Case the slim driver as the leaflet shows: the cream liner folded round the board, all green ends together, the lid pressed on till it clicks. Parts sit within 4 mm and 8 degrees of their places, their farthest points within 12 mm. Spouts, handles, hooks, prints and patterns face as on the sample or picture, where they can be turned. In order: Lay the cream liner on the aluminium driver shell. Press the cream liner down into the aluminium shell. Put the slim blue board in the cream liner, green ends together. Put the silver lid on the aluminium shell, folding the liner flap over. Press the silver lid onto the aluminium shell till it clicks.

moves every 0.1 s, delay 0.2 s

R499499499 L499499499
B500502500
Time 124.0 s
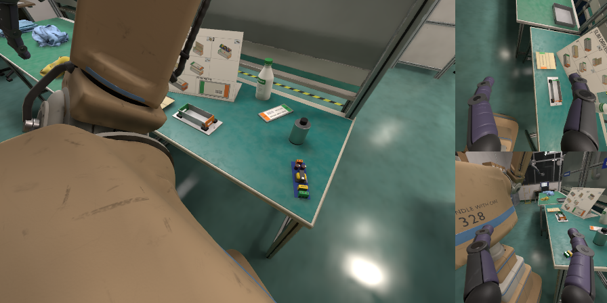C550 R578556251414507550550513585126t500426646i500574647e610553163 L420525347463573557559471575126t500575646i500426647e500480307 E555550

B499506502
B497512503
B496518505
R496498501 B495524507
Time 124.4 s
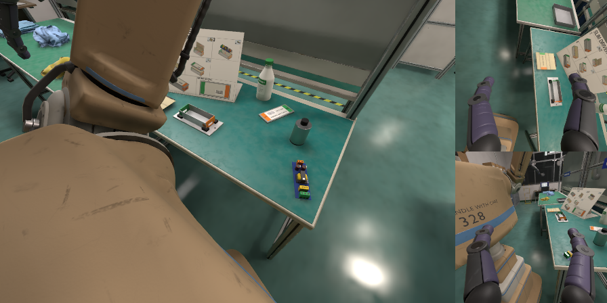C550 R578556251414507550550513585126t500426646i500574647e610553163 L420525347463573557559471575126t500575646i500426647e500480307 E555550

B494530508
L498500501 B493536510
B492542511
B490547513
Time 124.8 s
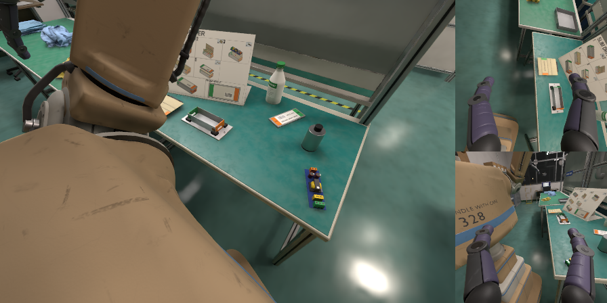C550 R577556251414507550550513585126t500426646i500574647e611554162 L420525347463573557559471575126t500575646i500426647e501480306 E555550

B489551514
B489556516
B488560516
B487563517
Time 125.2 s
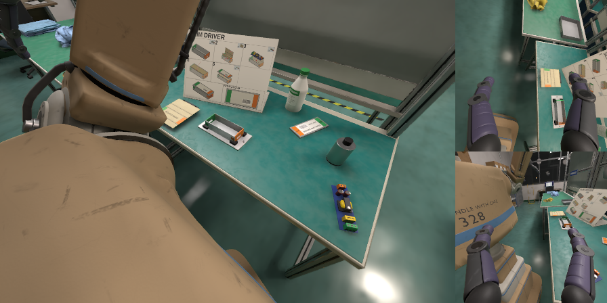C550 R577556251414507550550513585126t500426646i500574647e612554160 L420525347463573557559471575126t500575646i500426647e502480305 E555550

B486566518
R498498500 B486568519
B485571519
B485572520
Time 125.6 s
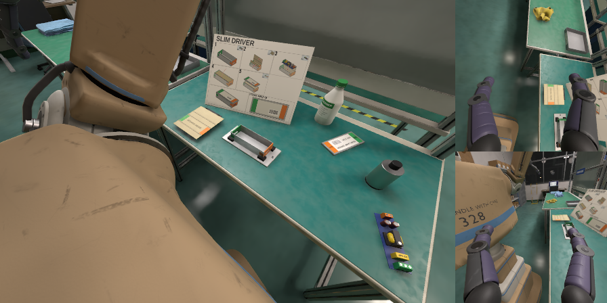C550 R578556251414507550550513585126t500426646i500574647e612554159 L420525347463573557559471575126t500575646i500426647e502480305 E555550

B485571520
B484574520
B485573519
B485572520
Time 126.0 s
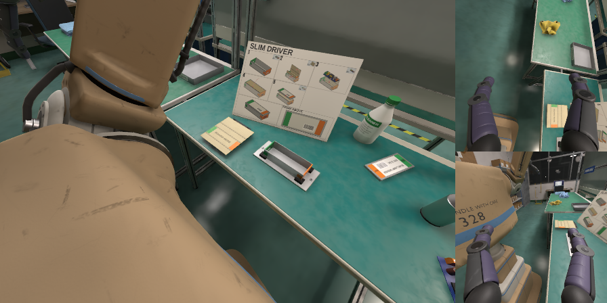C550 R578556251414507550550513585126t500426646i500574647e613553159 L420525347463573557559471575126t500575646i500426647e503480304 E555550

B485570519
B485568519
B486565518
B487562517
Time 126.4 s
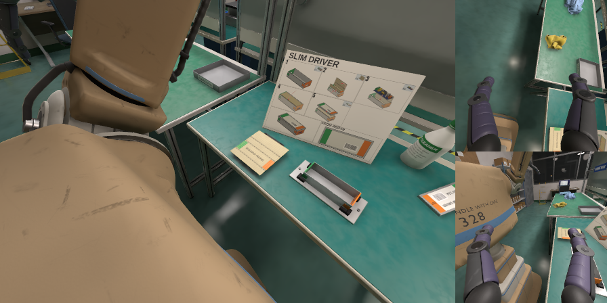C550 R578556251414507550550513585126t500426646i500574647e613553159 L420526347463573557559471575126t500575646i500426647e503480304 E555550

B488559516
B489556515
B490550514
B491546512
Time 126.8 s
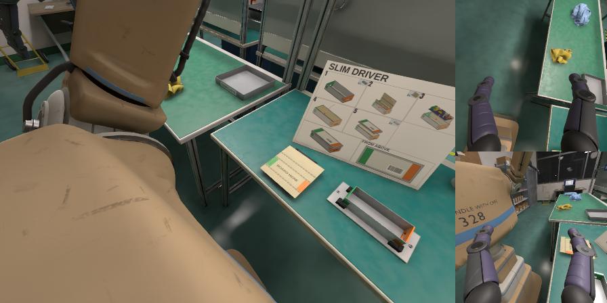C550 R578556251414507550550513585126t500426646i500574647e612553160 L420526347463573557559471575126t500575646i500426647e502480305 E555550

B492541511
B492536510
B494530508
B495524506
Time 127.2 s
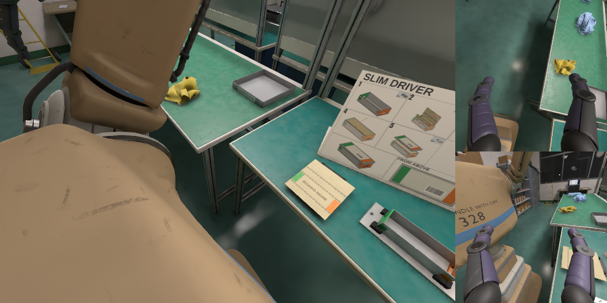C550 R578555251414507550550513585126t500426646i500574647e612553161 L420526347463573557559471575126t500575646i500426647e502480305 E555550

B496518505
B498512504
hold
hold
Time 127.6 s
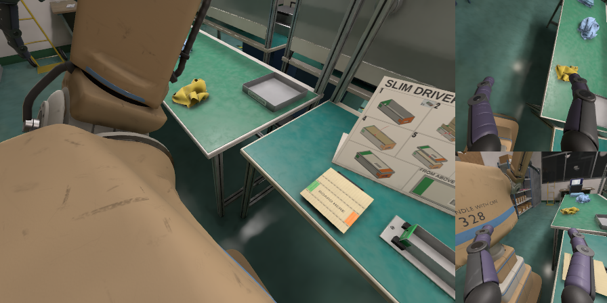C550 R578555251414507550550513585126t500426646i500574647e611553162 L420526347463573557559471575126t500575646i500426647e501480306 E555550

hold
hold
hold
hold
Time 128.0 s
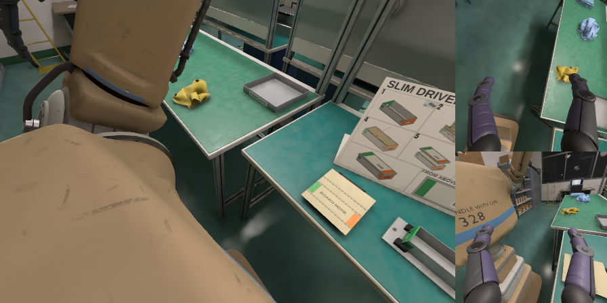C550 R578556251414507550550513585126t500426646i500574647e610553163 L420525347463573557559471575126t500575646i500426647e499480307 E555550

hold
hold
E495500
E476500
E446500
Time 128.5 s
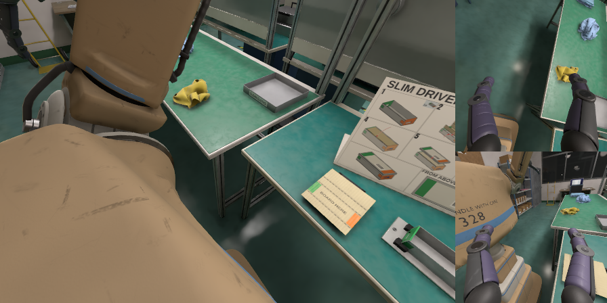C550 R578556251414507550550513585126t500426646i500574647e610553163 L420525347463573557559471575126t500575646i500426647e500480307 E555550

E411500
E381500
E362500
E358500
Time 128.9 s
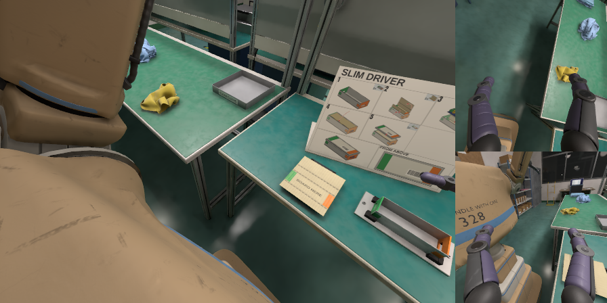C550 R570556269404507528529513595126t500426646i500574647e622553190 L394525325450573547540471587126t500575646i500426647e481480305 E541550

E369500
E392500
E426500
hold
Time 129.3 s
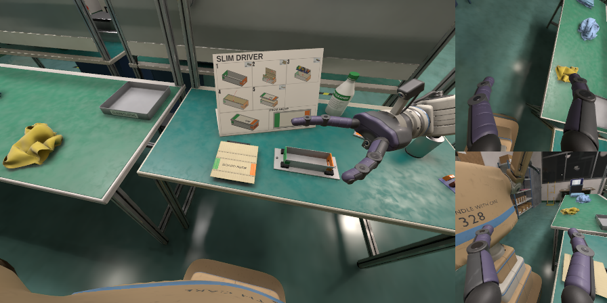C550 R536555300404507472473513595126t500426646i500574647e623553263 L358525252433573512486471595126t500575646i500426647e442480282 E508550

hold
hold
hold
hold
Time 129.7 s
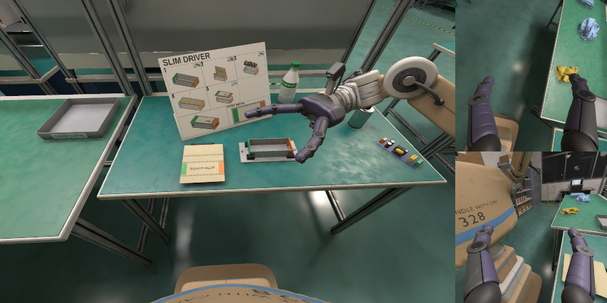C550 R521555306411507454455513588126t500426646i500574647e613553286 L356525225432573499468471590126t500575646i500426647e432480270 E497550

hold
R499499499t500501500i500499500
R497504499503502499500t500512500i500488500
R495509500507505497500
R492515501511508496500t500510499i500490499
R490519501513510495500t500507499i500490499
R488522501514511494500t500506500i500489500
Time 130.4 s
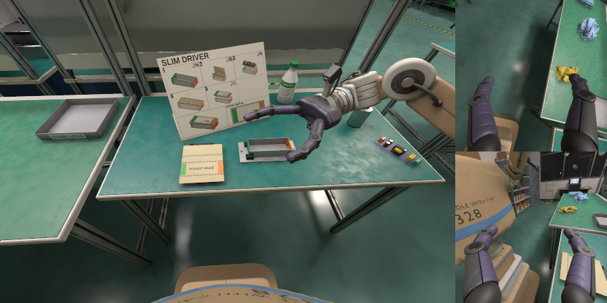C550 R520558306410510457458510590111t500436647i500564647e614554286 L356525224432573499468471590126t500575646i500426647e432480270 E497550

R488523502514512493500t500505500i500488500
R488523502515511493500t500506500i500488500
R488523502515511494500t500507500i500488500
R489523502515511493500t500508500i500488500
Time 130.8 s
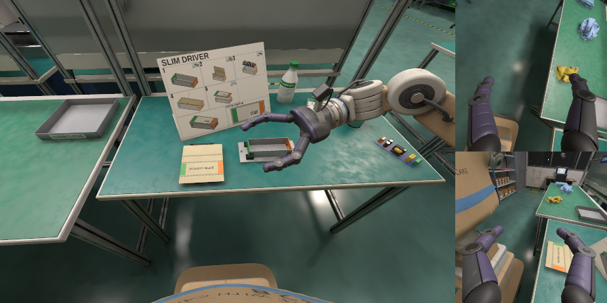C550 R515567308407525474472495596091t500444646i500551647e617557282 L356525224432573499468471590126t500575646i500426647e432480270 E497550

R488524501515511492500t500508500i500488500
R487523501515510492500t500508500i500488500
R487523502514510492500t500508500i500488500
R487523502514510491500t500509500i500489500
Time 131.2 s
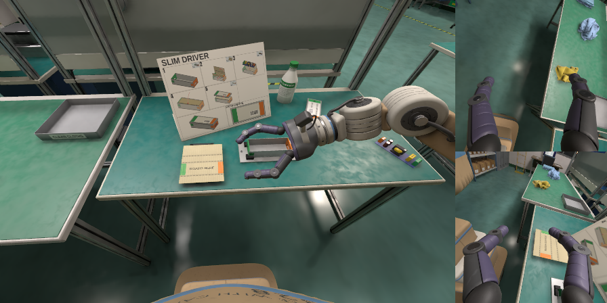C550 R510578310408538496486476596067t500453646i500537647e618560279 L356525224432573499468471590126t500575646i500426647e432480270 E497550

R488523502514510490500t500512500i500495500
R488524502514510489500t500512500i500496500
R487524502514510489500t500512500
R487524502514509489500t500503499i500492498
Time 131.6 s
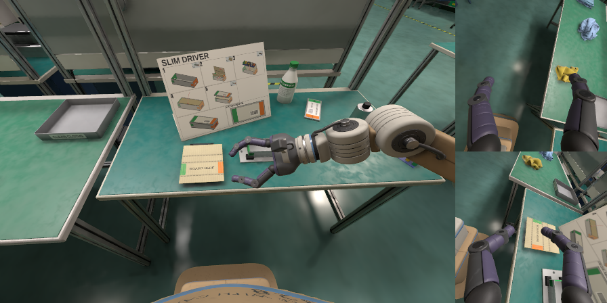C550 R505589312414548517494459591043t500465646i500524647e615565280 L356525224432573499468471590126t500575646i500426647e432480270 E497550

R487524502514509489500t500512496i500479492e475514509
R487523503514509489500t500505499i500494498e473516508
R488523503513509489500t500513497i500487496e471521503
R490524504511507491500t500496502i500513504e477525494
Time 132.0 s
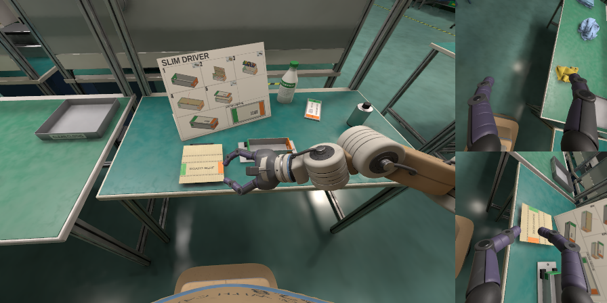C550 R500599314426556537498442582022t500476645i500515644e607571284 L356525224432573499468471590126t500575646i500426647e432480270 E497550

R492526506508506493500
R496526508505504495500i500513504
R499521509t500498501
R500512506
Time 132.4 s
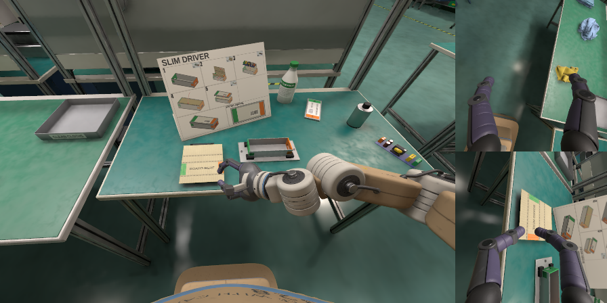C550 R496610316438558553497431572021t500479645i500517645e597580282 L356526224432573499468471590126t500575646i500426647e432480270 E497550

R501504502501500500500
hold
hold
hold
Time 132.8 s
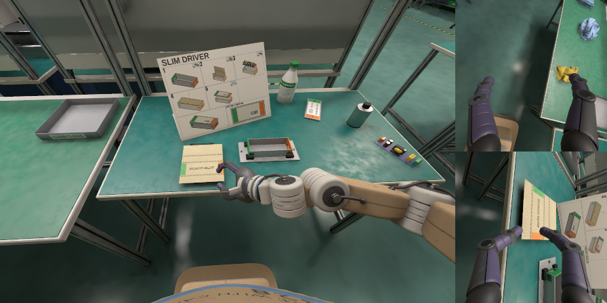C550 R495616319440558555496430571029t500477646i500522647e597584279 L356525224432573499468471590126t500575646i500426647e432480270 E497550

hold
R500497499
hold
hold
hold
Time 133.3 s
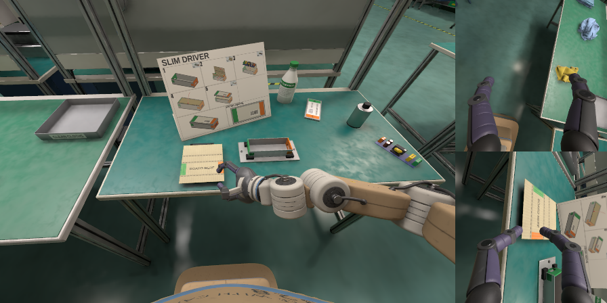C550 R495616319440558555496429571029t500477646i500522647e597584279 L356525224432573499468471590126t500575646i500426647e432480270 E497550

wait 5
R501507501
R501515504
R500519506
R500517506
R500510507
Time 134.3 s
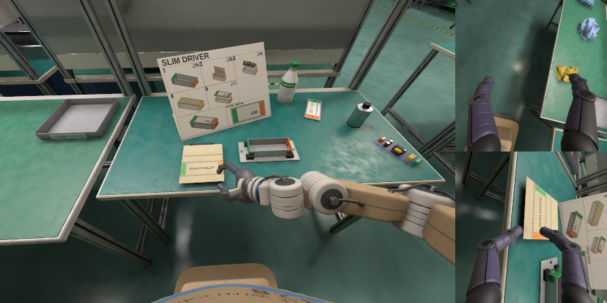C550 R495619320440558555496429571029t500477646i500522647e597585278 L356526224432573499468471590126t500575646i500426647e432480270 E497550

R500503509
R500499511
R499499511t500505500i500495500
R500498507502500500500
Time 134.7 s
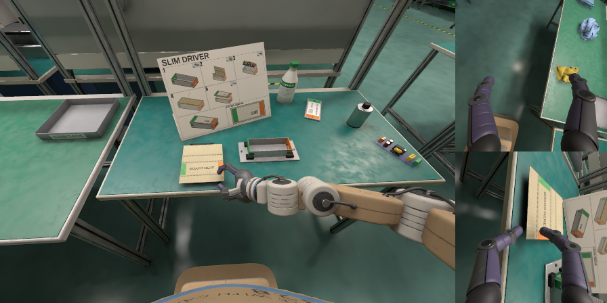C550 R495624323440558555496429571028t500477646i500522647e596587277 L356525224432573499468471590126t500575646i500426647e432480270 E497550

R500496502503500501500t500505500i500495500e501498501
R500494498506500501500t500505500i500494500
R500492497508500501500t500505500i500495500
R501491496510500500500t500505500i500494500
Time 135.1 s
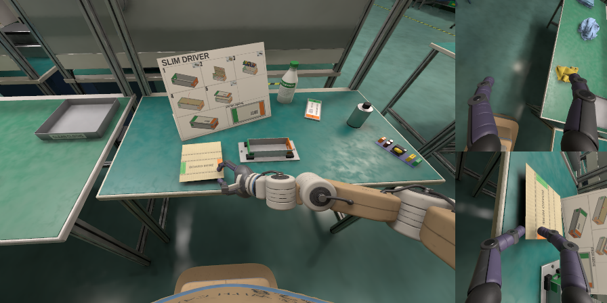C550 R495624327440557556496428569019t500482646i500518647e596586278 L356526224432573499468471590126t500575646i500426647e432480270 E497550

R501490497512500501500t500505500i500494500
R501491496513501501500t500505500i500494500
R501490496512501501500t500505500i500494500
R500492497509500501500t500505500i500494499
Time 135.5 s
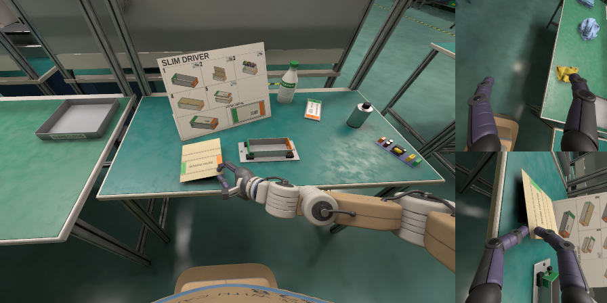C550 R495621326439549563496419559006t500489646i500512647e597588275 L356526224432573499468471590126t500575646i500426647e432480270 E497550

R500494499507500500500t500505498i500491496
Rt500516491i500475485
R501498499t500525483i500462472
Rt500527481i500460469
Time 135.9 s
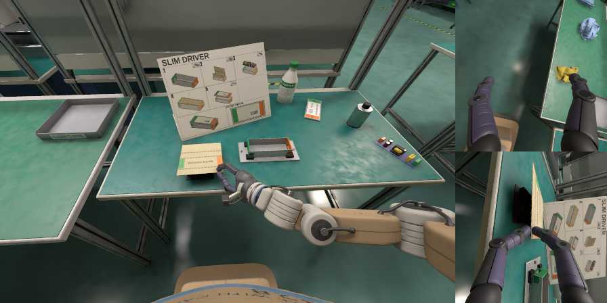C550 R495618325439539569497412548000t500493646i500508647e596591272 L356526225432573499468471590126t500575646i500426647e432480271 E497550

Rt500527482
Ri500460470
R500497499
R500487499503500501500e501497503
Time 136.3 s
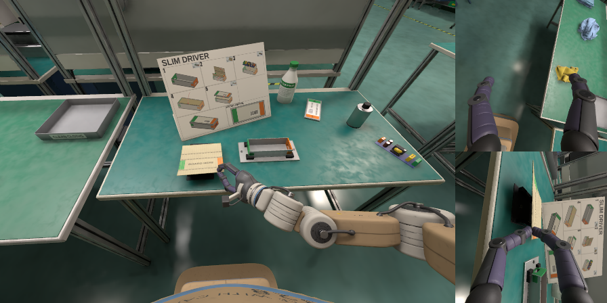C550 R495618325439539569497412547000t500495644i500506646e596591272 L356526225432573499468471590126t500575646i500426647e432480271 E497550

R500475498507499501500e501497503
R501465497511498501500e502498502
R503460498512498501500e503498501
R507466500511499501500e506496501
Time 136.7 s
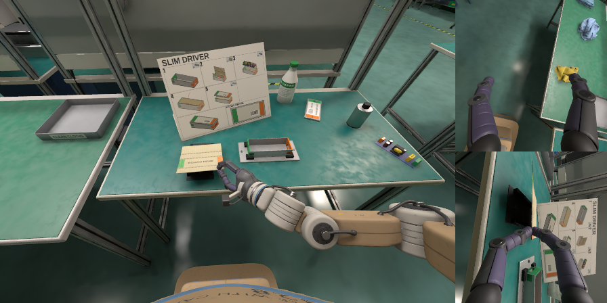C550 R495613325439535571497410543000t500495644i500506646e596591272 L356526225432573499468471590126t500575646i500426647e432480270 E497550

R511475502508500501500
R518488506505500501500
R525497510
R535503514500501500500
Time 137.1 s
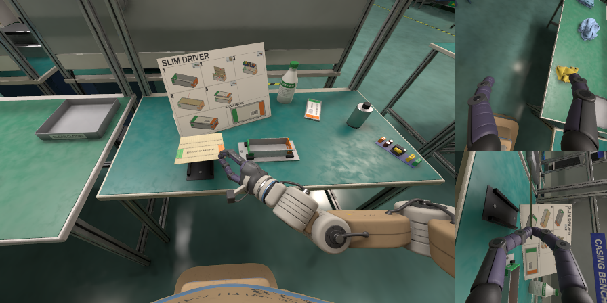C550 R498599325437524574497404529000t500495644i500506646e599589273 L356526225432573499468471590126t500575646i500426647e432480271 E497550

R544507517
R550507518499501500500
R553506518e538468488
R553505517499501500500e533469487
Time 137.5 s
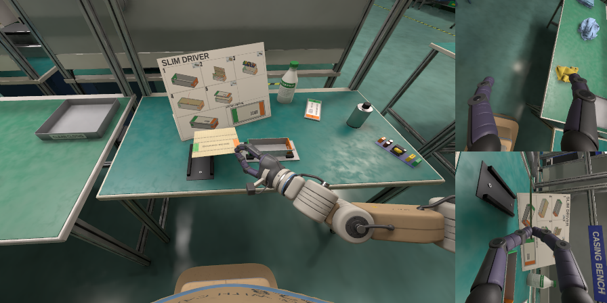C550 R511600331438523575498404528000t500495644i500506646e612582270 L356526225432573499468471590126t500575646i500426647e432480270 E497550

R553505518e528471486
R551504517e523475485
R550504517499501500500e519478486
R542506513
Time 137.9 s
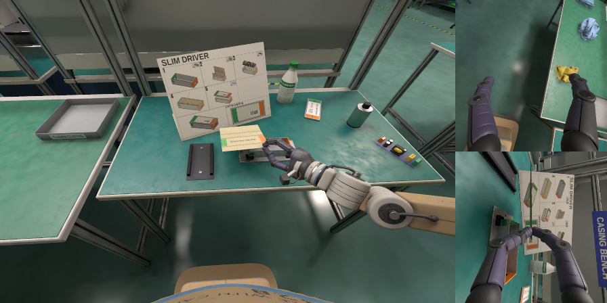C550 R534603338439524575498404529000t500495644i500506646e626569264 L356525224432573499468471590126t500575646i500426647e432480270 E497550

R534510509500501500500
R523516503500502500500
R516521498500503500500
R507523495
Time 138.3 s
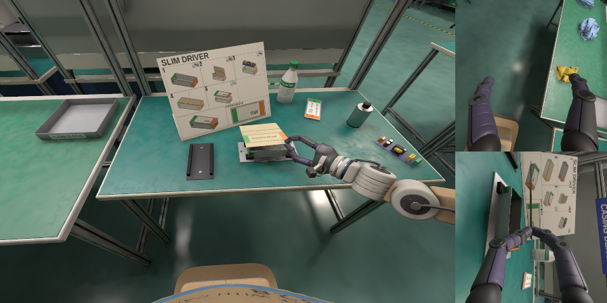C550 R552606344439524576499405530000t500495644i500506646e632562259 L356525224432573499468471590126t500575646i500426647e432480270 E497550

R503521494500502500500
R500512495
hold
hold
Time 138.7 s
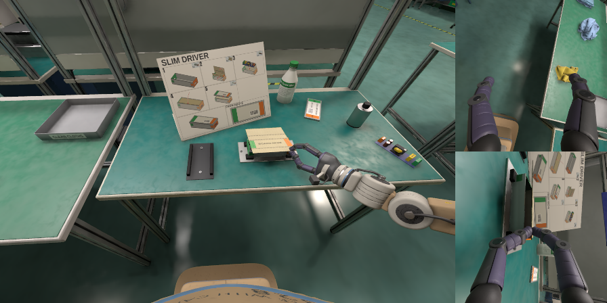C550 R557615343442524577500405530000t500495644i500506646e631566257 L356525224432573499468471590126t500575646i500426647e432480270 E497550

R499499499
hold
hold
hold
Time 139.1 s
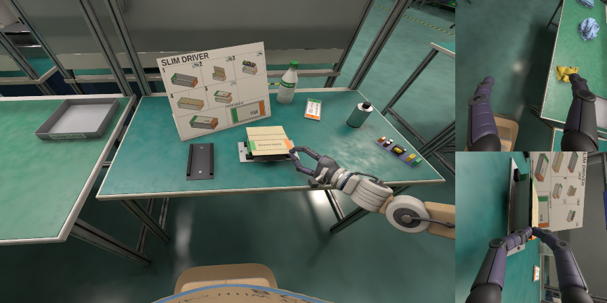C550 R556617343442524578500405530000t500495644i500506646e631567257 L356525225432573499468471590126t500575646i500426647e432480270 E497550

R499499499
hold
hold
hold
hold
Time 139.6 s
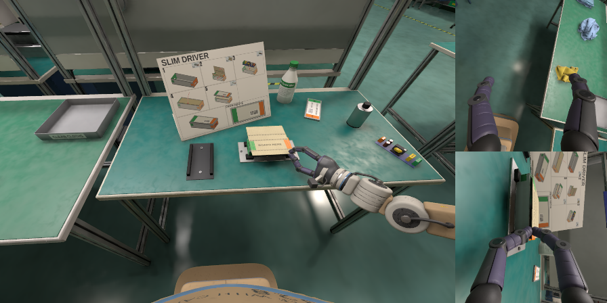C550 R556617342442524578500405530000t500495644i500506646e630567257 L356525225432573499468471590126t500575646i500426647e432480270 E497550

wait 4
R499501499
R499504498500501499500t500520488i500468479
R499504498t500507497i500488495
R499502499t500499500i500501500
Rt500497500i500503500
Rt500496499i500504499
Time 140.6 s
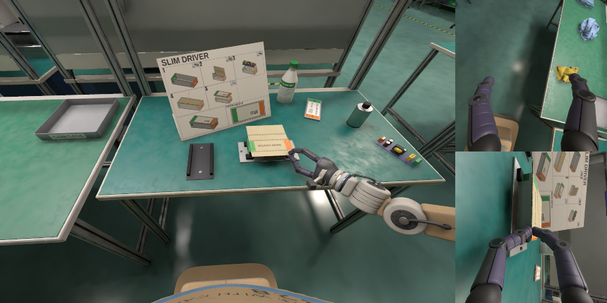C550 R556618342443525578500405530000t500495645i500506646e630568257 L356525225432573499468471590126t500575646i500426647e432480270 E497550

Rt500492500i500508500
Rt500492501
R500498499t500495501
hold
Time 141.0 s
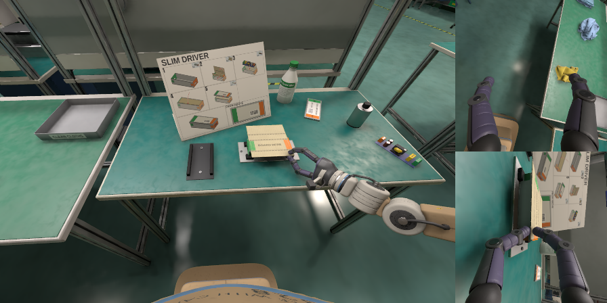C550 R556619342443525578500405530006t500489645i500511646e630568257 L356525225432573499468471590126t500575646i500426647e432480270 E497550

R500498495t500497500i500502500
R500498485i500502500
R500496480499500500500
R500491482497499500500
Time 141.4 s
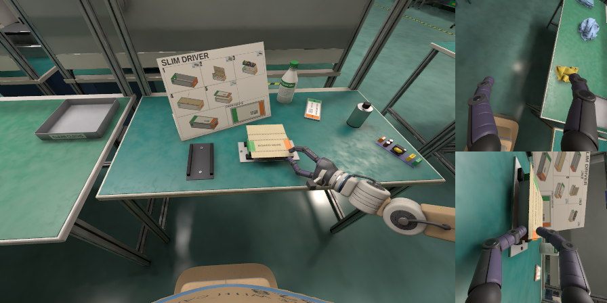C550 R556619342443525578500405530016t500483646i500516646e630568257 L356525225432573499468471590126t500575646i500426647e432480270 E497550

R500483488494498500500
R500474491490497499500
R498471494490496496500t500489500i500512500
R497474497493495492500t500477500i500524500
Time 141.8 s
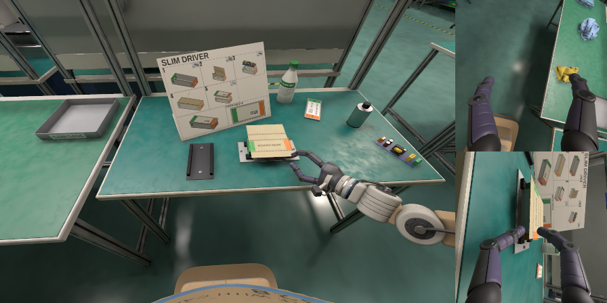C550 R556615335442528576500406535020t500481646i500518646e633563253 L356525225432573499468471590126t500575646i500426647e432480271 E497550

R495480501498494489500t500477500i500524500
R494484505502493486500
R494488507504493484500
R493488508505492482500e495491517
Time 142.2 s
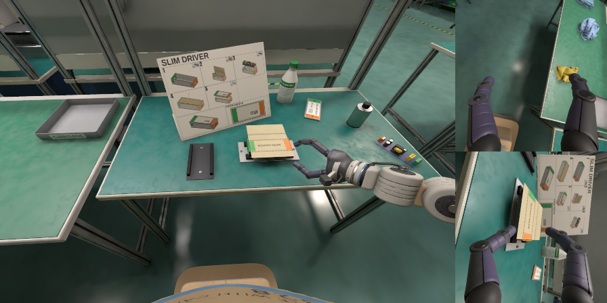C550 R555606334441541569488411543059t500461646i500537647e637554253 L356525225432573499468471590126t500575646i500426647e432480271 E497550

R492488508505492482500i500501500
R491488508505492483500
R492490507505492483500
R492491508505492483500
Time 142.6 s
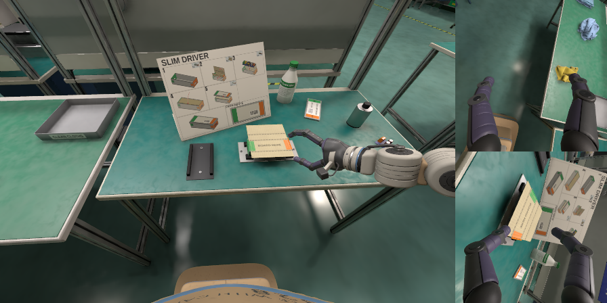C550 R553602337445551566462414535071t500456646i500544646e635550259 L356525225432573499468471590126t500575646i500426647e432480270 E497550

R492492508504491483500
R492494507504491483500
R492495508504491483500
R492497508503491484500
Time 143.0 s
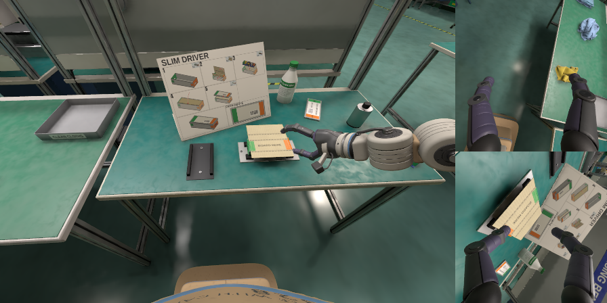C550 R550599341451559563439424523071t500456646i500544646e632548267 L356525224432573499468471590126t500575646i500426647e432480270 E497550

R492499508503490484500
R492501507503489484500
R492503507503489484500
R493505507502489484500
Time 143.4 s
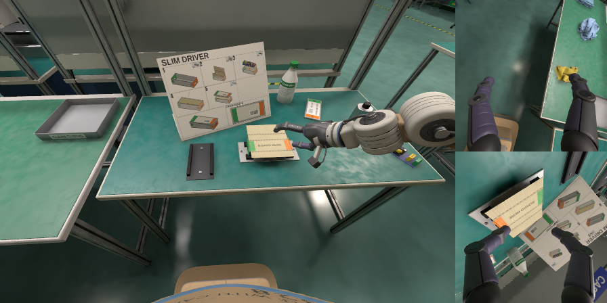C550 R547598344457567560420440510071t500456646i500544646e626546276 L356525224432573499468471590126t500575646i500426647e432480270 E497550

R493505508502489484500
R492505508502488484500
R492506508502488484500
R493506507502489485500e477491517
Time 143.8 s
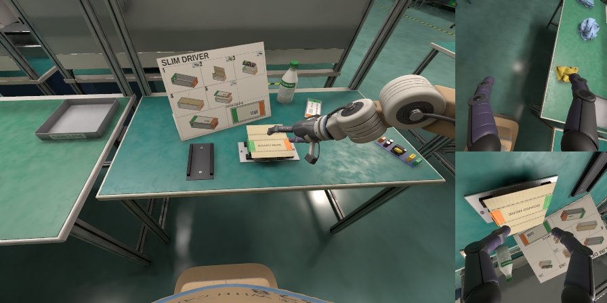C550 R545601348464574556409460494071t500456646i500544646e619543284 L356525224432573499468471590126t500575646i500426647e432480270 E497550

R493507507501489485500
R494510509500489487500
R495513509497491492500
R497514508495493496500
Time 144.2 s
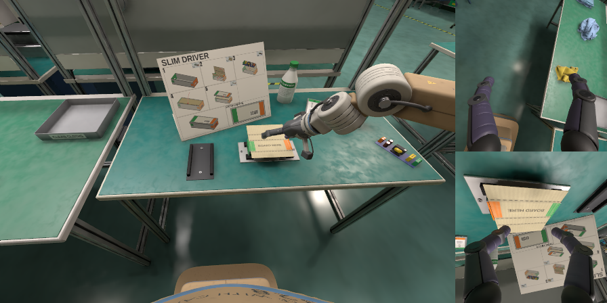C550 R542604351472581552405481477071t500456646i500544646e610540291 L356525224432573499468471590126t500575646i500426647e432480270 E497550

R499512505495495499500
hold
R500500500
R500498499
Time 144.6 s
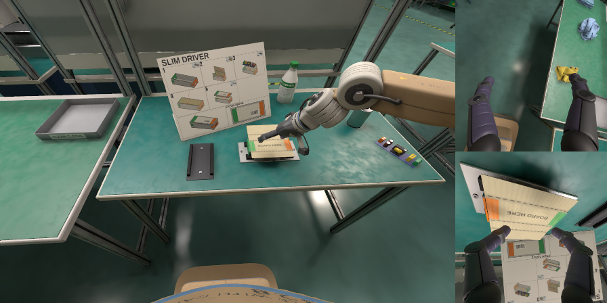C550 R541610355473586544406487467071t500456646i500544646e604541294 L356525224432573499468471590126t500575646i500426647e432480270 E497550

hold
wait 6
R501499499
hold
hold
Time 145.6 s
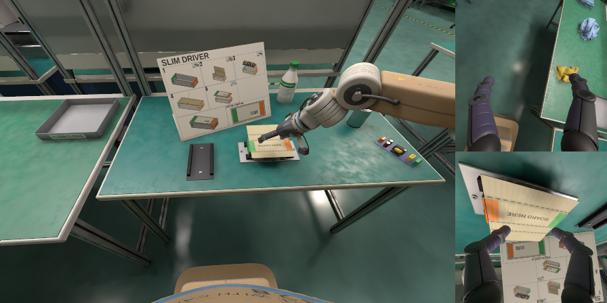C550 R541611355472586543407487467071t500456646i500544646e604541295 L356525224432573499468471590126t500575646i500426647e432480270 E497550

R500503500498499499500
R500507501496498499500
R500509501495497499500
R500508501495498499500
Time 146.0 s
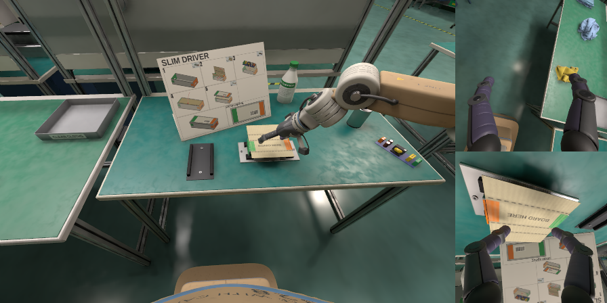C550 R541612355473587542407487466071t500456646i500544646e604541295 L356525224432573499468471590126t500575646i500426647e432480270 E497550

R500506501496500498500
R500505501496501498500
R499506502496500497500
R500507503496498497500t500499501
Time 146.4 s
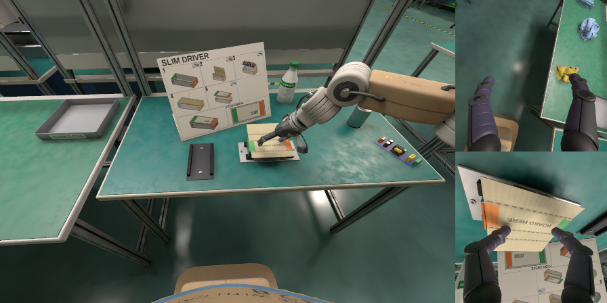C550 R541615356474590535407486466071t500456646i500544646e600542297 L356525224432573499468471590126t500575646i500426647e432480270 E497550

R500508504495498499500
R500507504495498499500
R500507503496499495500t500498501
R498507502497499491500
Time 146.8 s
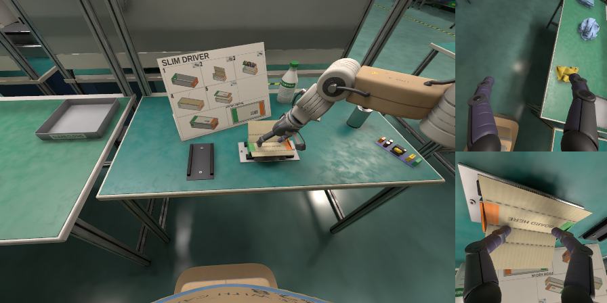C550 R541618358476593529407487465070t500457646i500544646e595541299 L356526225432573499468471590126t500575646i500426647e432480270 E497550

R498506501498500489500t500496500
R499508501499500488500
R500511501500500490500t500495500
R501513500499499493500i500500502
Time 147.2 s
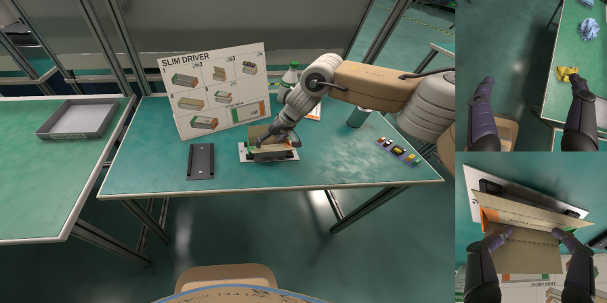C550 R540619359487596525406496466069t500458646i500544645e585540302 L356526225432573499468471590126t500575646i500426647e432480271 E497550

R502516499498499497500t500494500
R503518498498500499500i500502503
R503519498t500494501i500503503
R504517498499497498500t500494501i500505503
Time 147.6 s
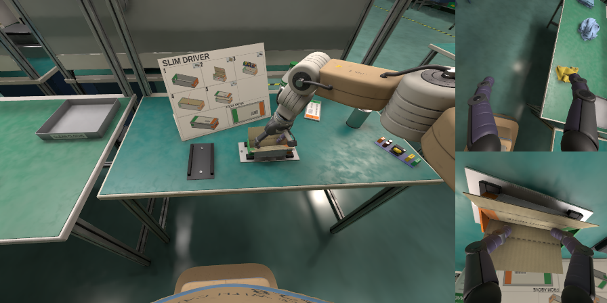C550 R540621359492597523405499470067t500457646i500541645e578540304 L356526225432573499468471590126t500575646i500426647e433480272 E497550

Rt500493501i500506503
Ri500508503
Rt500492501i500509503
Ri500511503
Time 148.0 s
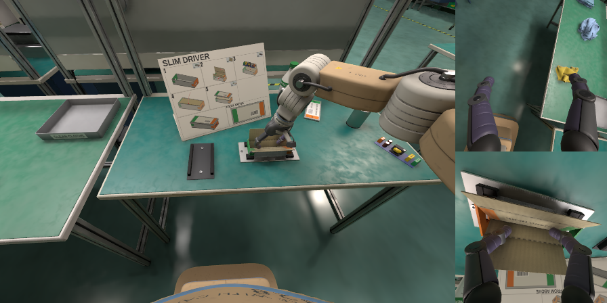C550 R540621359492597523404498473064t500458645i500538645e578541304 L356526225432573499468471590126t500575646i500426647e433480272 E497550

Rt500491501i500513503
Ri500515503
Rt500490501i500516503
Ri500517502
Rt500489501i500518502
Ri500518501
Rt500488501i500518501
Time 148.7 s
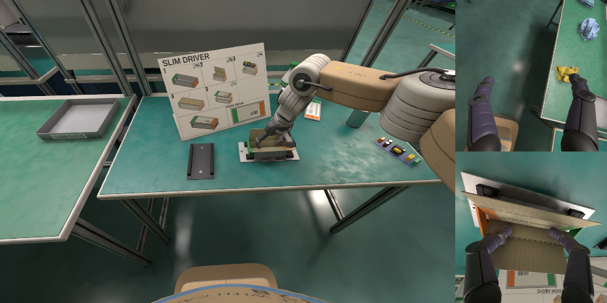C550 R540621360492597523404498474064t500458646i500539647e578541304 L356526225432573499468471590126t500575646i500426647e433480272 E497550

Ri500517501
Rt500488501
Rt500487501
R503513497499494497500t500501500i500495500
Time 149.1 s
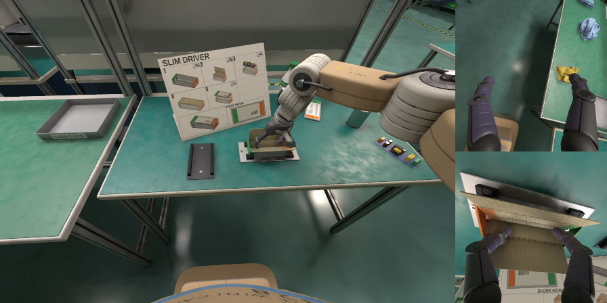C550 R540621360491597523403497475072t500457646i500546647e578541304 L356526225432573499468471590126t500575646i500426647e433480272 E497550

R504504497499499500500t500515498i500472497
R504499497499503505500t500528494i500453490
R504498497500503510500t500530492i500449485
R502497497501500511500t500483502i500516502
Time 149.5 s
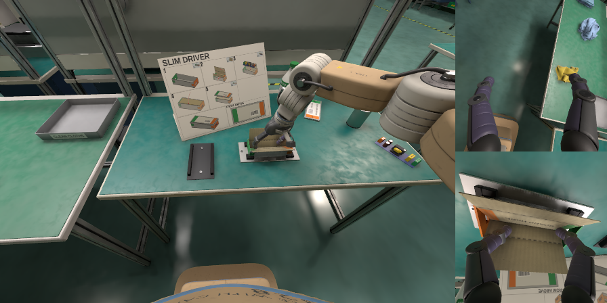C550 R540621359491597522403496477070t500461646i500547647e579541303 L356526225432573499468471590126t500575646i500426647e433480271 E497550

R502498499501498507500t500470505
R501499502502496503500t500467504
R500501503502495500500t500479500
R501501503502495499500t500487499i500505500
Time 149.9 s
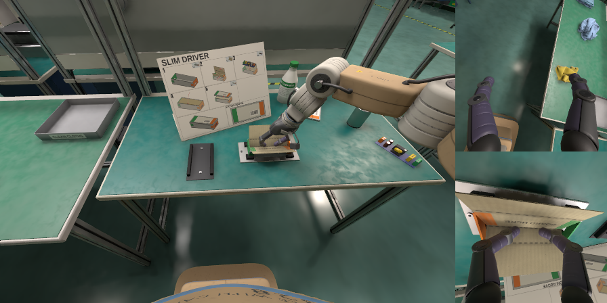C550 R540621358479595523404483479047t500466645i500530646e587543301 L356525224432573499468471590126t500575646i500426647e432479270 E497550

hold
hold
Rt500495500
Rt500498500
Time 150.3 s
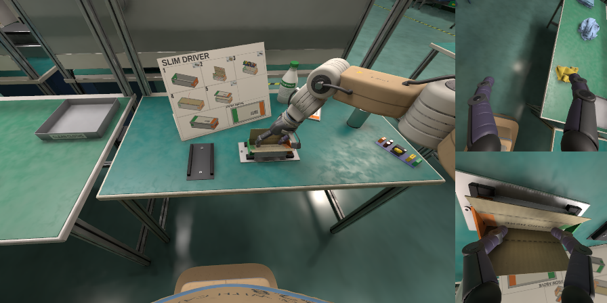C550 R541621359478595524405484473076t500450646i500543647e588543301 L356526224432573499468471590126t500575646i500426647e432480270 E497550

Rt500499501
R501500499501500499500t500501501
R500501499501499496500t500502501
R499502498500497494500t500502500
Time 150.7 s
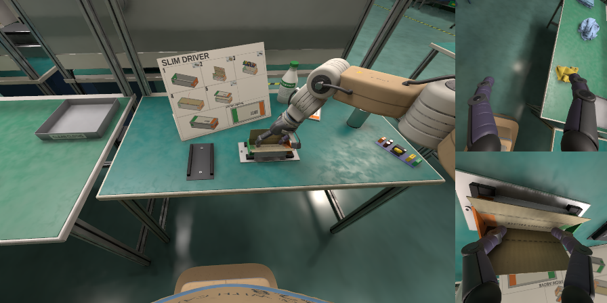C550 R541621359478595524405485473078t500449646i500543647e588543301 L356525224432573499468471590126t500575646i500426647e432480270 E497550

R499503497500496493500t500503500
R499505497500496492500t500503500
R499507496500496492500t500503500
R500506496500498493500t500503499
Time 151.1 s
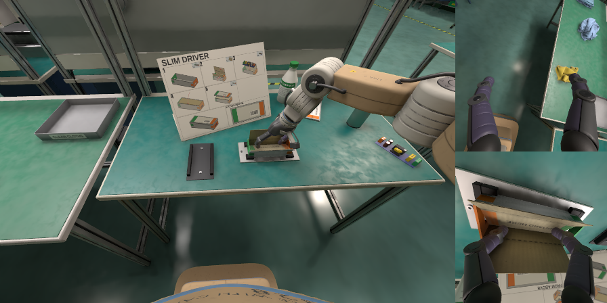C550 R541622359484596523405491471076t500451646i500544646e584542302 L356525224432573499468471590126t500575646i500426647e432480270 E497550

R500505496499500495500
R500503497499501497500t500501500
hold
R501501499500501499500
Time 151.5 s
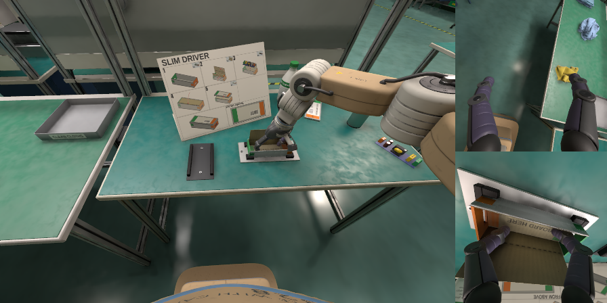C550 R540624358492597522405499469072t500455646i500544647e579542302 L356525224432573499468471590126t500575646i500426647e432480270 E497550

R501501499
hold
hold
R501490497503501500500t500496500i500505500
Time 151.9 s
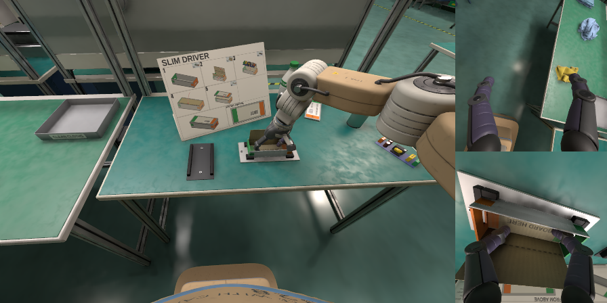C550 R540625358493597522405500470072t500455646i500544646e578542303 L356526224432573499468471590126t500575646i500426647e432480270 E497550

R501479494507503501500t500495500
R501472492510504503500t500497500e530488495
R501471489512503504500i500501500
R502472483514500504500
R502473479515498505500t500507500i500494500
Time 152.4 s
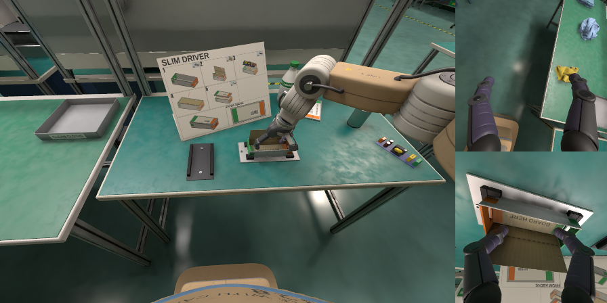C550 R541618356492595530404500473080t500451646i500548646e586539301 L356525224432573499468471590126t500575646i500426647e432479270 E497550

R502476477515494506500t500512500i500488500
R502481478513491505500i500488500
R502488481509487505500t500511500i500488500
R501495486505484504500t500503500i500495500
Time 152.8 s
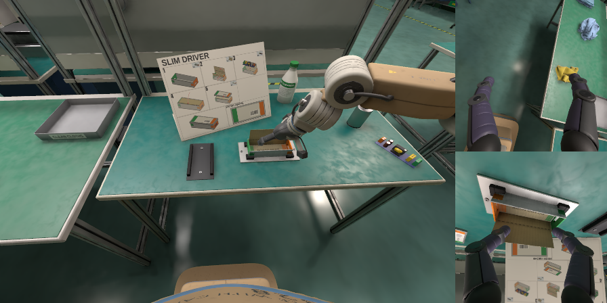C550 R541607350485586549404500471068t500458646i500543646e601537296 L356525224432573499468471590126t500575646i500426647e432479270 E497550

R501498488504482503500t500514497i500479496
R501499490504481503500t500504499i500495499
R502499490503481503500t500516496i500479494
R502499490503482503500t500497502i500506502
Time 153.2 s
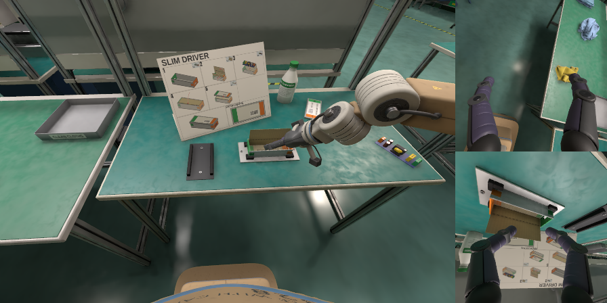C550 R541604344469579553413499451044t500469646i500530646e613540289 L356525224432573499468471590126t500575646i500426647e432480270 E497550

R502499490503481503500t500495502
R502499491503481503500
R501498492504482503500
R501499491504483503500
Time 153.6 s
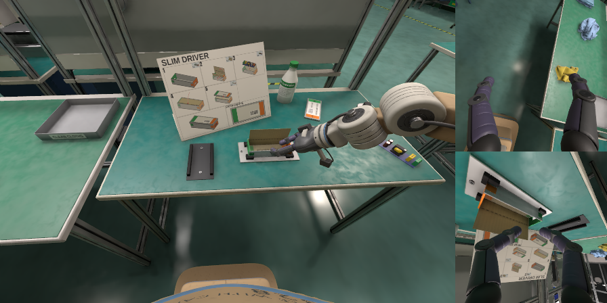C550 R541604339453575546429499429035t500473646i500525646e622543281 L356525224432573499468471590126t500575646i500426647e432480270 E497550

R501499493503487503500e505499494
R501499495501491502500
R500498497501495501500
hold
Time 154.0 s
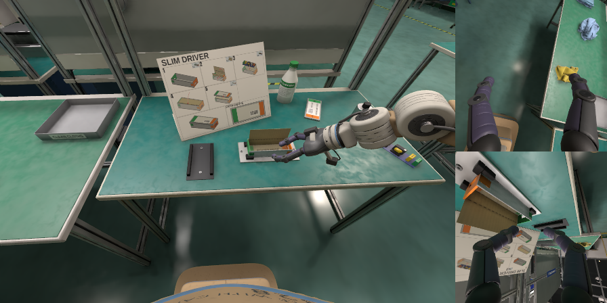C550 R541604336440571537447500415042t500470646i500529647e626544276 L356525224432573499468471590126t500575646i500426647e432480270 E497550

hold
hold
B500496501
B501490501
B502482502
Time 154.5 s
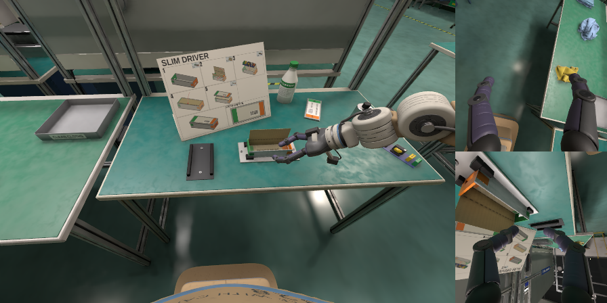C550 R542604336438570535451500413042t500470646i500529647e626543276 L356525224432573499468471590126t500575646i500426647e432480270 E497550

B503474504
B504465505
B504458505
B505452506
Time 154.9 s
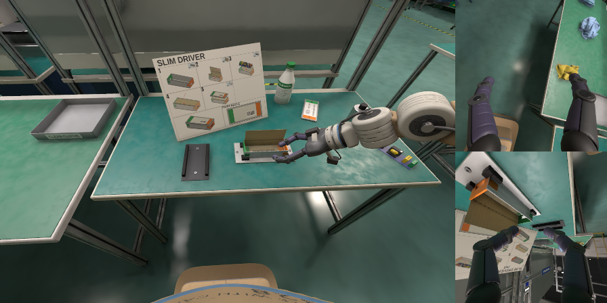C550 R542604336438571535451500413042t500470646i500529647e627543276 L356526225432573499468471590126t500575646i500426647e433480270 E497550

B506446507
B506442508
B506438508
B507433509
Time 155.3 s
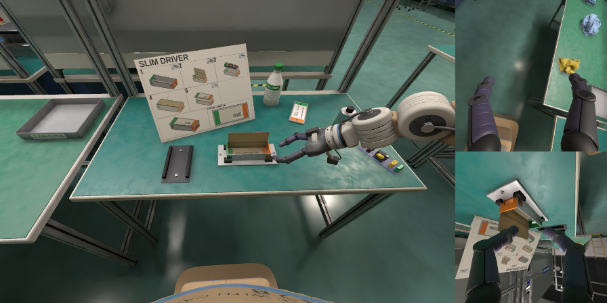C550 R542604336438570535451500413042t500470646i500529647e627543276 L356526224432573499468471590126t500575646i500426647e432480271 E497550

B508429509
B508427510
B508427510
B508425510
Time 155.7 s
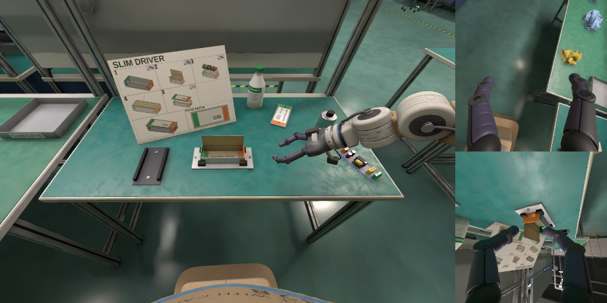C550 R542604336438570535451500413042t500470646i500529647e627543276 L356526224432573499468471590126t500575646i500426647e432480271 E497550

B508425509
B508428509
R499499499 B508430509
B507434509
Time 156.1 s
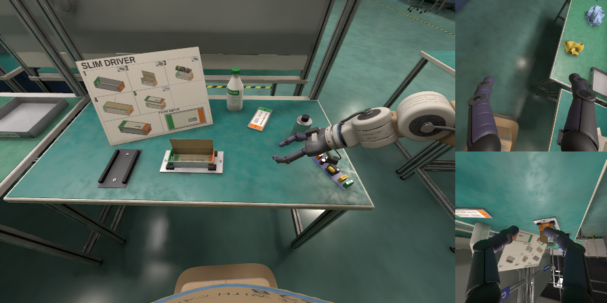C550 R542604336438570535451500413042t500470646i500529647e626543276 L356525224432573499468471590126t500575646i500426647e432480270 E497550

B506438508
B506443508
B506447507
B505452506
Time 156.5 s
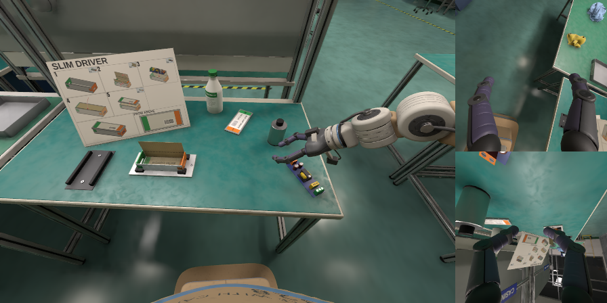C550 R541604336438570535451500413042t500470646i500529647e626543276 L356525224432573499468471590126t500575646i500426647e431480270 E497550

B504458505
B504466505
B503473504
B502482502
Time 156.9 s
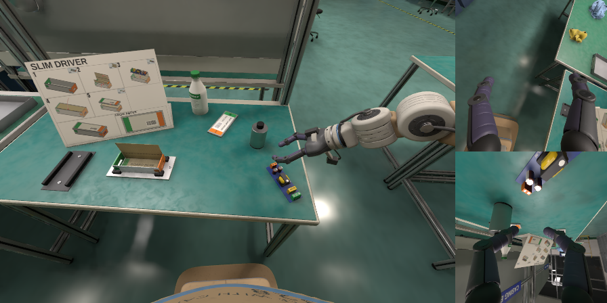C550 R541604336438570535451500413042t500470646i500529647e625543276 L356525224432573499468471590126t500575646i500426647e431480270 E497550

B501489501
hold
hold
hold
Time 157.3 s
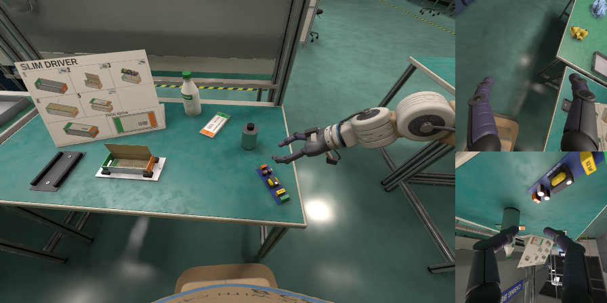C550 R541604336438570535451500413042t500470646i500529647e625543276 L355525224432573499468471590126t500575646i500426647e431480270 E497550

R501498498500496499500
R502498496500491499500
R502498494500487498500
R503498493499484497500
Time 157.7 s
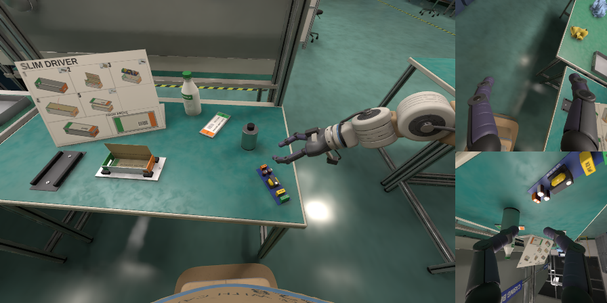C550 R542604336438571534453500412042t500470646i500529647e626543276 L356526224432573499468471590126t500575646i500426647e432480270 E497550

R503498492499482497500
R503497492500481497500
R503497492500481497500
R503497492499480498500
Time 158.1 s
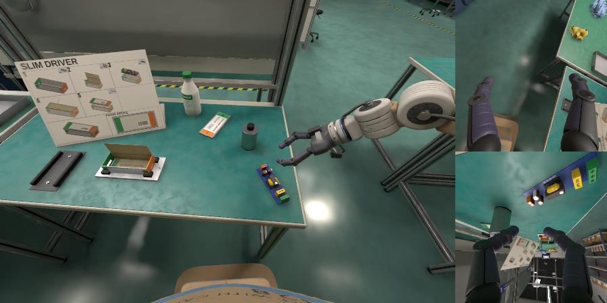C550 R543604333434573519473501404042t500470646i500529647e625541278 L356525224432573499468471590126t500575646i500426647e432480270 E497550

R503498492499480499500
R502498492500480499500
R502498492500481499500
R502499492499482500500
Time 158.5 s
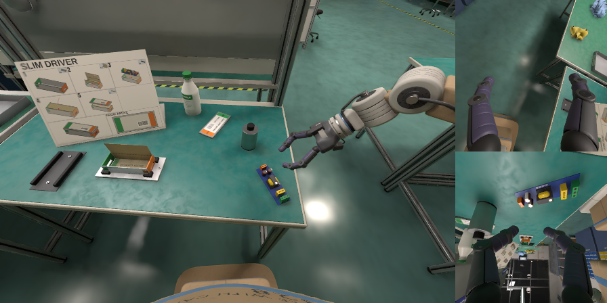C550 R544603329433575500501501400042t500470646i500529647e620538283 L356525224432573499468471590126t500575646i500426647e432480270 E497550

R501501493499485500500
R500505494500488500500
R496514493500491500500
R493523493500493500500
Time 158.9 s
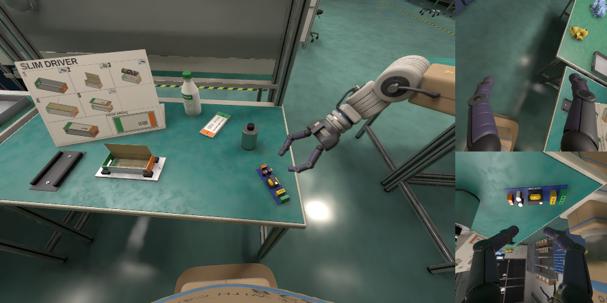C550 R545604326436575482527500404042t500470646i500529647e614535288 L356525224432573499468471590126t500575646i500426647e432480270 E497550

R492525494
R493521496500499500500
R496513497
hold
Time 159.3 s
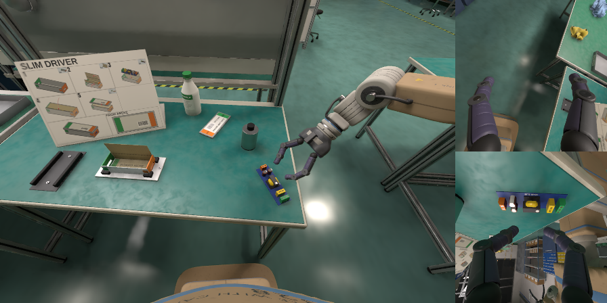C550 R543612324438574475537500407042t500470646i500529647e609539292 L356526224432573499468471590126t500575646i500426647e432480270 E497550

hold
hold
hold
R497508498
R495517497
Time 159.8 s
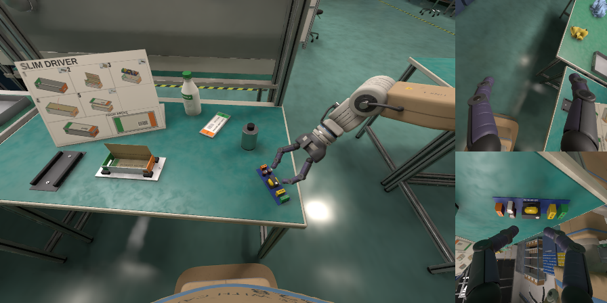C550 R542616323438574475537500407042t500470646i500529647e608541292 L356526224432573499468471590126t500575646i500426647e432480270 E497550

R495520497
R495517498t500505500i500495500
R497511498
Rt500505500i500495500
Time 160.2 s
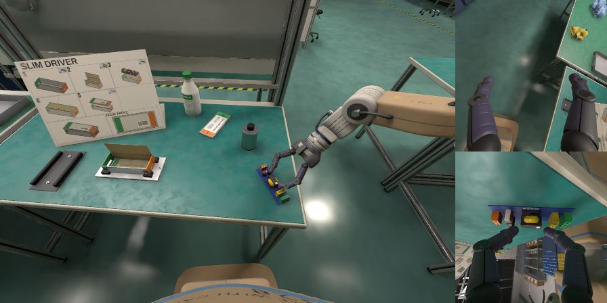C550 R540622323438574475537500407042t500470646i500529647e607544293 L356526224432573499468471590126t500575646i500426647e432480270 E497550

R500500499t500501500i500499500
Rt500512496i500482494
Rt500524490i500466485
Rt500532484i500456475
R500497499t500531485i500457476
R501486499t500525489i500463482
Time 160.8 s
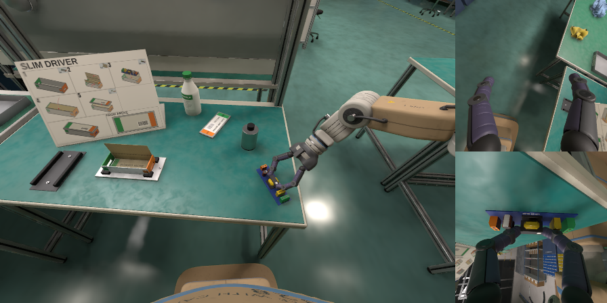C550 R540625323438574475537500407031t500476645i500524646e606546293 L356526224432573499468471590126t500575646i500426647e432480270 E497550

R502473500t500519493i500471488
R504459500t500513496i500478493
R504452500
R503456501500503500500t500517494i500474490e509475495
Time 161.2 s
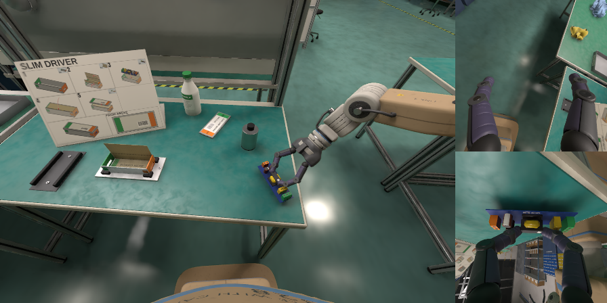C550 R540618323438574476537500407031t500477645i500525646e607543292 L356525224432573499468471590126t500575646i500426647e432480270 E497550

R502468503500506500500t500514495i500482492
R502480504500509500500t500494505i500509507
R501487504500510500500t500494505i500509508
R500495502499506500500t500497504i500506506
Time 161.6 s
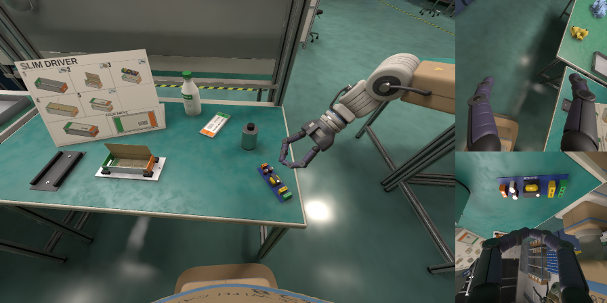C550 R542602324437575480531501405000t500491641i500503639e612534290 L356525224432573499468471590126t500575646i500426647e432480270 E497550

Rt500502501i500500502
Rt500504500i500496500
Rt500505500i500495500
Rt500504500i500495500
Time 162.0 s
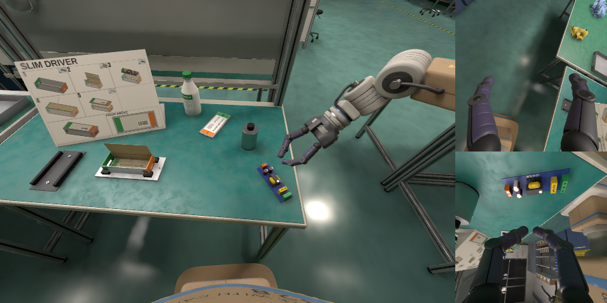C550 R542600326435575484524500403005t500488646i500510646e614534288 L356525224432573499468471590126t500575646i500426647e432480270 E497550

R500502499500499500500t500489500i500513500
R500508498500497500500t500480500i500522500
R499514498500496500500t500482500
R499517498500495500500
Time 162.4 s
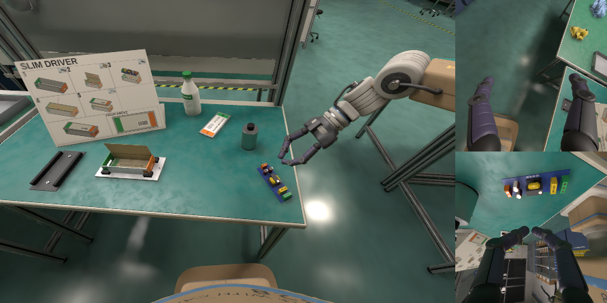C550 R542601325435574483525500403011t500485646i500512647e614534288 L356525224432573499468471590126t500575646i500426647e432480270 E497550

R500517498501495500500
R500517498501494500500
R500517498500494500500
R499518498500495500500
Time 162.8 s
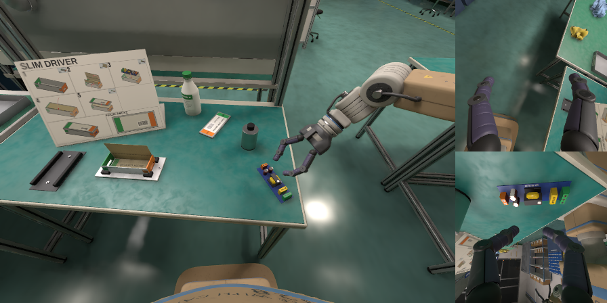C550 R542609325437574479532500405040t500471646i500528647e611537290 L356525224432573499468471590126t500575646i500426647e432480270 E497550

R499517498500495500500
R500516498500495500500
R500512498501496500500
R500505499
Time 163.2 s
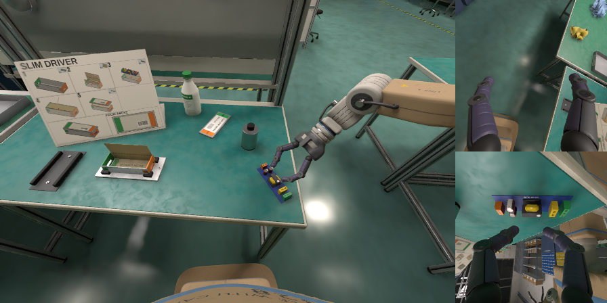C550 R542616324438574473539500408041t500471646i500528647e606540293 L356525224432573499468471590126t500575646i500426647e432480270 E497550

hold
hold
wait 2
R499505498
R498512498
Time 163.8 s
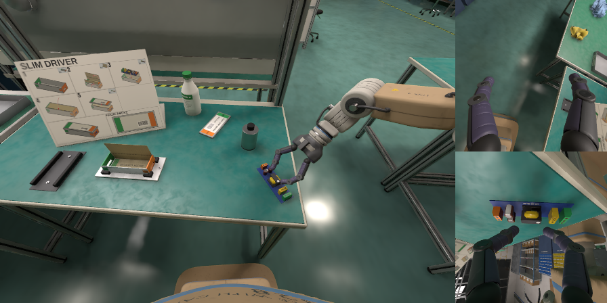C550 R542619324439574472542500409041t500471646i500528647e604541295 L356525224432573499468471590126t500575646i500426647e432479270 E497550

R498514498
R499511498499500499500t500505500i500495500
R499506499
R499503499t500505500i500495500
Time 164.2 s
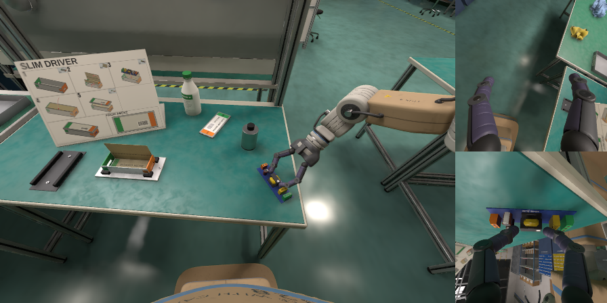C550 R542624324439574472542500409040t500471646i500528647e603544295 L356525224432573499468471590126t500575646i500426647e432480270 E497550

R500502498t500503499i500494498
Rt500510497i500483495
Rt500517494i500473490
Rt500519493i500472489
R500500499t500520493i500471489
R500495499
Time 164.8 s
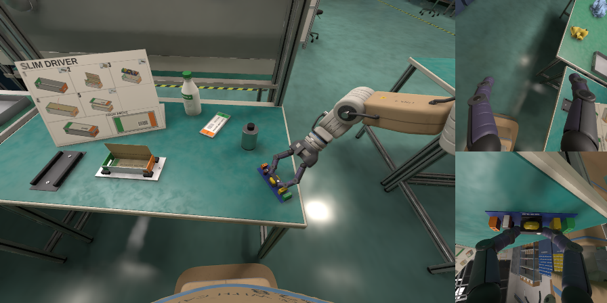C550 R541625324440574472542499409032t500476646i500524646e601544296 L356525224432573499468471590126t500575646i500426647e432480270 E497550

R500488499t500519493
R500483499t500516495i500475491
R501481498t500510497i500483495
R502475499t500509498i500485496
R503469500t500512496i500482494
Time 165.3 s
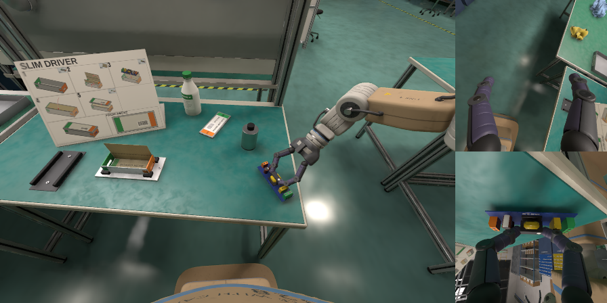C550 R541621324440575472542499409032t500476645i500524646e602542295 L356525224432573499468471590126t500575646i500426647e432480270 E497550

R503463501500501500500t500514496i500479493
R504460502500502501500t500516494i500476491
R503468503500505501500t500518494i500474490
R502480504500508500500t500520493i500471488
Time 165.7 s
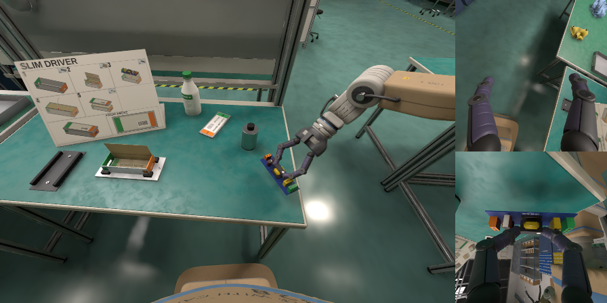C550 R543610325440575472541499409032t500475646i500524646e605536294 L356525224432573499468471590126t500575646i500426647e432480270 E497550

R501488505500512500500
R500493506500515500500t500519493
R499496506500517500500
R499497507500518500500
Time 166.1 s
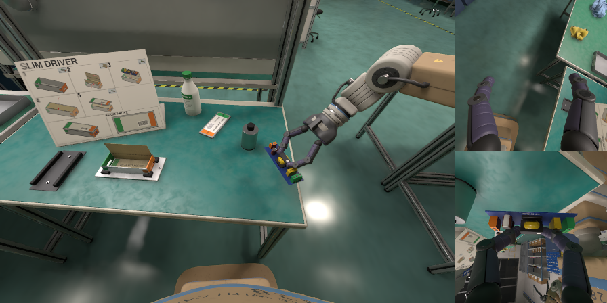C550 R544600327437575480530500405032t500476646i500524646e611533290 L356525224432573499468471590126t500575646i500426647e432480270 E497550

R499496508500519500500
R500497507500519500500
R499496507500519500500
R499496507500519501500
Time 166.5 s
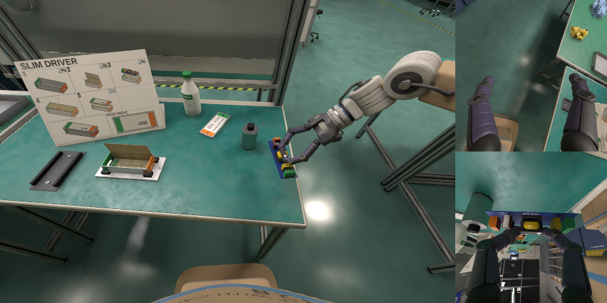C550 R543599331434575496505500400032t500476646i500524646e618536285 L356525224432573499468471590126t500575646i500426647e432480270 E497550

R499496508501519501500
R499497507501519500500
R499496507500519500500
R499496507500519500500e502500498
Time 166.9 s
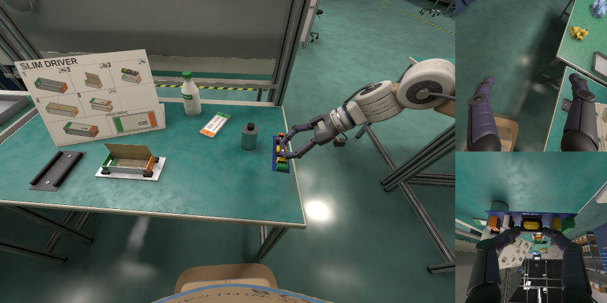C550 R543598335435574515478500403032t500476646i500524646e622539281 L356525224432573499468471590126t500575646i500426647e432480270 E497550

R498497508500519500500e500498500
R498497508500519500500
R498497507500518500500
R498496507501519500500
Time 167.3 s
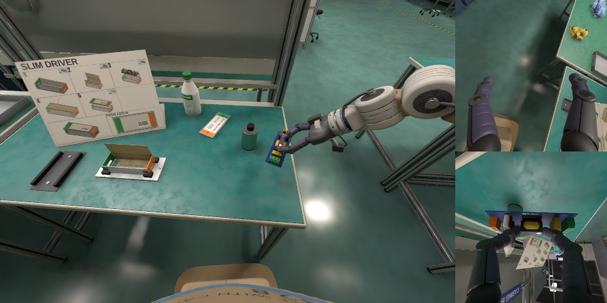C550 R543598339442575532451500413032t500476646i500524646e624539279 L356526224432573499468471590126t500575646i500426647e432480270 E497550

R498496507501519500500
R498496508500518500500
R498496508500518500500
R498497507500517500500
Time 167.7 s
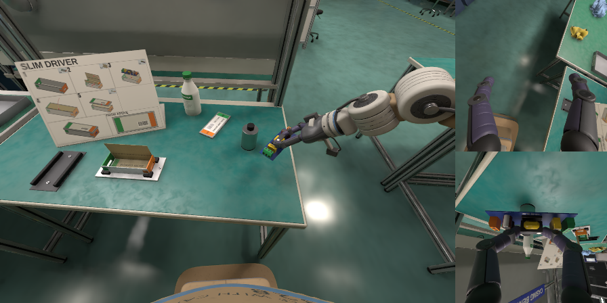C550 R543597343453574547429500429032t500476646i500524646e622539281 L356526224432573499468471590126t500575646i500426647e432480270 E497550

R498498505500514499500
R499498503500510499500
R500498501
R500498500500502500500
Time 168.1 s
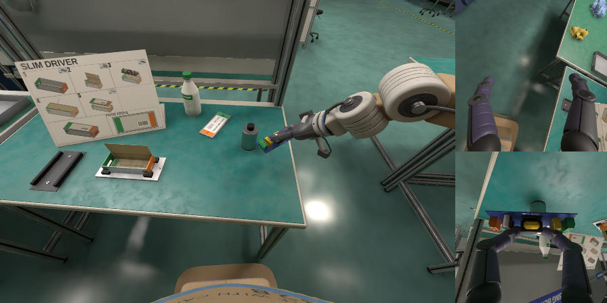C550 R543597347465574557415500448032t500476646i500524646e617538286 L356526224432573499468471590126t500575646i500426647e432480270 E497550

hold
hold
hold
B499504499
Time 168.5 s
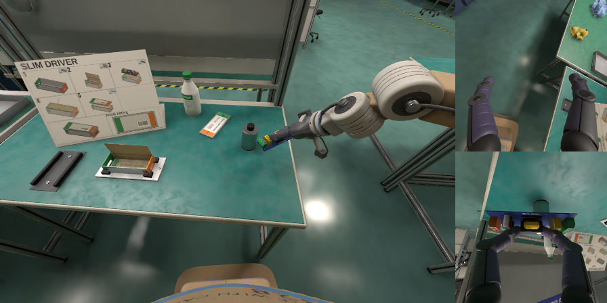C550 R543596347468575558412500452032t500476646i500524646e616538287 L356526224432573499468471590126t500575646i500426647e432480270 E497550

B497511498
B494519496
B492527494
B490534492
B488541490
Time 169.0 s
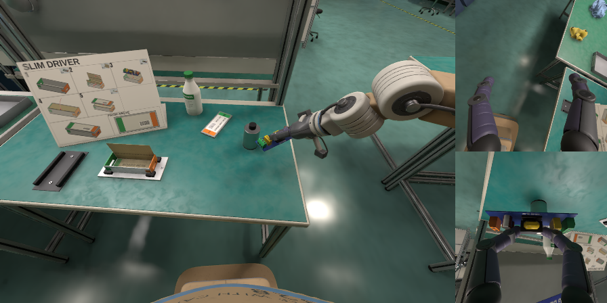C550 R542597347468575558412500452032t500476646i500524646e615538287 L355525224432573499468471590126t500575646i500426647e431479270 E497550

B486548489
B485553488
B484557487
B483560486
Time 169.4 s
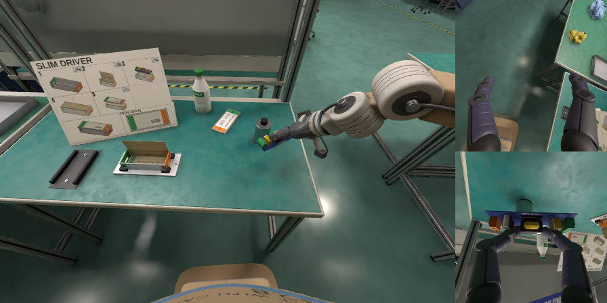C550 R542596347468575558412500452032t500476646i500524646e615538287 L355525224432573499468471590126t500575646i500426647e431479270 E497550

B482564486
B481566485
B481566485
B482565485
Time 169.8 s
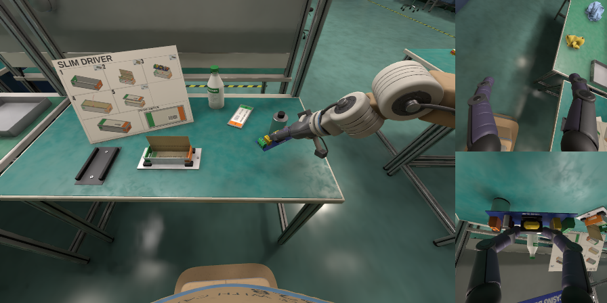C550 R542596347468575558412500452032t500476646i500524646e615538287 L356525224432573499468471590126t500575646i500426647e432480270 E497550

B482565486
B483561486
B483559487
B484554488
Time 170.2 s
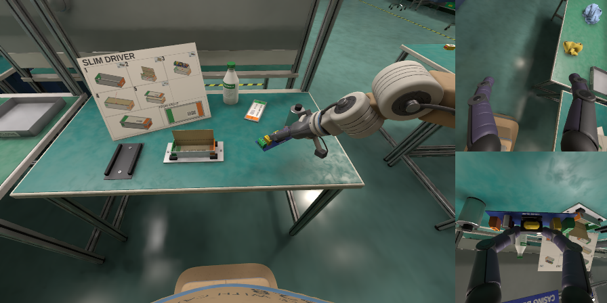C550 R543596347468575558412500452032t500476646i500524646e616538287 L356526224432573499468471590126t500575646i500426647e432480271 E497550

B486549489
B488541490
B490535492
B492529494
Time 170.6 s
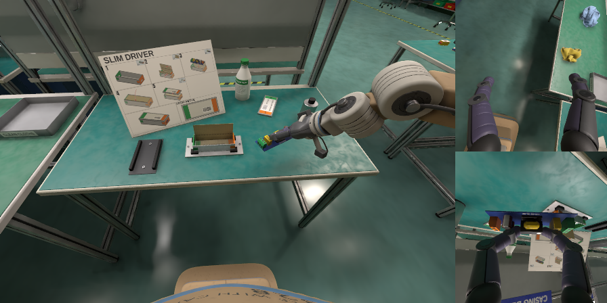C550 R543596348468575558412500452032t500476646i500524646e616538287 L356526224432573499468471590126t500575646i500426647e433480271 E497550

B494520496
B496511497
hold
hold
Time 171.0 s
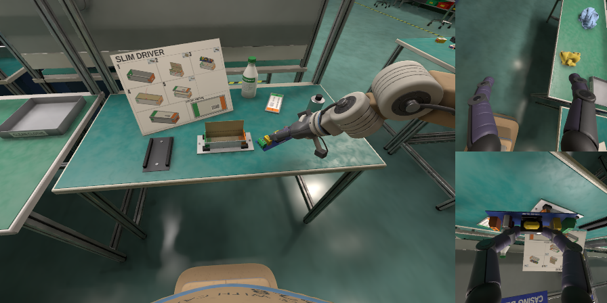C550 R543596348468575558412500452032t500476646i500524646e616538287 L356526225432573499468471590126t500575646i500426647e433480271 E497550

hold
hold
hold
hold
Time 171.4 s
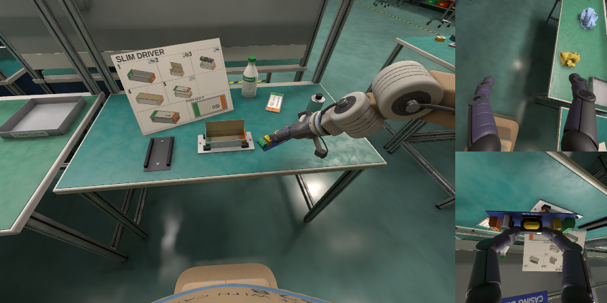C550 R543597347468575558412500452032t500476646i500524646e615538287 L356526224432573499468471590126t500575646i500426647e432480270 E497550

hold
R488499501500503500500
R474499502500507500500
R460500504500511500500
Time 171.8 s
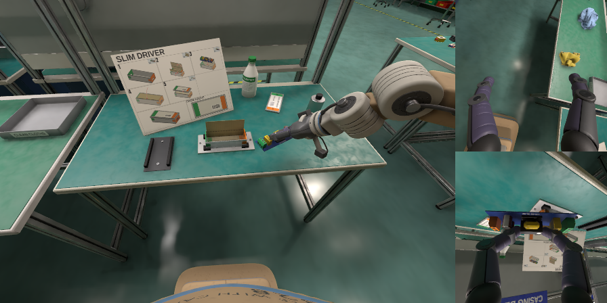C550 R542596348468575559412500452032t500476646i500524646e615538287 L356526224432573499468471590126t500575646i500426647e432480270 E497550

R451500505500514499500
R444501506500516500500e419486528
R443501506500516500500e414478518
R449501507501515500500e419481509
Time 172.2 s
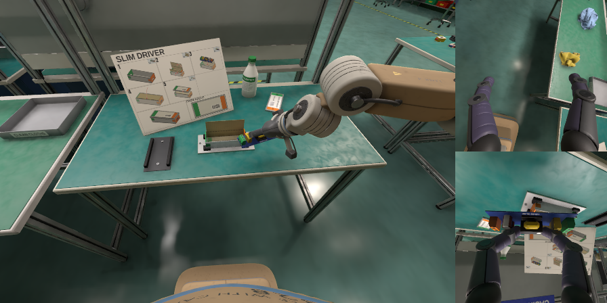C550 R525597350478575562406500467032t500476646i500524646e597537298 L356526224432573499468471590126t500575646i500426647e432480270 E497550

R456502508501513500500e430492501
R467507511501510500500
R477512515501507500500
R487517520
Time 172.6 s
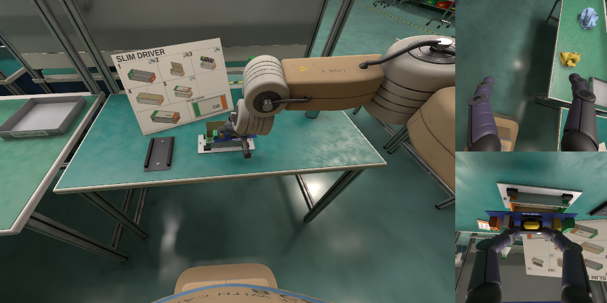C550 R506599354491575566401500487032t500476646i500524646e565530303 L356526224432573499468471590126t500575646i500426647e433480270 E497550

R494520522500501501500
R498519521
R499515517
R501508509
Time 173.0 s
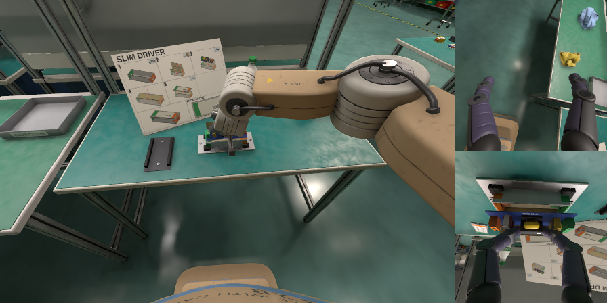C550 R500607363495575566400500492032t500476646i500524646e553536301 L356526224432573499468471590126t500575646i500426647e433480270 E497550

R502503503
hold
hold
hold
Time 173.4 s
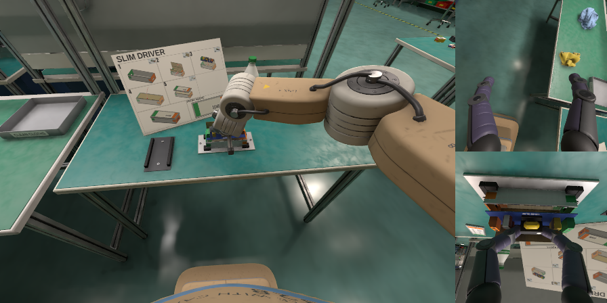C550 R500610367495574567400500492032t500476646i500524646e551539301 L356526224432573499468471590126t500575646i500426647e433480270 E497550

R501498499
hold
hold
R502498498
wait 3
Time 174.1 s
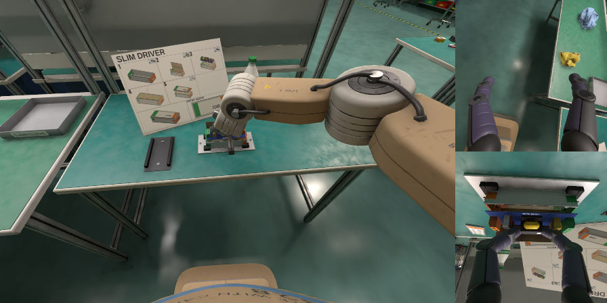C550 R500610367494574567400500492032t500476646i500524646e552539301 L356526224432573499468471590126t500575646i500426647e432480270 E497550

R501503503500501501500
R501507507
R502511505
R501512501
R501513499
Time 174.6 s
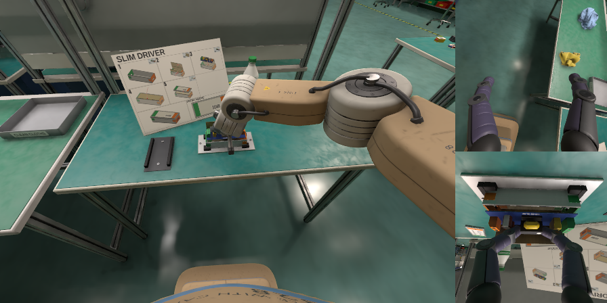C550 R500612368495574567400499493032t500476646i500524646e551540301 L356526224432573499468471590126t500575646i500426647e432480270 E497550

R501514499
R501514499
R501513499
R501507499
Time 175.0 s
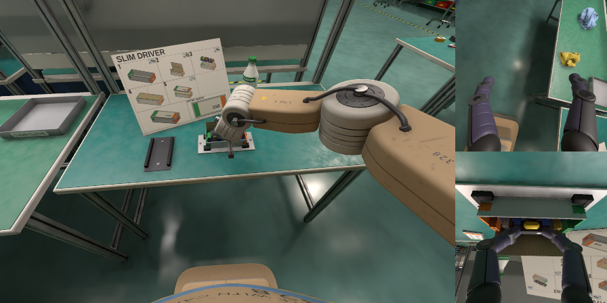C550 R500618369494574567400499493032t500476646i500524646e550544300 L356526224432573499468471590126t500575646i500426647e432480270 E497550

hold
hold
Rt500514495i500477492
Rt500505499i500492498
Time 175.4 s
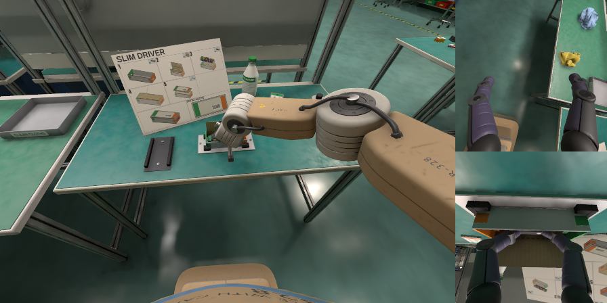C550 R500622369494574567400499493032t500476646i500524646e550547300 L356526224432573499468471590126t500575646i500426647e432480270 E497550

Rt500499500i500501500
Rt500497500i500503500
Rt500497500i500503500
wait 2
Rt500497500i500503500
R501497498
R501488499i500504500
R501478498t500497500
R502473494t500499500i500501500
R503472487
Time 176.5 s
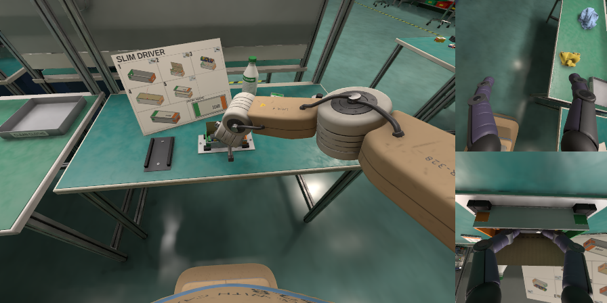C550 R500621369494574567400499492039t500472646i500528646e550546300 L356526224432573499468471590126t500575646i500426647e433480270 E497550

R503469480
R505466475500501500500t500493501i500507501
R509461477502503502500t500481501i500519501
R513460484503504504500e514476501
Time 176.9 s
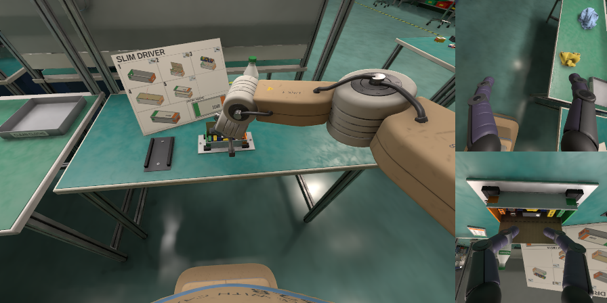C550 R501609364494574567400499492042t500471645i500529646e554539301 L356526224432573499468471590126t500575646i500426647e432480270 E497550

R514464492503505504500e510471499
R512473496502505504500i500504499e507474498
R508485498e505485498
R503493499
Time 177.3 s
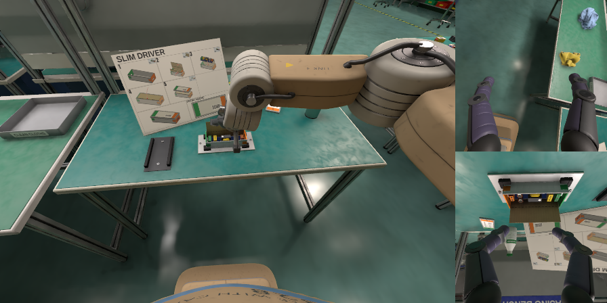C550 R505594358494571570400495497077t500453647i500546647e559529302 L356526224432573499468471590126t500575646i500426647e432480270 E497550

hold
hold
R501499499
B503498500
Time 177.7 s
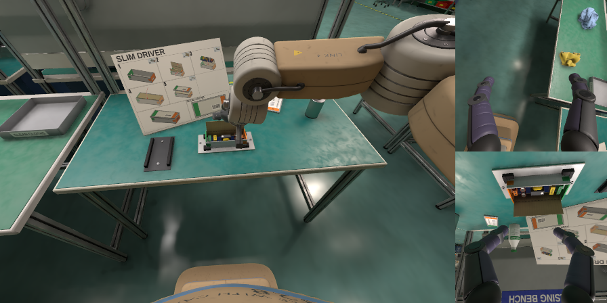C550 R506590358494571570400493499079t500452646i500547646e560525302 L356526224432573499468471590126t500575646i500426647e432480270 E497550

B509494500
B517490499
B524486499
B530482499
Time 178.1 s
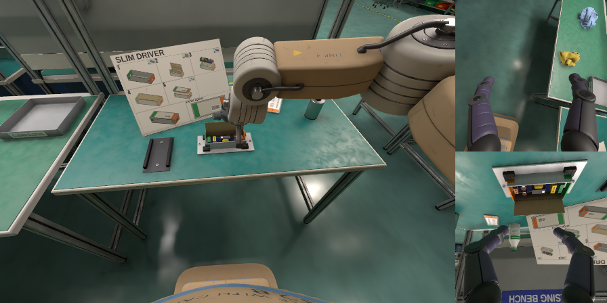C550 R507590358495571571400493499079t500452646i500547646e560525302 L356526225432573499468471590126t500575646i500426647e433480270 E497550

B535478499
B540476498
B543474498
B545473498
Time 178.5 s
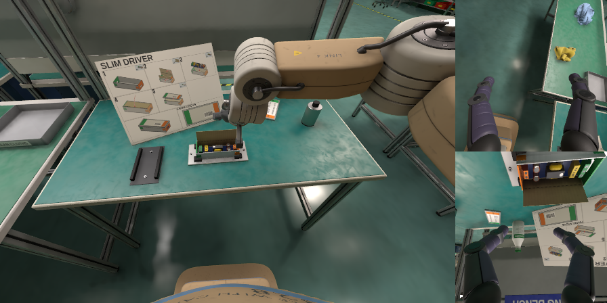C550 R507590358495571570400493499079t500452646i500547646e559525300 L356526225432573499468471590126t500575646i500426647e432480269 E497550

B548470498
B549470498
B547471498
B546472498
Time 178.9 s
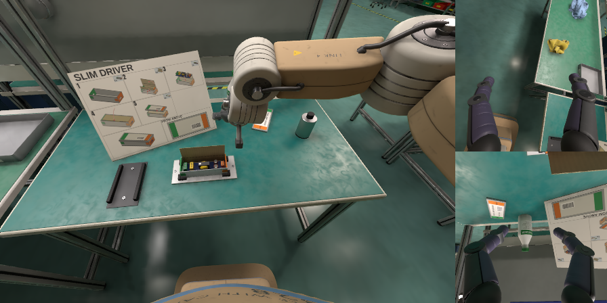C550 R507590358494571570400493499079t500452646i500547646e559525299 L356526225432573499468471590126t500575646i500426647e431480268 E497550

B542474498
B538477498
B533480498
B529483499
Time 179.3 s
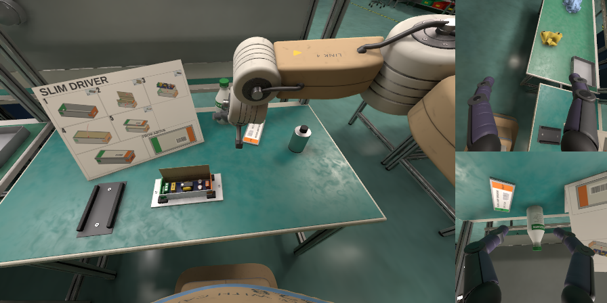C550 R506590357494571570400493499079t500452646i500547646e559525299 L356526224432573499468472590126t500575646i500426647e431479267 E497550

B522486499
B516490499
B508495500
hold
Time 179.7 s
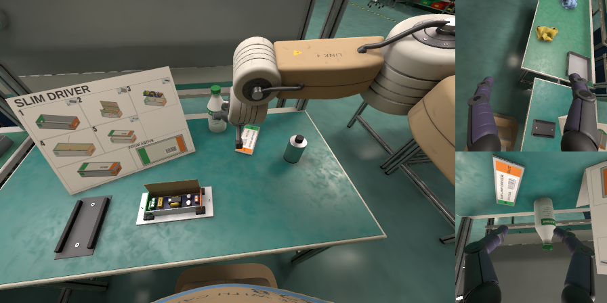C550 R506590357494571570400493499079t500452646i500547646e559525300 L356526224432573499468471590126t500575646i500426647e432479268 E497550

hold
hold
hold
hold
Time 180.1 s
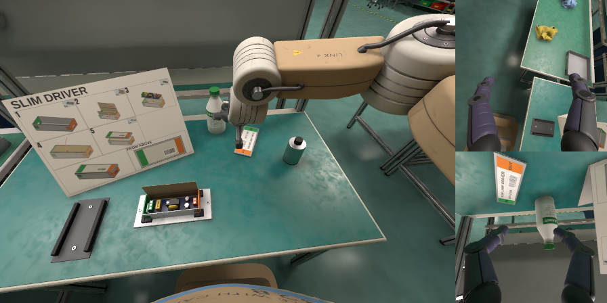C550 R506590357494571571400493499079t500452646i500547646e560525302 L356526224432573499468471590126t500575646i500426647e432479270 E497550

hold
hold
R503505507499503499500e492500499
R506512517499507499500e486502498
R510518523498511498500e479508497
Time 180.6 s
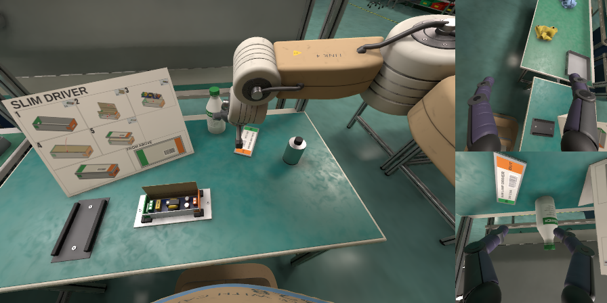C550 R506590358494571570400493499079t500452646i500547646e560525302 L356526224432573499468471590126t500575646i500426647e432480270 E497550

R513521523498512498500
R515521515499512498500
R517520506499512498500
R517520498499510498500
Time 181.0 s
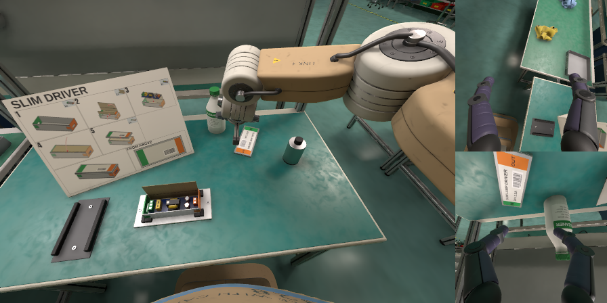C550 R510598366506573568401496513079t500452646i500547646e553528301 L356526224432573499468471590126t500575646i500426647e433480270 E497550

R518524495499509498500
R515528498500507498500
R512531502500505499500
R508528505
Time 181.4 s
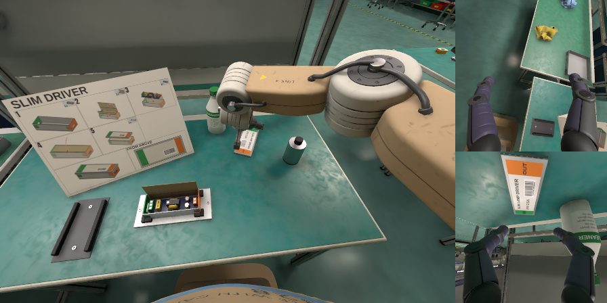C550 R517607367518574565404499528079t500452646i500547646e549535300 L356526224432573499468471590126t500575646i500426647e433480270 E497550

R505522505
R503512502
hold
hold
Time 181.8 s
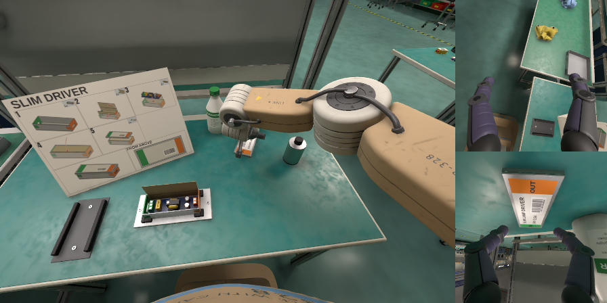C550 R521619369522574564405500532079t500452646i500547646e546543299 L356526224432573499468471590126t500575646i500426647e433480270 E497550

hold
hold
R502507501
R502516503
R502519503
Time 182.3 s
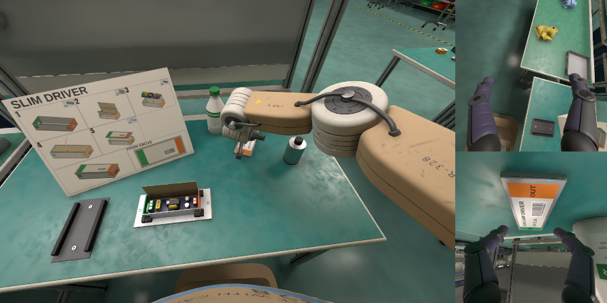C550 R521621370522574564405500532079t500452646i500547646e547544299 L356526224432573499468471590126t500575646i500426647e433480270 E497550

R502515502t500506499i500494500
R502509500t500512499i500488500
R502503499t500511500i500488500
Rt500501500i500496500
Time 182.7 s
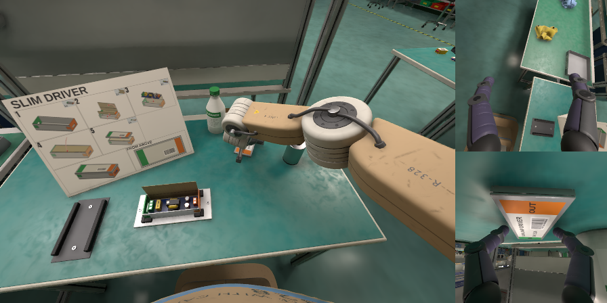C550 R521628371522574564405500532073t500455646i500545646e545550298 L356526224432573499468471590126t500575646i500426647e433480270 E497550

Rt500504500i500491500
Rt500508499i500485498
Rt500509499i500484498
Rt500511499i500483498
R501496498
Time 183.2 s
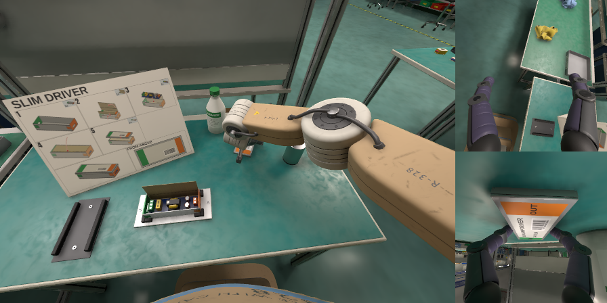C550 R521628372522573565405500532063t500460646i500540646e545550298 L356526224432573499468471590126t500575646i500426647e433480270 E497550

R501491498i500483498
R502487499
R501486499
R501485499
R501487498
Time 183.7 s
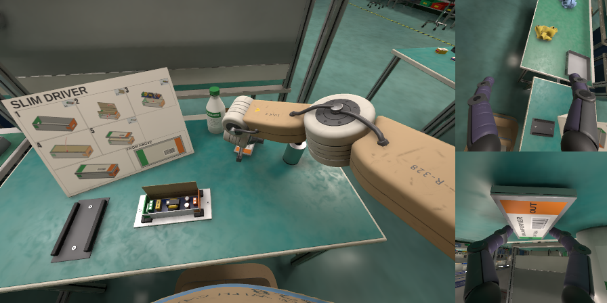C550 R521626371522574564405500532062t500460646i500539646e545548298 L356526224432573499468471590126t500575646i500426647e433480270 E497550

R502491499
hold
hold
hold
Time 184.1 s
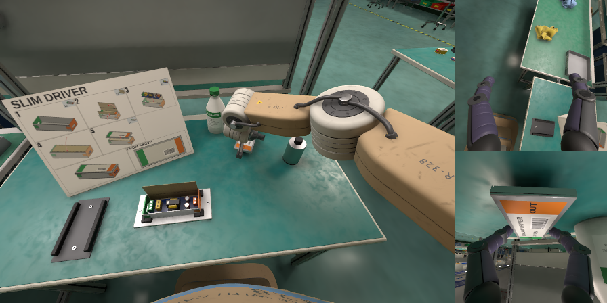C550 R521621371522574564405500532062t500460646i500539646e547545299 L356526224432573499468471590126t500575646i500426647e433480270 E497550

hold
Rt500510498i500487498
R501499498t500501501i500501502
Rt500502501i500500502
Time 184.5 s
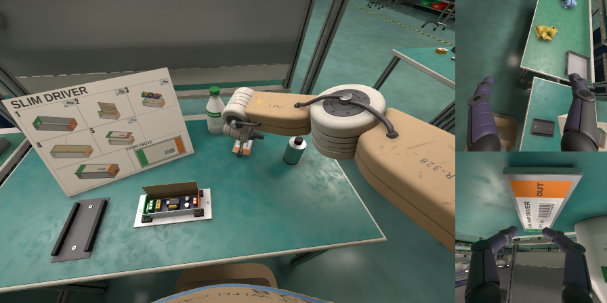C550 R521621371522574564405500532038t500470645i500525644e547545299 L356526224432573499468471590126t500575646i500426647e433480270 E497550

Rt500502501i500500502
Ri500497501
Rt500504500i500496500
Rt500504500i500496500
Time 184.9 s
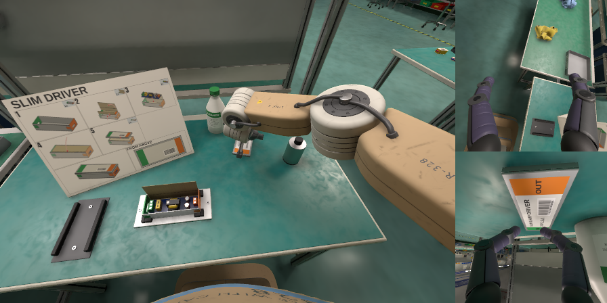C550 R521621371522574564405500532032t500474646i500523646e547545299 L356526224432573499468471590126t500575646i500426647e433480270 E497550

Ri500495500
Rt500504500
Ri500495500
Rt500504500i500495500
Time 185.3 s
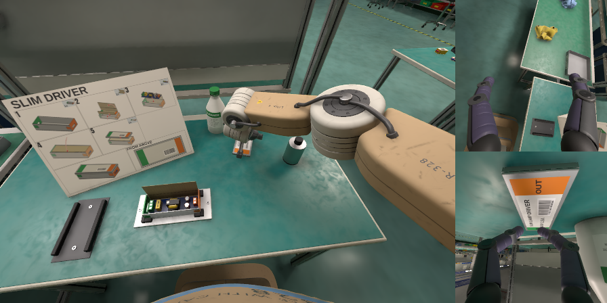C550 R521621371522574564405500532022t500479645i500518646e547545299 L356526224432573499468471590126t500575646i500426647e433480270 E497550

Rt500504500i500495500
Ri500495500
Rt500504500i500495500
Rt500504500i500495500
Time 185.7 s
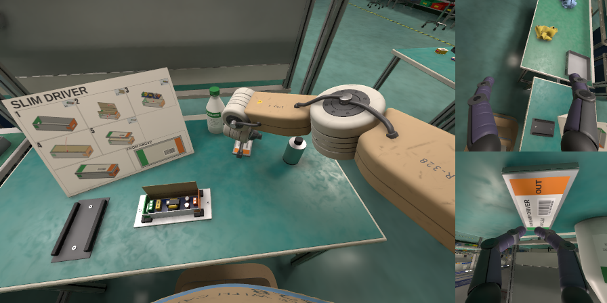C550 R521621371522574564405500532012t500484646i500512647e547545299 L356526224432573499468471590126t500575646i500426647e433480270 E497550

Rt500504501i500495500
Rt500499500i500501500
Rt500486500i500518500
R501499499t500474500i500531500
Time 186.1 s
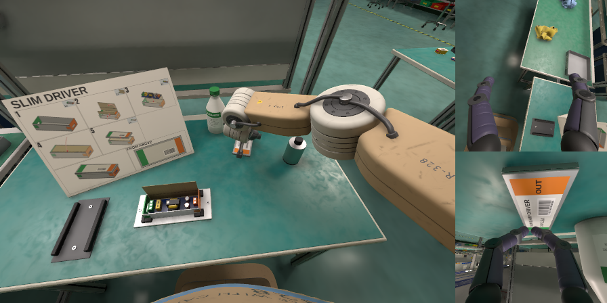C550 R521621371522574564405500532002t500488646i500507647e547545299 L356526224432573499468471590126t500575646i500426647e433480270 E497550

R500499499501500500500t500469500i500535500
R500500498
R500500498502499499500
R500500498503498499500
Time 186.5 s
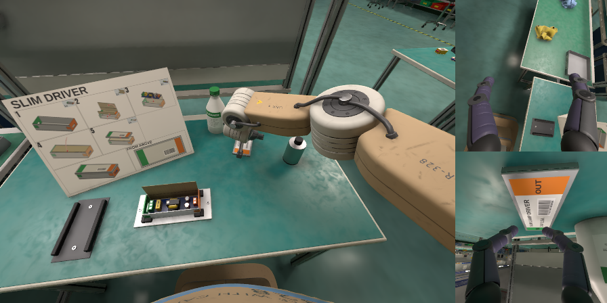C550 R521621371522573564405500532052t500464646i500533647e546546299 L356526224432573499468471590126t500575646i500426647e433480270 E497550

R500500499504498499500
R500500499504499499500
R499500498504499499500i500501500
R499501498504498499500
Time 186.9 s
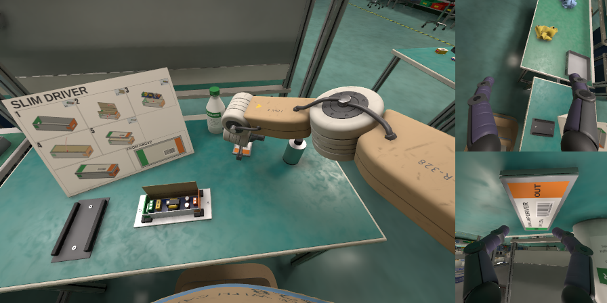C550 R521622371521571568405500530075t500454646i500545647e547546299 L356526224432573499468471590126t500575646i500426647e433480270 E497550

R499502498504498499500
R500502498504498499500
R499501497505498500500
R499501498505498499500
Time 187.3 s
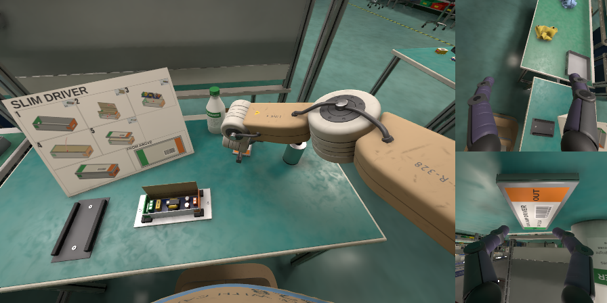C550 R520623371521566572404500528075t500453646i500546647e547548299 L356526224432573499468471590126t500575646i500426647e433480270 E497550

R499501499504498499500
R499501499504498499500
R499500498504498499500
R499500498503498499500e504507500
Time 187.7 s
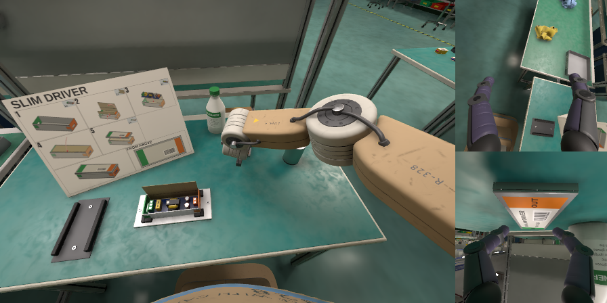C550 R519624371520561576403500525076t500453646i500546647e547549299 L356526224432573499468471590126t500575646i500426647e433480270 E497550

R500500498503499500500
R501500499502499500500
R501500499502499500500
hold
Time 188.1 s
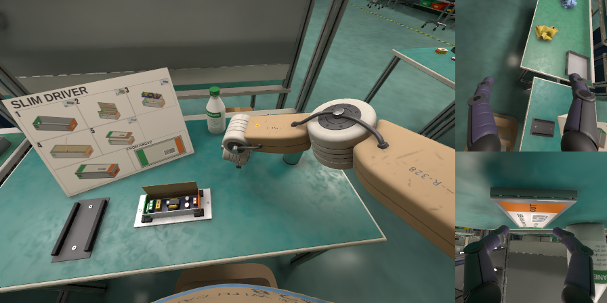C550 R518625371519558580403500523076t500453646i500546647e548551299 L356526224432573499468471590126t500575646i500426647e433480270 E497550

hold
R501498499
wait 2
R501503499
R501508500
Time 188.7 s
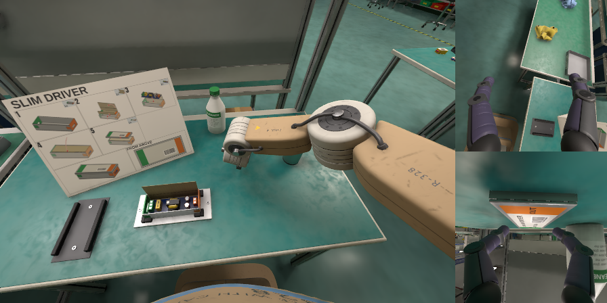C550 R518625371518556581402500522076t500453646i500546647e548552299 L356526224432573499468471590126t500575646i500426647e433480270 E497550

R501509500500500499500
R501506500t500506500i500494500
R501504499t500501500i500498500
Rt500506500i500491500
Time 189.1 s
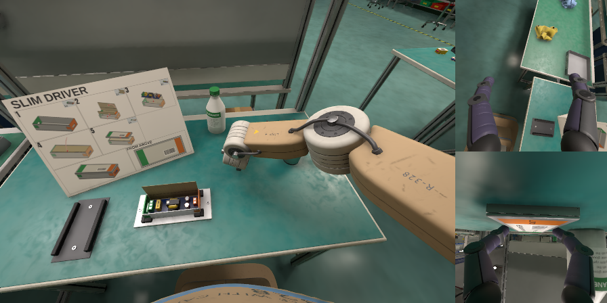C550 R518628371519556581403501522075t500454646i500546647e547554298 L356526224432573499468471590126t500575646i500426647e433480270 E497550

R502502499t500511499i500483498
R502503499t500515499i500477497
R502504498t500512498
R502505498t500515498i500478497
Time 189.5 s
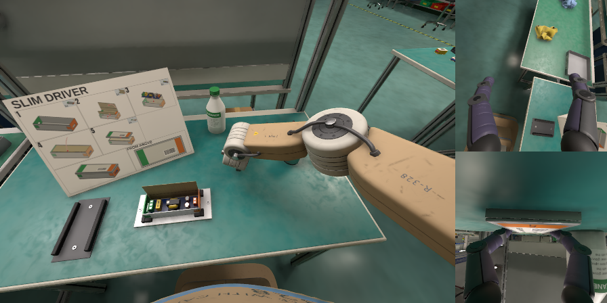C550 R518629372518555581403500522064t500460646i500540646e547555298 L356526224432573499468471590126t500575646i500426647e433480270 E497550

hold
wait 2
R501507498
R501509498e502509498
R502510498e503511498
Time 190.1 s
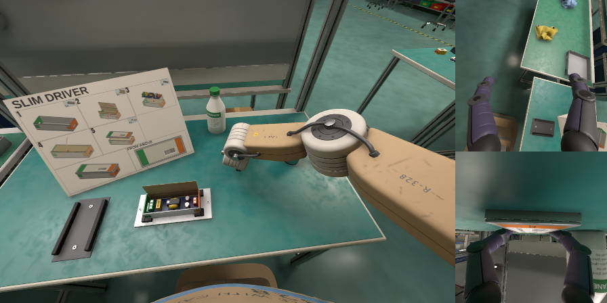C550 R518629372519555581403500522063t500460646i500540646e547555298 L356526225432573499468471590126t500575646i500426647e433480271 E497550

R502509498e504508499
R502503498e504502501
R502495498e503497502
R502489498e503492503
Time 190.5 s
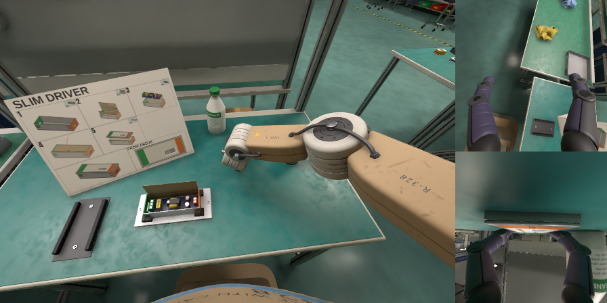C550 R518629372519554582403500522063t500460646i500539646e548557298 L356526225432573499468471590126t500575646i500426647e433480272 E497550

R501485498500500500500
R501488498
R501494498
hold
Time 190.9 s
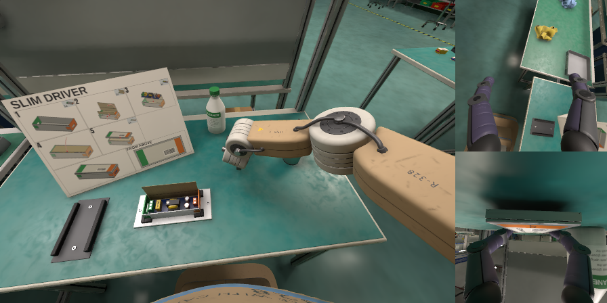C550 R518626371518556581402500522062t500460646i500540647e550554298 L356526224432573499468472590126t500575646i500426647e433480270 E497550

hold
R501498499
hold
hold
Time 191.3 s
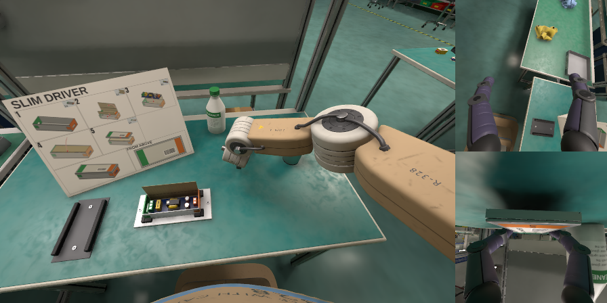C550 R518625371518556581402500522062t500460646i500540647e550554299 L356526224432573499468471590126t500575646i500426647e433480270 E497550

hold
hold
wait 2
R501506499
R501513499
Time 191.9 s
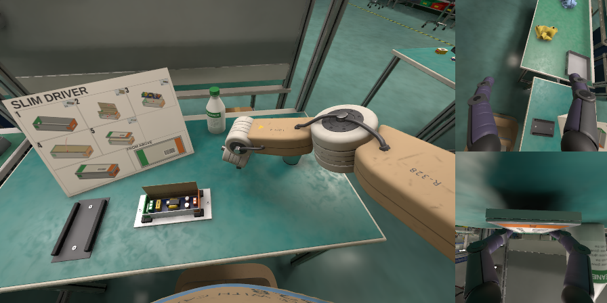C550 R518625371518556581402500522062t500460646i500540647e550554299 L356526224432573499468471590126t500575646i500426647e432480270 E497550

R501515499
R501512499
R501510498
R501511498
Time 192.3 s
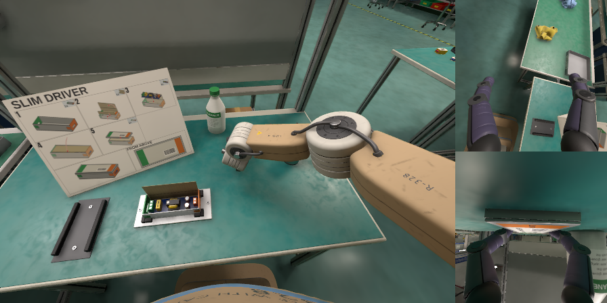C550 R518629372519555581403500522062t500460646i500539646e549557298 L356526224432573499468471590126t500575646i500426647e432480270 E497550

hold
hold
hold
R502509498t500519497i500474495
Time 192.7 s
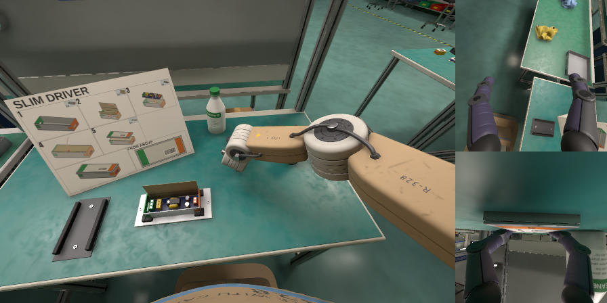C550 R518629373519554582403500522062t500460646i500539646e548558298 L356526225432573499468471590126t500575646i500426647e433480272 E497550

R502507498t500530492i500459487
R502505498t500535490i500452482
R502503498t500536489i500451481
R502502498
R502500497
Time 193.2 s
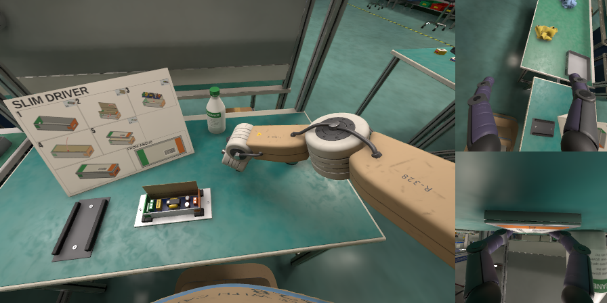C550 R518629372519555582402500522061t500461646i500539646e549557298 L356526225432573499468471590126t500575646i500426647e433480271 E497550

R502494497
R501488498
R501486499
R501490498
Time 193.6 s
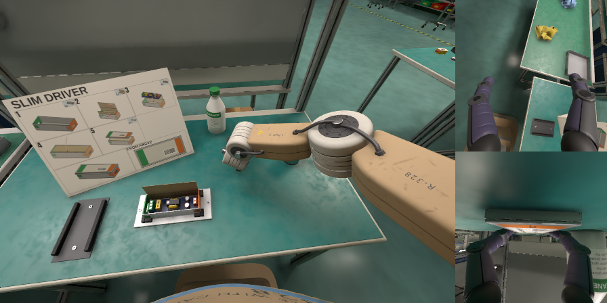C550 R518628371518556581402500522061t500461645i500539646e550556298 L356526224432573499468471590126t500575646i500426647e433480270 E497550

hold
hold
hold
hold
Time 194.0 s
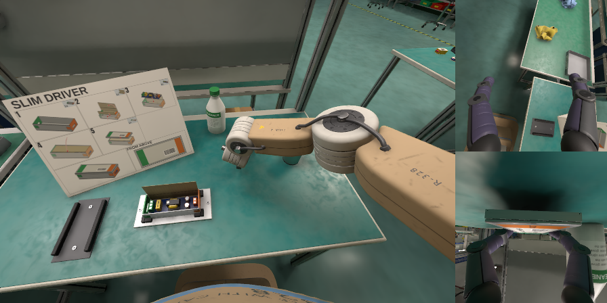C550 R518625371518556581402500522061t500461645i500539646e551554299 L356526224432573499468471590126t500575646i500426647e432480270 E497550

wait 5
R501486496 L506504506500501496500t500496500i500505500
R500474492e502485504 L511511514500502492500t500488500i500512500
R498464488500499500500 L516518523499504487500t500488500i500512500
R496460484500497500500 L519524529499505484500t500490500i500511500
R496467483499494501500 L521525532499505482500t500493500i500511500e510511511
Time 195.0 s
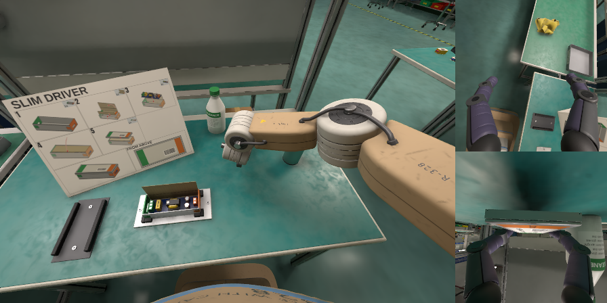C550 R518618369518556581402500522061t500461645i500539646e552551300 L359529228438578500468474591114t500566646i500435647e433481272 E497550

R496477483499491501500 L522526533500505481500t500495500i500511500e512507506
R495486481499487501500 L522526533500505481500t500495500i500511500e509505504
R494491478498483502500 L522527532499505481500t500494500i500511500e508502501
R493493476498481502500 L522527533500505481500t500493500i500511500e507498497
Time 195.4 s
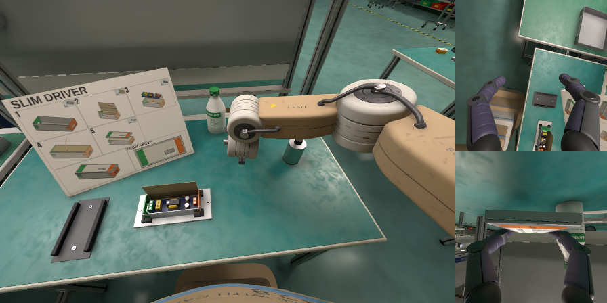C550 R515607362508557582401499511061t500461645i500539646e557544302 L368541242460592502469484594092t500557646i500448647e437485276 E497550

R492493475498481502500 L523527533501505481500t500492500i500511500e503495495
R491493474497480502500 L523527533501505481500t500492500i500512500e499492492
R491493475497480503500 L523527532501505482500t500492500i500512500e494489490
R492494475497480503500 L524527532502505482500t500492500i500512500e488490491
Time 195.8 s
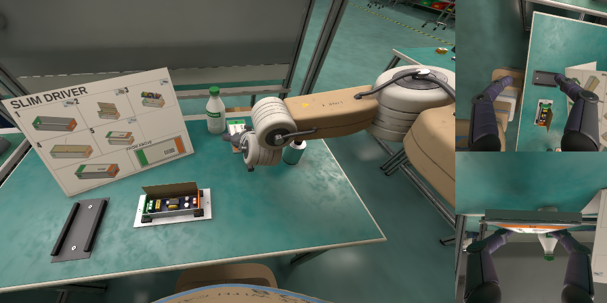C550 R511604353485559579401496485061t500461645i500539646e569540303 L378553257487599502473494596070t500548646i500461647e439485275 E497550

R491493475498480503500 L526528533502505481500t500492500i500513500e481489490
R489493476498479502500 L526528533503506482500t500489500i500513500e475494493
R487493476498479502500 L526528533503506482500t500488500i500506500e469497497
R485493477499479503500 L526527532504505482500t500487500i500506500e465503501
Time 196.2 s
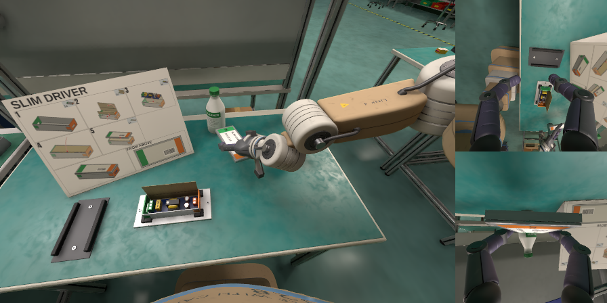C550 R506602343462561570410492458061t500461645i500539646e583535302 L389566271514599502479501598045t500537646i500476647e434481271 E497550

R483493477500479503500 L527528533504504481500t500487500e462510506
R481494477501479502500 L528529532504504481500t500496499i500507498e458514506
R479494478501479501500 L527529532504505482500t500487495i500520491e458519508
R478495479502480501500 L526528531504504482500t500495499i500506498
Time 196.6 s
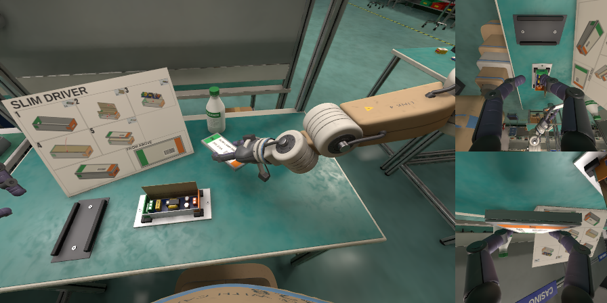C550 R499600333442560555426489434061t500461645i500539646e592535300 L401578285540592503487502599021t500521647i500483647e421482272 E497550

R476496479502480501500 L525526529504504483500t500488496i500513494
R473496479502480501500 L520521523503503486500t500502502i500489504
R472496479503480501500 L514515516503502491500i500489504
R472496479503480502500 L507507507502500495500
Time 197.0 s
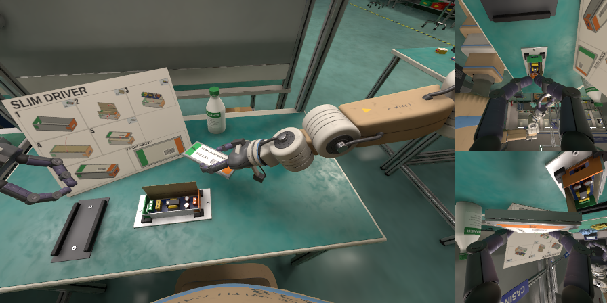C550 R489599324428559537448491415061t500461645i500539646e593536299 L413589297562578502494501600000t500511643i500497642e405492277 E497550

R472496479503480501500e482498505 Lt500502501
R471495479503480501500 L501499499
R471496480504480501500
R472496481504481501500
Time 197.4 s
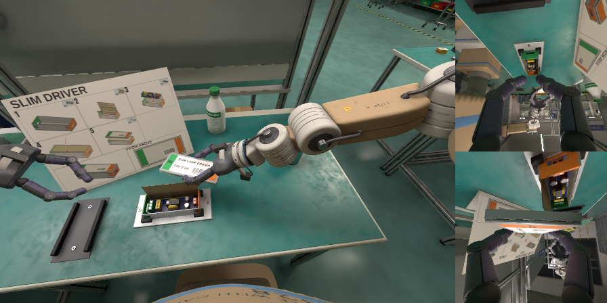C550 R476597315420557518475494403061t500461645i500539646e586536301 L415591300567574503495500600015t500516646i500485646e400498279 E497550

R474497482503482501500
R480501485502486501500
R486506487502490500500
R493512490501494500500
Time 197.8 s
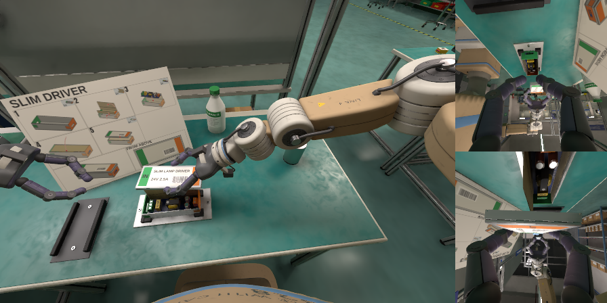C550 R464596308417555498502499400061t500461645i500539646e576536303 L415591300567574503495500600015t500516646i500484646e400498278 E497550

R497515492
R500511495
R501503498
hold
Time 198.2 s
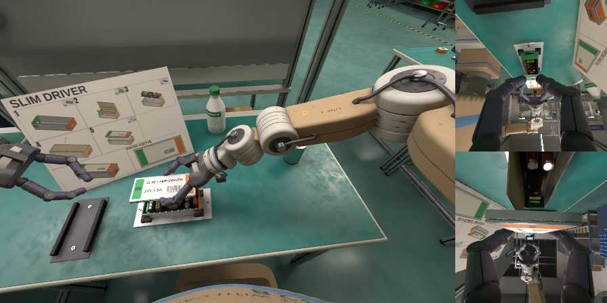C550 R461602304417555492509500400061t500461645i500539646e571540303 L415591300567574503495500600015t500516646i500484646e400498278 E497550

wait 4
L502497498
hold
L502498498
hold
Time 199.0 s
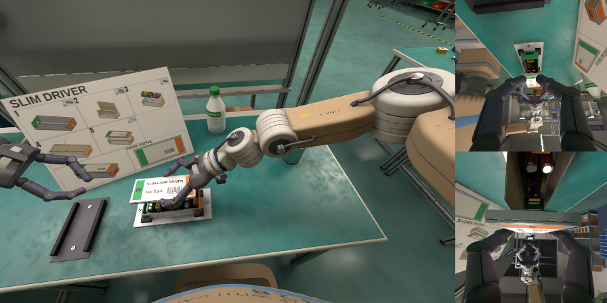C550 R461602304417555492509500400061t500461645i500539646e571541303 L415591300567574503495500600015t500516646i500484646e400497278 E497550

hold
R503504498500499501500 Lt500495500i500504500
R504510496e500506499
R504509491 Lt500495500i500504500
R503504485 L503499499t500495500i500504500
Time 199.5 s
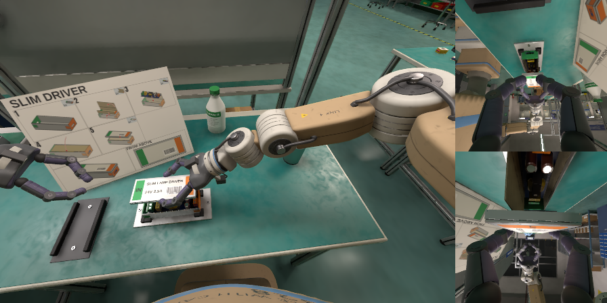C550 R461603304417555492509500400061t500461645i500539646e571541303 L416591300567574503495500600014t500515646i500485646e400497278 E497550

R503504483 L510502499t500495500i500504500
R503504484 L520503500t500495500i500504500
R503506485 L526505500t500496500i500505500
R502508487 L528506500i500505500
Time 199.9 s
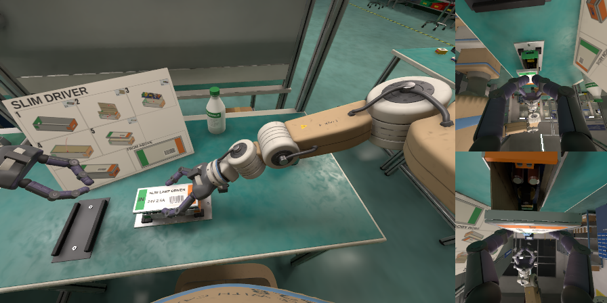C550 R462607299417555492510500400061t500461645i500539646e572544303 L417592300567574503495500600001t500508646i500490646e401498279 E497550

R502510490500500500500 L528507501t500496498i500506497
R502511494501500500500 L528506501t500495498i500506497
R501510500503500500500 L529506501
R500509505507500501500 L528506500i500506498
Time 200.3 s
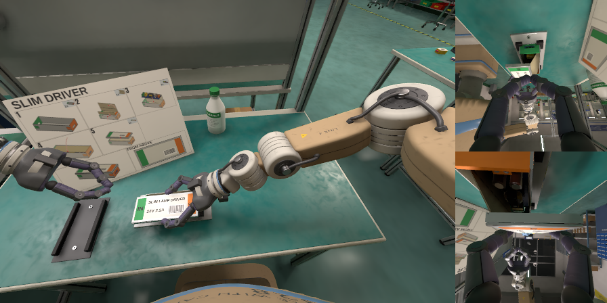C550 R462610294416554492510500400061t500462645i500539646e572547303 L428595301567574503495500600000t500506646i500493647e409498283 E497550

R500507509512500501500 L528508500
R500506511515500502500 L528509501i500506498e524510511
R499504511516500502500 L526510501e524512511
R500504509514500502500 L524512500t500497498i500505497e520514510
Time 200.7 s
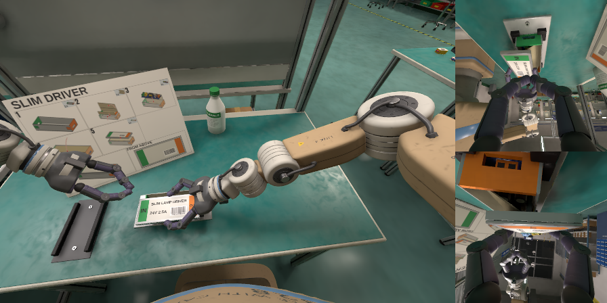C550 R462615296416554497510510401061t500462645i500539646e571550302 L439599301567574503495500600000t500505646i500492647e417500286 E497550

R500503507507500501500 L522514500e517514509
R500503505499500500500 L519515500i500505498e519518510
R500503504491500499500 L518515500e520520510
R500503504485501498500 L516516500e519520509
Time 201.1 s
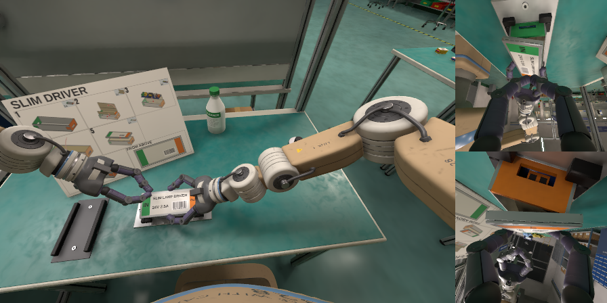C550 R462616300415552506510528404061t500462645i500539646e570552302 L449604302567574503495500600000t500505646i500492646e426505290 E497550

R500504504482501498500 L515516500t500497499e516519507
R500504503483500498500 L513514500e515519506
R501502501489500498500 L509508499e510511503
Li500504498
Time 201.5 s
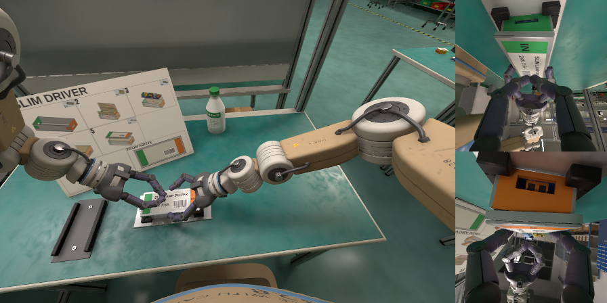C550 R461618302416554497510510401061t500462645i500539646e570553301 L456612302567574503495500600000t500505646i500492647e433513294 E497550

R500499498500500500500 Lt500497498
hold
hold
R501499499 Lt500498499
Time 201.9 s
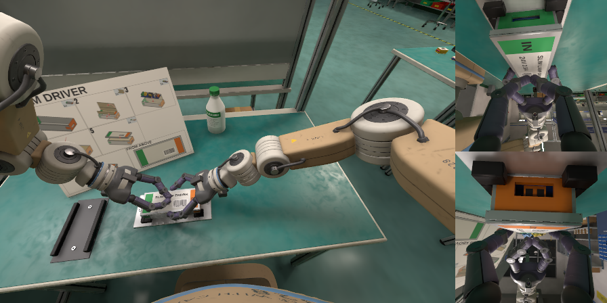C550 R461619302417554492510500400061t500461645i500539646e569553301 L458614302567574503495500600000t500505646i500492646e436515294 E497550

L499498500
hold
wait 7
L501504499
R500500499 L501509499
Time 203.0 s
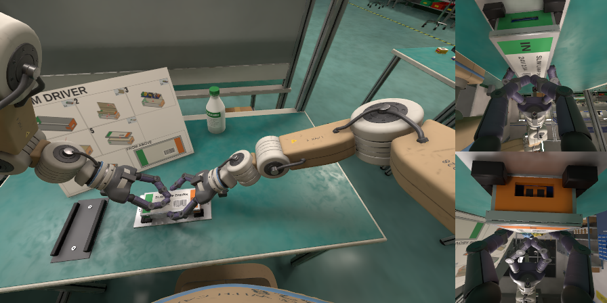C550 R461619302416554492510500400061t500461645i500539646e569553301 L458613302567574503495500600000t500506646i500493646e436515294 E497550

L501510499i500503499
L500507499
L500508498500500501500t500488493i500519490
L500509498t500477486i500534478
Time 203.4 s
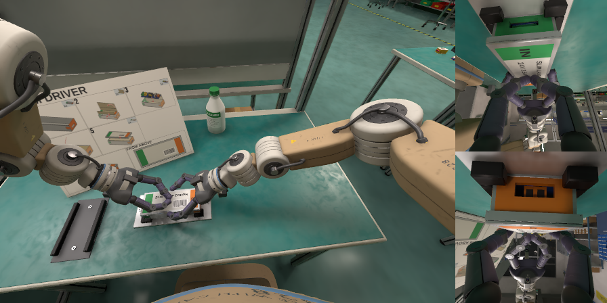C550 R461619303416554492510500400061t500461645i500539646e569553301 L458616302567574503495500600000t500505645i500492646e435518295 E497550

Lt500471481i500541469
hold
L499508497i500539471
hold
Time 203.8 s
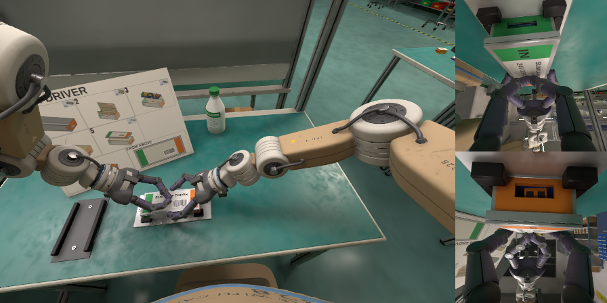C550 R461619303416554491510500400061t500461645i500539646e569553302 L458616303568574504495499600000t500504644i500494645e434518295 E497550

Li500540471
L499510497t500472482
L499512497
hold
Rt500526494i500461488 L499511496t500473483
Rt500509499i500486498 L499503496t500481489i500531481
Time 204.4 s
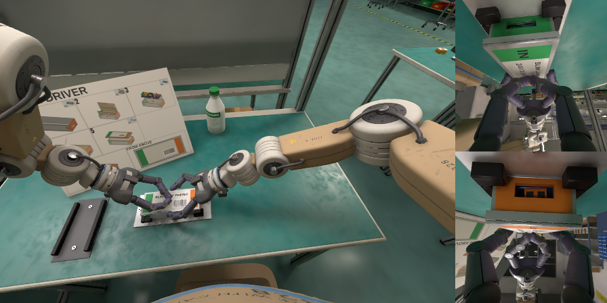C550 R461619303416554492510500400061t500461645i500539646e569553302 L458616303568573504495499600000t500503644i500494645e434519296 E497550

Rt500499500i500501500 L499495496t500499498i500509495
Rt500497500i500503500 L500491497t500511502i500492501
R500498498t500495500i500504500 L501490498t500512502i500490502
Rt500494500i500505500 L500494498
L500497499
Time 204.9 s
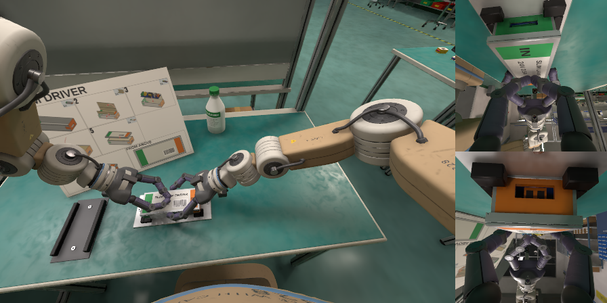C550 R461619302416554491510500400066t500459645i500542646e569553301 L458615302567574504495500600000t500508644i500493645e436516294 E497550

R501498500t500498500i500502500 Lt500501500i500498500
hold
hold
hold
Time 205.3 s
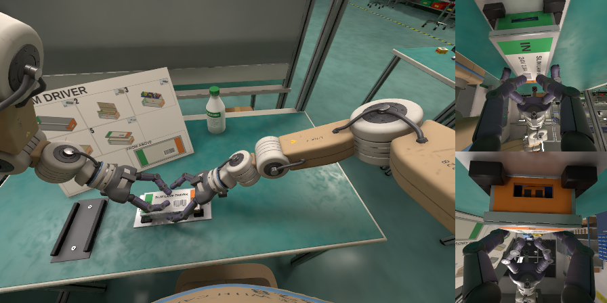C550 R461619302417554492510500400076t500453645i500546646e569553301 L458613302567574503495500600015t500517646i500485647e436515294 E497550

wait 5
L501502499t500495500i500505500
L501505499
L500504499t500495500i500505500
L500502498t500495500i500505500
Lt500495500i500505500
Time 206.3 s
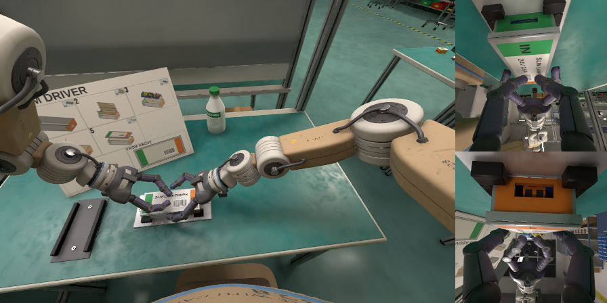C550 R461619302416554492510500400076t500453645i500546646e569553301 L458615302567575503495500600009t500513646i500487647e436516294 E497550

L501501499t500495500i500505500
L501504499t500498499i500502499
L501507498t500491496i500513494
L501510498t500480489i500528483
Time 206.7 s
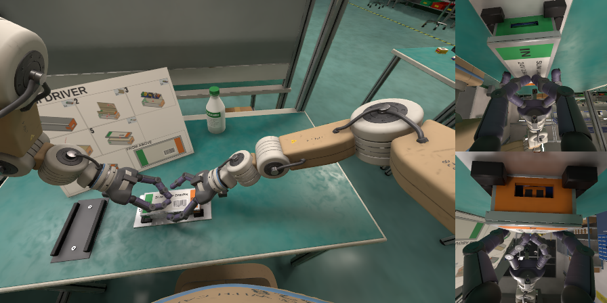C550 R461619302416554492510500400076t500453645i500546646e569553301 L458616302567574504495500600000t500508646i500493647e436517295 E497550

L500511497t500471481i500540470
L500512496t500471481i500539469
L500514496t500472482i500539470
hold
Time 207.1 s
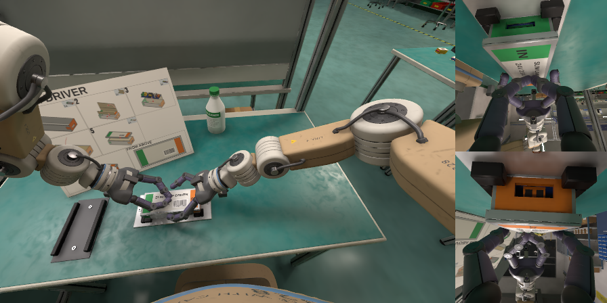C550 R461619303416554492510500400076t500453645i500546646e569553301 L458616303568574505495498600000t500505644i500495645e435519295 E497550

hold
hold
L500508495
L500502495
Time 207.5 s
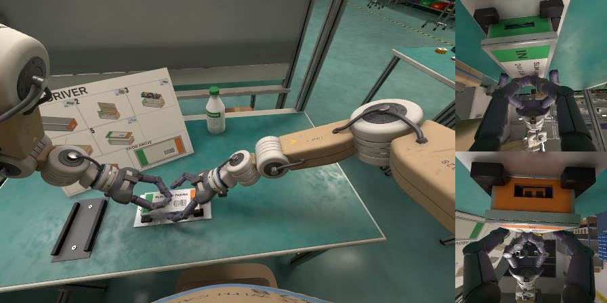C550 R461619303416554492510500400076t500453645i500546646e569553302 L458616304568573505495498600000t500505644i500495645e434519296 E497550

L500497495
L500493495
R500498498 L500491497
L501492499
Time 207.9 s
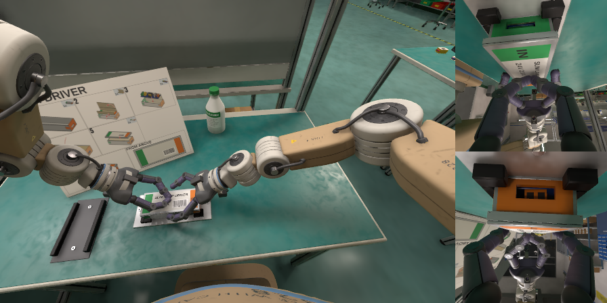C550 R461619302416554492510500400076t500453645i500546646e569553301 L458616302567574504495499600000t500505644i500495645e435518295 E497550

hold
hold
L500499499
hold
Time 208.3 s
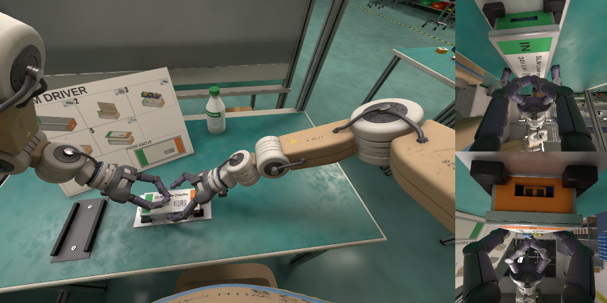C550 R461619302416554492510500400076t500453645i500546646e569553301 L458613302567574503495500600000t500505644i500495645e436515294 E497550

L500499498t500478487i500533478
L501501496t500484491i500525485
L501503495t500490495i500516492
L501504495t500497498i500506497
L501504496t500501500i500500499
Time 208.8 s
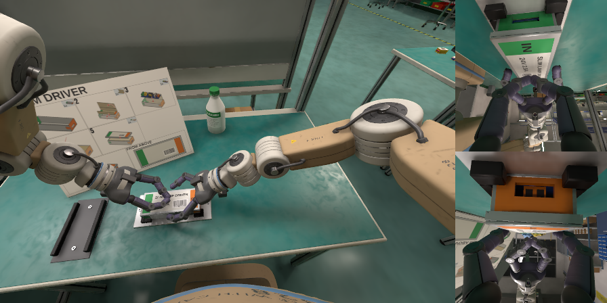C550 R461619302416554492510500400076t500453645i500546646e569553301 L458614302567574503495500600000t500505644i500495645e436516294 E497550

L501505497t500501499i500500499
L501506498
L500507498t500494497i500509496
L500510498t500483492i500525486
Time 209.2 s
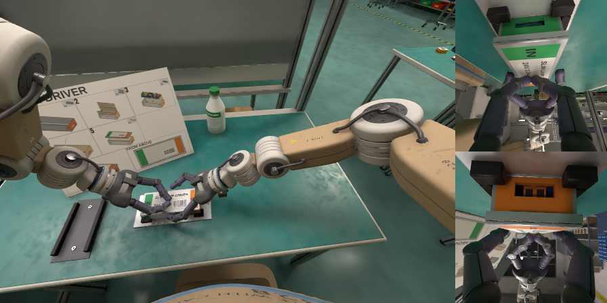C550 R461619302416554492510500400076t500453645i500546646e569553301 L458616301567574504495500600000t500507644i500493645e436518295 E497550

L500512499t500473484i500537473
L500513497t500473483i500537472
Lt500473484
L499513496
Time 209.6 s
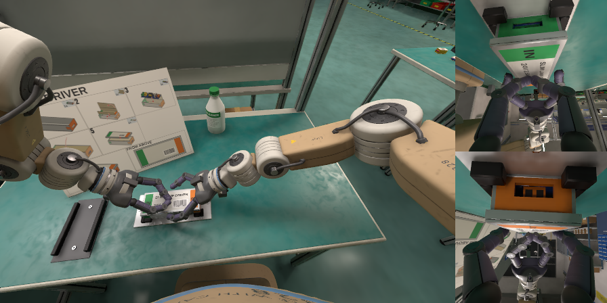C550 R461619303416554492510500400076t500453645i500546646e569553302 L458617302568573504495499600000t500505643i500495644e435519296 E497550

Li500537473
hold
L500512496t500473484
R500499499 L500508496i500538472
R501500499 L500502496
L500497496
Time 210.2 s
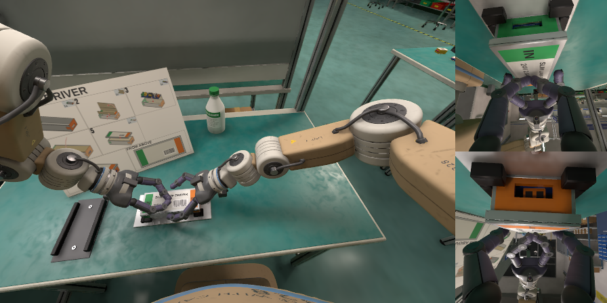C550 R461619303416554492510500400076t500453645i500546646e569553302 L458617302568573505495498600000t500505643i500495644e435519296 E497550

R501500499t500506501i500494501 L498491496t500473484i500538473
L492486497t500482490i500529482
Rt500505500i500495500 L484484497t500498498i500508495e485486497
Rt500505500i500500499 L478484498t500511502i500492501e474482495
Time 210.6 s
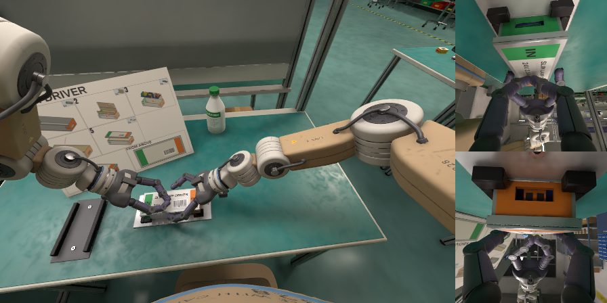C550 R462619302416554492510500400073t500455646i500545646e569553301 L458615300567574504495500600000t500504644i500495645e436517294 E497550

Rt500505499i500491499 L476483498t500511502i500489501e473482494
Rt500518497i500472495 L478484498i500490502e480487494
Rt500529492i500455486 L481486498
Rt500533490i500452482 L490492498
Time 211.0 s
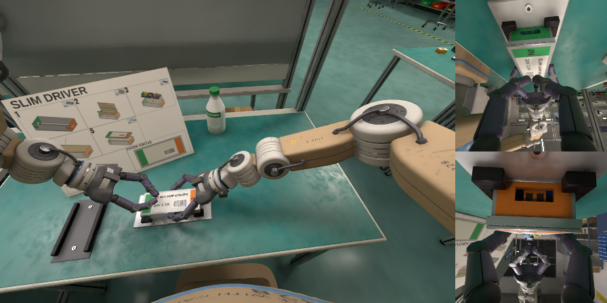C550 R462620302416554492510500400065t500460646i500542646e569553301 L450609300567574504495500600007t500513645i500490645e428510293 E497550

Rt500536489i500451481 L497496499
R501498499t500535489
R501497499
R501496499
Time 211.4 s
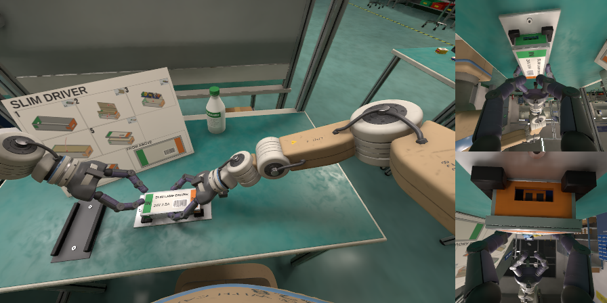C550 R462620302416554492510500400061t500461646i500539646e569553301 L444605300567574504495500600015t500516646i500484647e424507291 E497550

R501495499
R501495499
R501496499
hold
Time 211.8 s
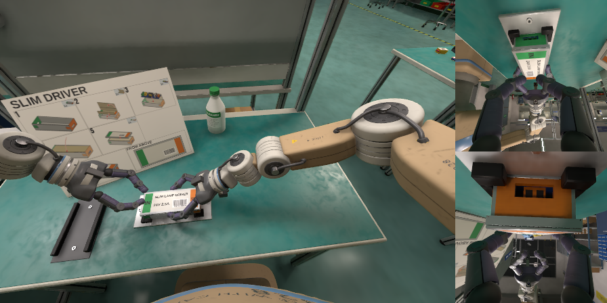C550 R462619302417554492510500400061t500462645i500539646e570553301 L444605300567574503495500600015t500516646i500484647e424507291 E497550

hold
hold
R501495499 L493499498
R501491500 L485500497
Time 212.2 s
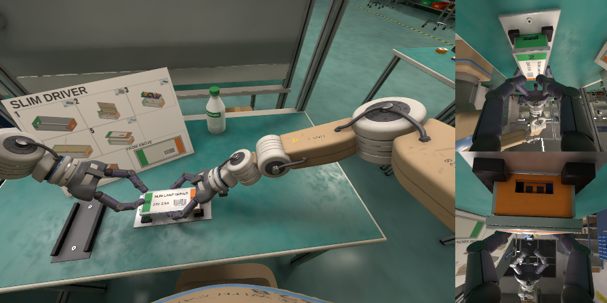C550 R462618302417554492510500400061t500462645i500539646e570552301 L444605300567574503495500600015t500516646i500484647e424508291 E497550

R500488500 L477501496
R500488500e499490502 L473501496e474503497
R501487500 L477500496e473499494
R501485499 L483500497e480500495
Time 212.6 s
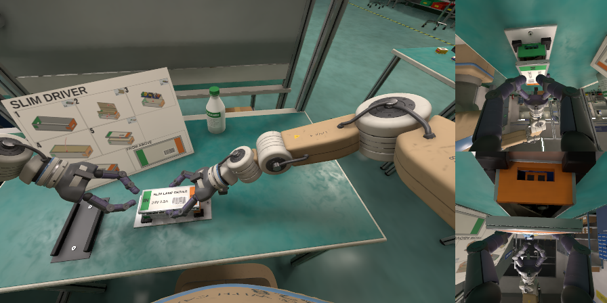C550 R462615303416554492510500400061t500462645i500539646e570551302 L437606299567574503495500600015t500516646i500484647e420509291 E497550

R501483499 L491500498e490500497
R502486499 L498499499
R502490500
R501495499
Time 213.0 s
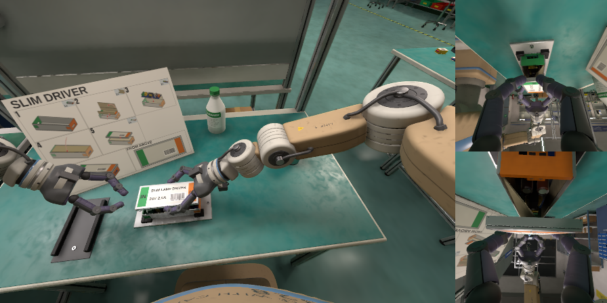C550 R462609303417554492510500400061t500462645i500539646e571546303 L431607299567574504495500600015t500516646i500484647e411508289 E497550

hold
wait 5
L502498498
hold
hold
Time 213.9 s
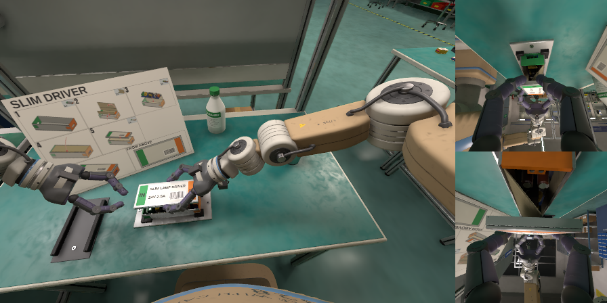C550 R462608303416554492510500400061t500462645i500539646e571545303 L431606299567574503495500600015t500516646i500484647e411508289 E497550

hold
R501500497
R501501494 L501499499
R502503492
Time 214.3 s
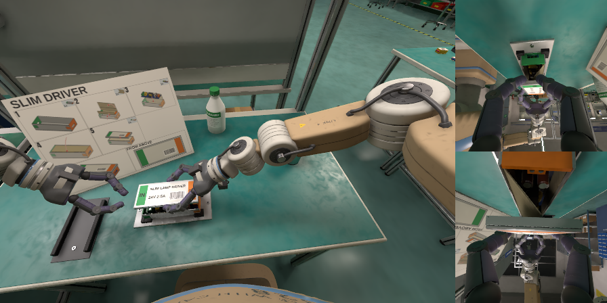C550 R462608303416554492510500400061t500462645i500539646e571545303 L431606299567574503495500600015t500516646i500484647e411508289 E497550

R502504491
R502505491502500500500
R502506491505500501500
R502507492509500501500
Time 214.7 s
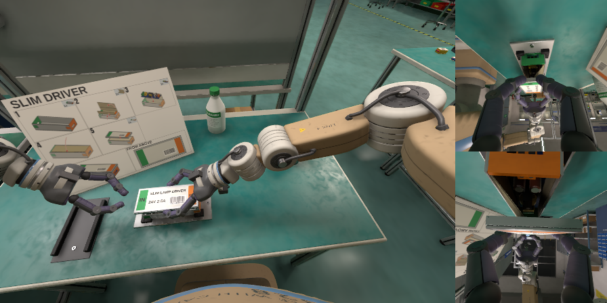C550 R462610300416554492510500400061t500462645i500539646e571546302 L431606299567574503495500600015t500516646i500484647e411508289 E497550

R502508492512500501500
R501507494516500502500
R501507497518500502500
R501506500519500502500
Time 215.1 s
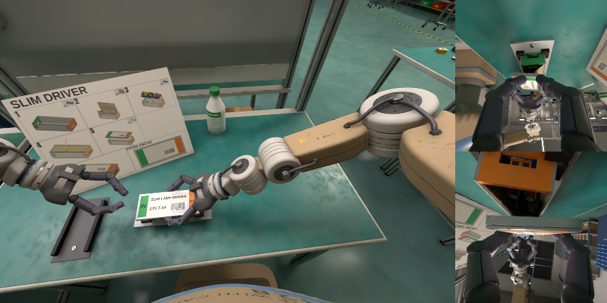C550 R462613297416554499510514402061t500462645i500539646e571549302 L431606299567574503495500600015t500516646i500484647e411508289 E497550

R501505502519500502500e497509498 L502498499
R501504504516500502500 L510498500
R501503505510500502500 L518497500
R500502506502500501500 L523496501
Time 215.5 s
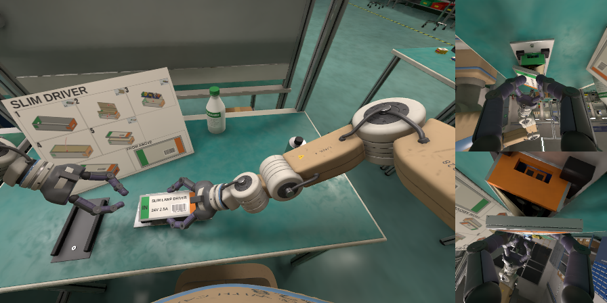C550 R462616298415550513509540409061t500462645i500539646e571553301 L431606299567574503495500600015t500516646i500484647e412508289 E497550

R500502506494501500500 L525496501
R500502505487501498500 L524496501
R501502504484500498500 L520496500
R501500502489500499500 L512497499
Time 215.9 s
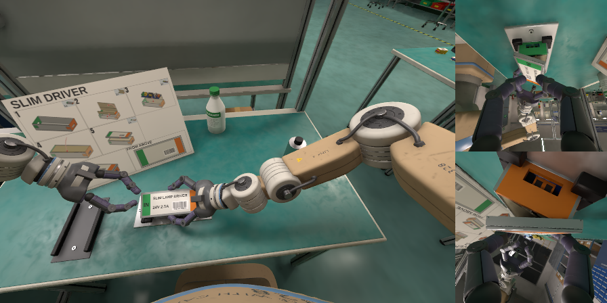C550 R462618301414550513509540409061t500462645i500539646e570555301 L441606299567575503495500600015t500516646i500484647e418507290 E497550

hold
hold
hold
hold
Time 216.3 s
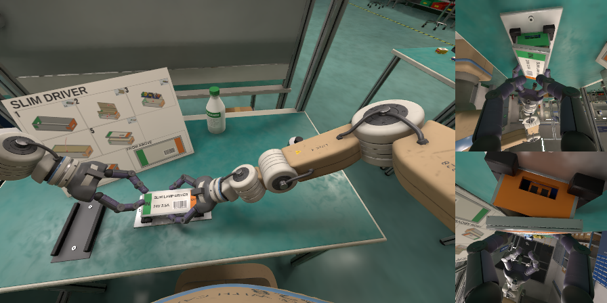C550 R462618301415552507509527404061t500462645i500539646e571554301 L445605299567575503495500600015t500516646i500484647e422505290 E497550

R500500501497499500500 L509505501t500495500i500505500
R500501503492499499500 L519511502
R501502503489499499500 L524514503t500495500i500505500e522517509
R501502503487500498500 L524515502t500495500i500505500e526520509
R501502502487500498500 L524514502500500500500t500495500i500505500e527521508
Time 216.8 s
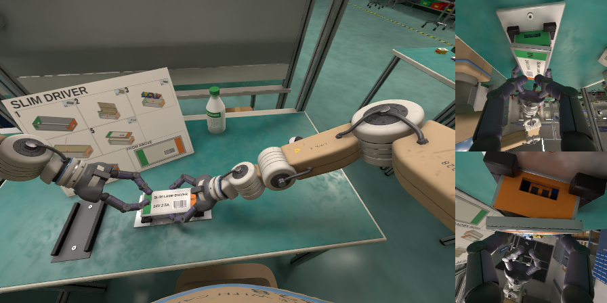C550 R462619302415553503510522403061t500462645i500539646e570553301 L448608300567574503495500600009t500513646i500487647e425508292 E497550

R501502501490500498500 L520512501t500495500i500505500e521517505
R501502500493500499500 L513509500t500497499i500505498e515515504
R501501500496500499500 L504506499t500487493i500519490e506511503
L500505499t500483491i500525486e499508502
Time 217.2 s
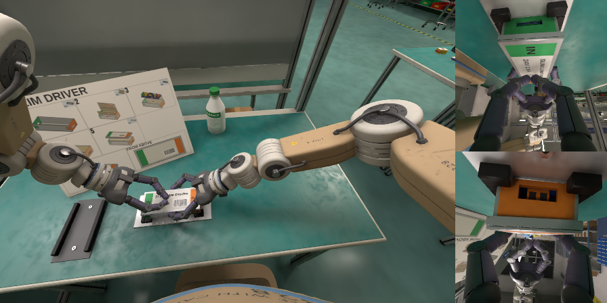C550 R462620303416554493510504401061t500462645i500539646e569553301 L457614301567575503495500600000t500507646i500492647e435515294 E497550

R501500499500500500500 L500507499t500490496i500514494
L500508499t500491496i500515493
L500510499t500480489i500530481
L500512499t500472481i500541468
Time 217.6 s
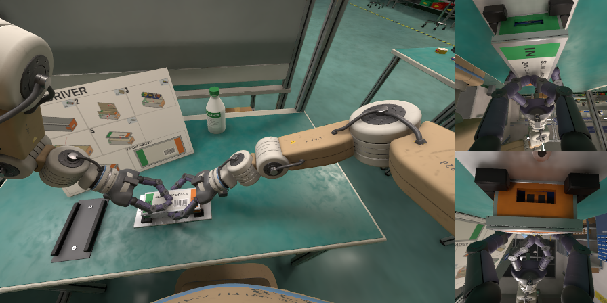C550 R462620303417554491510500401061t500462645i500539646e569554301 L458616301567574503495500600000t500505645i500494646e436518295 E497550

L500514498
L500514498i500541469
Rt500526494i500461488 L500513498
Rt500509499i500486498 L500508498
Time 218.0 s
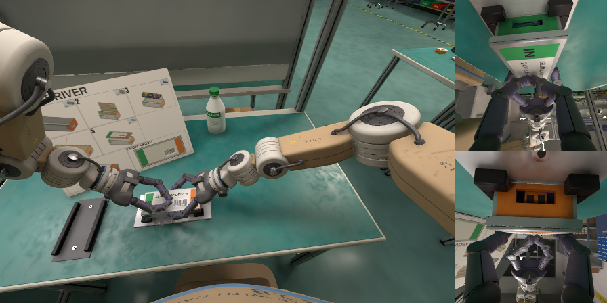C550 R461620303416554491510500401061t500462645i500539646e569554302 L458617302568573504495499600000t500504644i500494645e435519296 E497550

Rt500499500i500501500 L500502498
Rt500497500i500503500 L500497498
Rt500495500i500504500 L500493498
Rt500493500i500505500 L500490498
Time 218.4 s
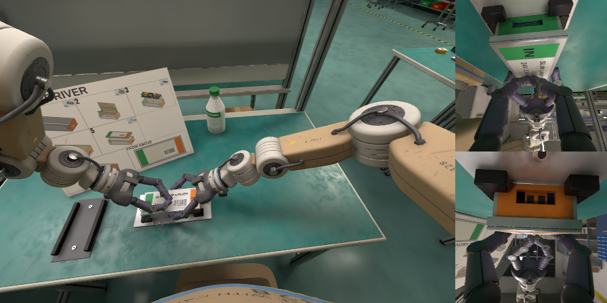C550 R462620303416554491511500401064t500460646i500541646e569554302 L458616302567574503495500600000t500503644i500494645e436519296 E497550

Rt500496500 L501491498
Ri500501500 L501495498
R500498499
hold
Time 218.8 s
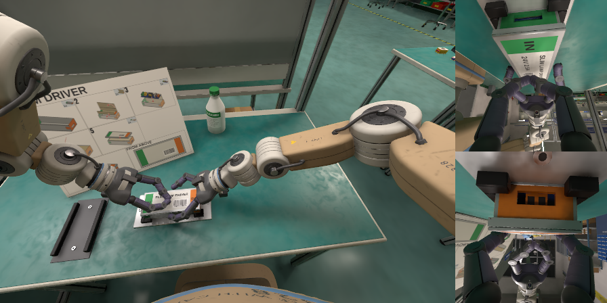C550 R462620303417554491510500401075t500454646i500546646e569554301 L458614301567574503495500600000t500503644i500494645e437516294 E497550

hold
Lt500476484i500538473
Lt500482489i500530481
R503495499t500488500i500511500 L495496498t500486491i500525484e492497500
R508488500t500487500i500512500 L486490497t500502497i500506494e483491498
R515479501t500490500 L474483496t500521501i500483501e472483495
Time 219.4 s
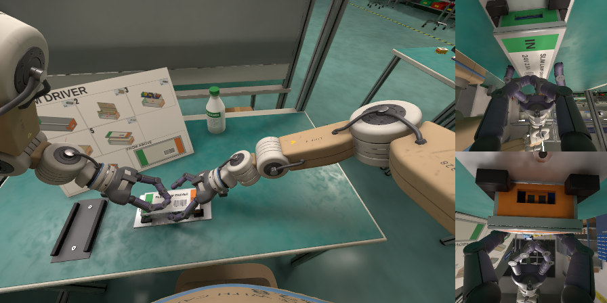C550 R462620303416554491511500401076t500454646i500546647e569554301 L458614301567574503495500600000t500504644i500494646e437516294 E497550

R522472501 L464478495t500526502i500474503e466480492
R528467502 L458475494e465480490
R533468502 L457475494t500509501i500487501e463479486
R534470503 L463477495i500496500e468482485
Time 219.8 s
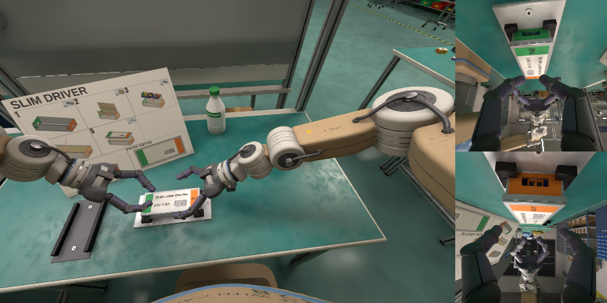C550 R469611304416554492510500401099t500441646i500557647e576548302 L446607300567574504495500600032t500526646i500477647e427509292 E497550

R532471503 L472482496t500499500
R527475502e526478493 L483489497i500501500
R520481501 L494494498
R513489500
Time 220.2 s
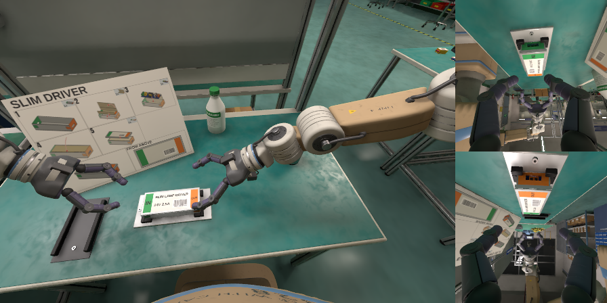C550 R482599305416554492510500400100t500441646i500558647e590538300 L432598299567574503495500600044t500530646i500470647e414502287 E497550

R507495500 Lt500499500
hold
L500499499t500499500i500501499
hold
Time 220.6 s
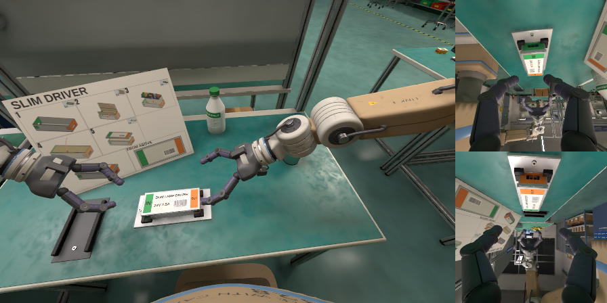C550 R487595305416554491510500401100t500441646i500558647e595533298 L431598298567574503495500600042t500529646i500471647e413501286 E497550

hold
hold
hold
hold
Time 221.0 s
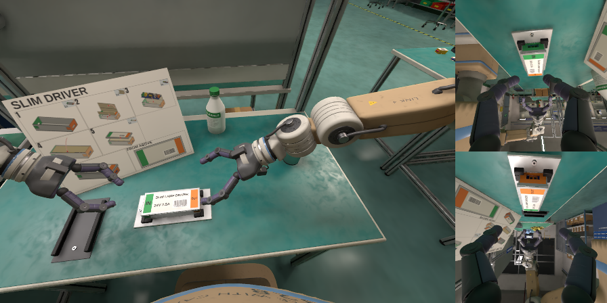C550 R487595305416554491511500401100t500441646i500558647e595533298 L431598298567574503495500600040t500529646i500472646e413501286 E497550

hold
hold
hold
hold
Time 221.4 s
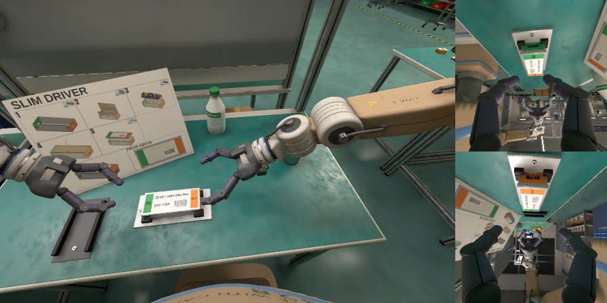C550 R487595305416554491511500401100t500441646i500558647e595533298 L431598298567574503495500600040t500529646i500472646e413502286 E497550

hold
hold
hold
hold
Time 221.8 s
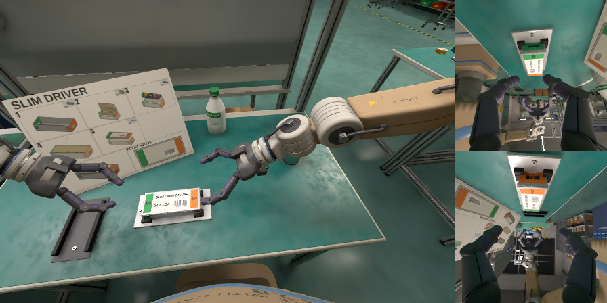C550 R487595305416554491511500401100t500441646i500558647e595533298 L431598298567574503495500600040t500529646i500472646e413502286 E497550

done
